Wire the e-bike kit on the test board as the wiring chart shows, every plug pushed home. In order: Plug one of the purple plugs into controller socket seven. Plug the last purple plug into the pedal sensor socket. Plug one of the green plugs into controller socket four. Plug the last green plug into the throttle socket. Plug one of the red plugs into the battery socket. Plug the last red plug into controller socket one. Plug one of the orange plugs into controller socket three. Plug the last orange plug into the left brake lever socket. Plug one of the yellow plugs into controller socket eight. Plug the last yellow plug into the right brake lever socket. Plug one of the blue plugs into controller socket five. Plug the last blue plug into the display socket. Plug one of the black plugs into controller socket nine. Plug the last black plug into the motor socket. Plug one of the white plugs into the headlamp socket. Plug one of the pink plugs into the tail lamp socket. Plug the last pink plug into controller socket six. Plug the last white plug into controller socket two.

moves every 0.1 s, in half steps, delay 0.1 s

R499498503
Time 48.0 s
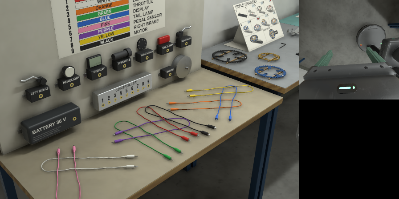C529 R626651438500600500513500599110e671554510

B502502498
R501500502 B506507492
B513513484
B519520475
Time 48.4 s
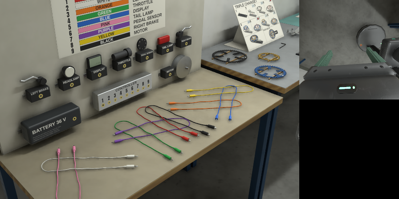C529 R623651438500600500515500599110e669554509

B526526468
B531531461
B536536456
B540540450
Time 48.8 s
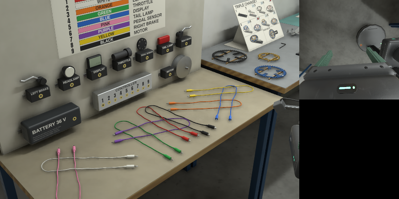C529 R599651436500600500525500597110e655554503

B544543446
B546545443
B548546441
B549547440
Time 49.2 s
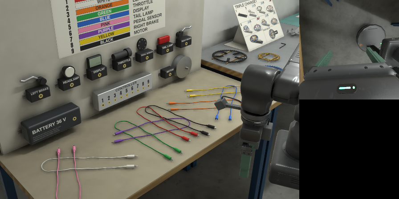C529 R556651439500600500543500590110e621554493

B549547440
B548546441
B546544443
B543542447
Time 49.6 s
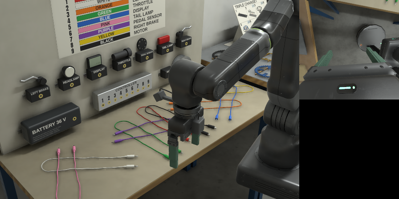C529 R521651448500600500557500582110e597554491

B539538452
B534534457
B529529463
B524524470
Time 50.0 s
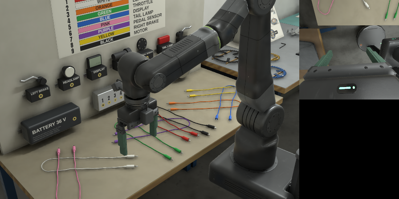C529 R491651460500600500568500573110e572554492

B518518477
B511512485
B504506494
hold
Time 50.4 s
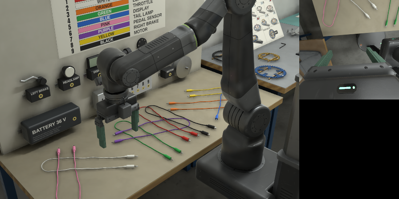C529 R479651467500600500573500569110e560554495

hold
hold
hold
hold
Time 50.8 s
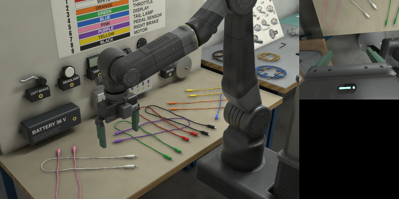C529 R479651467500600500573500569110e559554494

hold
E501500
E514495
E539487
E566478
E578474
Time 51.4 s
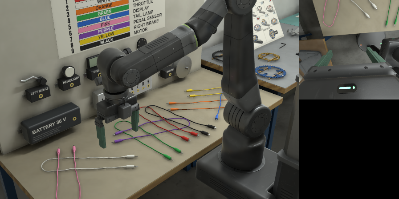C529 R479651467500600500573500569110e559554494

E567477
hold
hold
hold
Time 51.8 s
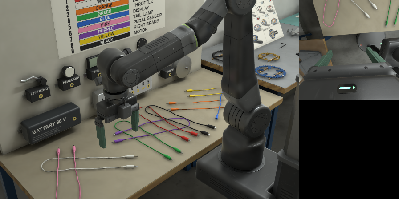C529 R479651467500600500573500569110e559554494

hold
hold
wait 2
R501502501
R501510501e500510500
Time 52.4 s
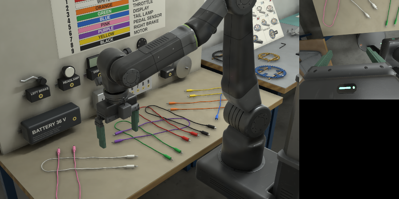C529 R479651467500600500573500569110e559554494

R501522501e500526500
R501534501e500538500
R501544501e499542499
R501552501e494542497
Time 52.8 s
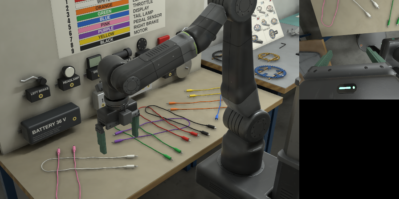C529 R479658467500600500573500569110e559559494

R501546501e496540499
R501540501e499540499
R501538501e500540500
R500538503e500540500
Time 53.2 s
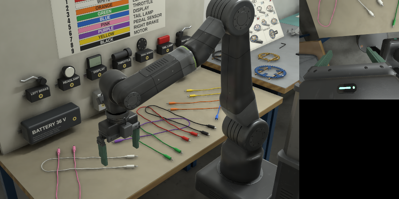C529 R479668466500600500573500569110e558568494

R500536503e500540500
R501538501e500540500
R501538501e500540500
R501538501e500540500
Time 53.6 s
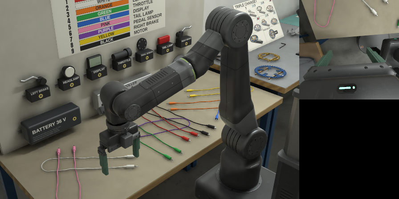C529 R479677467500600500573500569110e558577494

R501536501e500540500
R501530501e503540503
R501516501e504530501
R501504501
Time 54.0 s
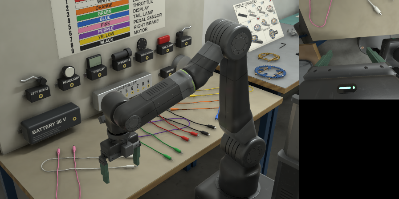C529 R479684467500600500573500569110e559586494

hold
hold
hold
hold
R496504524501492501460
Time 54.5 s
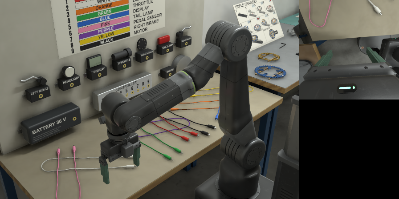C529 R479684467500600500573500569110e559587494

R494508550503482503460
R489510575503470506460
R487514595506460508500
R483516608507454510500
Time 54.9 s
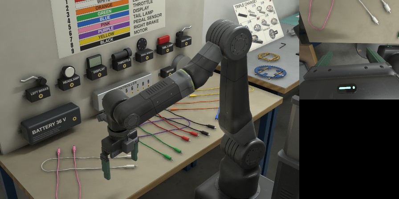C529 R478686476498600502563500578110e560587497

R483518614506450511460
R483520616505450513460
R485522618503452511460
R485522618503452511500
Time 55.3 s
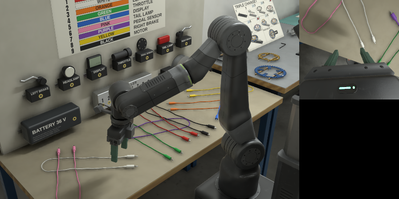C529 R474690501489599503530501595064e561586503

R483524616503452511500
R486526614502452513500
R486528614500452511500
R486528611500454511500
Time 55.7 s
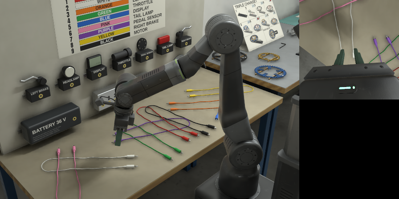C529 R471695526480598498494501600030e557587509

R487530604499454510500
R491532585499460510500
R493530565499468507500
R496526543499482504500
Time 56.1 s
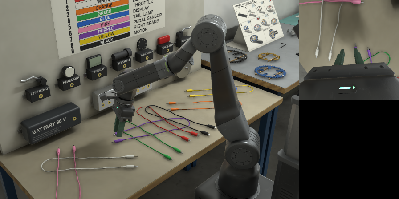C529 R468702548475596489461501592030e548590519

R499522524
R500512508
hold
hold
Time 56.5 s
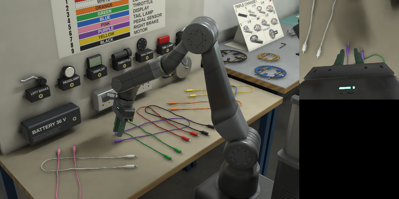C529 R467707555474596486454501589030e543592524

hold
R503498500
hold
R504496498
hold
R503498500
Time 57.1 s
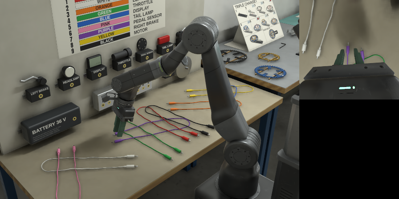C529 R467707555474596486454500589030e544592523

hold
hold
R501510496497508509500
R501520490492516517500
R500522492492518520500
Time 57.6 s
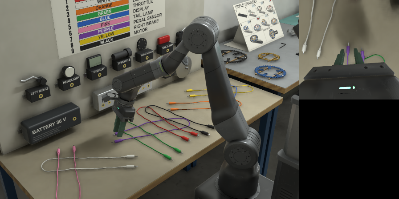C529 R467708554472595486456500590030e544592523

R500520497495516517500
R501512499497510509500
hold
hold
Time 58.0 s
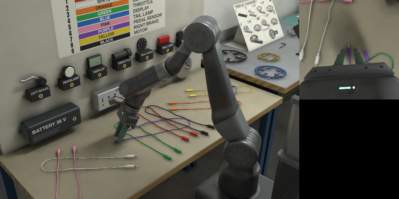C529 R467712553459590486466500594030e544592524

hold
hold
R501500499
R500500497499500501500
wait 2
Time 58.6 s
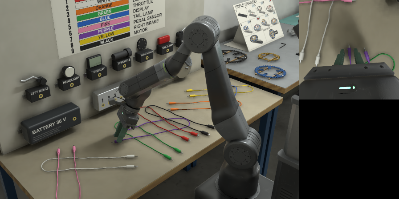C529 R467712553459590485467500594030e544592524

hold
R503502500
R503506500
R500510500
R500510500
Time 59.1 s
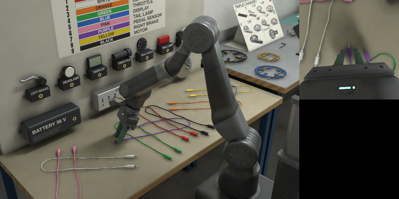C529 R467714553459590485467500594030e544592525

R503510500
R503510500
R501510499
R501498499
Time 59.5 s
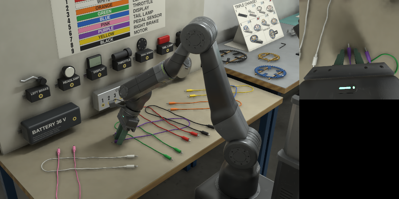C529 R467715553459590485467500594030e542593525

hold
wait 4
R501500501500500500470
hold
hold
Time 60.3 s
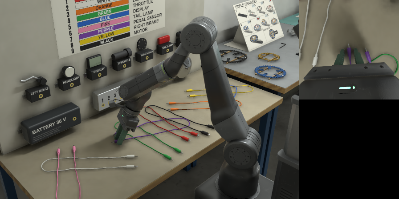C529 R467715553459590485467500594030e542593525

hold
hold
hold
hold
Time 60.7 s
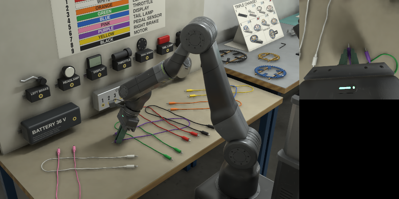C529 R467715553459590486467500594010e542593525

hold
hold
R501482499
R506464503500502500500
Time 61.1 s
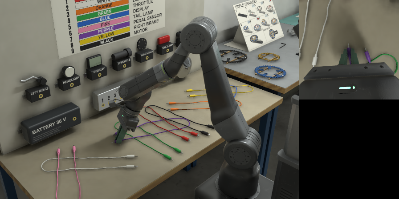C529 R467715553459590485467500594010e542593525

R516448518500518500500
R528440537500534500500
R549442565501548501500
R565454589501556501500
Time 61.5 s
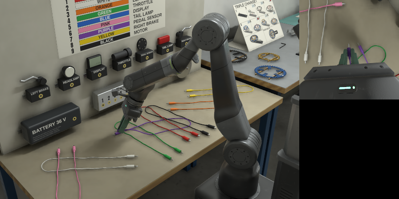C529 R471704559457590493484500599010e551589522

R569468604500554503500
R570480610500552500500
R564488613500550500500
R558492616503550500500
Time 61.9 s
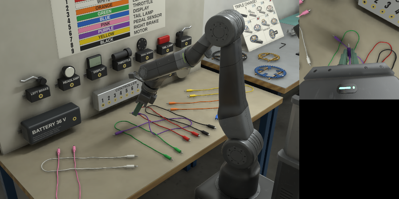C529 R487697582457590510525501597010e562587522

R553498622503548500500
R543504623501548501500
R526510624501548501500
R512514619503544500500
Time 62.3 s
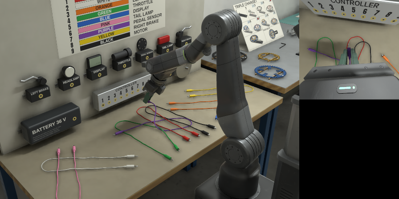C529 R497697608463589526558501581010e561588530

R491516599503530500500
R478514576503518500500
R475510550
R478506529
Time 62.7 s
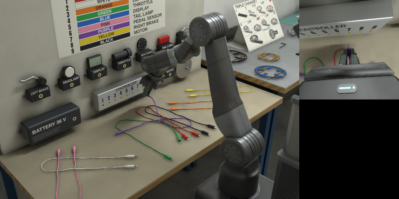C529 R495700628469589534573500568010e552594542

R489502512500500500500
hold
hold
R501498499
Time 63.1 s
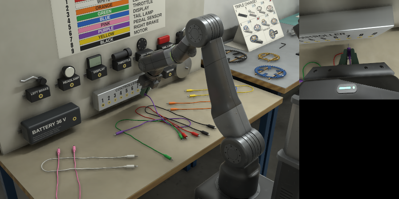C529 R493701631469589534574500568010e549596545

hold
hold
hold
hold
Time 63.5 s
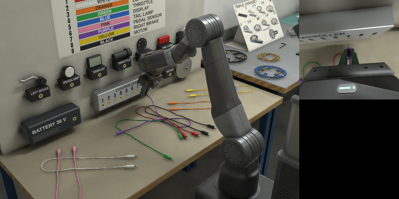C529 R493701631469589534573500568010e549596545

hold
R501498501503500503500
R500498506506498505500
R497496509
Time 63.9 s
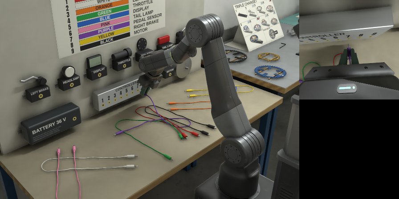C529 R493701631468588535573500568010e549596545

R493496510
R490498510
R492500509
R492498509501500501500
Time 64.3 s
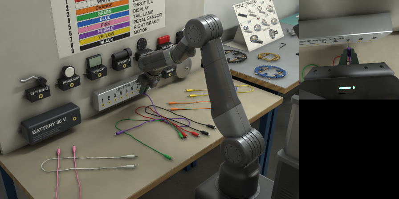C529 R491701634467587535573500568010e549596547

R492498509
R490498510
R486498515
R484498517
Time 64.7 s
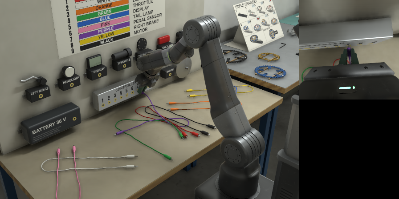C529 R489701636467587536573500568010e547598548

R484498517
R486498515
hold
hold
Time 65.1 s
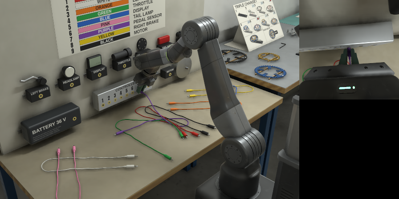C529 R488701637468588534573500568010e546599550

hold
R493498507
R499500501504500504511
R500500500
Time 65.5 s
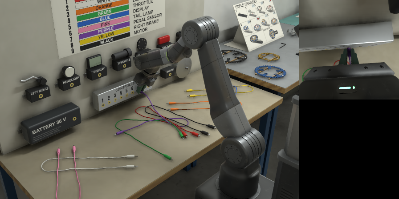C529 R488701637468588535573500568010e546599550

hold
hold
hold
hold
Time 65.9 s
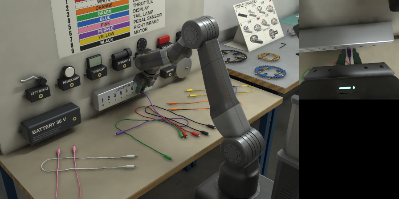C529 R488701637467587535573500568021e546599549

hold
hold
hold
R509480484500494500500
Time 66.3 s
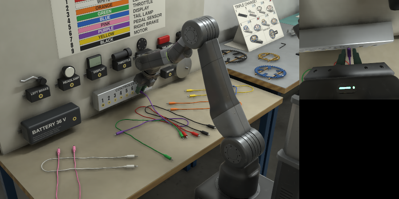C529 R488701637466587536573500568021e546599549

R519464468499486499500
R524462446496470496500
R522470424496454493508
R510478408494442492500
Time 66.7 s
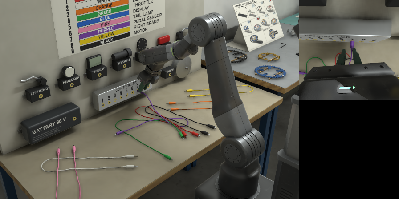C529 R492695628463589528560500580021e552595544

R498490394495436490500
R483500387495434490500
R470504383497434489500
R456512381497436489500
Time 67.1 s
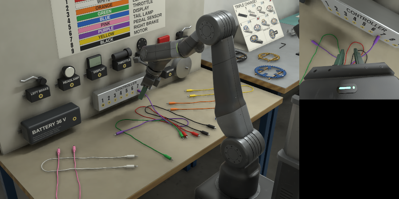C529 R490693605461592507517499599029e557590536

R447518381500440489500
R442526390501444490500
R441530400501450493500
R447532419500460494500
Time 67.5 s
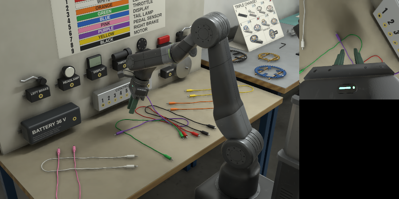C529 R476699578470595491468499595029e550591530

R457532440500470494500
R474530464500484497500
R485524481
R496512493
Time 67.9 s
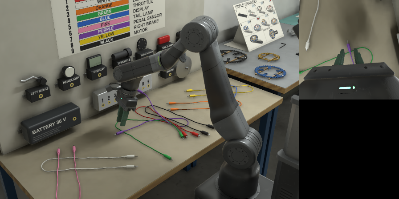C529 R469705569475596487455500589029e543593529

hold
hold
hold
hold
R499510499496490510500
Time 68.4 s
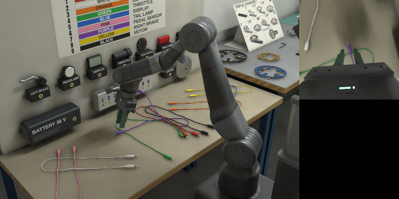C529 R469706569474596487455500589029e542594530

R494520497492480517500
R497524497491478516500
R500524497490480513500
R501524499495490509500
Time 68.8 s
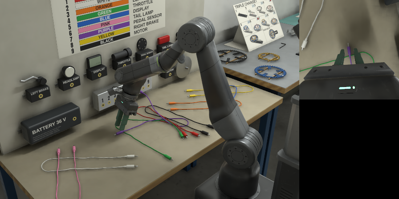C529 R468710569468592479445500584029e541595533

R501524499
R501518499
R503512500
hold
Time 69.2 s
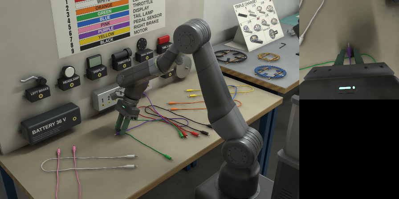C529 R468715568465590475441500581029e538597536

hold
R501500499500498500500
hold
R500500500500500500500
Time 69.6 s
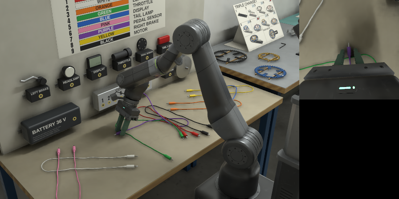C529 R468716569465590475441500581029e538598537

R500500500500500500470
hold
hold
hold
hold
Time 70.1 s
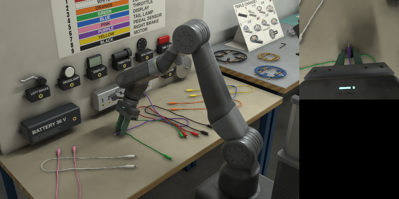C529 R468716569466590475441500581015e537598537

hold
hold
hold
R504484498
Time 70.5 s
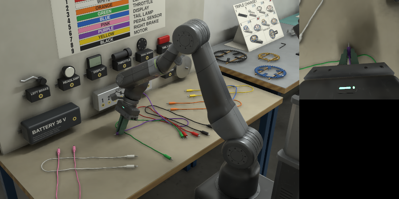C529 R468716569466590475441500581010e537598537

R507466501500504500500
R513444512500518500500
R525430526500534500500
R544422547499546501500
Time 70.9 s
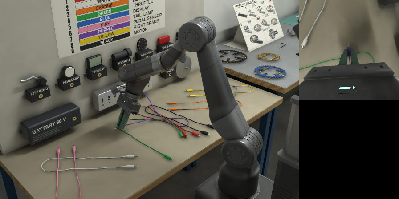C529 R470707571463590478449500586010e542595534

R560422565499554501500
R569428576501556501500
R570434580501554501500
R570438586500552500500
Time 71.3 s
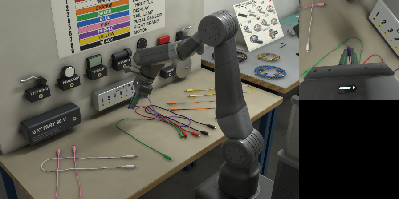C529 R483690585456590494487500599010e558588529

R569440590500550500500
R566442593500550500500
R564446596501550501500
R558448599503550500500
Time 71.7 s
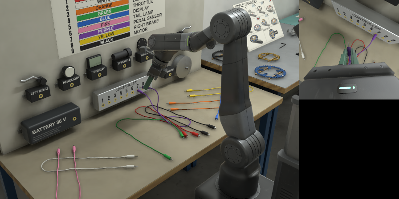C529 R500676608457589513530501595010e568586527

R552450602501550499500
R541454608500552500500
R527460608501552501500
R504472592503538500500
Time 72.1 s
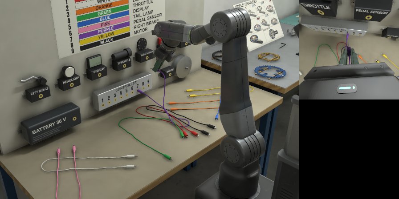C529 R509667629464589527561501579010e567587531

R486482573503524500500
R479490549501512501500
R482494527
R490498510
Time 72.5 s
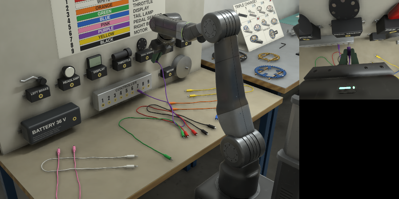C529 R506663643469589533573500568010e562591540

hold
R500498497
hold
hold
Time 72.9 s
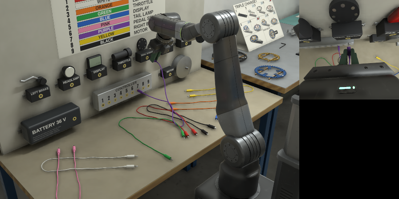C529 R505663644468589533573500569010e561591542

hold
R500498497
hold
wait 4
R497498503
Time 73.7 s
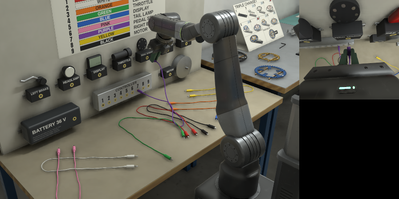C529 R505663644468589533573500569010e561591542

R493498507500500497500
R492498509
R492498509
R492500509
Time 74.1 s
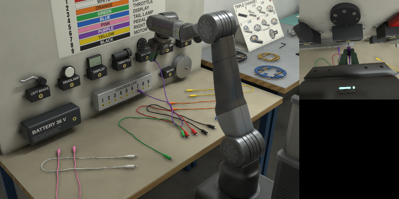C529 R504663646470589533573500569010e559592544

R492498509
R490498510
R486498515
R482496519
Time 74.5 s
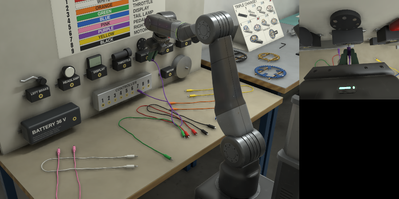C529 R502664648470590532573500569010e557594546

R481498520
R485498516
hold
hold
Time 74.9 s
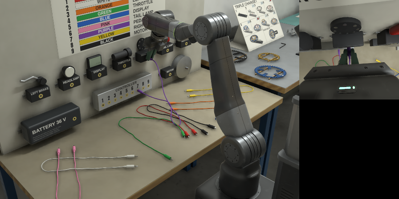C529 R500663649471591531573500568010e555595549

R495500506506500505500
R499500501506500505512
R500500500503500503500
hold
hold
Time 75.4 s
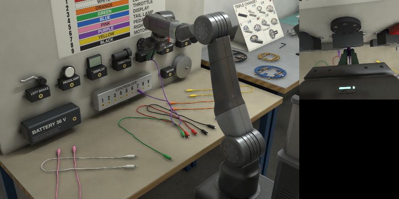C529 R500663649470590532573500568010e556594548

hold
hold
hold
hold
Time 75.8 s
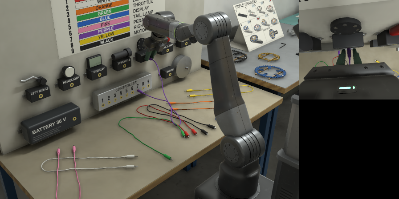C529 R500664650469589533573500568022e556594548

hold
R512480484
R526464470500496500500
R542462449500476500500
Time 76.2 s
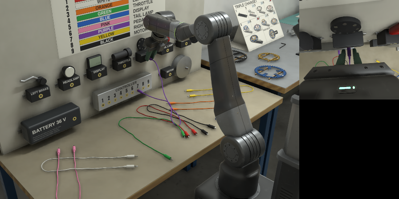C529 R501662649469589533573500568022e557594546

R552474433499452499500
R556486423497440497500
R554498422497436494500
R549508422497432494500
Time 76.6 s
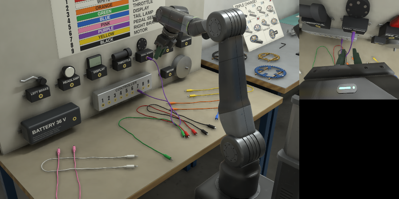C529 R512656635462590522549500587022e567589537

R542516421498432496500
R537524423498432496500
R535528423500432494500
R530534424500434494500
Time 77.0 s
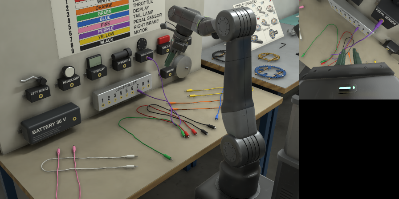C529 R521660619459591501500499600022e572586531

R526538423500434494500
R522544424501432496500
R522548424501432496500
R522550424501434496500
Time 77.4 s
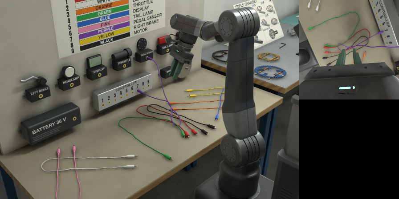C529 R527669602467593482451499587022e573586528

R518550426503434497500
R516554427504434498500
R516556427504434498500
R515558432503434497500
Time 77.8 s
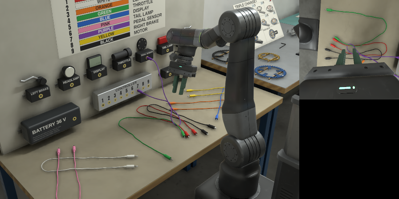C529 R531680586482594471415499552022e573585525

R514558436504434498500
R513558443504436498500
R511554450506438500500
R507550463503448500500
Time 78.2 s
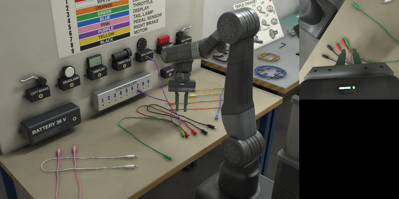C529 R534693572499595469400500504022e571585523

R506544476503462500500
R504538487501480501500
R503530494
R501516499500500500500
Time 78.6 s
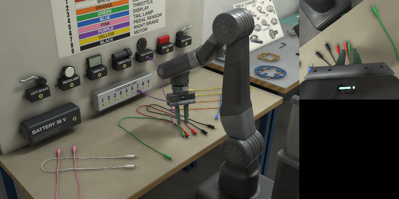C529 R535704566508596472403500474022e568586524

R500504500
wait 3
R500500500
hold
hold
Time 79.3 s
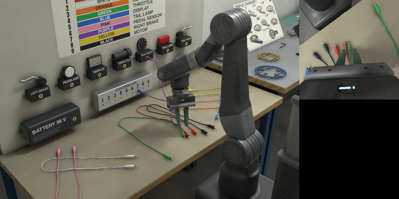C529 R535706566508596472403500474022e567586525

hold
R500504489504502501506
R499508477509502503500
R500512467510502504500
R499514463511502503500
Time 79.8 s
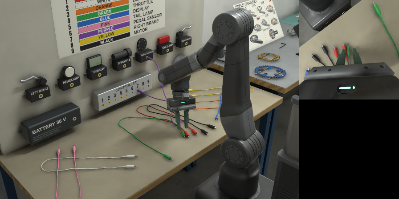C529 R535707562506597476403500475022e568585523

R499518469511500503500
R499518477509500503500
R500518486504500501500
R500516494
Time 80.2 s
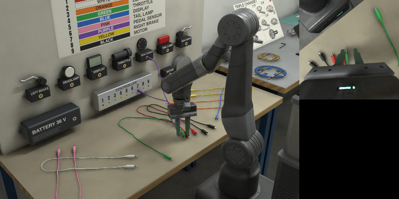C529 R535711556505598483403500476028e571585518

hold
hold
hold
R500506500
R500512500
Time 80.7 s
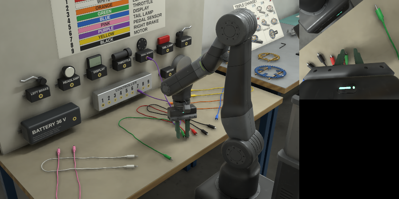C529 R535713556505598483403500475028e570585519

R500514500
R500510500
R501506499
R504502501
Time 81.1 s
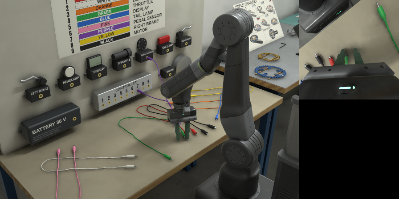C529 R535716556505598483403500476028e567585520

R510500504
R516500504
R520500505
R519500507
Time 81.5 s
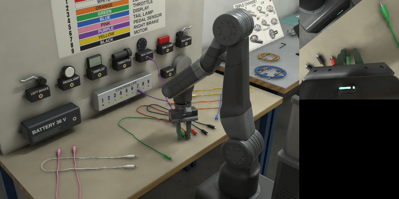C529 R537716557504598483403500475028e568585520

R513500504
hold
R494498497
R487498496
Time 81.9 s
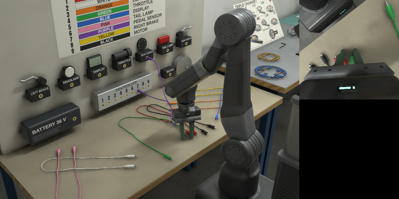C529 R539716558504598483403500475028e569585520

R486500498
R489500497
hold
R499500499
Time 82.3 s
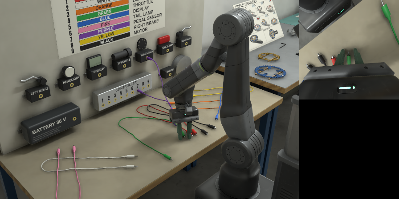C529 R537716557505598483403500475028e568585521

hold
hold
R500498506497500500494
R497498511493500499500
R496498516484502496500
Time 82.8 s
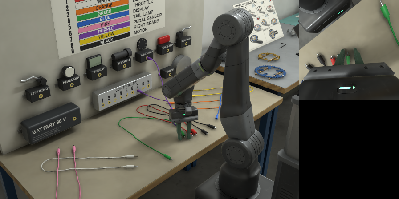C529 R536716557504598482403500476028e567585521

R495498520480502495500
R496500521480502495500
R499500518480502495500
R502500516483500495500
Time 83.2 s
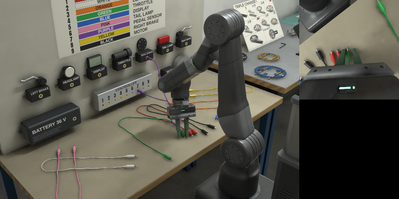C529 R535715561507595469403500477022e561588529

R503500511489500497500
R502500504
hold
R501500499500500500500
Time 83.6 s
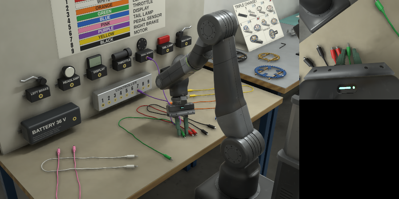C529 R535716564509591461403500477022e558590535

hold
hold
R501500499500500500478
hold
hold
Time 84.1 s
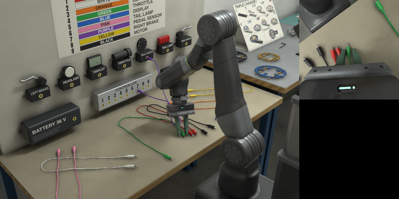C529 R535716564509591460403500477022e558590535

hold
hold
hold
hold
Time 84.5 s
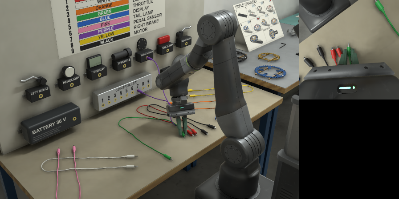C529 R536716564509591460403500477010e558590535

hold
hold
R500486500
R500466500500502500500
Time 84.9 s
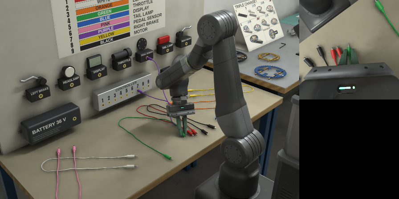C529 R536715564509591460403500477010e558590535

R501444496500512500500
R501432493500526500500
R500430489497542500500
R500434486497556500500
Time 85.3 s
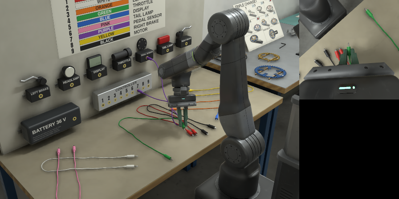C529 R535703563503591460400500491010e565587528

R498448484497562500500
R497460483497562500500
R492472485497562500500
R490482488497564500500
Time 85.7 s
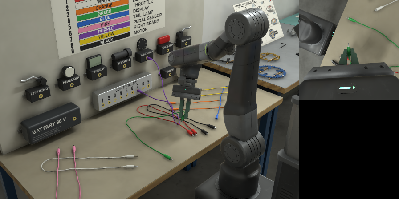C529 R535692560484591461407500538010e577584517

R484490493499564501500
R480496498499562501500
R475502506499562501500
R468506514499564501500
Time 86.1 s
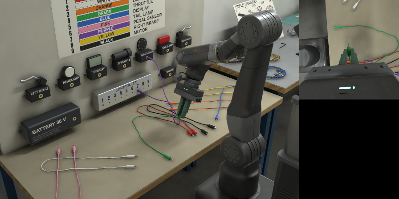C529 R531690559466590472436500577010e584583508

R461510521500564503500
R457512528500564503500
R450516538499564501500
R445518547499562501500
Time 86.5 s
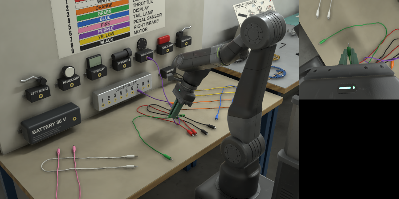C529 R520693565455589493486500599010e585583507

R438516557500562503500
R434516564503564503500
R427518574501564501500
R420516581501564501500
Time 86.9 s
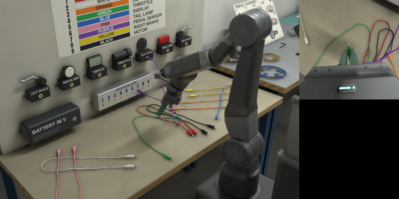C529 R508697577456589513527500596010e579584513

R418514587503560503500
R416512589503554503500
R419510589501544501500
R423508587501532501500
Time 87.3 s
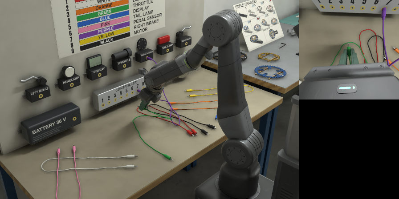C529 R490700596464588531565500576010e560587525

R436504574501516501500
R448502558
R464500541
R478500526
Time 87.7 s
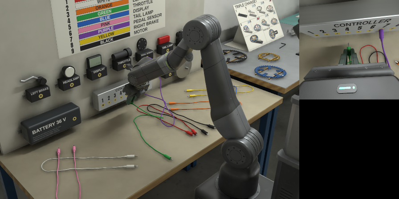C529 R476701611467588534573501568010e546594535

R490498513
R499498504
hold
hold
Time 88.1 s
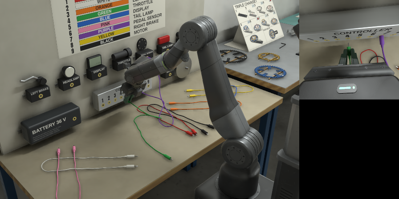C529 R474701614467588535573500569010e543595538

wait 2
R496498504501500501500
R490496507
R492496509503500500500
R493498507
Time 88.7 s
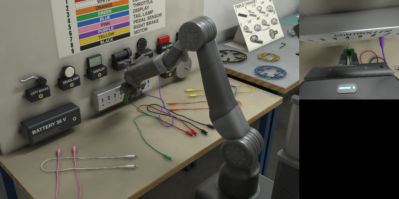C529 R473701615467587535573500568010e543596538

R493498507
R492498509
R490500513
R485498516
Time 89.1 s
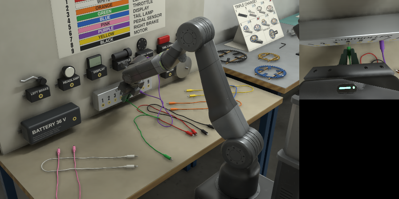C529 R471701617467587536573499568010e540597540

R484498517
R481498520
R482498519
hold
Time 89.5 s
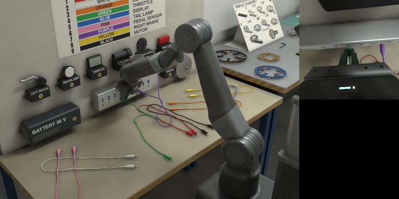C529 R469701619468588535573499568010e539599541

hold
R493498507
R499498501503500506511
hold
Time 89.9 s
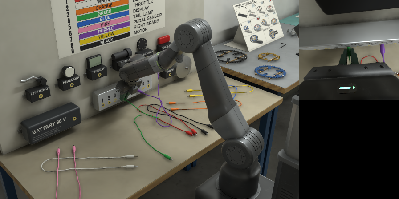C529 R469701619468588535573500568010e539598541

R499498501503500503500
hold
hold
hold
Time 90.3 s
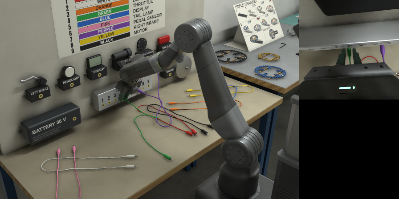C529 R469701619467587536573500568021e539598541

hold
hold
hold
hold
R503498497
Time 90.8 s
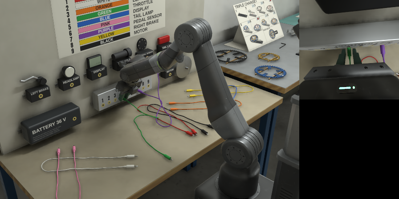C529 R469701619467587536573500568021e539598541

hold
hold
hold
R512482487
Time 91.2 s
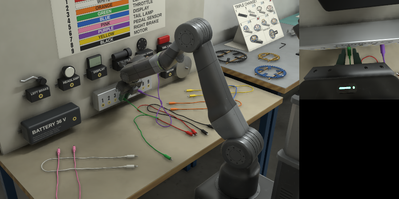C529 R469701619467587536573500568021e540598540

R526466472500494500500
R538462456500474500500
R547470445497454497509
R551476435496442496500
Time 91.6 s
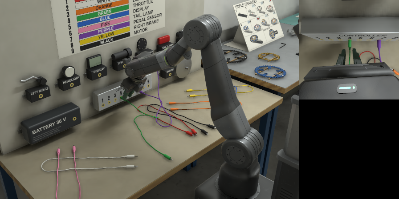C529 R475695611462587531563500578021e546594536

R553482429498436496500
R553488424498432496500
R552490422497432494500
R550494421498434496500
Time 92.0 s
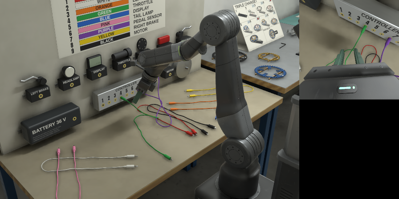C529 R486691596455589509519499598030e559588529

R550496421500434494500
R549498419500432494500
R549502419500432494500
R547502418500434494500
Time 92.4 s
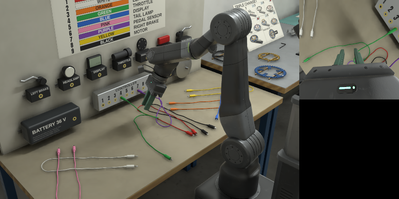C529 R497691578459591488469499595030e567586524

R546504419501434496500
R543504420503434494500
R542506421503434494500
R539506421503434497500
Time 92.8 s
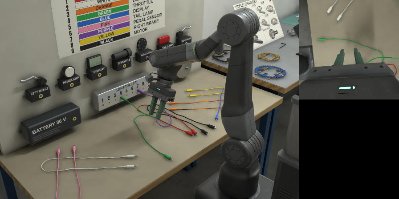C529 R506692561473592472427499568030e571585519

R536506424503434497500
R532508428503434497500
R531510433504434498500
R528510436504434498500
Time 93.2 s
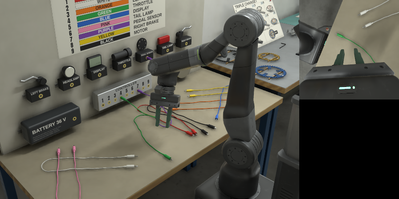C529 R514694544491594466403500524030e574584514

R524512440504434498500
R517514447503436500500
R513514454504436501500
R509516464504436501500
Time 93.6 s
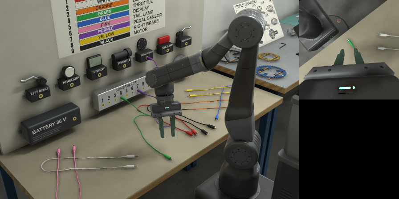C529 R519697530511595470405500468030e576584511

R504520476503440503500
R497524489501450501500
R493526499501462501500
R492528503501478501500
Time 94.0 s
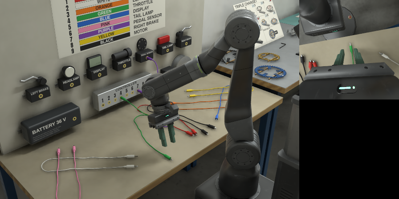C529 R519701527519596478423501436030e572584511

R494526503
R497516503
hold
hold
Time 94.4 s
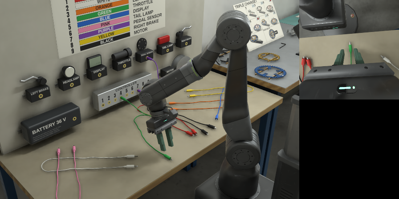C529 R517706528520596479427501431030e566585512

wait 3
R499500501
hold
hold
R501500501
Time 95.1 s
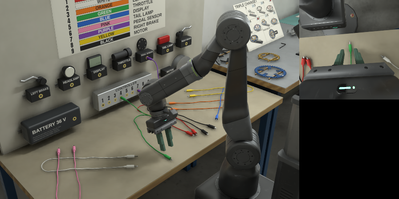C529 R517706528520596479427501432030e566585512

hold
R500502500499500499500
R500510494493498493500
R501520490488498489500
R501524490487498488500
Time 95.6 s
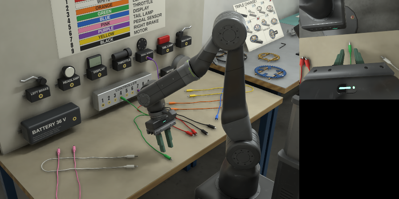C529 R517708527523594476428500431030e563585513

R501524496487498490500
R501526499491500495500
R501524499497500497500
R501518499
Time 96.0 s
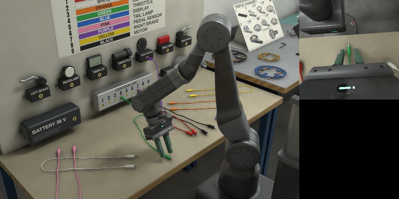C529 R517713526530590469428500430030e553588516

R500512500
R501506501
hold
hold
R501502501500500500470
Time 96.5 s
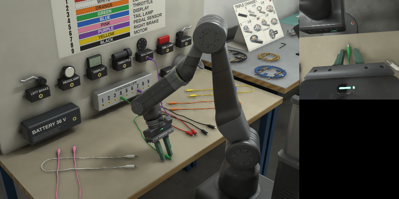C529 R517715526530590469428500430030e550589516

hold
hold
hold
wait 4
R501502499
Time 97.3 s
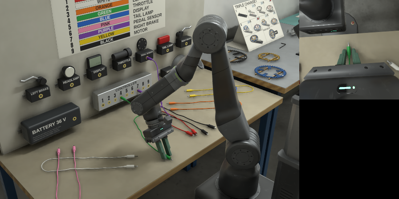C529 R517715526530590469428500430011e550589516

hold
hold
hold
R500486500
R501470501500504500500
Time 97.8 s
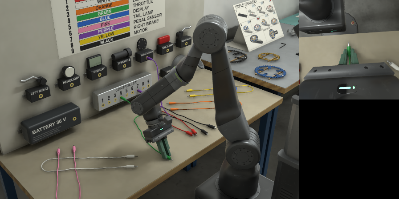C529 R517715526530590469428500430010e550589516

R500460506500518500500
R496458510500534500500
R492456520500550500500
R489456529500560500500
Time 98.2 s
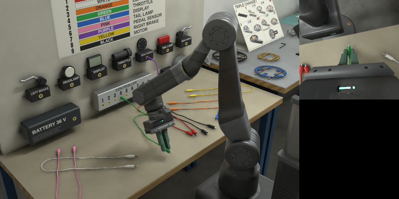C529 R516707528524590464417500445010e557587516

R488458536499562499500
R487460540499562499500
R484462546500562500500
R484464549500564500500
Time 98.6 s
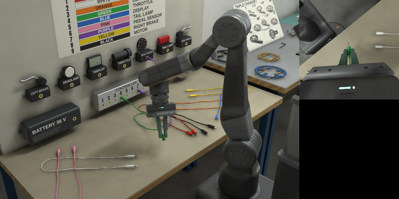C529 R513697536504590457401500490010e566585517

R483464553500564500500
R480464556500562500500
R479464560500562500500
R479466563499562501500
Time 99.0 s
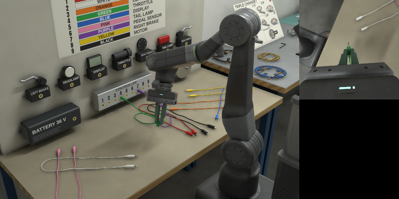C529 R509689548484590459407500538010e572584516

R479466566499564501500
R478466567500564500500
R476466569500562500500
R477468571501562501500
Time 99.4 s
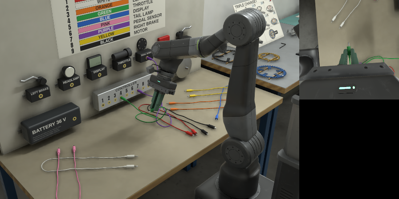C529 R504682563466590471436501577010e575584516

R475468573501564501500
R475468573500564500500
R475470573500564500500
R474470574501564501500
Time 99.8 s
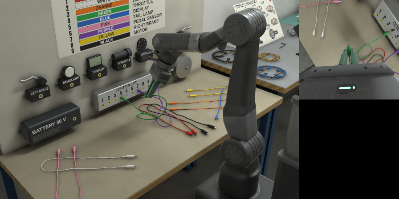C529 R499675579456589490480501598010e575584516

R472472576501564501500
R472474576500564500500
R471474574500562500500
R471476574501562501500
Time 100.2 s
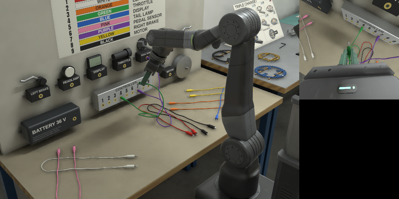C529 R492668598458589515533500594010e570585520

R470480573501564501500
R465482569501560501500
R465486563501544501500
R466490553501526501500
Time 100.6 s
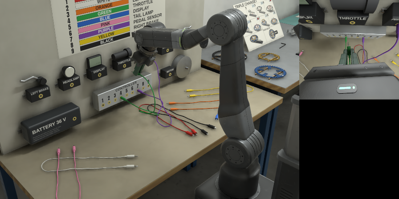C529 R485664614467589531569500572010e561587527

R473494538501512501500
R481496523500504500500
R492498512
hold
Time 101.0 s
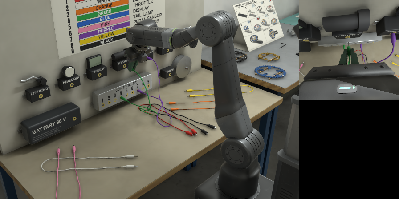C529 R480664620469589533573500568010e556589531

R501498499
hold
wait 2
R503498497
hold
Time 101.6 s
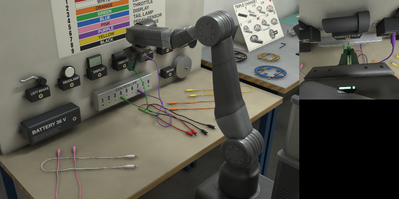C529 R480664620469589533573500568010e556590532

R503498497
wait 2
R497498503
R492498509499500499500
R490498510
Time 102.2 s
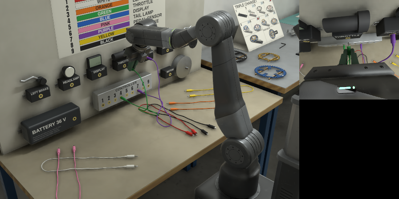C529 R480663620469589533573500568010e556590532

R492498509
R493498507
R492498509
R490498510
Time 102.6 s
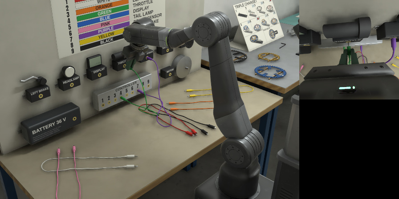C529 R477663623469589533573500568010e553591534

R488498513
R484498517
R482500519
R485500516
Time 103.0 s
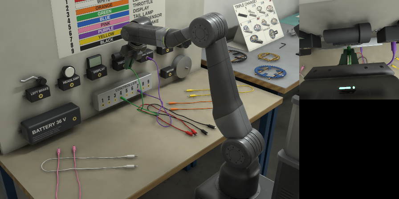C529 R475663625470590532573500568010e550592536

hold
hold
hold
R495500506
R500500500504500504512
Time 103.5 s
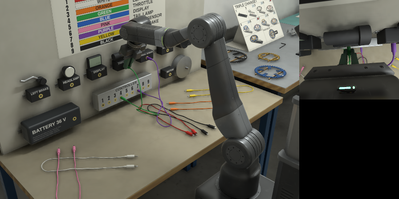C529 R475663625471590531573500568010e549593537

R501500499
hold
hold
hold
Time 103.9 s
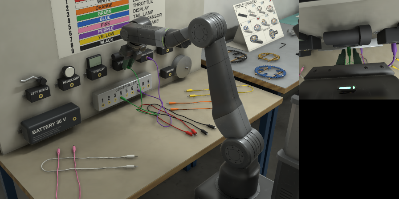C529 R475664625470590533573500568022e550592536

hold
hold
hold
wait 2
R514480485
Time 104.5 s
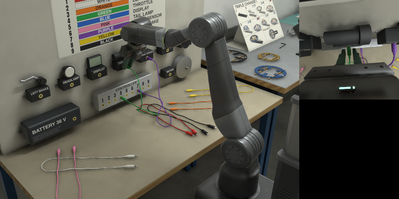C529 R475663625469589533573500568022e551592536

R527464471500494500500
R543464455499474499500
R552474442497454497500
R559486435498442496500
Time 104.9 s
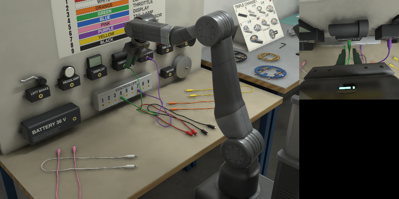C529 R480658620467590530567500574022e557589531

R559496435498436496500
R556504438497434497500
R556512440498432496500
R555518445498432496500
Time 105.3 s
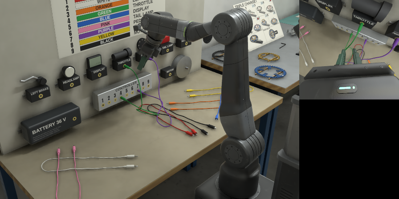C529 R493657606460591511526500597022e568586524

R554522446498434496500
R554528449501434496500
R552532450501434496500
R552536453501434496500
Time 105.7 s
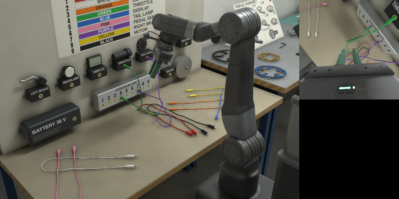C529 R505662594462592491475499597022e573585521

R553540456501432496500
R554544457501432496500
R553546459503434497500
R553548459503434497500
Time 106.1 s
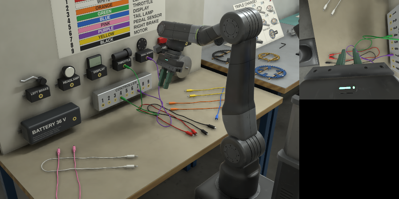C529 R516671584474593475431500572022e573585521

R553548462503434497500
R551550463504434498500
R551552466504434498500
R550554467504434498500
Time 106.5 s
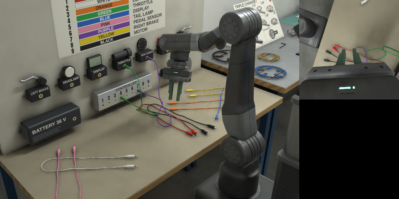C529 R528682575490594468405500530022e573585521

R547554470506434500500
R543552475504434501500
R536550479504438501500
R526546487503448500500
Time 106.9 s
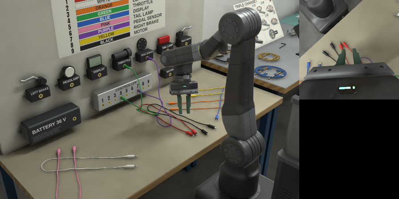C529 R539695568508595470404500474022e572585521

R520540491503462500500
R510536495501480501500
R503530497501494501500
R501518499
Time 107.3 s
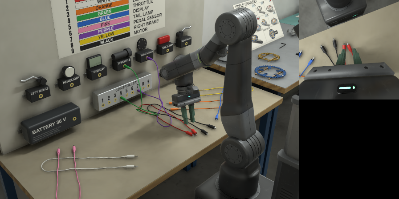C529 R542703567514596474412500452022e570585523

hold
R500500500500500500500
hold
R503498500500502500508
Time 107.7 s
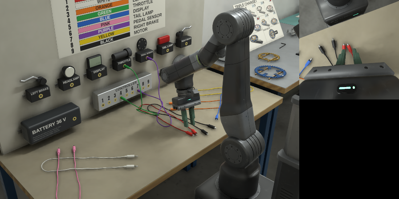C529 R542706566514596475413500451022e568586524

R510498504500510500500
R517500508500518500500
R521500509500516500500
R521500509500508500500
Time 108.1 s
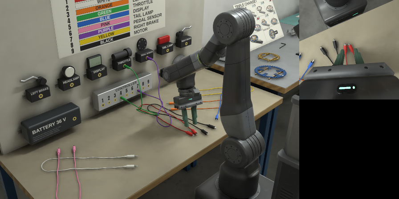C529 R544706567512596473409500458030e569585524

hold
R504500501
hold
hold
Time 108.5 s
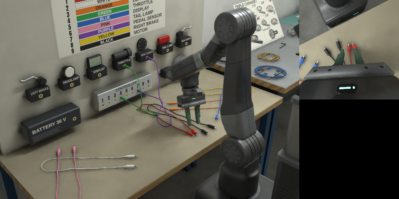C529 R547706569511596473408500461030e570585525

hold
hold
R497500500
hold
hold
R500500500
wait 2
R499508504493500496492
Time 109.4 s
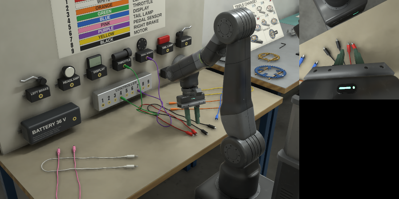C529 R547706569511596473408500461030e570586525

R497518509484500493500
R496524510480500492500
R499522504483500492500
R500514500
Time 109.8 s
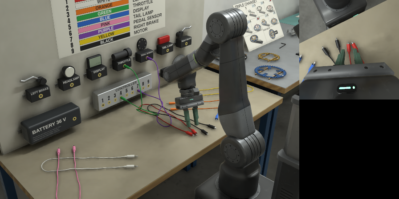C529 R546709571515592464408500461022e564588533

hold
hold
hold
hold
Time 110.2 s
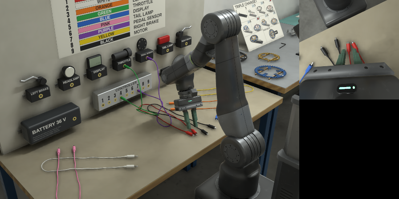C529 R546711571517590460408500461022e561590537

hold
R500502500
R500506500
R500510500
R501510499
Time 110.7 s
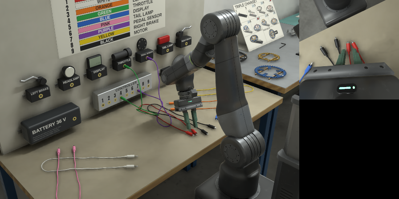C529 R546712571517590460408500461022e561590537

R501510499
R500510500
R500510500
R501500499
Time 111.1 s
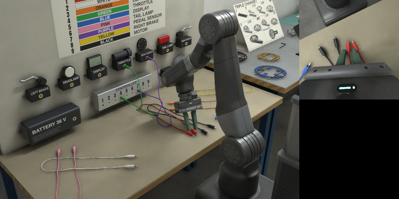C529 R546714571517590460408500461021e560590539

R500498497
hold
hold
hold
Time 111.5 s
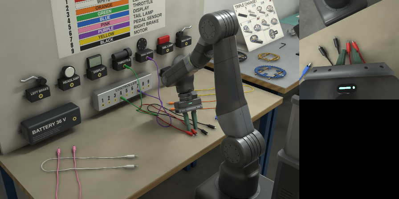C529 R546714571517590460408500461022e560590539

hold
R500492500
R500482500
R501472499
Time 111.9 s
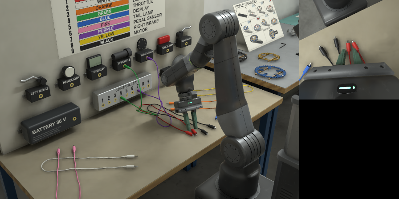C529 R546712571517590460408500461022e561590538

R501464499
R501464499
R501468499
R500480500
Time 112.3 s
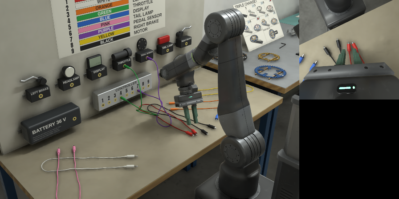C529 R546706571517590461408500461022e564588534

hold
hold
R500500497
R500502497501500501497
R499514504507500504500
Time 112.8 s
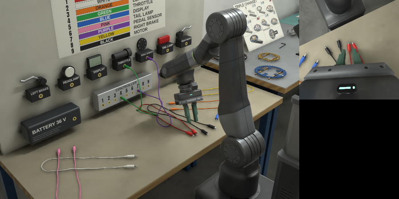C529 R546704571517590461408500461022e565588532

R497524509516498507500
R497528509521498509500
R496526507521500509500
R497526506520502508500
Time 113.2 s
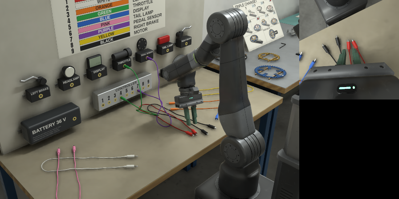C529 R546709572513595470408500460019e565587531

R500524503516500507500
R500518500510500504500
R500514500504500501506
R501512499
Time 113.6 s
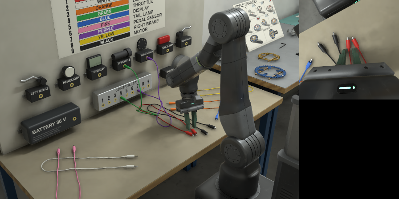C529 R545714573508598481408500461019e566587529

R501508499500500500513
R501502496
R503500491
R507500487497500500500
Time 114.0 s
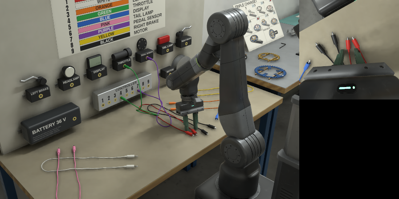C529 R545716573509598481408500461032e565587530

R507498484496500499500
R507498484489500495500
R507498484481500491500
R504500490474500489500
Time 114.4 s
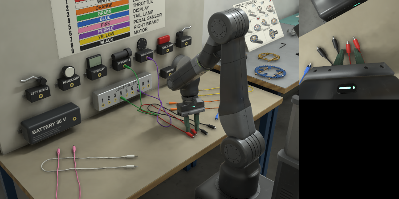C529 R547716570510597477408500461032e565587530

R504500493471500489500
R503498497481500493500
R500500497494500497500
hold
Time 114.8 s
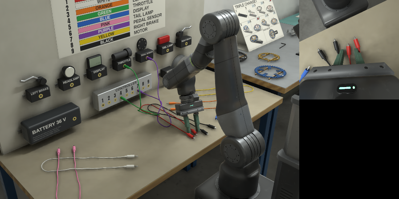C529 R547715569517590460408500460032e560590538

hold
R501500499500500500468
hold
hold
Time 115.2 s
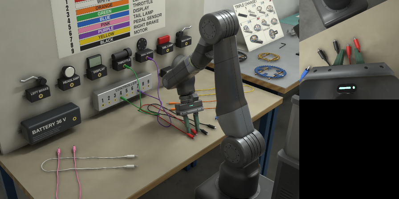C529 R547715568517590460408500460032e560590538

hold
hold
hold
hold
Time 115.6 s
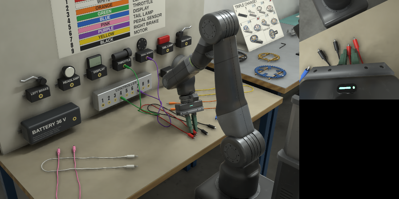C529 R547715568517590460408500460012e560590538

hold
hold
R501484499
R500464497
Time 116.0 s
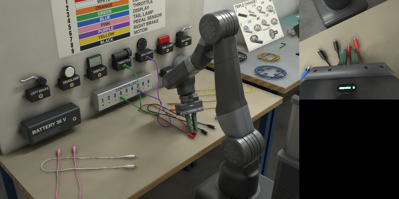C529 R547715568517590460408500460012e560590538

R491440495
R476424491500504500500
R446424479500516500500
R419432470499534499500
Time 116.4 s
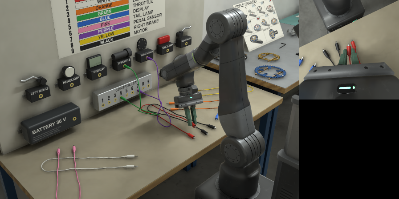C529 R545703567516590461408500462012e565587530

R403444466497550500500
R396454465499562501500
R394464466500566500500
R394470466501568501500
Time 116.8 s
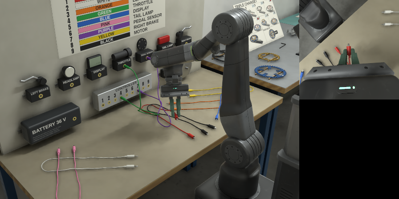C529 R525691560503590457400501495012e568585523

R394476469500568503500
R395478472499568501500
R395482475499568501500
R395488475500570503500
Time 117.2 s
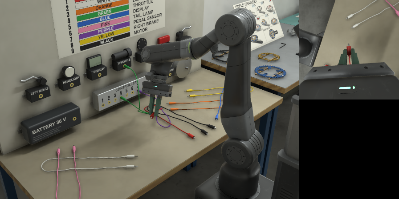C529 R501685554482591462410501545012e569585519

R399492479501570501500
R402496482501568501500
R406502486501568501500
R409506488500568500500
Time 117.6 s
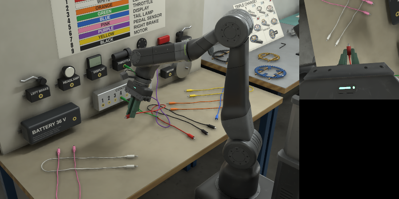C529 R479683549465591476444500583012e567585516

R412510494499568501500
R416516498500568503500
R422520504501568501500
R427524508501568501500
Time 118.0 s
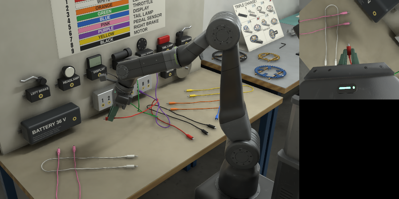C529 R458685547458591499499500600012e555587514

R430528513501566501500
R434532520501566501500
R440534531501566501500
R444534538501562501500
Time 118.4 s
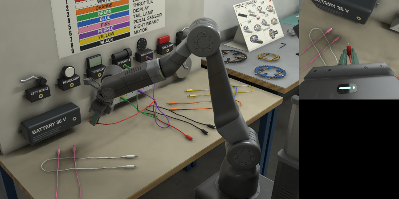C529 R444691550462591518542500591012e542592514

R450530541499548501500
R457524542499530501500
R468514536501514501500
R478506526
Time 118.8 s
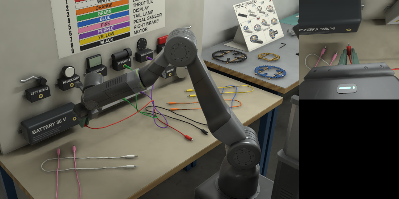C529 R432698559471591530571500570012e526600516

R490500513
hold
hold
hold
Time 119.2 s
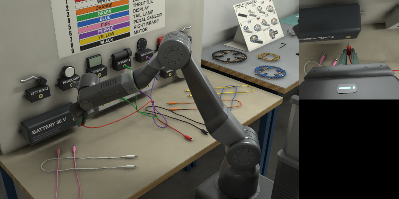C529 R429699562471590531573499569012e523602517

hold
hold
R504496501
hold
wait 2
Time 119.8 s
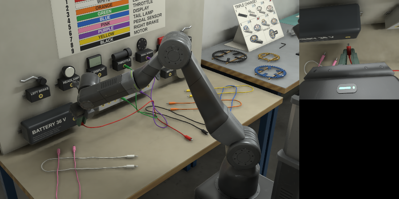C529 R429699562471590531573499569012e523602517

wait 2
R493496507499502501500
R485496516
R488498516
R492498512
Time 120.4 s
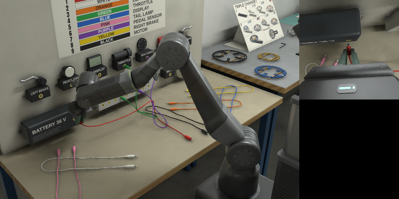C529 R427699565471590531573500568012e522603518

R495498509
R495496509
R492496509
R490496510501500501500
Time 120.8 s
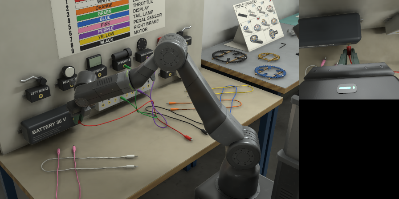C529 R425699566471591531573500568012e520605519

R486496515
R482496519
R484498517
R488498513
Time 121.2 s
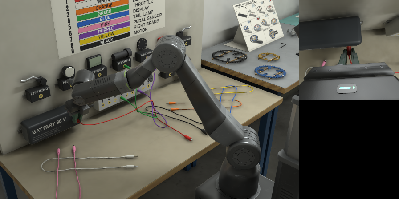C529 R424699568473591530573499568012e518606520

hold
hold
R495498506
R500498500503500506512
R501498499
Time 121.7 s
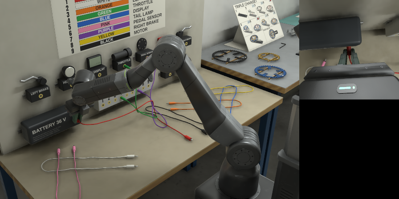C529 R424699568472591531573500568012e518606520

hold
hold
hold
hold
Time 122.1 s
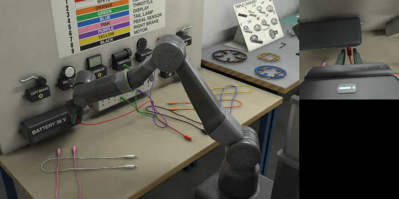C529 R424699568471590531573500568024e519606520

hold
hold
R514480488500498500500
R525466477500494500500
R536462465500476500500
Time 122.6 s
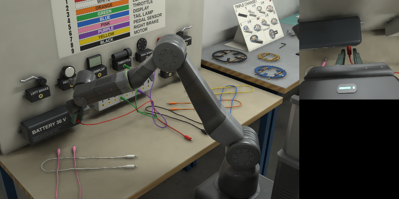C529 R425696566470590531573500569024e522603519

R544470459499456499506
R553476459497444497500
R557482460498438496500
R560486466498436496500
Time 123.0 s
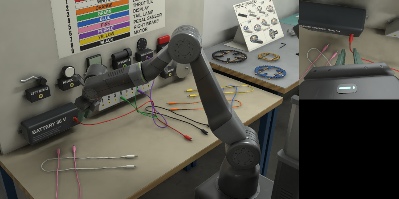C529 R434691558464591521550500586024e533596517

R564490473498436496500
R567494478500436497500
R573496481500436497500
R577498485500436497500
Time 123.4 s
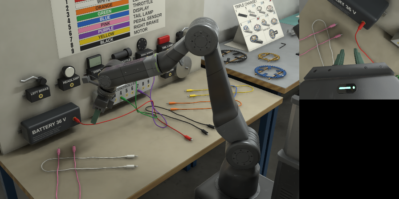C529 R447689552460592502504500600030e545591517

R582502489500436497500
R585504495501436496500
R589504499501436496500
R593506500501436496500
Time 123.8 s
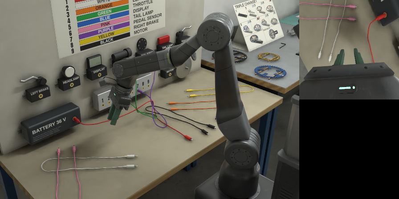C529 R465689549466593484457500590030e555588518

R596508503503436497500
R599508506503436497500
R604508510503436497500
R605510511503436497500
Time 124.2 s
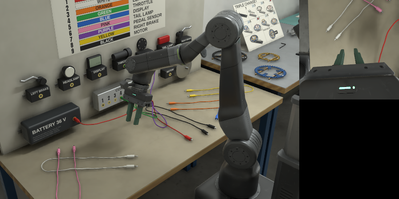C529 R486691550479593472420500560030e562586519

R606512513504434498500
R607514515504434498500
R604516518506436497500
R601518518506436497500
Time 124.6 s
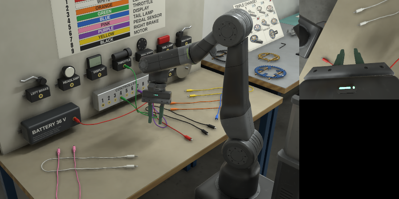C529 R512694553496594467400499509030e569585518

R598518518504436498500
R590520519504438501500
R577522518506440500500
R557524515504448498500
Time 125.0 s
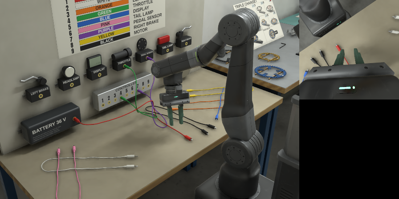C529 R530698556509595470405499467030e572584517

R537526510503462500500
R520528505503480500500
R510528501
R503518500
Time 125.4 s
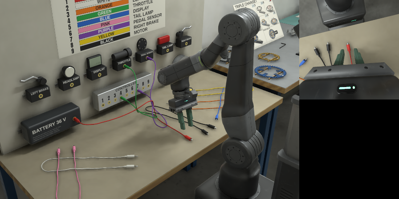C529 R539703558517596476419500442030e571584518

R501506501500500500500
R500498500
R500498500
hold
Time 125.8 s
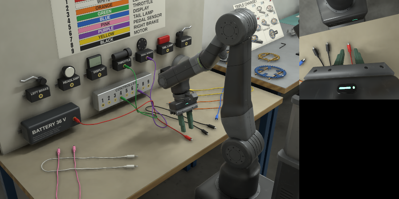C529 R540706558517596476419500441030e570585519

hold
R500500500
R499502499
hold
R500500500
hold
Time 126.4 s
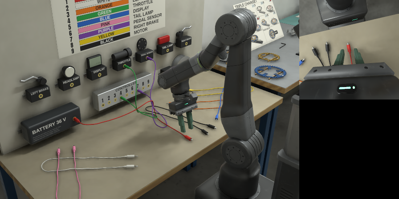C529 R539706558517596476419500441030e569585520

hold
R503510497491502495500
R504522493486504489500
R503526494484506488500
R503524497487504490500
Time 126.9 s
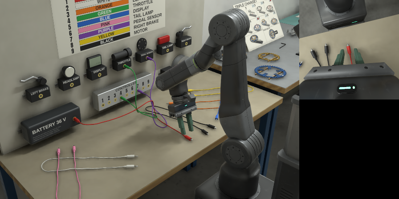C529 R540709557522593469418500443030e565586523

R501524499491502495500
R501524499
R501520499
R501512499
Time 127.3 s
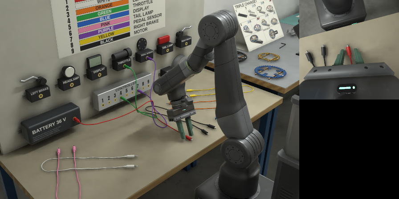C529 R540714557524590464417500444030e558589530

R501506499
hold
hold
R500502500500500500470
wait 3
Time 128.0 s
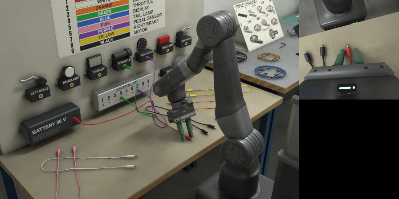C529 R540715557524590464417500444029e557589531

hold
hold
hold
hold
R501484499
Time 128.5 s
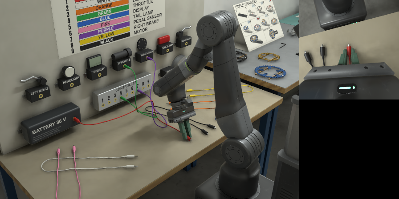C529 R540715557524590464417500444012e557589531

R500466497
R500442492
R494426483500504500500
R481434468500520500500
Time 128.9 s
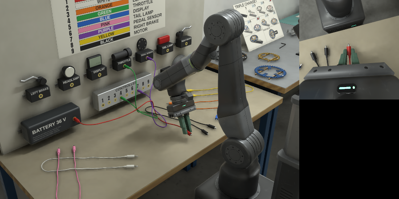C529 R540706556524590464417500445012e562587526

R469456457500540500500
R461476460500556500500
R458488469499562501500
R454494479499564501500
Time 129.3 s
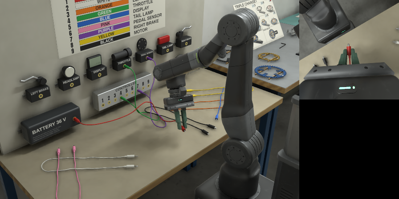C529 R532698548511590459403500475012e571585518

R451496484499566501500
R449498490500566500500
R448498497500566500500
R445498506500566500500
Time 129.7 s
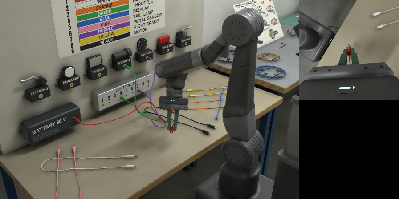C529 R521697545490590458403500525012e574584516

R444500510499566501500
R442502514499566501500
R441502521500566500500
R439502527500564500500
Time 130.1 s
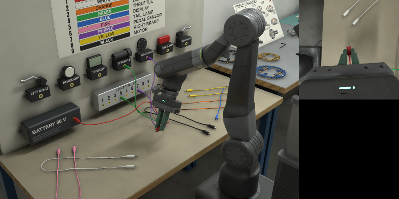C529 R508697548470590468427500569012e575584515

R440502531500564500500
R440504537501566501500
R439504541501566501500
R439504547500566500500
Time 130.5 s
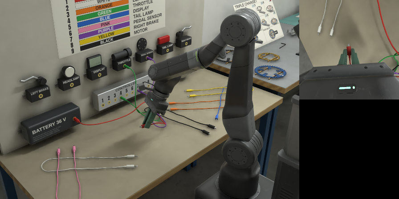C529 R495698555459590486469500595012e572584515

R439504550500566500500
R439506555501566501500
R438506560501566501500
R437506564500566500500
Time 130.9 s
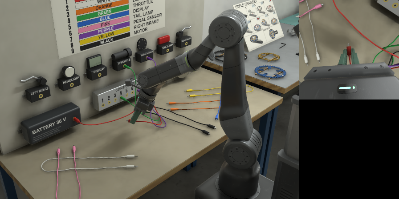C529 R481699567457590508519500598012e563586518

R435506568500566500500
R434506575503564500500
R434506578503560500500
R441504571500540500500
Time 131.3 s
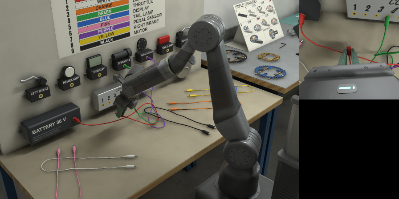C529 R466701582466590527563500578012e548591523

R451502561500518500500
R464500543501506501500
R477500528
R490498513
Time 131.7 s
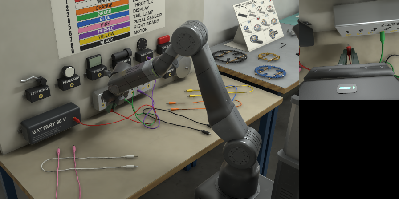C529 R455701595470590532573500568012e535597531

hold
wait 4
R503498500
hold
hold
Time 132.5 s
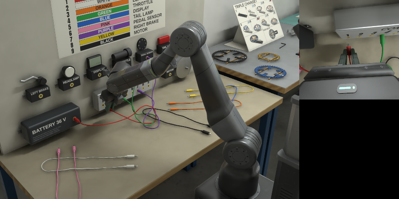C529 R455701595470590532573500569012e535598531

hold
hold
R495496509
R488496516501502501500
R488498513
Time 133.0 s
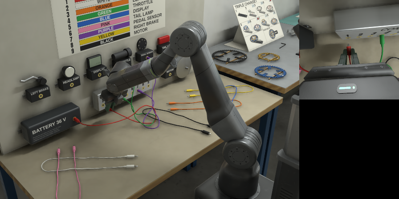C529 R454701596470590532573500569012e534598531

R492498509
R495496506
R496496504
R497498506
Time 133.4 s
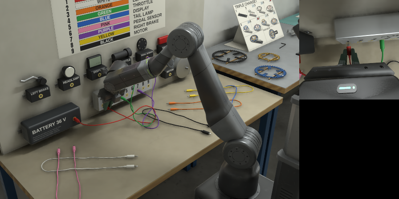C529 R452701599470589533573500568012e532599533

R497498506
hold
hold
R499498501
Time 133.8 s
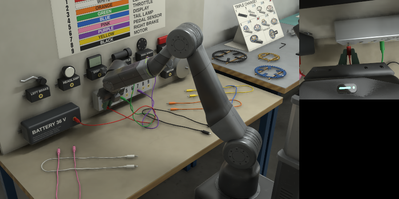C529 R451701599470590532573500568012e532600533

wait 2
R495498506
R490498510
R486498515
R482498519
R482498519
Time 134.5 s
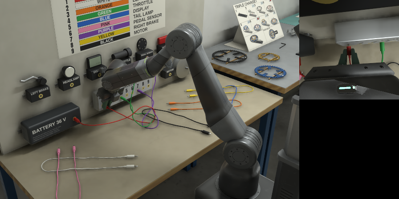C529 R451701600471590532574500568012e531601534

hold
hold
R495498506
R500498500504500504511
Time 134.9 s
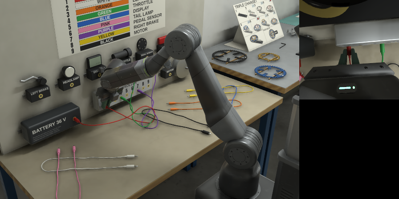C529 R450701600471590532573500568012e530601534

R501498499503500503500
hold
hold
hold
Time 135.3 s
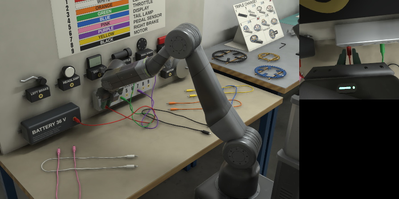C529 R450701601470590533573500568023e531601534

R503498500
hold
hold
R514480485
R530464471500498500500
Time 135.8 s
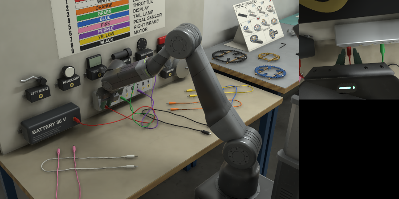C529 R450701600470590533573500568023e531601534

R554460452499490499500
R572466439497482497507
R591474432497476497500
R607482433496472496500
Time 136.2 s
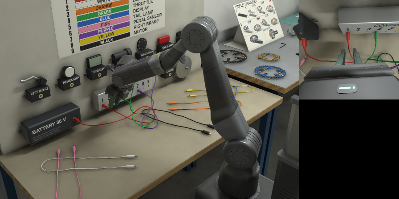C529 R463693589468590529566500575024e543593527

R617488443497472494500
R622494456497472494500
R626500468496472493500
R630504482496472493500
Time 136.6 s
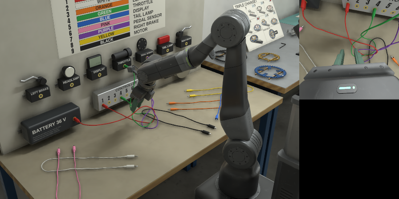C529 R489691577465592520549500587030e565585518

R630508499497472494500
R628510516497472494500
R621512535498470493500
R612514556498470493500
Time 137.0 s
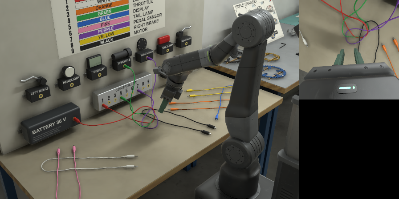C529 R517692578465593510529500596030e580583511

R593518579498470493500
R571522600498470493500
R537528612500474492500
R505530614501478493500
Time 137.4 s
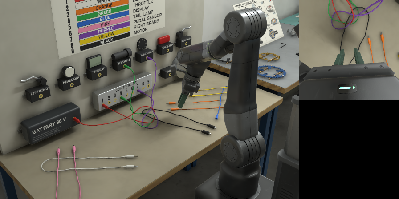C529 R535696596468595502506500600030e576584521

R481530595501482496500
R474530571500490497500
R477526545501496499500
R485522522
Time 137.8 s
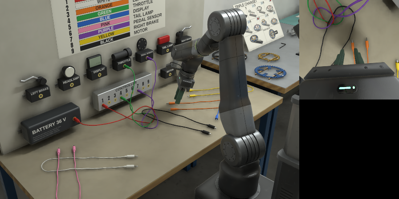C529 R531703615471596498495501600030e567590542

R493512507
hold
hold
hold
hold
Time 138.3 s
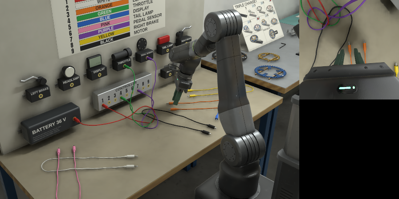C529 R530706617471596499495500600030e565592546

hold
R500500497
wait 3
R497510500499498507500
R496520502499496513500
R497524500499498516500
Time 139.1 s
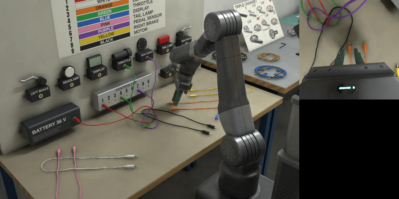C529 R529708617468595498494500600030e565592547

R499522499500498514500
R501524499
R500526497
R500520497
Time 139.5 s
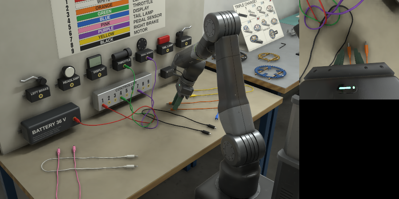C529 R529713617461592497493500600030e565594552

R501512499500500500500
R501504499
hold
hold
R499500499500500500470
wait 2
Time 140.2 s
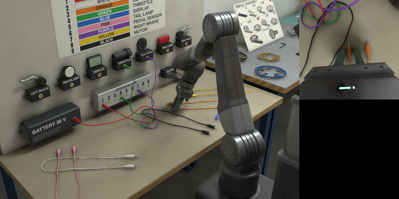C529 R529716617461592497493500600030e564595554

hold
hold
hold
hold
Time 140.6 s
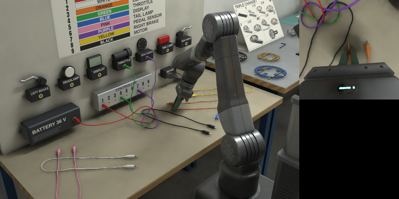C529 R529716617461592497493500600010e564595554

hold
R500484497
R501464496
R503438491500504500500
R504418484500508500500
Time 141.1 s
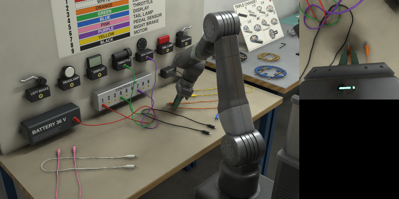C529 R529712617461592497493500600010e565594551

R503402467500516500500
R499394449499522501500
R484402430500528503500
R466422416500532500500
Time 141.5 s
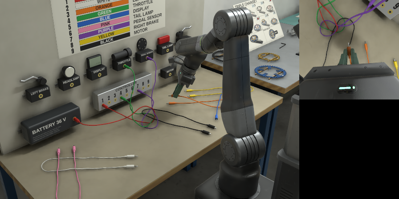C529 R529692610460592502505500600010e572587533

R446452408500534500500
R431482410499538501500
R419514420500540503500
R409540436500540503500
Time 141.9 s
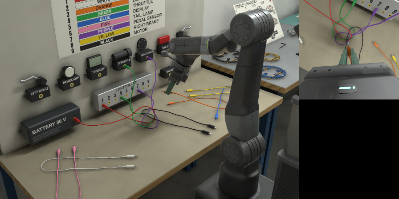C529 R518680591462592513531500595010e581583512

R403558463500540503500
R402566490500540503500
R402562525500538503500
R405554554499534501500
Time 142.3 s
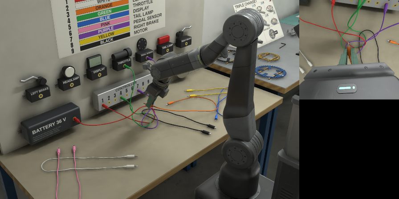C529 R497691582467591524558499582010e571584516

R410538575499524501500
R417524582501516501500
R433512574501510501500
R448506561
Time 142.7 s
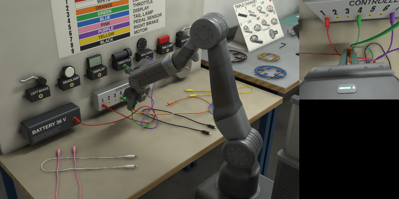C529 R477700596471591530572500569010e548591529

R465502546
R477500530
R490498513
R499498504
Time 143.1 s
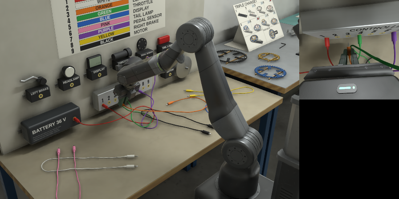C529 R468701607472591531573500568010e540596535

hold
hold
hold
hold
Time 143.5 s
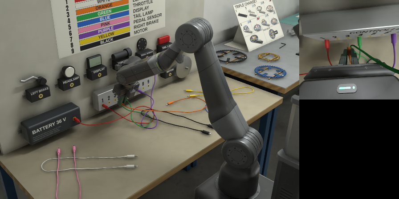C529 R468701607471591531573500568010e540597536

hold
hold
R503498500
hold
hold
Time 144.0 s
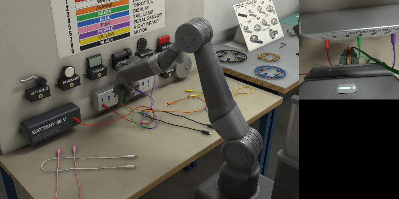C529 R468701607471591531573500568010e540596536

hold
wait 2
R496498504501500501500
R490498510
R490498510501500501500
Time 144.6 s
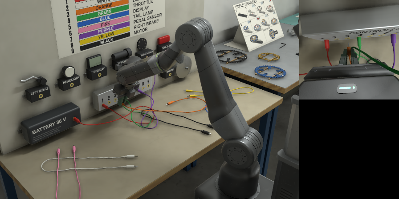C529 R467701608471591531573500568010e539597536

R492498509
R493498507
R492498509
R489498512
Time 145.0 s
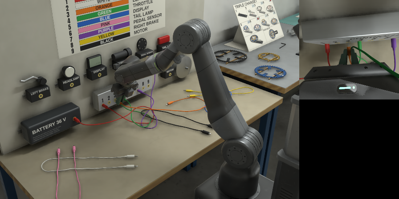C529 R465701610471590532573500568010e538598537

R485498516
R484498517
R481496520
R481496520
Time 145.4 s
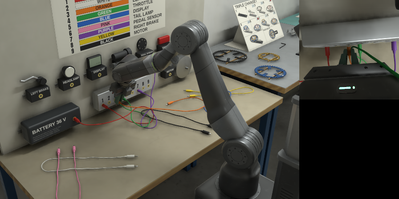C529 R464701612472591530573500568011e536600539

hold
hold
hold
R495496506
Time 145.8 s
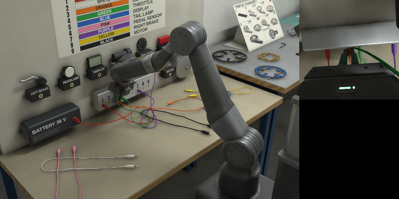C529 R462701613473591530573500568010e535600540

R500498500504500504511
hold
hold
hold
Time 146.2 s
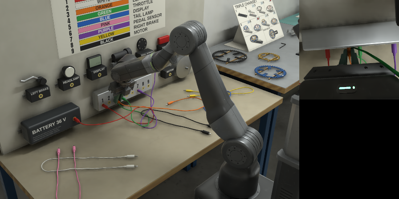C529 R462701613472591531573500568011e535600540

hold
hold
hold
hold
R512480487
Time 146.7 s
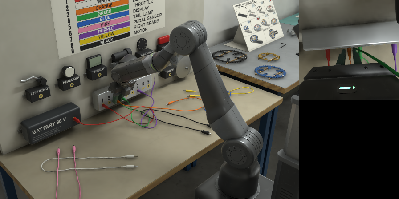C529 R462701613471591531573500568021e535600539

R528464474501496501500
R550456453500482500500
R569460436497470497508
R587464431497460497500
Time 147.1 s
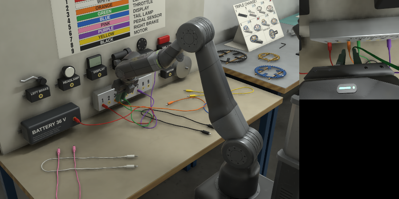C529 R468695607469590530569500572021e543595534

R600468432496454496500
R612470443497452494500
R616472456497450494500
R621474471497446494500
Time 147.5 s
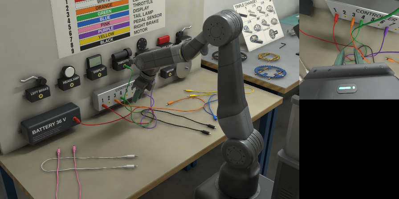C529 R489688593464592517542499591029e563586524

R623476489498444493500
R622482514498444493500
R617490536498444493500
R601502562500442492500
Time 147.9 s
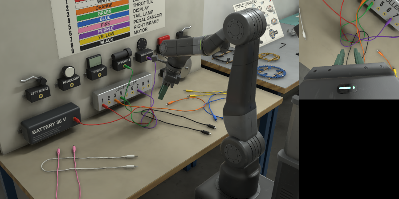C529 R516683591464593501502499600029e576584518

R582514585501442493500
R551532603501448493500
R523546610501456493500
R493558603501464496500
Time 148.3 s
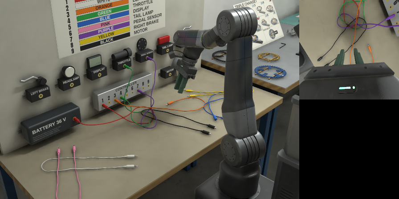C529 R533686608470595488461500592029e571587535

R476564593503470497500
R470562573503480497500
R470554552501490499500
R478540529
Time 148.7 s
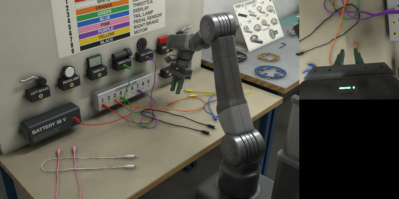C529 R529701630477596482440501580029e560600562

R488528513
R496514504
hold
hold
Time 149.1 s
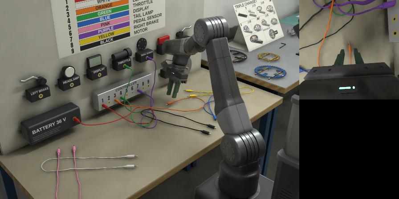C529 R526706633477596482439501579029e558603565

hold
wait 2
R498498496
hold
hold
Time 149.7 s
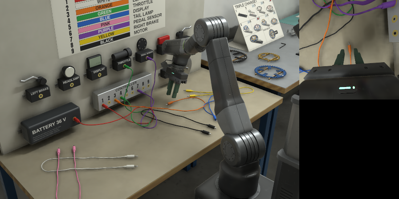C529 R526706633477596482439500580029e558603565

hold
R499510499497498506500
R497520497493496510500
R497524497492496512500
R497524497493496510500
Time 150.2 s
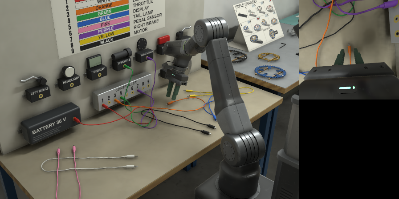C529 R526709633473594478438500578029e558604567

R499524499
R500524497
R500518497500500500500
R501512499
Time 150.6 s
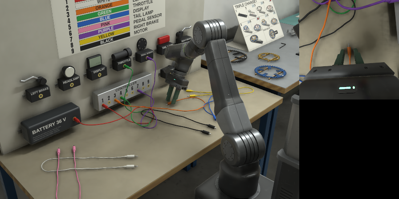C529 R525715632470592476437500577029e558607571

hold
R500500497
hold
hold
R500500497500500500471
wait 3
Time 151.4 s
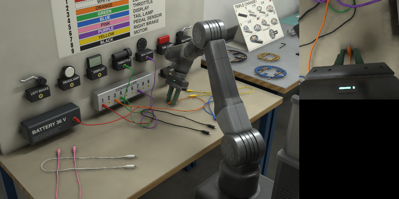C529 R525716632470592476437500577029e558608572

hold
hold
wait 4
R499482499
R500462497
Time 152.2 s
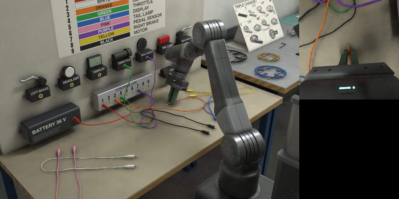C529 R526716632470592476437500577010e558608572

R500436489500508500500
R498416479500518500500
R487402458500528500500
R477396437499534501500
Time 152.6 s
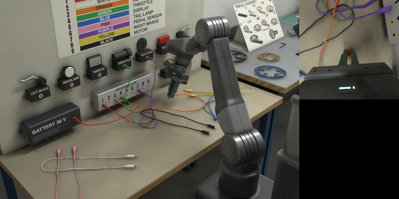C529 R525703630468592478442500582010e560602564

R465400423499534501500
R457410418499532501500
R445422412499532501500
R439428410499530501500
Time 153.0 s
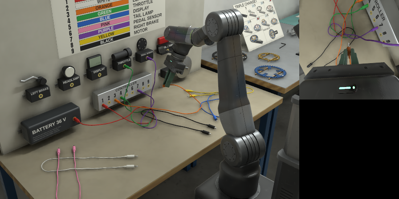C529 R518682615463592486465500594010e566590541

R434434410500528500500
R430442409500528500500
R425450407499528501500
R421454409499526501500
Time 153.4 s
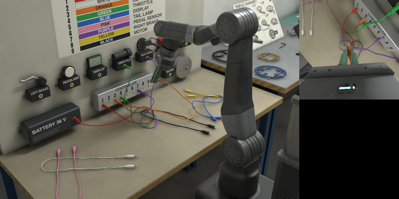C529 R503667595461592495487499599010e572585522

R418460412499526501500
R415464412499526501500
R411470413499526501500
R407474415499526501500
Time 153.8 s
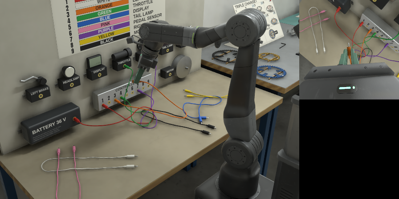C529 R482657573460592504510500600010e575584513

R404480418500528503500
R402486421500528503500
R399492424499528501500
R395496428499528501500
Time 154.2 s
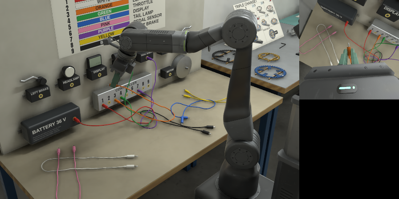C529 R464654557461591512528499596010e569584512

R393502435500530503500
R389508442500532503500
R386518455500534503500
R383526469500534503500
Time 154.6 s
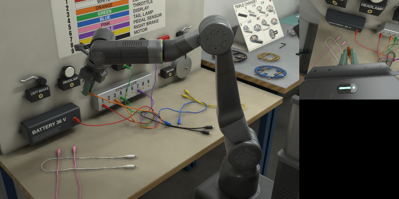C529 R439654542464591521549499587010e549589510

R385530493500534503500
R393532517499532501500
R415528535499522501500
R436518544501510501500
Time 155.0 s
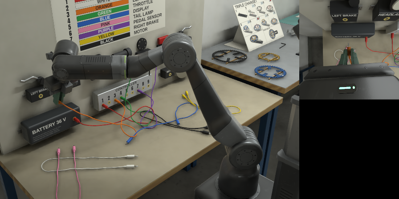C529 R414661540471591529570500572010e522603508

R460504539
R477500528
R490496513
hold
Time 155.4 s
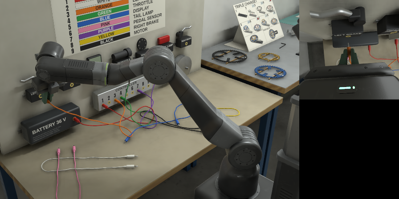C529 R403664548472591531573500568010e510613511

hold
hold
hold
hold
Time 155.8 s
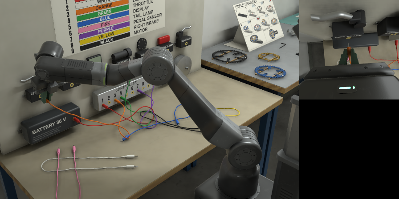C529 R402664549472591531573500568010e509613511

R504498501
hold
hold
hold
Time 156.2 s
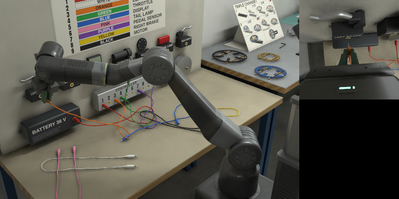C529 R402664549472591531573500568010e509613512

R500496506497502500500
R495496511
R493496513499500499500
R493496510
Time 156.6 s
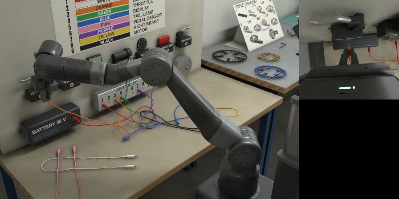C529 R401663550472591530573500568010e508614512

R495498509
R493498510
R490498513
R489498517
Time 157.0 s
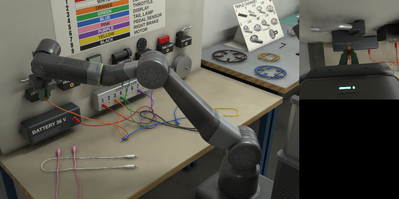C529 R399663552473592530573500568010e505617514

R488498519
R485498519
R488498516
hold
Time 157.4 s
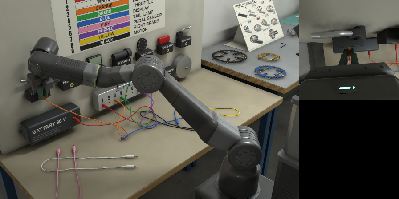C529 R398663554474592529573499568010e501622515

hold
R496498507
R501500501503500506512
R504498501
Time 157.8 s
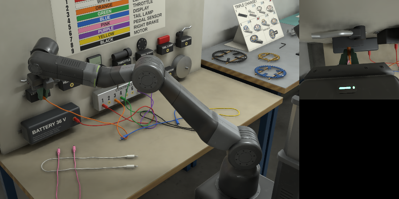C529 R398663554473592529573500568010e501622515

hold
hold
hold
hold
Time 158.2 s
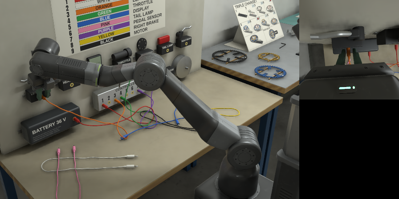C529 R398663555472591530573500568022e503620515

hold
hold
R503498497
hold
hold
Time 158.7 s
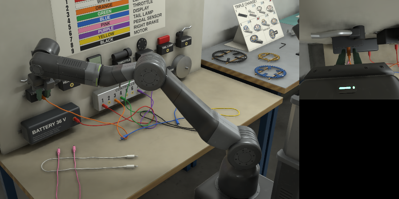C529 R398663554472591530573500568022e503619514

hold
R514480488
R530464474
R558460456499504499500
R583468447499508499508
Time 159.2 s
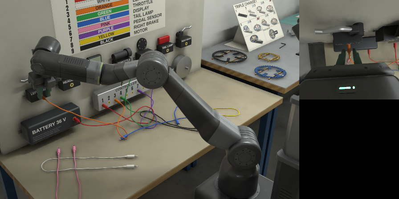C529 R401660551472591530573500568022e507616513

R608478456499510499500
R625488472497510497500
R631496495496510496500
R632504512496508496500
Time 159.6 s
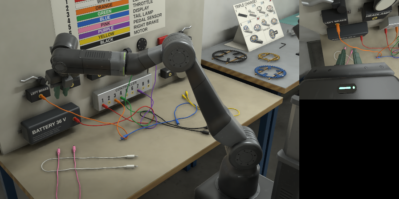C529 R422655542475592531578500563022e528599509

R631508527497508497500
R628510539497508497500
R624512546497508497500
R620514550499508499500
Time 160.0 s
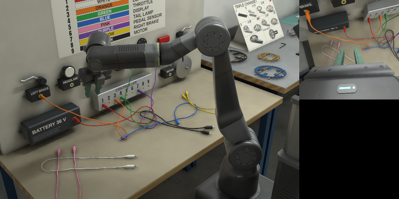C529 R451657547478593530581501558030e552588510

R619514557500506497500
R616516563498506496500
R611518566497506497500
R608520569499506499500
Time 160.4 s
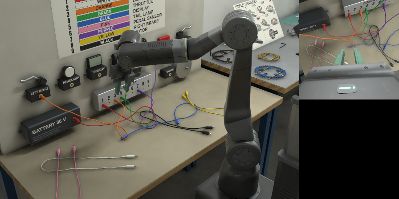C529 R477660560481594529584500554030e572584511

R607522573499506499500
R604524576499506499500
R601526579500506497500
R599528582500506497500
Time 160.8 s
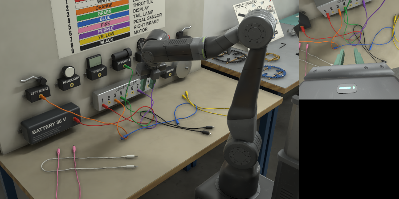C529 R501665575482594528586501550030e583583509

R592530587500506497500
R589530589500506497500
R585536594499506499500
R581538598499506499500
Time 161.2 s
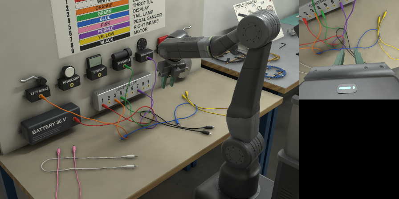C529 R522672594485595528589500547030e583583509

R575542601500506497500
R568546603500506497500
R557552606500506497500
R546556609499506499500
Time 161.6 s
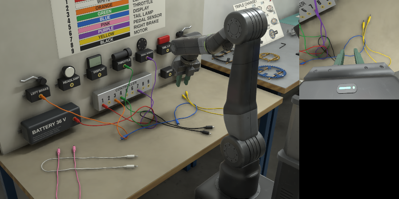C529 R539681615486595527590501543030e576584521

R530562608
R514566604501504499500
R498564584501504499500
R489556561
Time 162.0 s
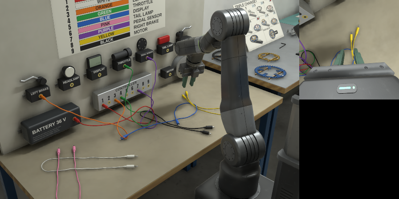C529 R546695638488596527592501539030e568591545

R487544537501502499500
R489530517
R493514504
hold
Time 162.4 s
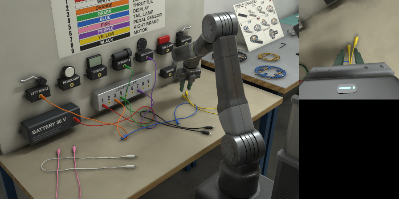C529 R544706648489596527593500538030e564597557

R500498500
hold
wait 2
R499498499
R497498497
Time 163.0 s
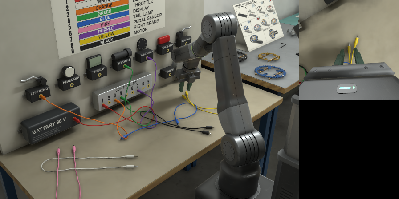C529 R544706648489596527593500538030e564597557

hold
hold
hold
R503500503500508500492
R506500505500516500500
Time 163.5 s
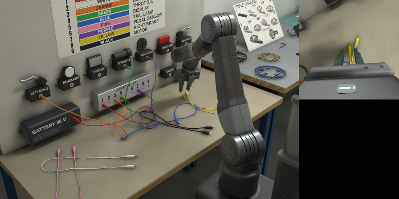C529 R543706648489596527593500537030e563597557

R507498513500526500500
R510496518500532500500
R513498524500530500500
R515500528501524501500
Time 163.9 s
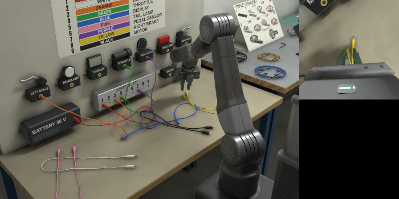C529 R545706652495596528598500518022e563598559

R512500525501516501500
R509498517
R506498508
hold
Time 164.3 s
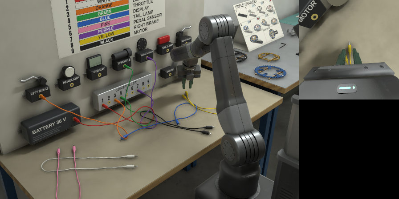C529 R548706657497596529600500508022e562600562

hold
hold
R499508499508502500508
R500520500518504501500
R501524499520506499500
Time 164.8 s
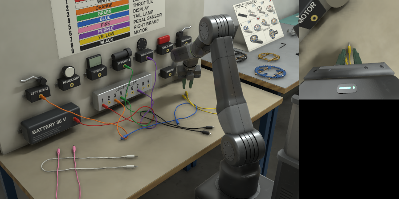C529 R548707657497595532600500507022e562600562

R501522499516504501500
R500524497510502501500
R501524496
R500518497
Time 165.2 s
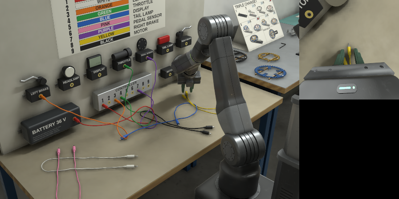C529 R548713657498591542600500505030e561601563

R501510499
R501504499
hold
R500500497
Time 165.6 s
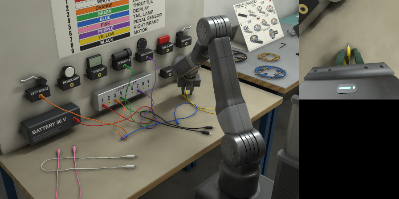C529 R548715657498590543600500504030e560602564

hold
hold
hold
R500500497500500500470
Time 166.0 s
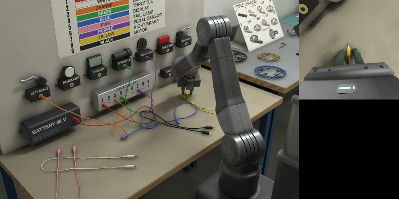C529 R548715657498590543600500504030e560602564

hold
hold
hold
hold
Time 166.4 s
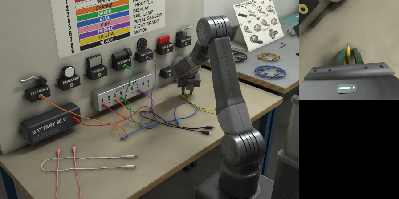C529 R548715657498590543600500504020e560602564

hold
hold
hold
hold
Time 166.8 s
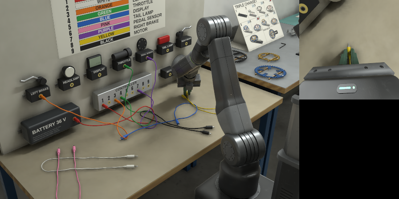C529 R548715657498590543600500504010e560602564

R501484499
R500464497
R501436493500496500500
R501414487500492500500
R503396470500488500500
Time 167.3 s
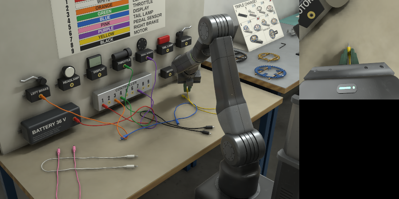C529 R548708657498590543600500506010e562599560

R504388449500484500500
R502394425500480500500
R500410407500478500500
R493432391500476500500
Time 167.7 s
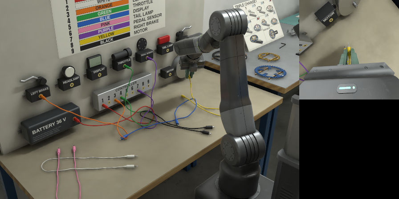C529 R549685646493590542598500517010e570589541

R483458382500474500500
R460494385500470500500
R439528398499466501500
R419558437499466501500
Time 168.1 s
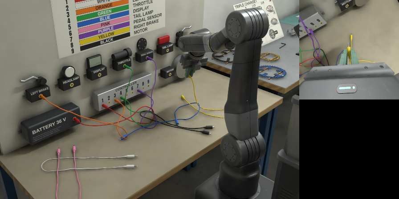C529 R542677619483590541592500540010e579584516

R406576477500468500500
R401580517500472500500
R401574544499476501500
R404560564499478501500
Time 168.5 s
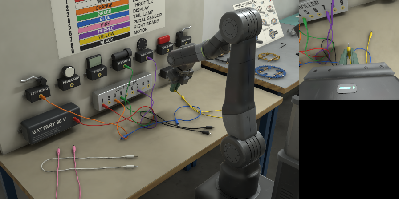C529 R525690615475590536582499558010e571585525

R412546573501480501500
R427528569
R442514558
R459506544500500500500
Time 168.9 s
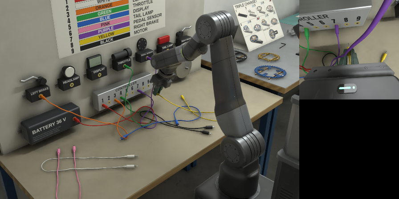C529 R506700630470590532573500568010e556593543

R474502528
R488500513
R497498503
hold
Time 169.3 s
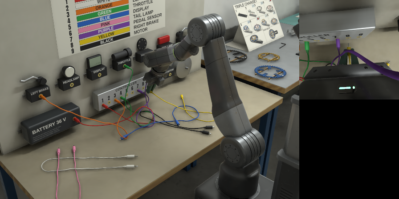C529 R500701637470590532573500568010e551597549

hold
hold
hold
hold
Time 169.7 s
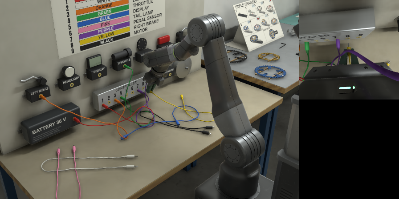C529 R500701637470590532573500568010e551597549

R500500500
hold
hold
hold
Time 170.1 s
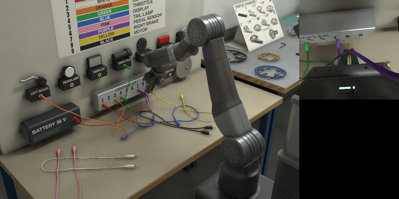C529 R499701637470590532573500568010e551597549

R501498499
hold
hold
R497498503501500501500
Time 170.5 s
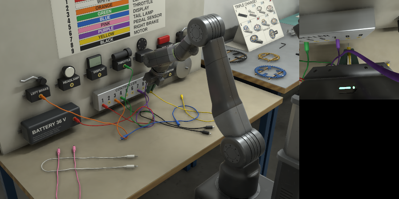C529 R500701637470590532573500568010e551597549

R493496507
R492498509
R492498509
R492498509
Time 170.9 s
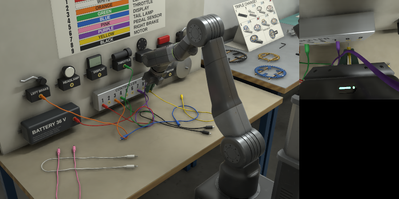C529 R498701639470590533573500568010e550597550

R492498509
R489498512
R488498513
R485498516
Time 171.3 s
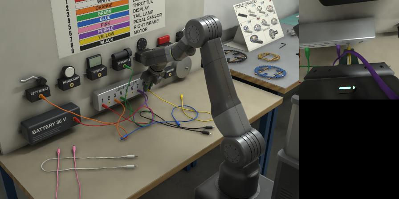C529 R496701641470590532573500568010e549599552

R482498519
R485500516
hold
hold
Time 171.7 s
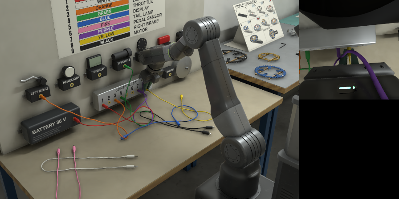C529 R495701642471591531573500568010e548600554

hold
R495498506
R500500500504500504512
hold
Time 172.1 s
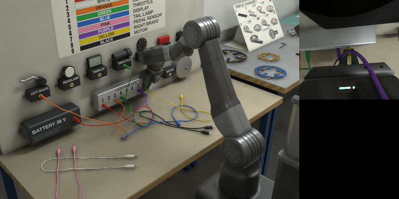C529 R495701642471590531573500568010e548600553

R500498500
hold
hold
hold
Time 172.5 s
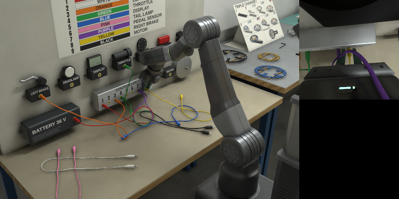C529 R494701643469589533573500568022e548600553

hold
hold
hold
hold
R514482485
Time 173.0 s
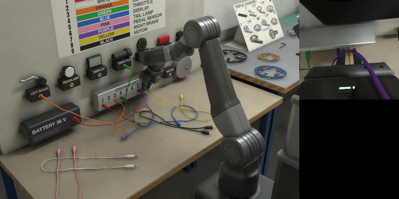C529 R495701643469589533573500568022e548599553

R527464471
R548456452499508499500
R566460439497518497508
R583464430496524496500
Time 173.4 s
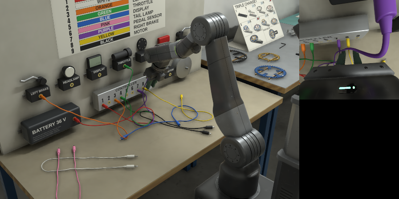C529 R503694635471590533576500565022e554595546

R597466429496528496500
R607466439494532495500
R613466453493536496500
R617470481490542496500
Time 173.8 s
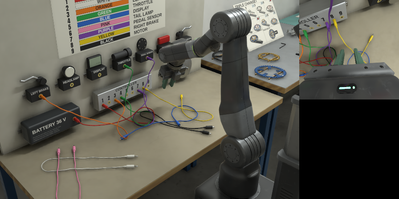C529 R527685620483592535590500543030e571586526

R614480514490548496500
R584508557490550496500
R548534589490546496500
R510560597491536497500
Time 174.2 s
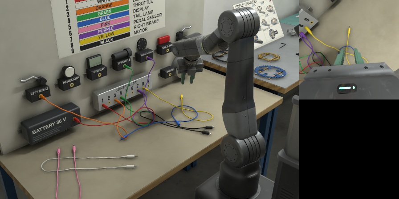C529 R546686630497595532600500508030e570587534

R484572584496524499500
R475570562499514499500
R476562543500508500500
R482548525
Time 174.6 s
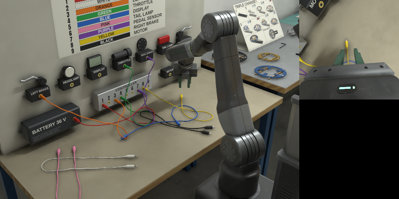C529 R542700644502596529600500496030e563594550

R490532510
R496514502
hold
hold
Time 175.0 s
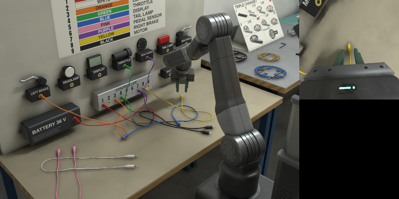C529 R540706647501596529600500495030e559597556

R501510501510502498500
R503520506520502499500
R503524506521502498500
R501522501517502500500
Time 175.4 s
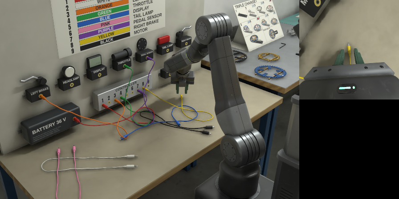C529 R541709648503593538600500494030e559598556

R499524499510500501500
R500524497
R500520497
R501512499
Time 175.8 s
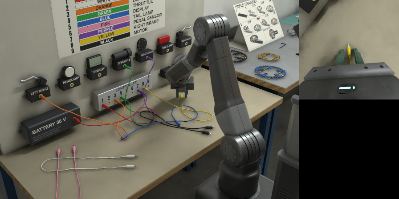C529 R540715648503590543600500494030e557599558

hold
R501500499
hold
hold
R501500499500500500470
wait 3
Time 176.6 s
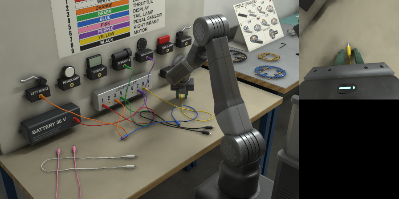C529 R540715648503590543600500493030e557599558

hold
hold
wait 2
R499484499
R499464499
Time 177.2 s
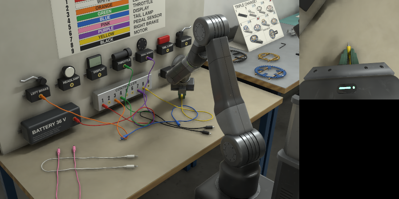C529 R540714648503590543600500493010e557599558

R501436499500494500500
R506414500500488500500
R513392507500482500500
R523380513500476500500
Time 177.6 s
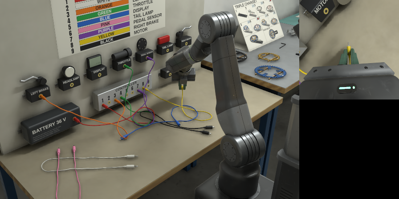C529 R541700648500590544600500500010e561595552

R537380522500470500500
R550388531503468500500
R563402543503464500500
R572418555500460500500
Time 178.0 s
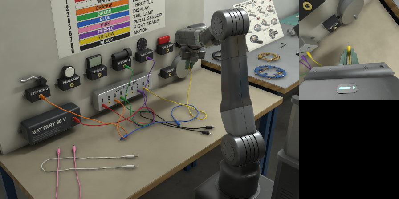C529 R550675654490590543597500523010e570590543

R577440570500456500500
R570460583501452499500
R537482598503452500500
R499498603503458500500
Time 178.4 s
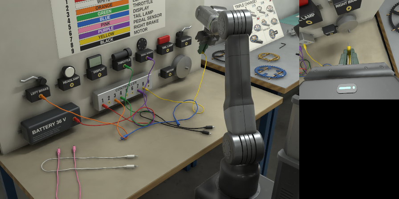C529 R566663674474589536582501558010e577597561

R470502587501472499500
R457498563503488500500
R462496541
R475496526501500501500
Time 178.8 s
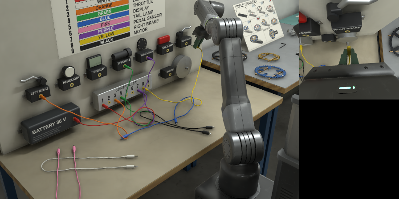C529 R559664689470589533573500568010e575607575

R488496513
hold
hold
hold
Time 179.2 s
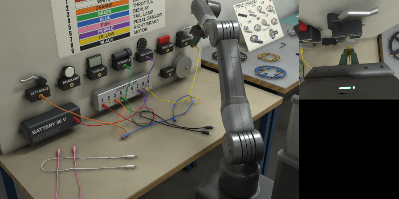C529 R557663691469589533573500568010e573610579

hold
hold
R498498496
hold
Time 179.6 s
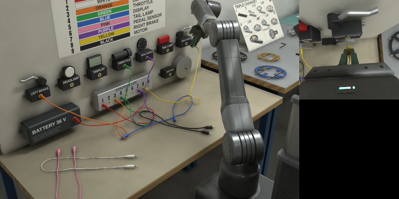C529 R557663691469589533573500568010e573610579

hold
hold
hold
hold
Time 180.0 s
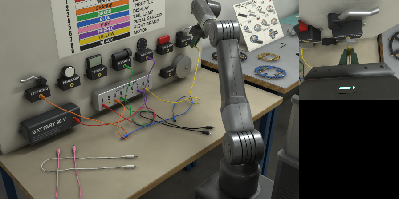C529 R557663691469589533573500568010e573610578

R496498502
R490500507499500499500
R489500509
R490498507
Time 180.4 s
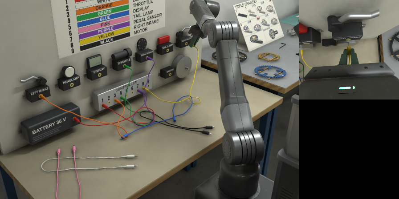C529 R556664693470590532573500568010e572611580

R492496506
R492498506
R488498510
R483500515
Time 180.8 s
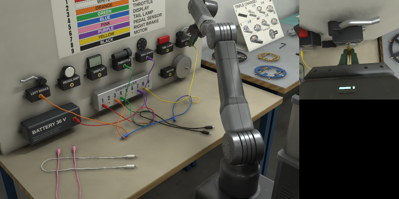C529 R554663695470590532573500568010e571613582

R482500516
R481500518
R483500515
hold
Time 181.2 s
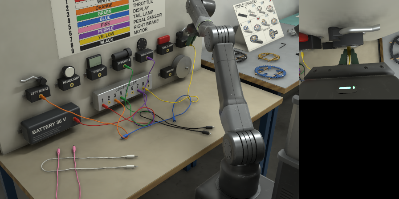C529 R552663696471591530573501568010e570617586

hold
hold
R493500504
R499500499506500503512
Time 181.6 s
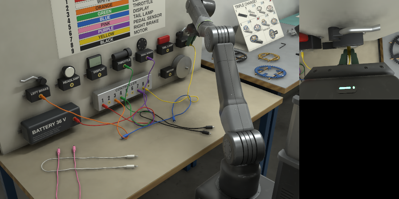C529 R552663696470591531573501568010e570618586

R499500499
hold
hold
hold
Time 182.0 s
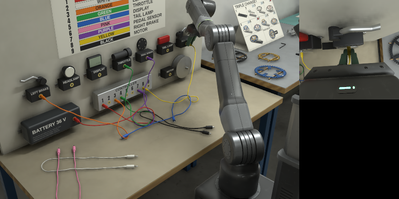C529 R552663696470590532573500568016e570616584

R500498497
hold
hold
hold
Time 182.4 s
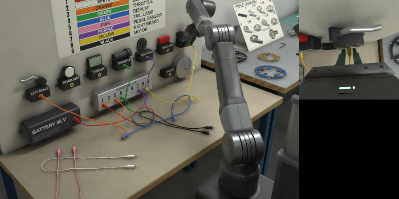C529 R552664697470590533573500568022e570615584

hold
hold
hold
hold
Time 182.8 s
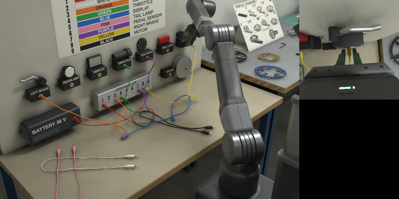C529 R552664697469589533573500568022e570615584

hold
hold
hold
R511480486
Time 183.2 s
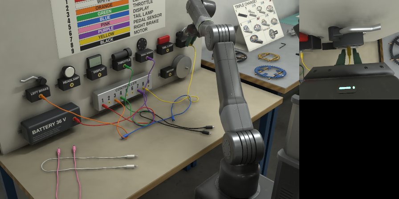C529 R552664697469589533573500568022e570615584

R525464468500494500500
R541462442499474499500
R550472424498454496508
R546484411498440496500
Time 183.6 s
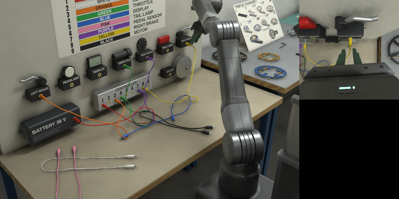C529 R559658688466590528563500577022e574610579

R533494404497434497500
R517506403497432494500
R503514404497432494500
R487522400498432496500
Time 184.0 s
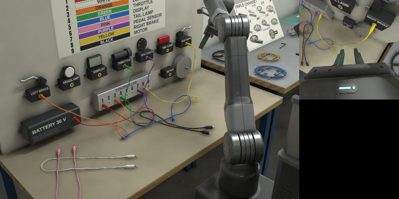C529 R565657668460591508519499598030e579603571

R476528397500432494500
R466534396500432494500
R456538395501432496500
R449544394501432496500
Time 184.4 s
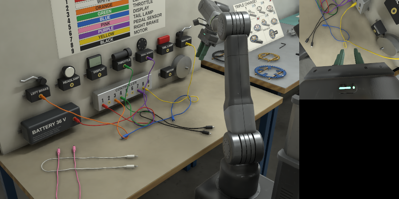C529 R559665646465593488468500595030e577597561

R443548394501432496500
R439552398501434496500
R436556401503436497500
R436560404504438498500
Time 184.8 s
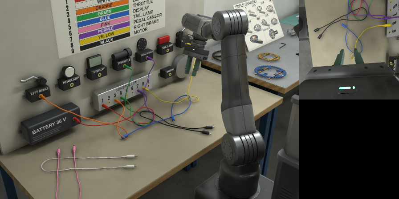C529 R544678620479594473421500562030e570592549

R438564408504438498500
R441570417504438498500
R447574428504440498500
R463572446504452498500
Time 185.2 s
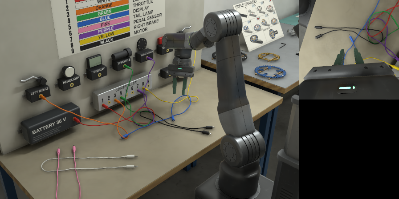C529 R532691604493595470403500524030e564591544

R476564467503466500500
R488550483501482501500
R496534493
R500516497500500500500
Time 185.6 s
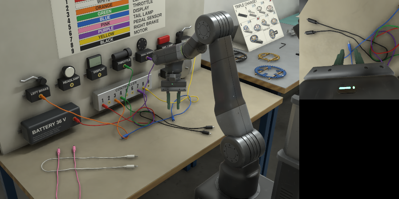C529 R527704598500596471400500502030e557593545

R501504499
hold
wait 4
R501498501
hold
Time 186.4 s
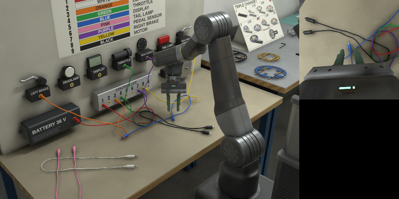C529 R527706598500596471400500502030e557594546

hold
hold
R500510492492492500494
R497522486486484500500
R497526489483484500500
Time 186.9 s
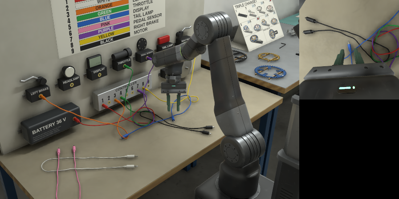C529 R527707597500595468400500499030e556595548

R498522493484486499500
R500512497
R501504496497498500500
hold
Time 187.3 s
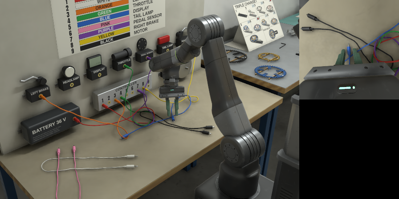C529 R527711596504591459401500490024e552599554

R501498499
R500498500
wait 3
R501504499
R501508499
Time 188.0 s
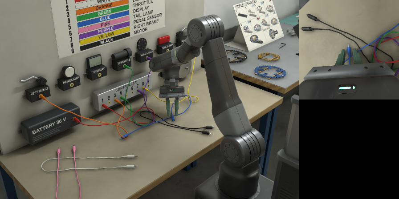C529 R527712596504591459401500490024e551599554

R501510499
R501510499
R500510497
R500510497
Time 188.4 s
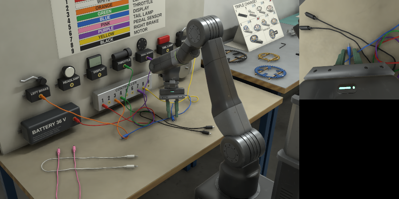C529 R527714596504591459401500490024e551599555

R501508499
R501506499
R501498499
R501498499
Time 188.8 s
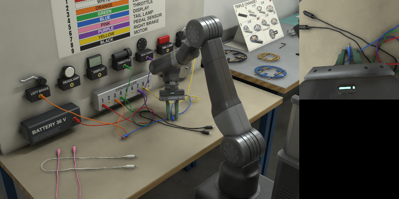C529 R527715596504591459401499490024e550600556

hold
hold
hold
hold
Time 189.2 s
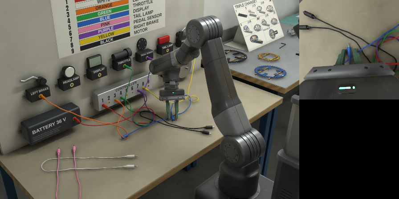C529 R527715596504591459401500490024e551600555

R501500499501500499476
hold
hold
hold
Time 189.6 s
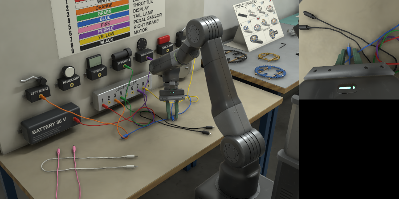C529 R527715596504591459401500490024e550600555

hold
hold
hold
hold
R501482499
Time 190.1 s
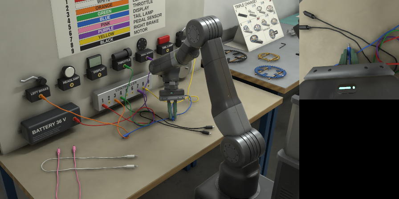C529 R527715596504591459401500490010e550600555

R500464497
R500440492
R500424486499502501500
R495434473499522501500
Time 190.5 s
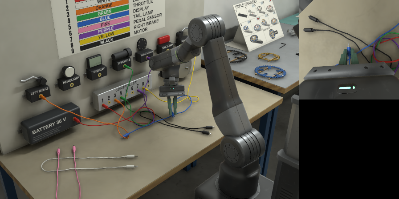C529 R527705595504591459401500490010e555595549

R489456462500544500500
R486474462499558499500
R484486468497564500500
R482494475499566501500
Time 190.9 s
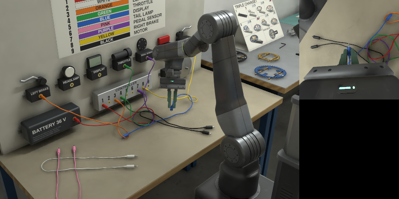C529 R524697589493591459402500519010e560591542

R481498482499566501500
R478498488499566501500
R474500492500564500500
R473502497500564500500
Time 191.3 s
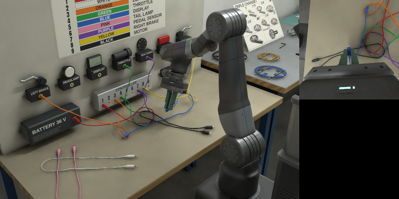C529 R520696585473590467423500564010e566588534

R473502502500566500500
R471502511500566503500
R469502515500566503500
R467504521500566500500
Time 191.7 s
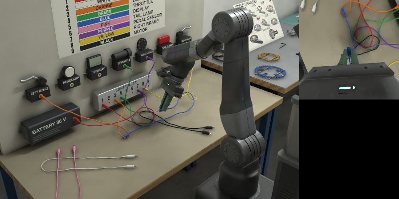C529 R513697586460590484463500593010e569586528

R464504526500566500500
R460506534501566501500
R456506541501566501500
R452506551501566501500
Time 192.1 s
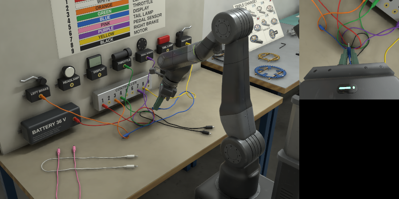C529 R505698592457590506513500599010e568586526

R448506558501566501500
R438506568501564501500
R431506576501558501500
R438506571501540501500
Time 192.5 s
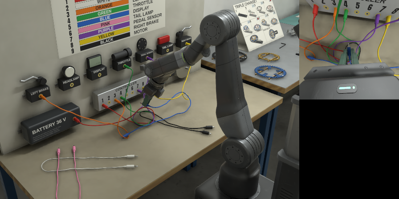C529 R493700604465590526559499581010e557589531

R448502558501520501500
R463500542
R477500528
R490498513
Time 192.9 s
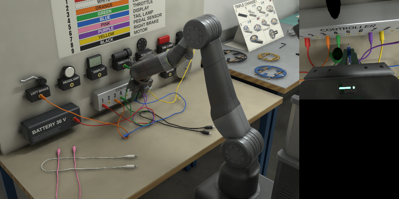C529 R481701618470589533573499568010e546595539

hold
hold
hold
R497498506
R493496513501500501500
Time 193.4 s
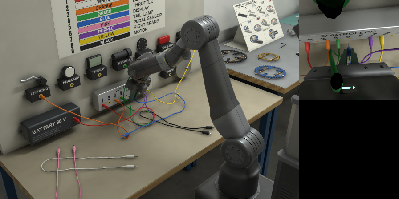C529 R480701619470589533573499568010e545596540

R493496513
R493498510
R492498509
R492498509
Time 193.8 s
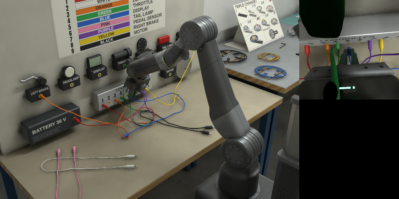C529 R478700622469589534573499568010e544597542

R489496512
R485498516
R482498519
R479498522
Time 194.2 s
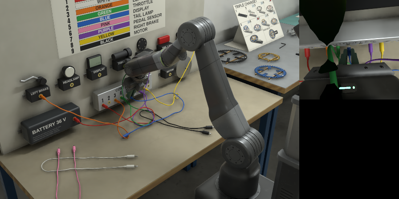C529 R477700624470590533573499568011e542598543

R481498520
hold
hold
R493498507502500504500
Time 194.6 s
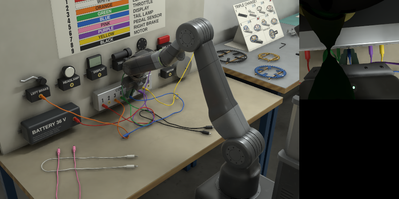C529 R475700625471590533573499568010e541599544

R499498501
R500498500
hold
hold
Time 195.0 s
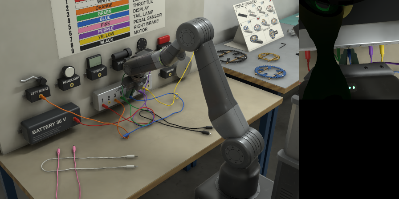C529 R475700625470589533573500568010e541598544

R500498500501500501510
R500500497501500501508
R510502487500500500500
R521504475497502497500
R526502472
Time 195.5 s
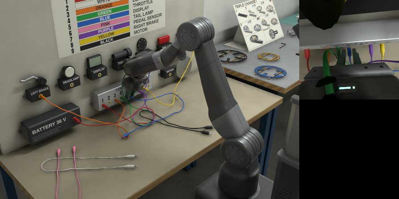C529 R477701623470590533573499568019e542598543

R523500475
R515500484
hold
hold
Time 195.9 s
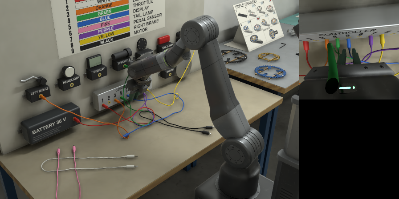C529 R480701619471590532573499568018e545596540

R501498499500500500481
R501498499
hold
hold
hold
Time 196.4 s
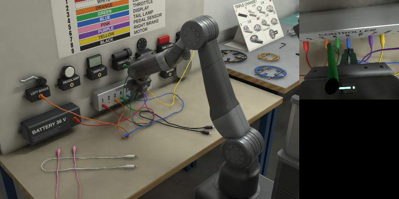C529 R481701619471590532573499568005e545596540

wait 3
R497500503
R493500507
R490500510
R488500513
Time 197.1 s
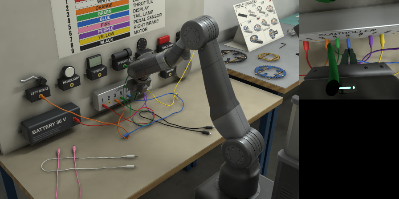C529 R481701619471590532573499568005e544596541

R482500519
R478500523
R501508499499500499500
R501506499499500499500
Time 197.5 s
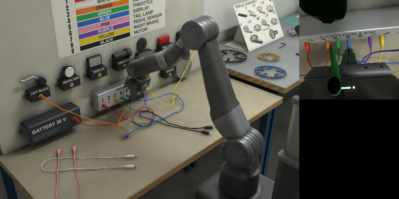C529 R480700619471590532573500568002e544596541

hold
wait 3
R500502500
R501500499
hold
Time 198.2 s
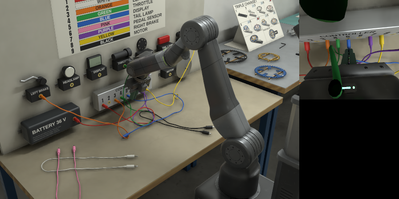C529 R480700619472591531573499568002e544596541

R500500500
R500500500
hold
R501498499
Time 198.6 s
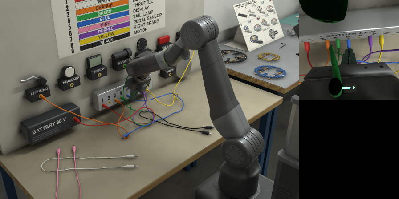C529 R480700619472591531573499568002e545596541

hold
hold
hold
R501500499500500500519
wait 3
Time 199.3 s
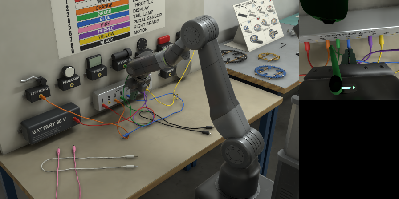C529 R480700619472591531573499568002e545596541

hold
hold
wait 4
R495502506501500501500
R488504513503500503500
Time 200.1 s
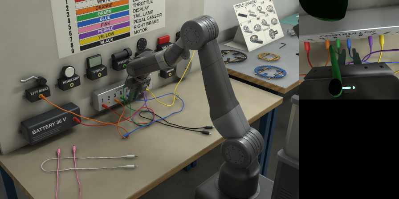C529 R480700619472591531573499568021e545596541

R486506517
R489504514
R492502509
R496500504
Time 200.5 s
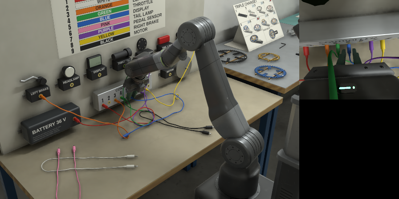C529 R477702623471590532573500568021e542598543

hold
hold
R501498499499500501479
hold
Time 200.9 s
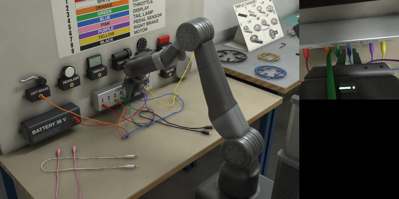C529 R477702623471590532573499568021e541598544

R501498499500500500500
hold
hold
hold
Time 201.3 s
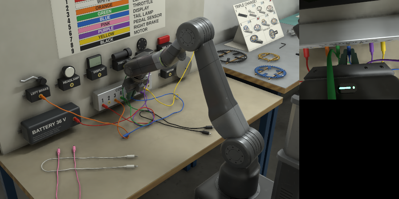C529 R477702623471590532573500568010e542598544

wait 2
R497498503
R493498507
R489498512
R486498515
R482498519
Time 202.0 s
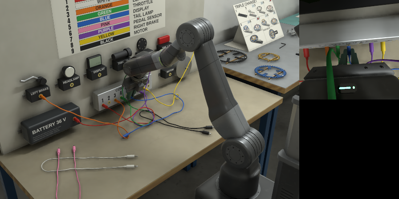C529 R477702623472591530573500568010e541599544

R481500520
hold
hold
R493500507
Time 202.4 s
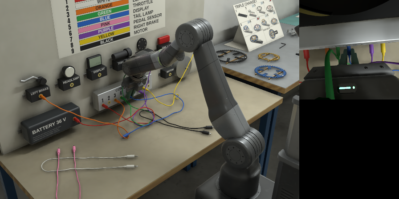C529 R476702624472591530573500568010e540600545

R500500500504500504511
R501500499
hold
hold
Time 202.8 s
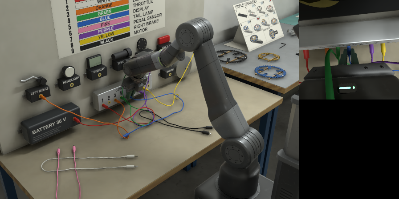C529 R476702624471590532573500568010e541599544

R500498500
hold
hold
hold
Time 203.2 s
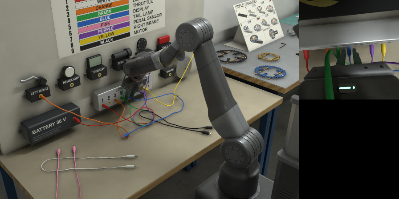C529 R476702624471590532573500568021e541599544

hold
R512480487
R526462470500496500500
R545454446499482499500
R559458423497464497500
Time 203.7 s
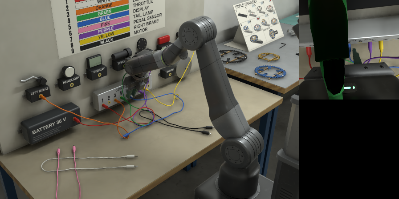C529 R478698621470590532573500569021e545596541

R565468402496450496500
R563480389497442494500
R549490384497436494500
R532498382496432493500
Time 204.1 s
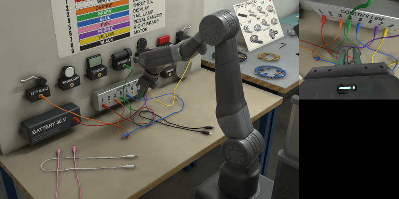C529 R492691601464591519545499589021e561588528

R512506388497430492500
R496512394498430493500
R475516405498432493500
R457520418500432492500
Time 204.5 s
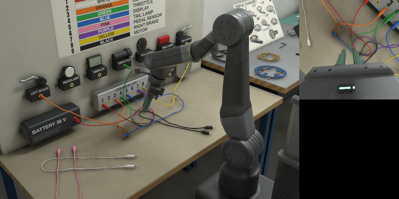C529 R495692577464593499495499600021e568585520

R442528437501432493500
R437532457501436496500
R440536482501448496500
R450538500500462497500
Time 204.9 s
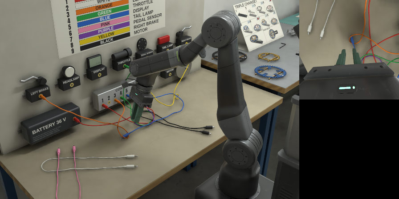C529 R483697563474595484447500585021e557588523

R470536505500478500500
R487528505
R497514503
hold
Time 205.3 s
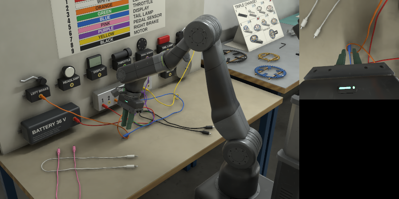C529 R475705563479596480432500573021e545592528

hold
hold
R507478496501500499500
R518458492503502497500
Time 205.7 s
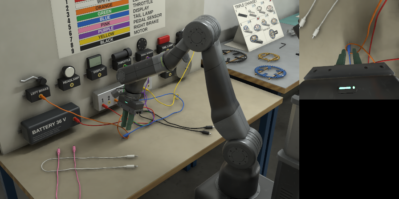C529 R476704563479596480432500573021e546592528

R541454495505504494500
R557468504508506491500
R535500524507504493500
R504528540504502496500
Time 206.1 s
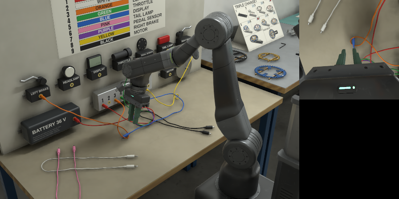C529 R484698563483597485434500575021e554589524

R491536533
R495528517501500499500
R500514506
hold
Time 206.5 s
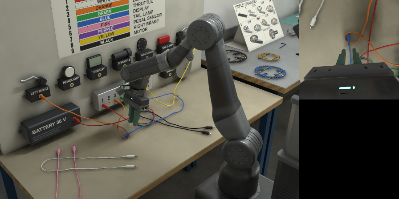C529 R483705569485598486435500576021e548591528

R501500499
hold
hold
hold
R501512499500494500500
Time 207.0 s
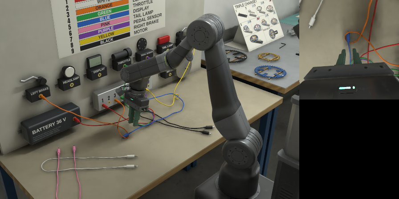C529 R483705569484598486435500576021e548591528

R500526500500488500500
R501532501500490500500
R501530501
R501526499500498500500
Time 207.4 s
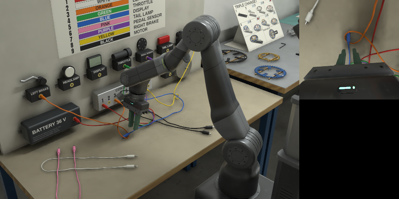C529 R483711570486598485430500571021e544593531

R501524499
R501518499
R503512500
R503506500
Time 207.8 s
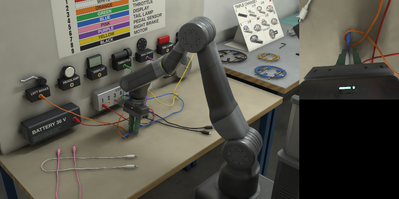C529 R483716569486598485429500571021e542595532

hold
R501500499
hold
R501500499500500500478
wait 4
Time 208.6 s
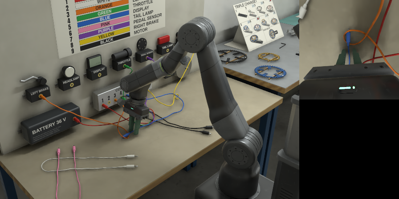C529 R483716570486598485430500571021e541595532

hold
hold
hold
R509498505
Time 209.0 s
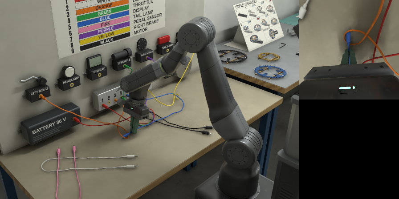C529 R483716570486598485430500571002e541595532

R519496512
R533490515500498500500
R544486509501496501500
R546484486501496501500
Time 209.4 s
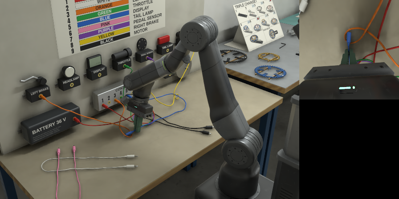C529 R488715572486598485429500570002e543594533

R543488463500496500500
R530498457500494500500
R520506461
R511512474
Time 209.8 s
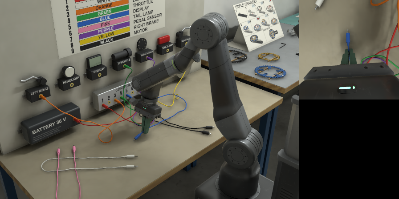C529 R496714565486598485426500568002e551590528

R504512487
R503508494
R501502499500498500500
hold
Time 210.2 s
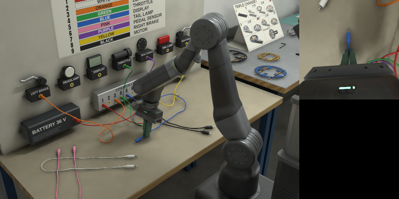C529 R496716562486598485426500567002e551590527

R500498500
hold
R501498499500500500523
hold
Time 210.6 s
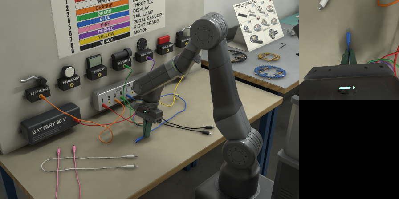C529 R496716562486598485426500567002e550590527

hold
hold
hold
R500488500
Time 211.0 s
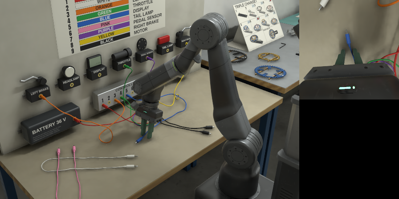C529 R496716562486598485426500567025e550590527

R499474499499502501500
R491464489497506503500
R481464479496508504503
R474468472493510507500
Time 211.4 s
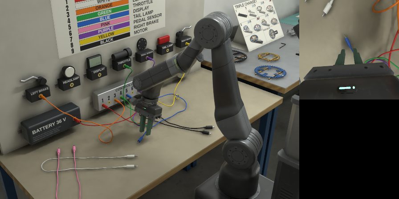C529 R495710561484597484428500569025e553589525

R468476470492514509500
R477486478495510506500
R490494490497504503500
hold
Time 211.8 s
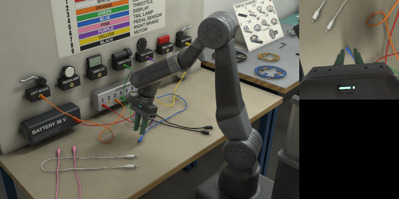C529 R489706555479596481433500574028e556588522

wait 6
R503500500
hold
hold
R503500500496484504500
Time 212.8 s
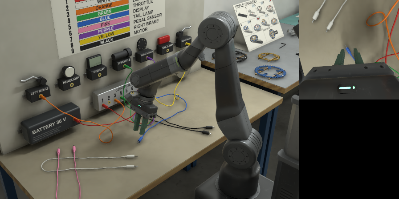C529 R489706556478596481433500574028e556588522

R507502501490466507500
R509508503489454509500
R506514500488450510500
R504522498489458506500
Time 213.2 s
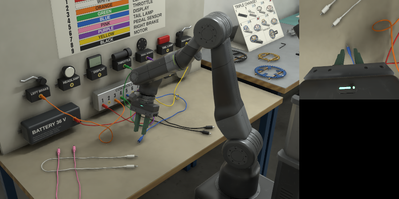C529 R490707556480593469416500554028e553589526

R503528500492472503500
R503528500496486502500
R503524500
R501518499
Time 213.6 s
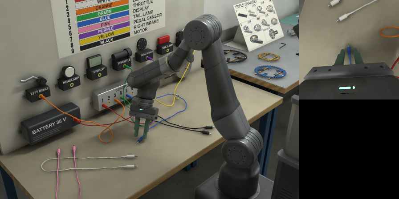C529 R491713556484591460407500538028e546593532

R501512499
R501506499
hold
hold
R501500499500500500471
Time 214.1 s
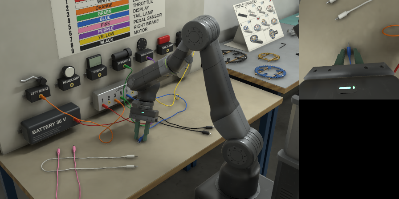C529 R491716556484591461407500538028e545594533

hold
hold
hold
hold
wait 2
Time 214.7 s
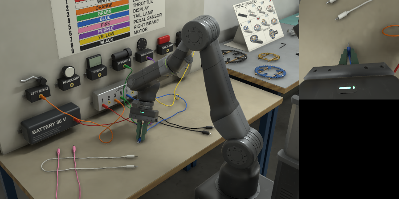C529 R491716556484591461407500538010e545594533

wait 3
R503484500
R500466500500502500500
R497452503500518500500
R492442506499536501500
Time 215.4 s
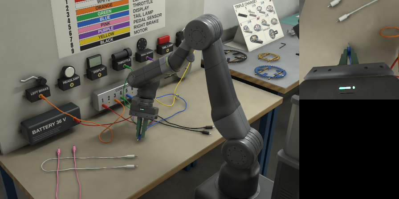C529 R490711556483591461408500540010e547593532

R489436512499552501500
R484436517499562501500
R477438522499564501500
R474440525500564500500
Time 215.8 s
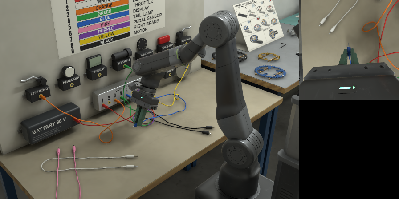C529 R487697559468590470432500574010e558588525

R471442531500566500500
R471442533500566500500
R468444536499566501500
R464446541500566503500
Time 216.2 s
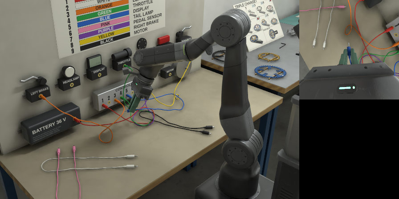C529 R481684566458590489476500597010e566585519

R462448544501566501500
R460450545501566501500
R457454548500566500500
R455456554499566501500
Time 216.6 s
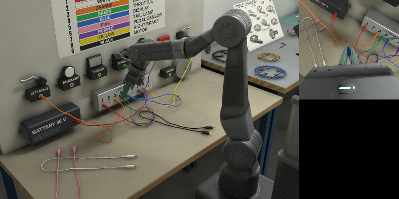C529 R472673576457590511525500597010e566585517

R452460557500564503500
R451466558501560501500
R452476557501548501500
R455486551501530501500
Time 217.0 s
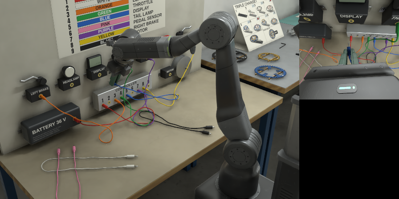C529 R461665589466590529566500575010e556588521

R466492539501514501500
R478496526
R490496513
R500498503
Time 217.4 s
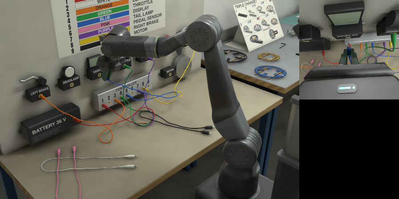C529 R454664596469589533573500568010e546591525

hold
hold
hold
hold
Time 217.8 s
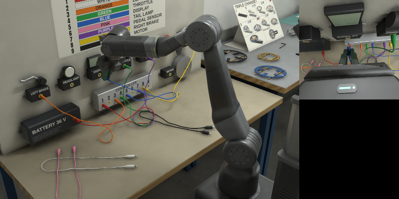C529 R454664597469589533573500568010e546592526

hold
R497496503499502499500
R493496507
R493498510499500499500
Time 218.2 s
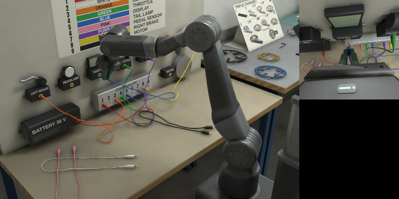C529 R453663597470590533574500568010e545592526

R493498510
R493498510
R492498509
R490498510
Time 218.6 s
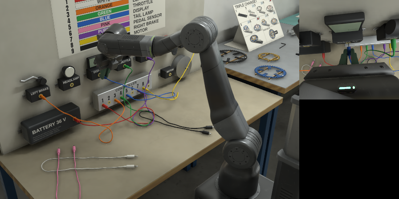C529 R451663599470590532573500568010e543593528

R489498514
R486500517
R484500520
R488500516
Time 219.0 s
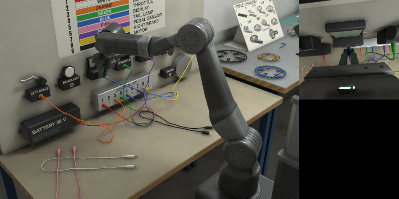C529 R449663602471590531573500568010e540595530

hold
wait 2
R496500507
R500500503504500504512
R501500501
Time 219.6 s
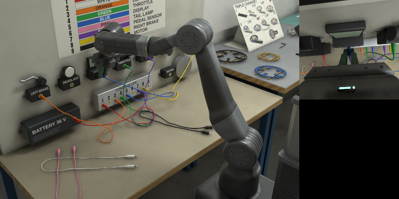C529 R449663602471591531573500568010e539595530

R501500501
hold
hold
hold
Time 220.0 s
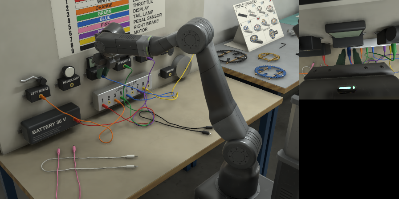C529 R449663602470590532573500568022e540595530

hold
hold
hold
hold
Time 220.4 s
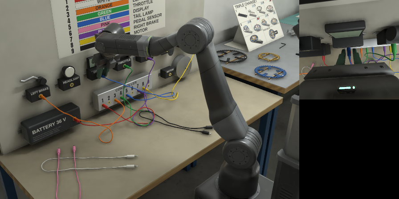C529 R449663602470590532573500568022e540595530

R503496497
hold
hold
hold
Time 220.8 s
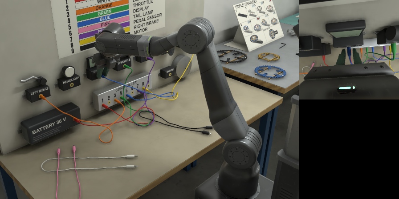C529 R449663602470590532573500568022e540595529

R514482488
R529466472500504500500
R552462453499524499500
R573474440497544497508
R589488438496556499500
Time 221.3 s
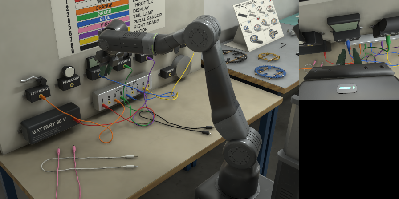C529 R457657594475590535581500558022e550590522

R599500442496564499500
R605514450494566497500
R609524460494566497500
R614532470496566499500
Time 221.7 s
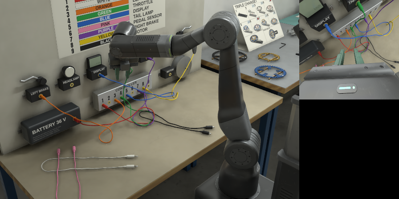C529 R476658583491591540598500520030e560586517

R618540474496566499500
R621546480494566500500
R623550487494566500500
R623552492494562500500
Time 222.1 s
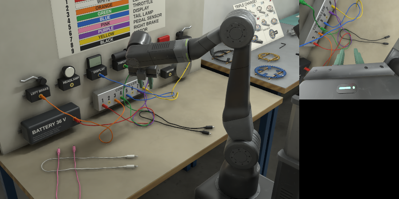C529 R501666577510593536596501471030e571584513

R619554494496560502500
R616556497496560502500
R616556500496558502500
R615558501497558503500
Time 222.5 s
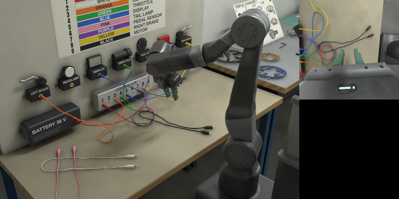C529 R528678576523594524572500430030e579583511

R612560501500558503500
R605564503499560501500
R595564502497560503500
R572558502500550503500
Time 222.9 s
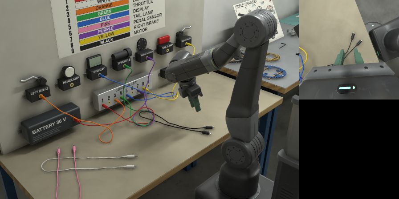C529 R552692576529595511534500406030e581583510

R545548502500536503500
R523540502500520500500
R510532501
R501518499
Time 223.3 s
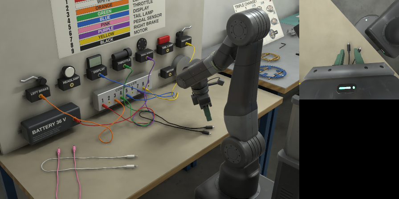C529 R564703576529596501506500400030e577584516

hold
hold
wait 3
R499500501
hold
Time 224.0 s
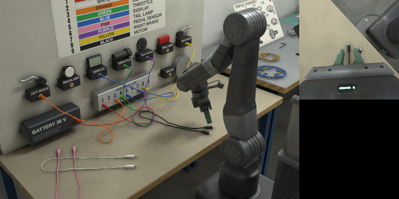C529 R564706576529596502506500400030e576584518

R499500501
hold
hold
R503512500500502492500
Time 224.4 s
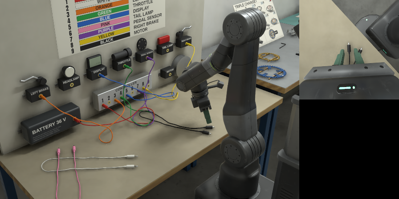C529 R564706577529596502506500400030e575584518

R504524498501504484500
R504526498501504482500
R504524498501502484500
R501524499
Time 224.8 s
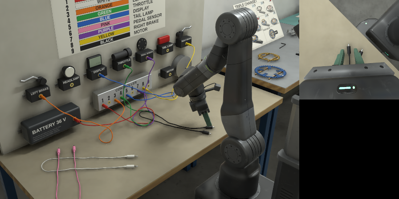C529 R564710576538592501503500400030e570585524

R501524499
R501520499500500500500
R500514500
hold
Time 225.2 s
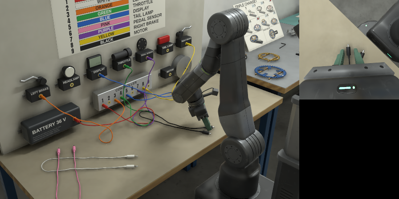C529 R565715576542591501503500400030e564587528

hold
R500502500500500500470
hold
hold
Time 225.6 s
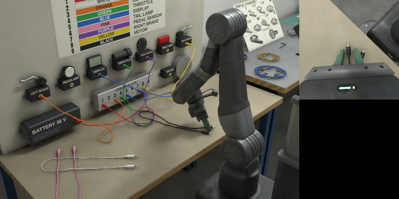C529 R564715577542591501503500400018e564587529

hold
hold
hold
R501486499
R500470500500498500500
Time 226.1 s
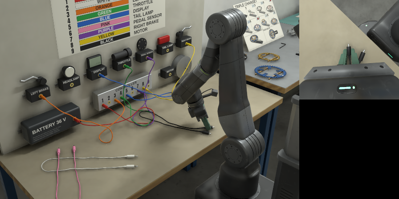C529 R564715576542591501503500400012e564587529

R496454507500486500500
R488448516500470500500
R480450527500454500500
R471454539500442500500
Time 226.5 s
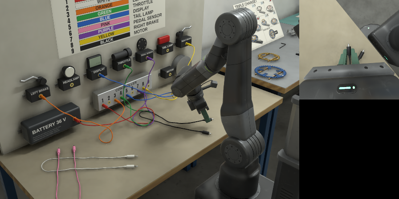C529 R563705579541591508519500402012e570585522

R465462549501438499500
R460468553501438499500
R456474555500438500500
R453478555501438501500
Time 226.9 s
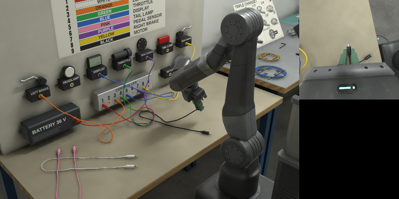C529 R554697590534591526562500421012e574584518

R451480558501438501500
R451484561500438500500
R449488562501438499500
R447490560503438500500
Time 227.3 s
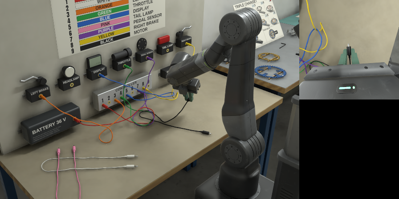C529 R544693603518591538591500459012e573584519

R448492558501438501500
R448494558501438501500
R445498558501438501500
R444502557500438500500
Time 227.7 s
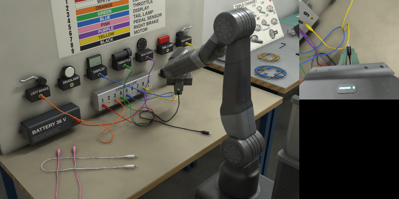C529 R532692617498590543600500505012e569586525

R445506558500438500500
R445510558501436501500
R442516558501438501500
R441520557503444500500
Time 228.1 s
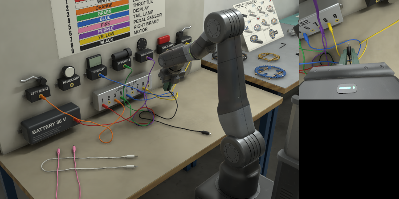C529 R519694630478590537587501550012e564589536

R448526552501464499500
R456526547500486500500
R467520532
R479514519
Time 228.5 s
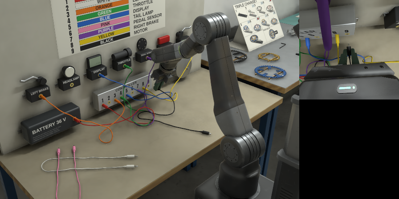C529 R508700641471590532574500568012e556595550

R492506509
R499500501
hold
hold
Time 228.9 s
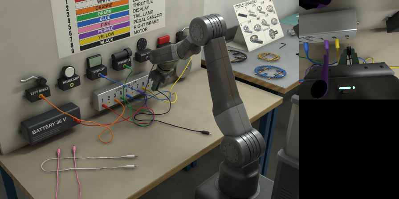C529 R506701643470590532574500568012e553598553

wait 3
R501498496
hold
hold
R501498499
hold
R497498503
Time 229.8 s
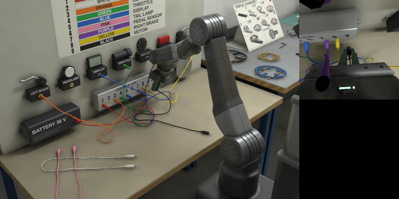C529 R506701643470590532574500568012e553597552

R489498512501498501500
R483498515
R489498512
R492496509
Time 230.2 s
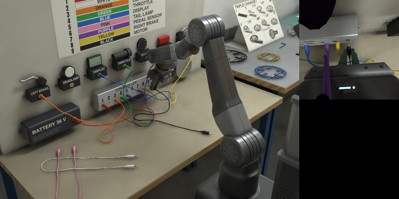C529 R504701646470590532573500568012e552599554

R492498509
R490498507
R492500509
R488500513
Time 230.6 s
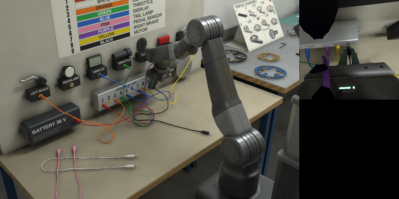C529 R502701647470590532573500568012e551600555

R484500517
R484500517
hold
hold
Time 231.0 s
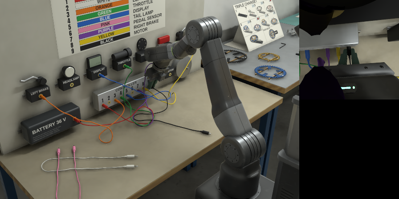C529 R502701648471591531573500568012e550601557

R495498506
R500498500504500504512
R501498499
hold
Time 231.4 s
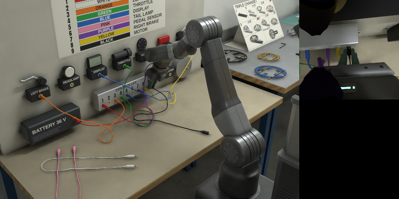C529 R502701648470590532573500568016e550600556

hold
hold
hold
hold
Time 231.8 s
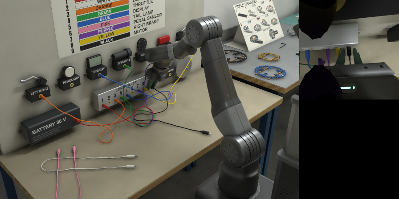C529 R501701648469589532573500568024e551600556

R512484487499504499500
R526468472499512499500
R538464456499530499500
R548470449499548499506
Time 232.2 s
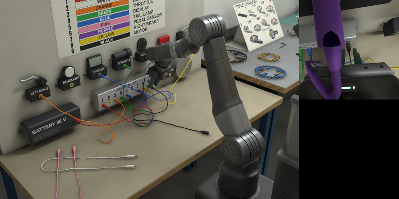C529 R505697644472590534578500563024e553598552

R555478439497560497500
R560484433496566499500
R560490430496568499500
R562492429496568499500
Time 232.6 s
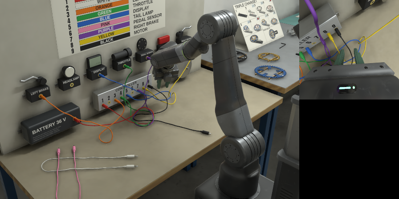C529 R518692631491591541598500521030e559591539

R560496428496568499500
R559498426496570502500
R557500425496570502500
R557502425496568502500
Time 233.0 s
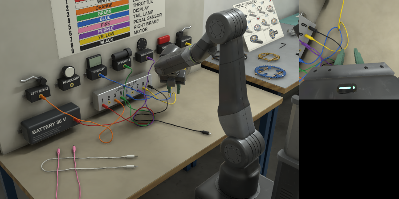C529 R531692615511592537595501470030e564587529

R555504428496568502500
R553504426494568503500
R549506425494568503500
R547508427497570503500
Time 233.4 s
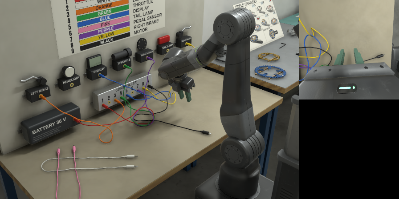C529 R542693599526593525568501427030e569585523

R543510428497570503500
R540510431497568503500
R538514434497568503500
R534516435499568504500
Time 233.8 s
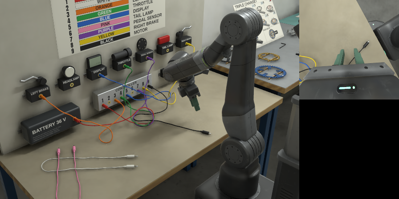C529 R552695583532594508522500402030e573584518

R527518440499566504500
R524522446499562504500
R517524458500554503500
R510526469500542503500
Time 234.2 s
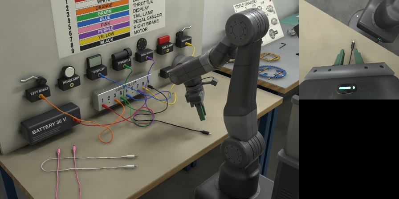C529 R558700570529595492473500404030e577584515

R505528480501524501500
R503528489500508500500
R501518496
hold
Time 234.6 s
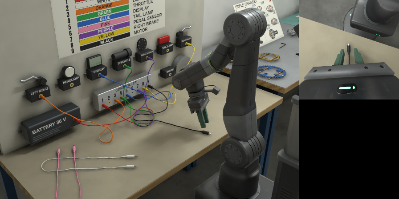C529 R559706566527596488459500409030e576584517

hold
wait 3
R499500501
hold
hold
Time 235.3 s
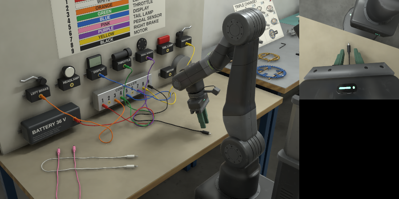C529 R559706567527596488459500409030e575584517

hold
R501512499497502492500
R504522498494502486500
R503526500492502485500
R501524499495504487500
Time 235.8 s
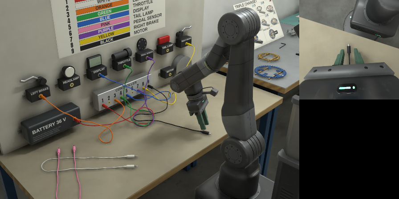C529 R559708567532594485458500409030e571585521

R501526499498502493500
R501524499499500499500
R501518499
R500512500
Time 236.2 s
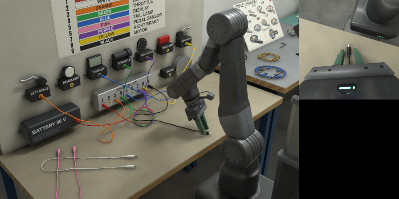C529 R559714567537591482457500410030e563587529

R500506500
hold
hold
R501502499500500500470
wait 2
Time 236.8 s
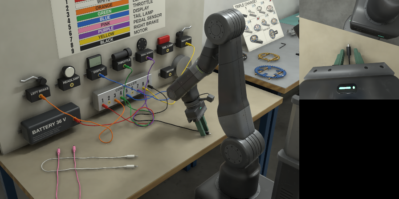C529 R559716567537591482457500410030e563587529

hold
hold
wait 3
R500484500
R503464500
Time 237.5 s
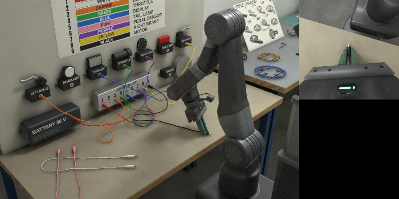C529 R559716567537591482457500410012e563587529

R509440503
R517424511500498500500
R536426532500482500500
R555440552499464499500
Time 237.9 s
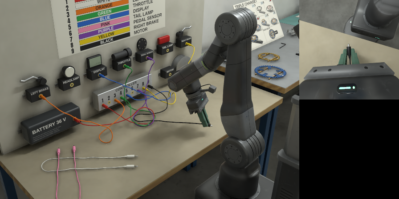C529 R562701569537592483459500409012e574584519

R556458564500448497500
R546472568501438499500
R536482573501432499500
R529488577501430499500
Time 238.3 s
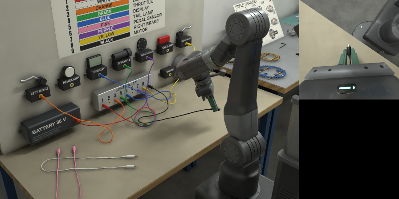C529 R572693581541591496492499400012e578584516

R519492579501432499500
R511496579501432499500
R502500582501430499500
R495502584503430500500
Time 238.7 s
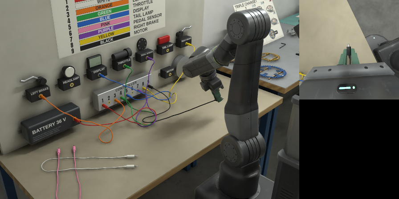C529 R577691598538591517542499409012e578584518

R487504584503432500500
R481506584503432500500
R473508584501430501500
R467508582500430500500
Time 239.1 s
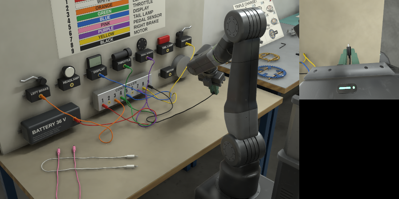C529 R575692616524591534582500442012e577585524

R460510580503432500500
R454512581503432500500
R448512578503432500500
R444510577501432501500
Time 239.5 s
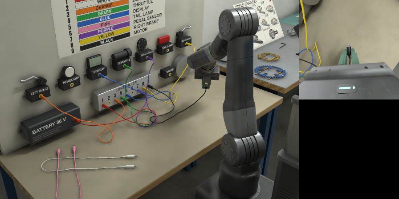C529 R567694634504591542600500491012e574587536

R439510577500432500500
R433512577500432500500
R426512578501434501500
R423508579501440501500
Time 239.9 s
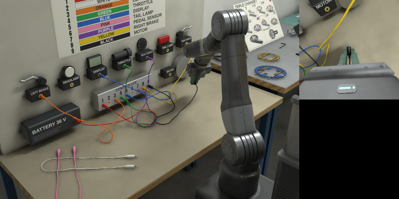C529 R553697652482591539591500541012e570593552

R431504567503458500500
R444502554503480500500
R460500539
R474498525500498500500
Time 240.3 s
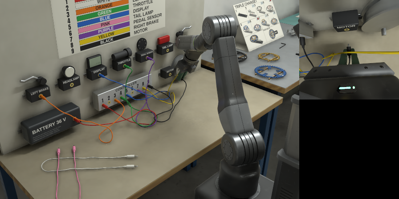C529 R537699669471590532574500568012e564604568

R488498510
hold
hold
hold
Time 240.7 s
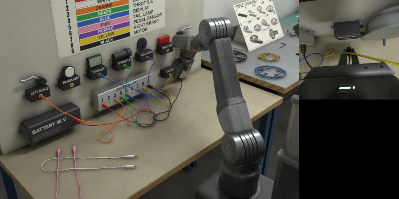C529 R534699671470590531573500568012e563605570

hold
hold
R501496496
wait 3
R492498506
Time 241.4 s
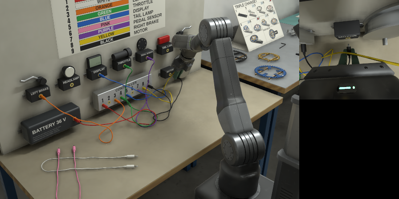C529 R535699671470590531573500568012e563605570

R485498513
R485498513
R489500509
R490498507
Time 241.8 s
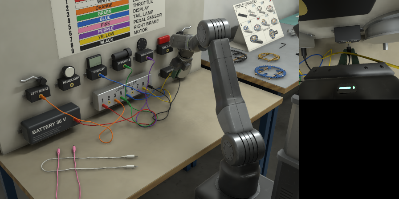C529 R532699674471590531573500568012e562606571

R490498507
R490496507
R488496510
R483496515
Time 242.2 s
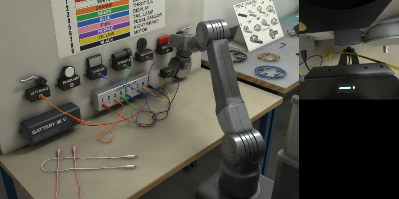C529 R531699675471591530573500568012e561608573

R481498518
R483498515
hold
hold
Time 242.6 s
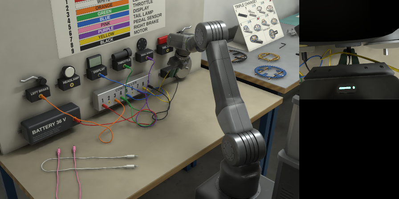C529 R530699676472591529573501568012e560610575

hold
R493498504
R499498499507500504512
R499498499
R499496499
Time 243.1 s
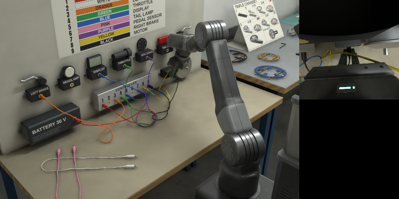C529 R530699676472591531573500568012e560609574

hold
hold
hold
R500498497
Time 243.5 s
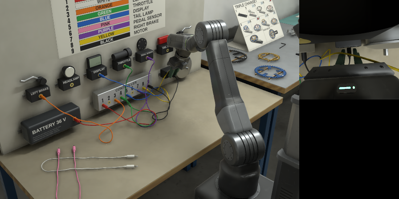C529 R530699677471590532573500568024e560608574

hold
hold
R511480486
R525462468500504500500
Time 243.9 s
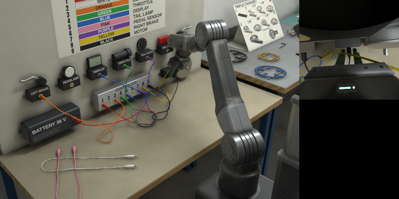C529 R530699676471590532573500568024e560608573

R539452444499520499500
R549454422497536497506
R548456402497544497500
R541464387496548499500
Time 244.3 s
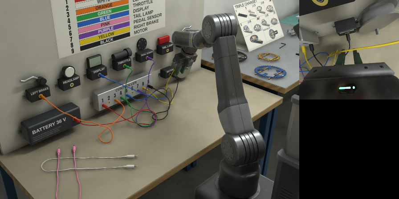C529 R540688660479591536587500549024e566595555

R528472378496548499500
R515478374496544499500
R503484371496542499500
R496490370496540499500
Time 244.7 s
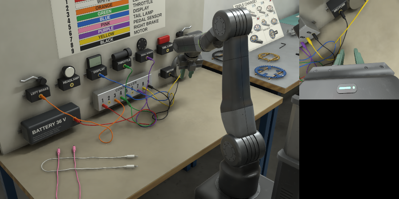C529 R544683636491592539598501521030e570588537

R488494370496538499500
R482496370496536499500
R477500373496534499500
R471504373496534502500
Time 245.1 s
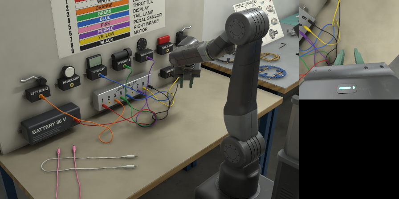C529 R540682604504593537599500489030e579584513

R465506376496534502500
R463508377494532500500
R457510377494530500500
R453512378496530502500
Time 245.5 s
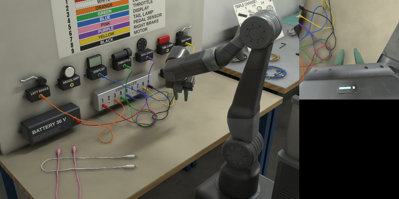C529 R534683580512593534595500468030e585583507

R448514380496530502500
R447516381496530502500
R442518384496530502500
R439520384494530500500
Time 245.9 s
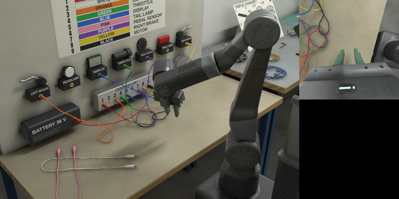C529 R522686554518594530585501447030e586583508

R435522386494532500500
R429524389494532503500
R423526395494532503500
R419528399496534502500
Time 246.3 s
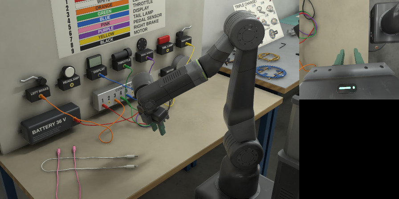C529 R508691530523595523570501428030e572584508

R413534409497536503500
R410538423497536503500
R418538450494530503500
R433538475494524503500
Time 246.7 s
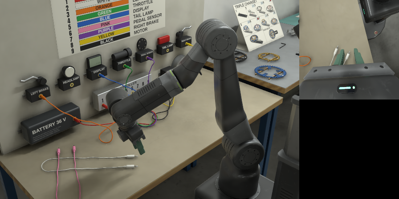C529 R487700512527595515547501411030e547590501

R456536494497514503500
R479528502
R493516502
R499504501
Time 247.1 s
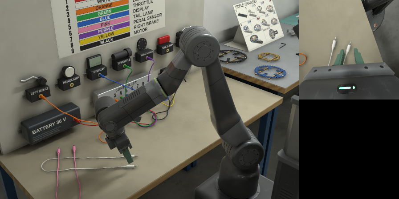C529 R481706511527596512541500409030e540593501

R501500501500500500500
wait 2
R500498500
R501504501501500496504
R506516503505500486500
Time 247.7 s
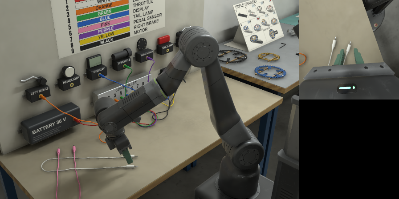C529 R481706511527596512541500409030e539593501

R506524503509500481500
R506524503508500483500
R504522501505500489500
R503524500503500494500
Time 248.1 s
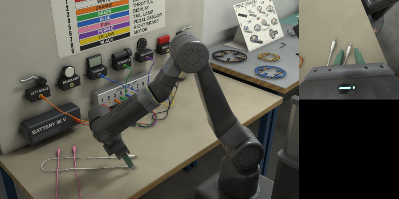C529 R482710511538591517541500409034e531598499

R503522500
R501516501
R501510501
hold
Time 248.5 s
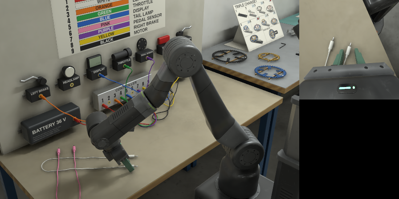C529 R482715512540590518541500409034e527600498

hold
R503500500500500500466
hold
hold
R501500501
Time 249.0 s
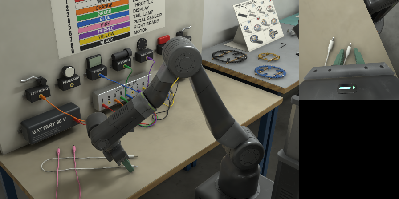C529 R482715511540590518541500409021e526600498

hold
hold
hold
hold
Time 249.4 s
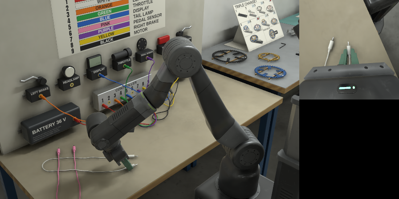C529 R482715512540590518541500409010e526600498

hold
R501484501
R500468503500496500500
R496452507499482501500
R491442516500466500500
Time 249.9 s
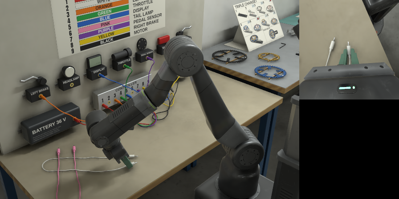C529 R482712512540590519542500409010e528599498

R482436527500452500500
R471434539500442500500
R463436548500438500500
R459440552501438501500
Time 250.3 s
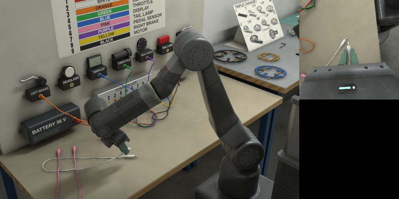C529 R477699517531590530570500429010e536595499

R454442558501438501500
R448442561500436500500
R444444565500436500500
R444446568500438500500
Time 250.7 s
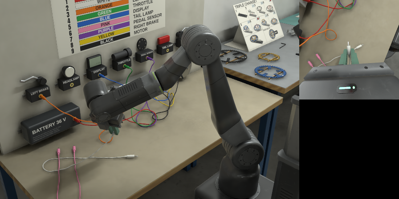C529 R465684532511590542597500475010e542592504

R441446571499438501500
R437448573500436503500
R433452574501436501500
R431456576500438500500
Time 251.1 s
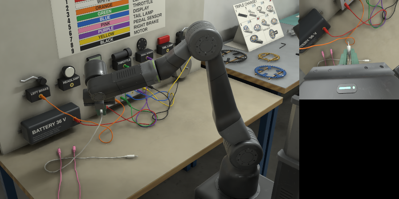C529 R453674545493590542599500517010e543591508

R430462577500438500500
R430466577501442501500
R440476567501458501500
R452486554500474500500
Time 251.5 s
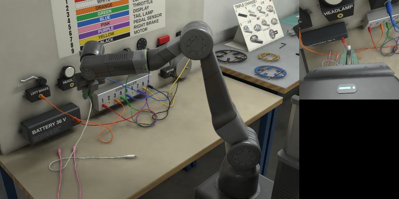C529 R436665564473590534578500562010e536595516

R466492539
R478494526
R492496512501500501500
R500498503
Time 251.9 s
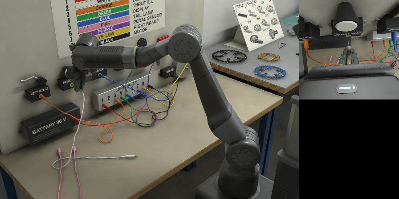C529 R429664572471590531573500568010e531598520

hold
hold
hold
hold
R507498501
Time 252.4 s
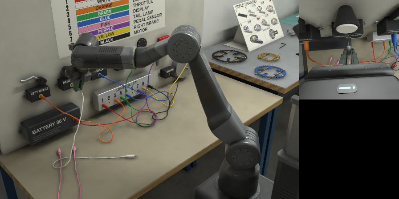C529 R428664572471590532573500568010e530598520

hold
hold
hold
R497496506499500499500
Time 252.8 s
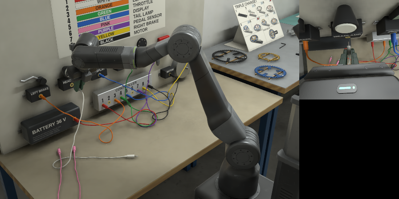C529 R429664572471590532573500568010e531598520

R493496510496500499500
R492498512
R495496509
R496496504
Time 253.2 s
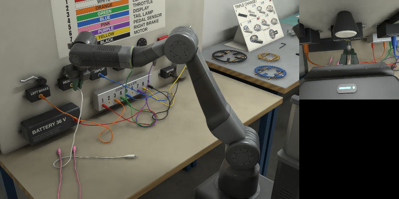C529 R427664574472591530573500568010e528599521

R497498506
R497498506
R497498506
R499500504
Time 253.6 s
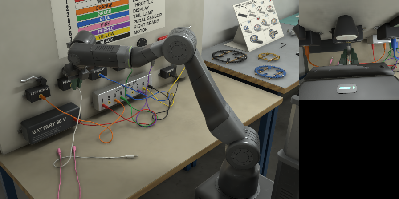C529 R426663575472591530573500568010e527600522

hold
hold
hold
R495500509
R488500516
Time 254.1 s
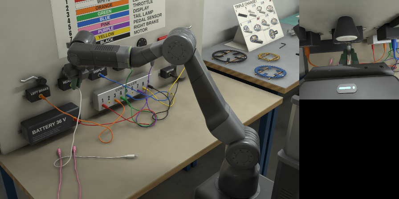C529 R425663576472591530573500568010e527601522

R485500519
R482500522
R486500517
hold
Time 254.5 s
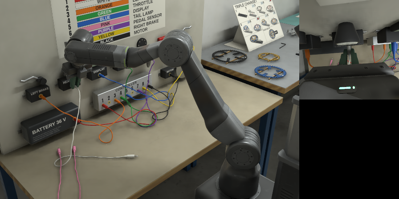C529 R424663577473592529573500568010e523603523

hold
R495500509
R501500501504500504511
R503500500
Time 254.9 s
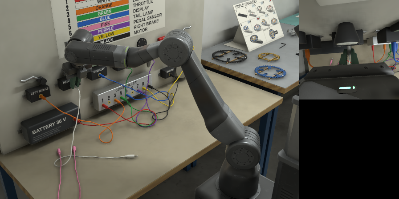C529 R424663577473592529573500568010e524603523

hold
hold
hold
hold
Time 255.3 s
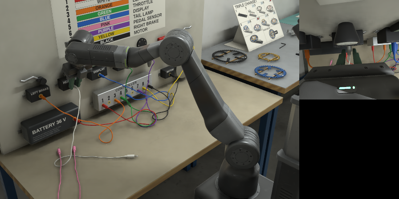C529 R424664578472591530573500568021e524602523

hold
hold
R503498500
R504496498
R514482488
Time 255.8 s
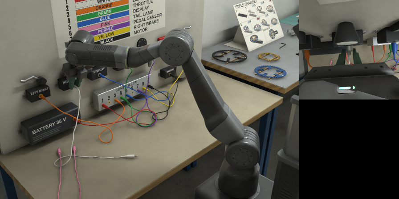C529 R424664577472591531573500568021e525602523

R529466472
R547460448499506499500
R562466426497512497509
R565482405497518497500
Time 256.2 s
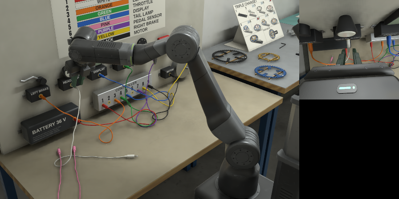C529 R429658571473591531575500566021e531598519

R558496392494524497500
R522520389493530496500
R486544396491534495500
R452570414491532495500
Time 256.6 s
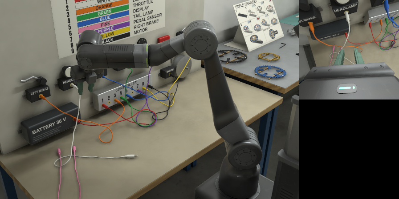C529 R440657548480593532585501552030e540592510

R435580438494528497500
R425592463494524497500
R427598478494520497500
R435602493494516500500
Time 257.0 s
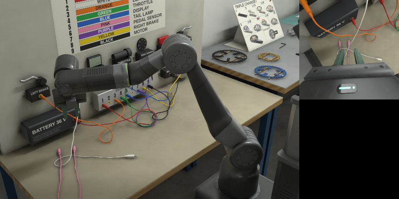C529 R426675534490595531595500532030e522603505

R445602503496512502500
R461590510499508501500
R473572511499506501500
R486550509
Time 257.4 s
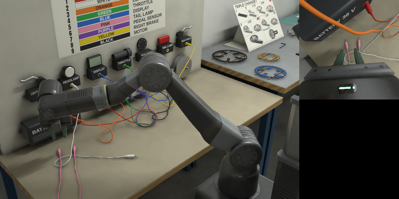C529 R413699534494596529598500522030e503619505

R497534506
R501516501
hold
hold
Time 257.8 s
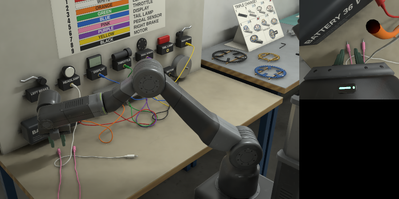C529 R411706535494596528598500521030e502621506

hold
hold
hold
R503496500
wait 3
R499508504507494501500
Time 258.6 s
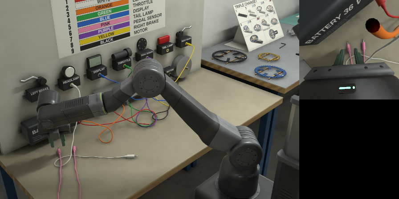C529 R411706535494596528598500521030e502621506

R499520507514486502500
R499526504516486504500
R500524503514488505500
R500524503507492504500
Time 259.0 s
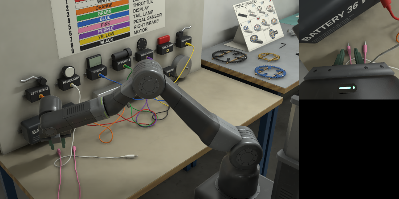C529 R411710536490593535596500528030e501621504

R501522501
R503518500
R503512500
R503504500
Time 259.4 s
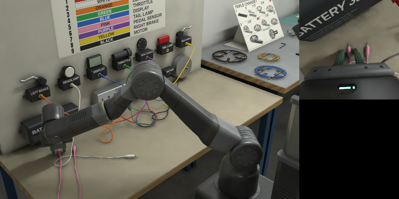C529 R410715536487592538595500532030e501622504

R503500500
hold
hold
R501498499500500500470
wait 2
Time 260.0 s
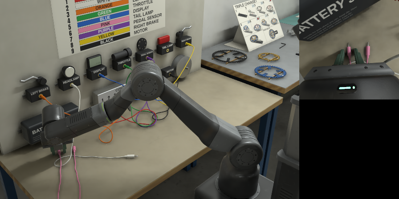C529 R410715536487592538595500532030e500622504

R503498500
hold
hold
hold
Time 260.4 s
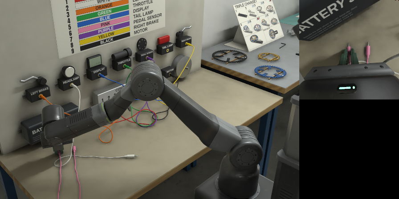C529 R410715536487592538595500532010e500622504

hold
R504482501
R511466503
R534454510
R561450519500498500500
R590452527500496500500
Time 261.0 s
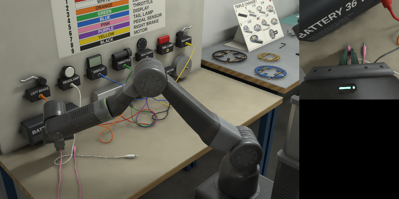C529 R413710537487592538595500532010e504618504

R611458534500496500500
R620464536501496499500
R620470536501496499500
R620474536500496500500
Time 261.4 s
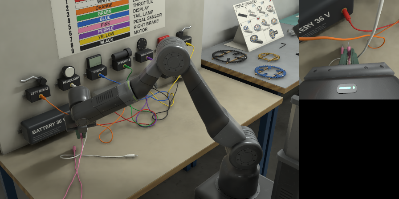C529 R436701544486591538594500535010e523602508

R621476538500496500500
R621478538501496499500
R620480539501496499500
R620480539500496500500
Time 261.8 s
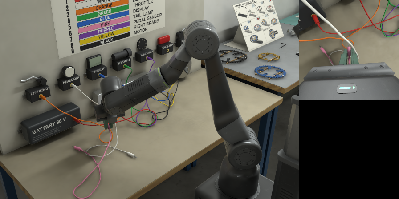C529 R462696552484591538592500538010e545590511

R621480540500496500500
R621482540
R620482542501496499500
R617482542501496499500
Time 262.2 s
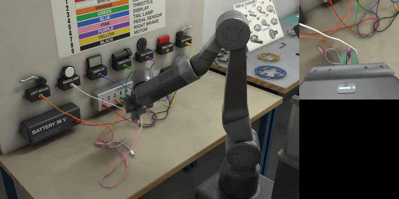C529 R489692561483591537591501541010e568585511

R619482543501496499500
R617482545500494500500
R616482546500494500500
R615482551501496499500
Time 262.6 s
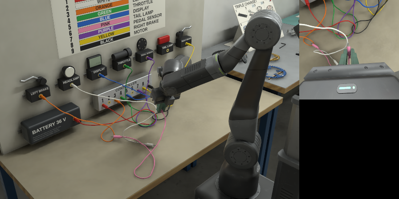C529 R515688570480591536589501545010e589584506

R612482553501496499500
R608480561501494499500
R604478568501492499500
R596476579501490499500
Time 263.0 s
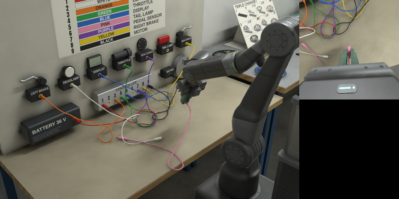C529 R543683584478591536586501550010e596585493

R583472590501490499500
R562470603501490499500
R537468615501488499500
R508466623501488499500
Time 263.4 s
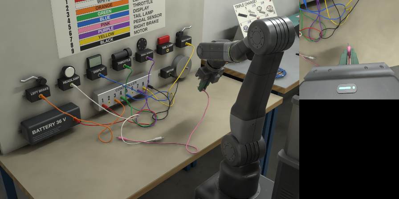C529 R559678600475591535583501556010e588584498

R484468622503490500500
R465470618501490501500
R452470615501492501500
R444472612501492501500
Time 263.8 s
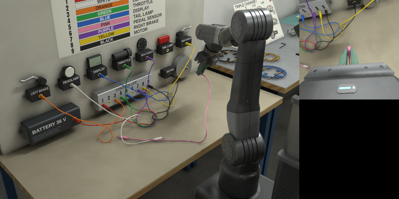C529 R557671627473590533577500563010e580584521

R438474606503492500500
R436478602503494500500
R436480597501496501500
R441484579
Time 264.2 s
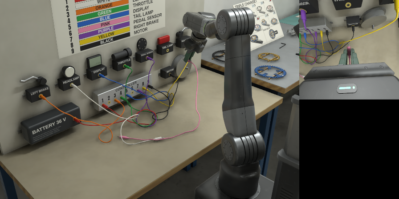C529 R542665654471590532574500568010e570592548

R451490561
R464494541
R477496525
R488496510
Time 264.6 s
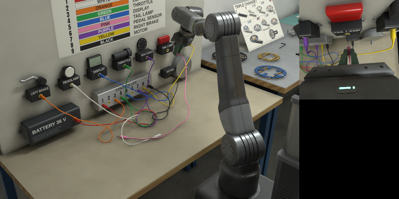C529 R533664666470590531573500568010e566596557

hold
hold
hold
hold
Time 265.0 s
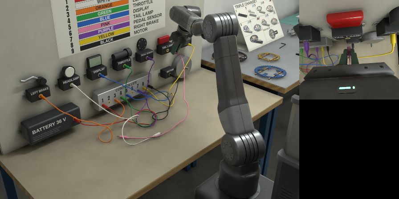C529 R531663668470590532573500568010e565597558

hold
R501500496
R500500494
hold
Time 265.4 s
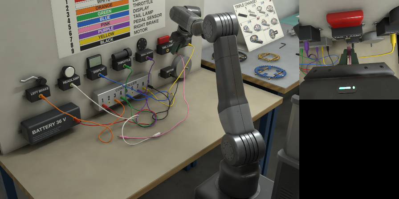C529 R531664668470590532573500568010e565597558

hold
hold
hold
R496498504
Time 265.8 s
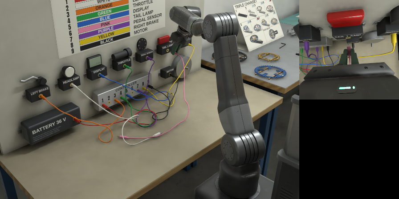C529 R531664668470590532573500568010e565597558

R492496509
R490498510
R490498507
R492498506
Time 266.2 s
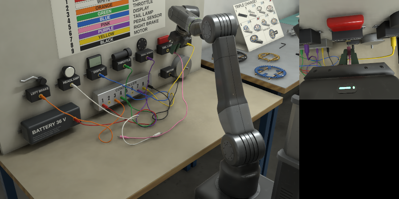C529 R529664670470590532573500568010e564599561

R490496507
R488498510
R486498515
R484498517
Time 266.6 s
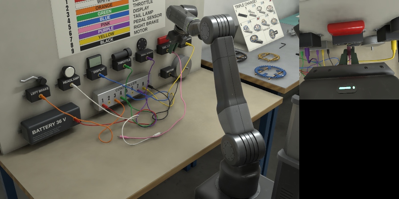C529 R527663672471590531573500568010e563600562

R481498520
R484500517
hold
hold
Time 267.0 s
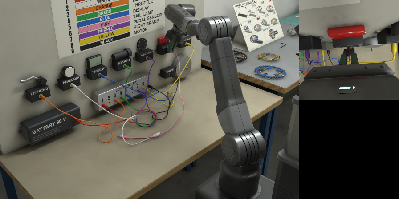C529 R526663673471591530573501568010e561602565

hold
R495500506
R499500501506500503512
R499500499
hold
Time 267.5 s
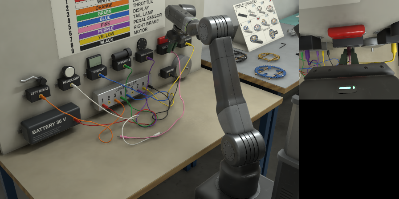C529 R526663673471590531573500568010e562601564

hold
hold
hold
hold
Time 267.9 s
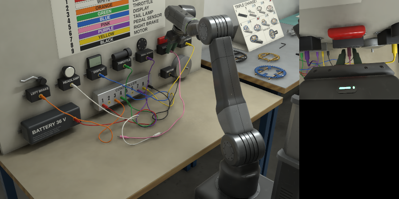C529 R526664673470590532573500568022e562601564

hold
R512480484
R526464470
R542460444500496500500
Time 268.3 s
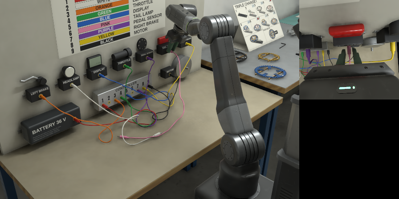C529 R528661671470590532573500568022e563600562

R550468421499492499504
R547478395497490497500
R533488380497488497500
R515496374497486497500
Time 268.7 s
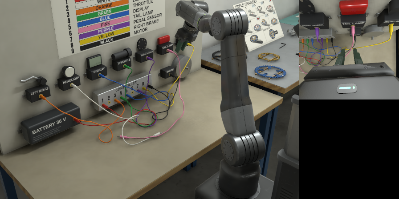C529 R538656652469591529569500572026e570591547

R499504370496484496500
R484512372496484496500
R472518375496486496500
R465522376496486496500
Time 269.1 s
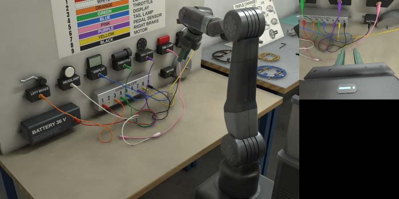C529 R536657625468592524560500580026e577585525

R460526379497486497500
R453532384497486497500
R450536387497486497500
R447540393497486497500
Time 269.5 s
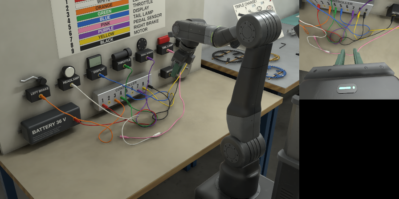C529 R527664598469593519552500586026e584583508

R445544395497486497500
R441552400497486497500
R438558406497486497500
R435566414497484497500
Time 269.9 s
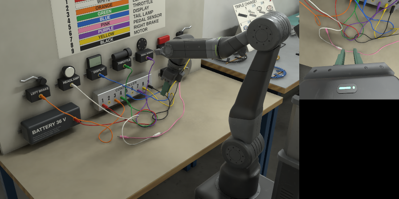C529 R513676573470594514541500591026e590584504

R433574423498484496500
R427580434497484494500
R422584448497484497500
R414584471499488499500
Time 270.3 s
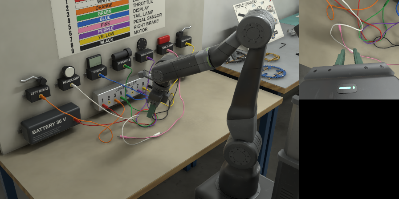C529 R497693559472595510530499595026e577584511

R409574491499492499500
R414552507
R425528515
R445512514
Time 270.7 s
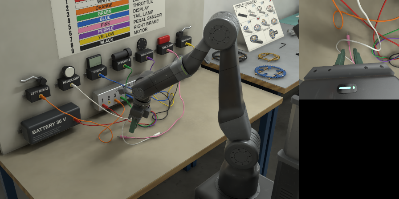C529 R481705558472596508526499596026e558587517

R465504511
R483500506
hold
hold
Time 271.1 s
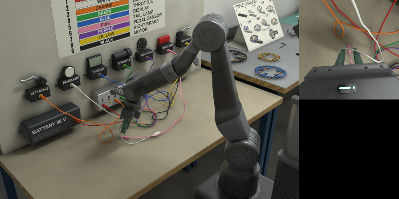C529 R474706560472596508526500596026e550589519

hold
hold
R501498501
R503498503
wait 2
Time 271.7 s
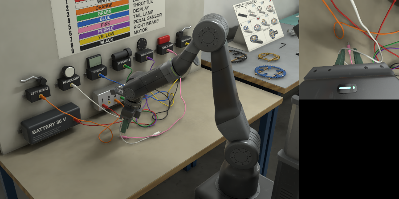C529 R474706560472596508526500596026e551589519

hold
R497510500502496510497
R494522500503492520500
R496524499505492521500
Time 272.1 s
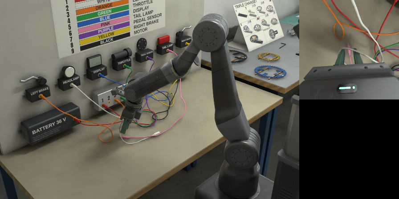C529 R474707560467594508524500597026e551589519

R499522499505494518500
R501524499503496511500
R503526500
R500520500
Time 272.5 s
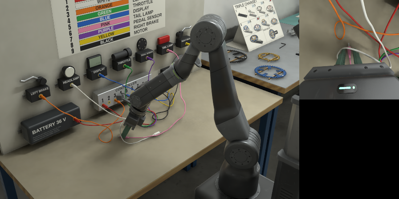C529 R473713560457590509520500598023e549590520

R500512500
hold
R503502500
hold
hold
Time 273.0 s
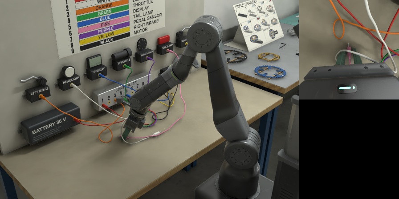C529 R473715560456589509520500598023e546591521

R503500500500500500477
hold
hold
hold
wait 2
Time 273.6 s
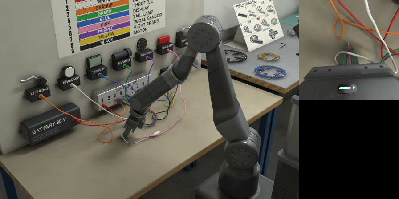C529 R473715560456590509520500598010e547591521

hold
hold
hold
R517492497
R535482495
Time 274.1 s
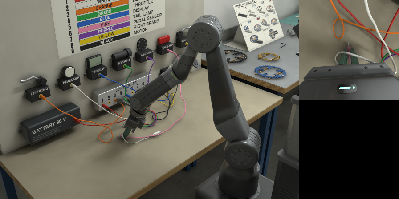C529 R473715560457590509520500598010e547591521

R555464494500502500500
R569452497500506500500
R577436512500516500500
R577426535500526500500
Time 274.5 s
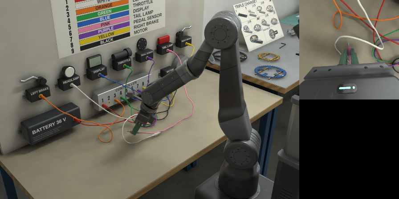C529 R486707559457589511524500597010e560586517

R568426562500532500500
R556432583500534500500
R538442599500534500500
R524450611501534499500
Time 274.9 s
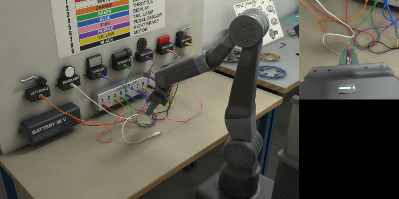C529 R500691574460589520546501589010e577584512

R509464619501534499500
R494476620500532500500
R477494621503528500500
R465512616503524500500
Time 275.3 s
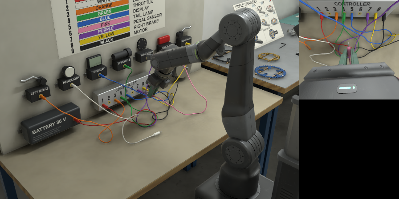C529 R501684599466590529566501575010e572584518

R455532603501516501500
R449548586501508501500
R455556562
R464554541
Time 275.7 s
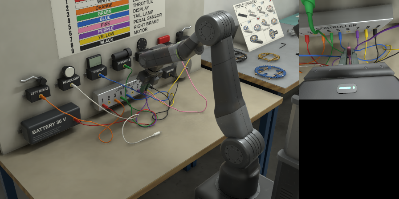C529 R492693620469589532573500568010e556590534

R475540526
R486528515
R495514506
hold
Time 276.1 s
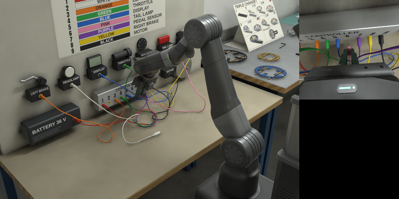C529 R487701625469589533573500568010e548595543

hold
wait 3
R500498497
hold
hold
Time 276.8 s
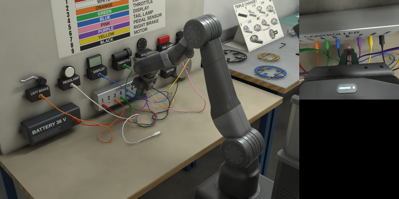C529 R487701625469589533573500568010e547596543

hold
R496498504
R492498509
R492498509
R495498506501500501500
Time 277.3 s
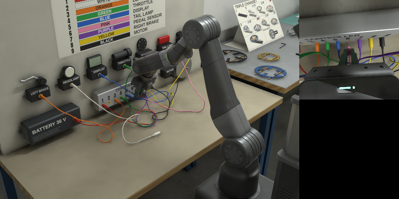C529 R485701627469589533573500568010e547596544

R496498504
R496498504
R496498504
R496500504
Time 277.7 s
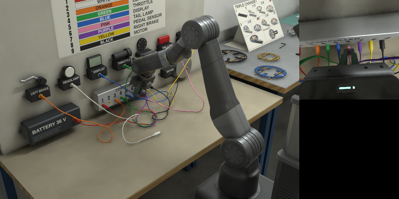C529 R484701628469589533573500568010e546597545

hold
hold
R492500506500500500500
R486500515
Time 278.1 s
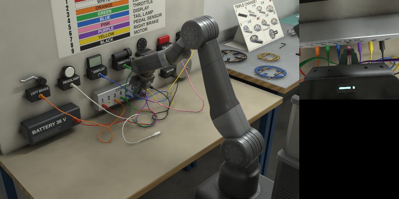C529 R484701629469589533573500568010e545597545

R482500519
R481500520
R481500518
hold
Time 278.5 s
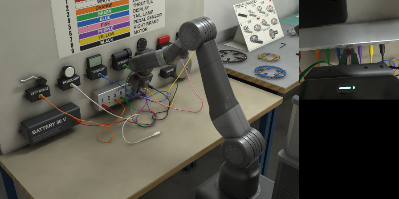C529 R482701630470590532573500568010e543599547

hold
R492500506
R497500500504500504512
hold
R497500500
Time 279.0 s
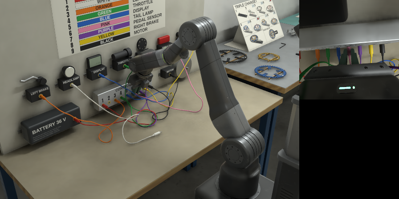C529 R482701630470590533573500568010e544598547

hold
R500500500
hold
hold
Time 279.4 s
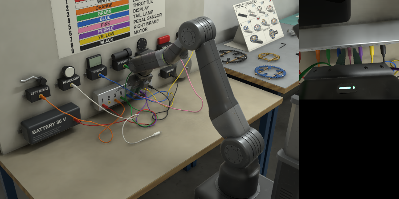C529 R481701631469589533573500568022e544599547

hold
hold
R508478491
R519456480500502500500
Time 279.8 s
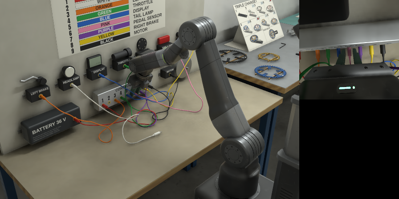C529 R482701631469589533573500568022e544598547

R534444461499516499500
R547444445497530497508
R556452426497544497500
R563464413494556497500
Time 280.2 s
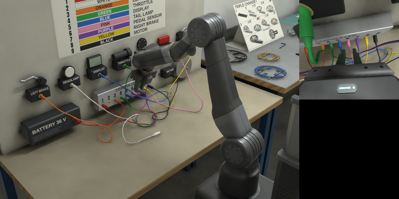C529 R488690623474590536581500559022e552592537

R561478409494562497500
R554492411494562497500
R547502412493562499500
R541510413490562499500
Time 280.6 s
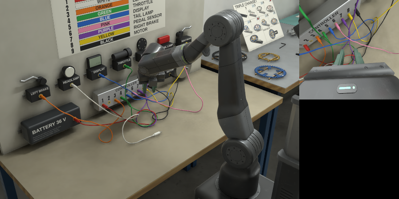C529 R501685603492591540598500518030e562587523

R534516414492562500500
R527522419492562500500
R519528422493562502500
R511532425493562502500
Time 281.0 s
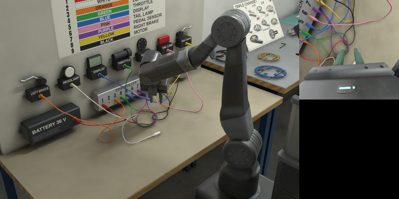C529 R509688585510593535596500472030e565585517

R504538432492560503500
R496544444493556504500
R489548456494548503500
R486546471497536503500
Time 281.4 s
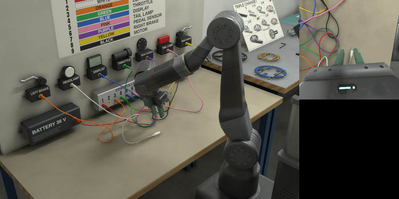C529 R510696570521595523574500433030e560586517

R490538485499520501500
R496528493
R500516497499500501500
hold
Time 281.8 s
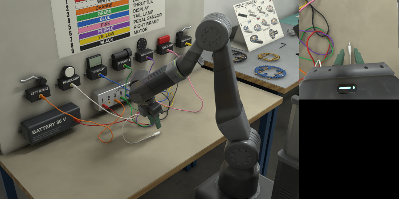C529 R507705566524595518561500421030e552588519

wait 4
R501500501
hold
hold
hold
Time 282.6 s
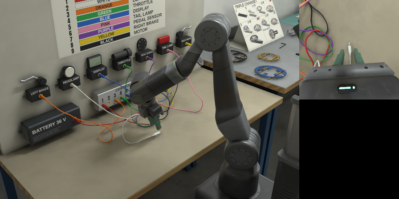C529 R507706566523596518561500421030e552589519

R503510500507500493500
R503520497512500484500
R501524496514500483500
R501524499511502486500
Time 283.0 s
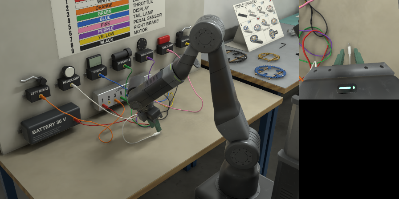C529 R507709565530592523561500421030e548590519

R501524499507502493500
R501524499
R503520500
R501512501
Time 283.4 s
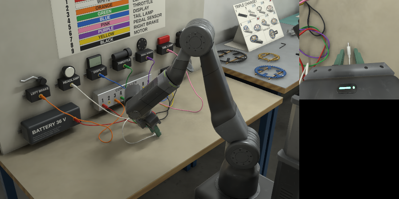C529 R507714565535590527560500420030e541593520

R501506501
hold
hold
R501500499500500500469
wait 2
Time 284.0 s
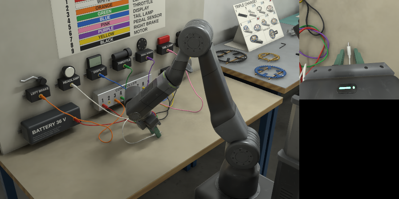C529 R507715565535590527560500420030e539594520

hold
hold
hold
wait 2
R501484501
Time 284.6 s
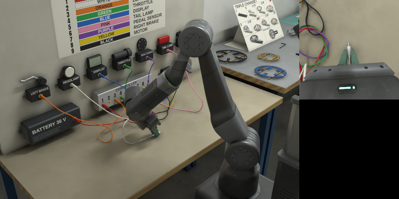C529 R507715565535590527560500420010e539594520

R501466501500498500500
R504444498500486500500
R504430496500472500500
R503430491500454500500
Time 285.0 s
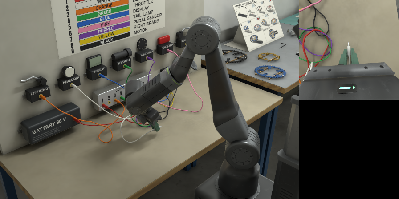C529 R508706565533590529566500425010e545591518

R501440487500442500500
R497450486500436500500
R493460490500434500500
R483468498499434501500
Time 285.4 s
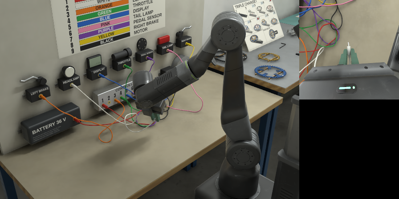C529 R507694562517590541592500461010e562586512

R472472506497436500500
R457476522499436499500
R446484537500434500500
R431492553501434501500
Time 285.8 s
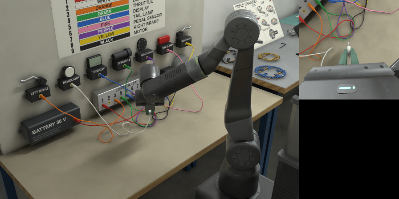C529 R499688565496590543599500510010e571584511

R420500567500436500500
R412510579500442500500
R410520583500448500500
R413530583501460501500
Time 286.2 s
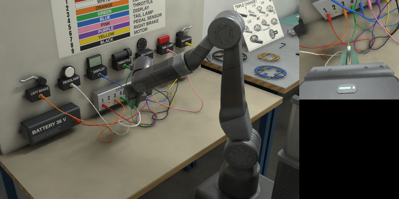C529 R481689581477590536584500554010e562586517

R422536580501472501500
R437538567500484500500
R452536551
R468528533
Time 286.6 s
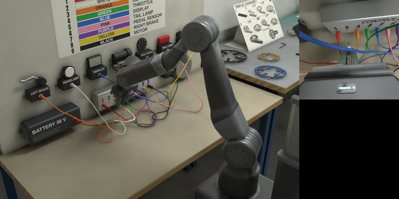C529 R465697597471591531573500568010e544593529

R481518520
R492508512
hold
hold
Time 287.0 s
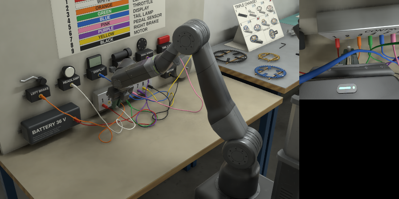C529 R461701602471590532573500568010e537597533

hold
hold
R501498499
hold
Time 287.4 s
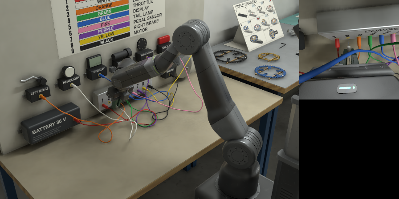C529 R461701601471590532573500568010e537597533

hold
R497498503
R492496506500500503500
R492496509
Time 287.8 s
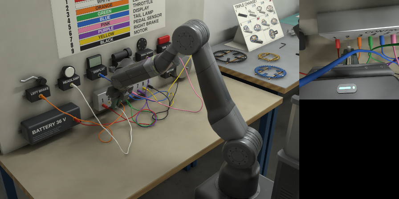C529 R460701602471590532573500568010e537597534

R493498507
R493500507
R492498509
R490498513
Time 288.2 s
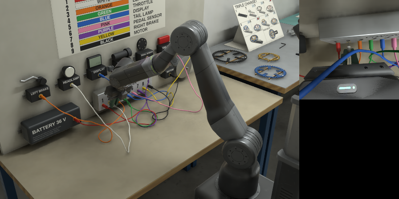C529 R459701604470590532573500568010e535599535

R486498515500500500500
R485498516
R482498519
R485498516
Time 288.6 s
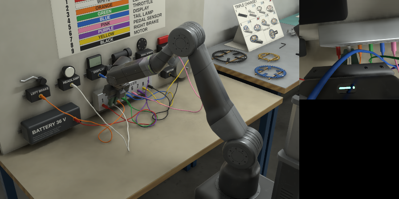C529 R457701606471591531573500568010e533600536

hold
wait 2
R493500507
R499500501504500504511
R500500500
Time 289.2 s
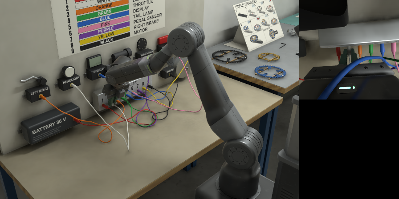C529 R457701606472591530573500568010e533600537

hold
R499498501
hold
hold
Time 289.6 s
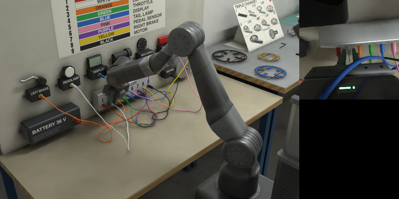C529 R456701607471590532573500568021e533600537

hold
hold
hold
hold
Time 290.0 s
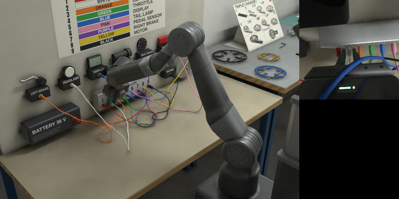C529 R456701607471590532573500568021e533600536

R503498497
hold
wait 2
R512482487
R525466474
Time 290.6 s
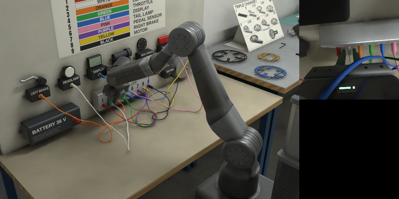C529 R456701606471590532573500568021e534600536

R545456455503500503500
R562460440504500504500
R576460431504500504500
R583460430504500504540
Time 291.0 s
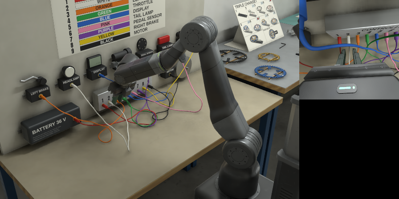C529 R465693597469589534573500568021e545592528

R590456437506500505540
R593450445507500507540
R594438465506500505540
R589426485506500505540
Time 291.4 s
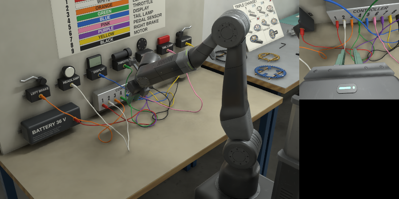C529 R485683583465586538573500568036e569585515

R579418509506500505540
R567416525506500505540
R549426535504500504536
R532438536
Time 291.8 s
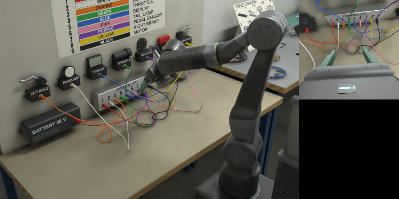C529 R502666583461582542573500568096e591584504

R519456529503500500500
R512472519
R506486511
R502494504500502500500
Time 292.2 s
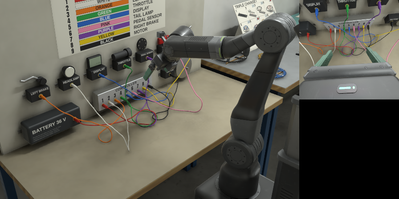C529 R508655590460581543573500568110e594584501

hold
R500500500
hold
hold
R499502501
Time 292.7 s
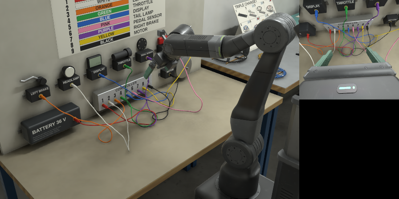C529 R508655590460581543574500568110e594584501

hold
hold
hold
hold
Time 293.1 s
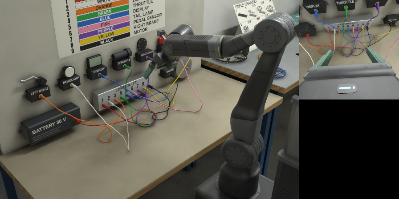C529 R508655590460581543574500568110e594584501

hold
hold
hold
hold
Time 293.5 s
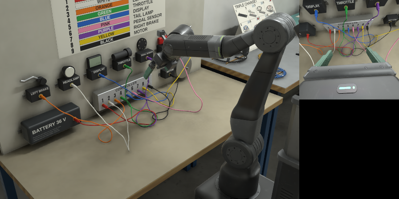C529 R508655590460581543574500568110e594584501

hold
hold
hold
hold
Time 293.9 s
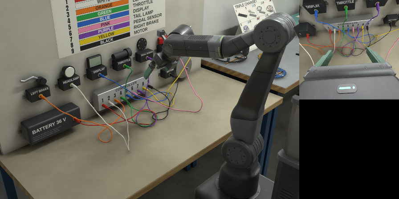C529 R508655590460581543574500568110e594584501

done
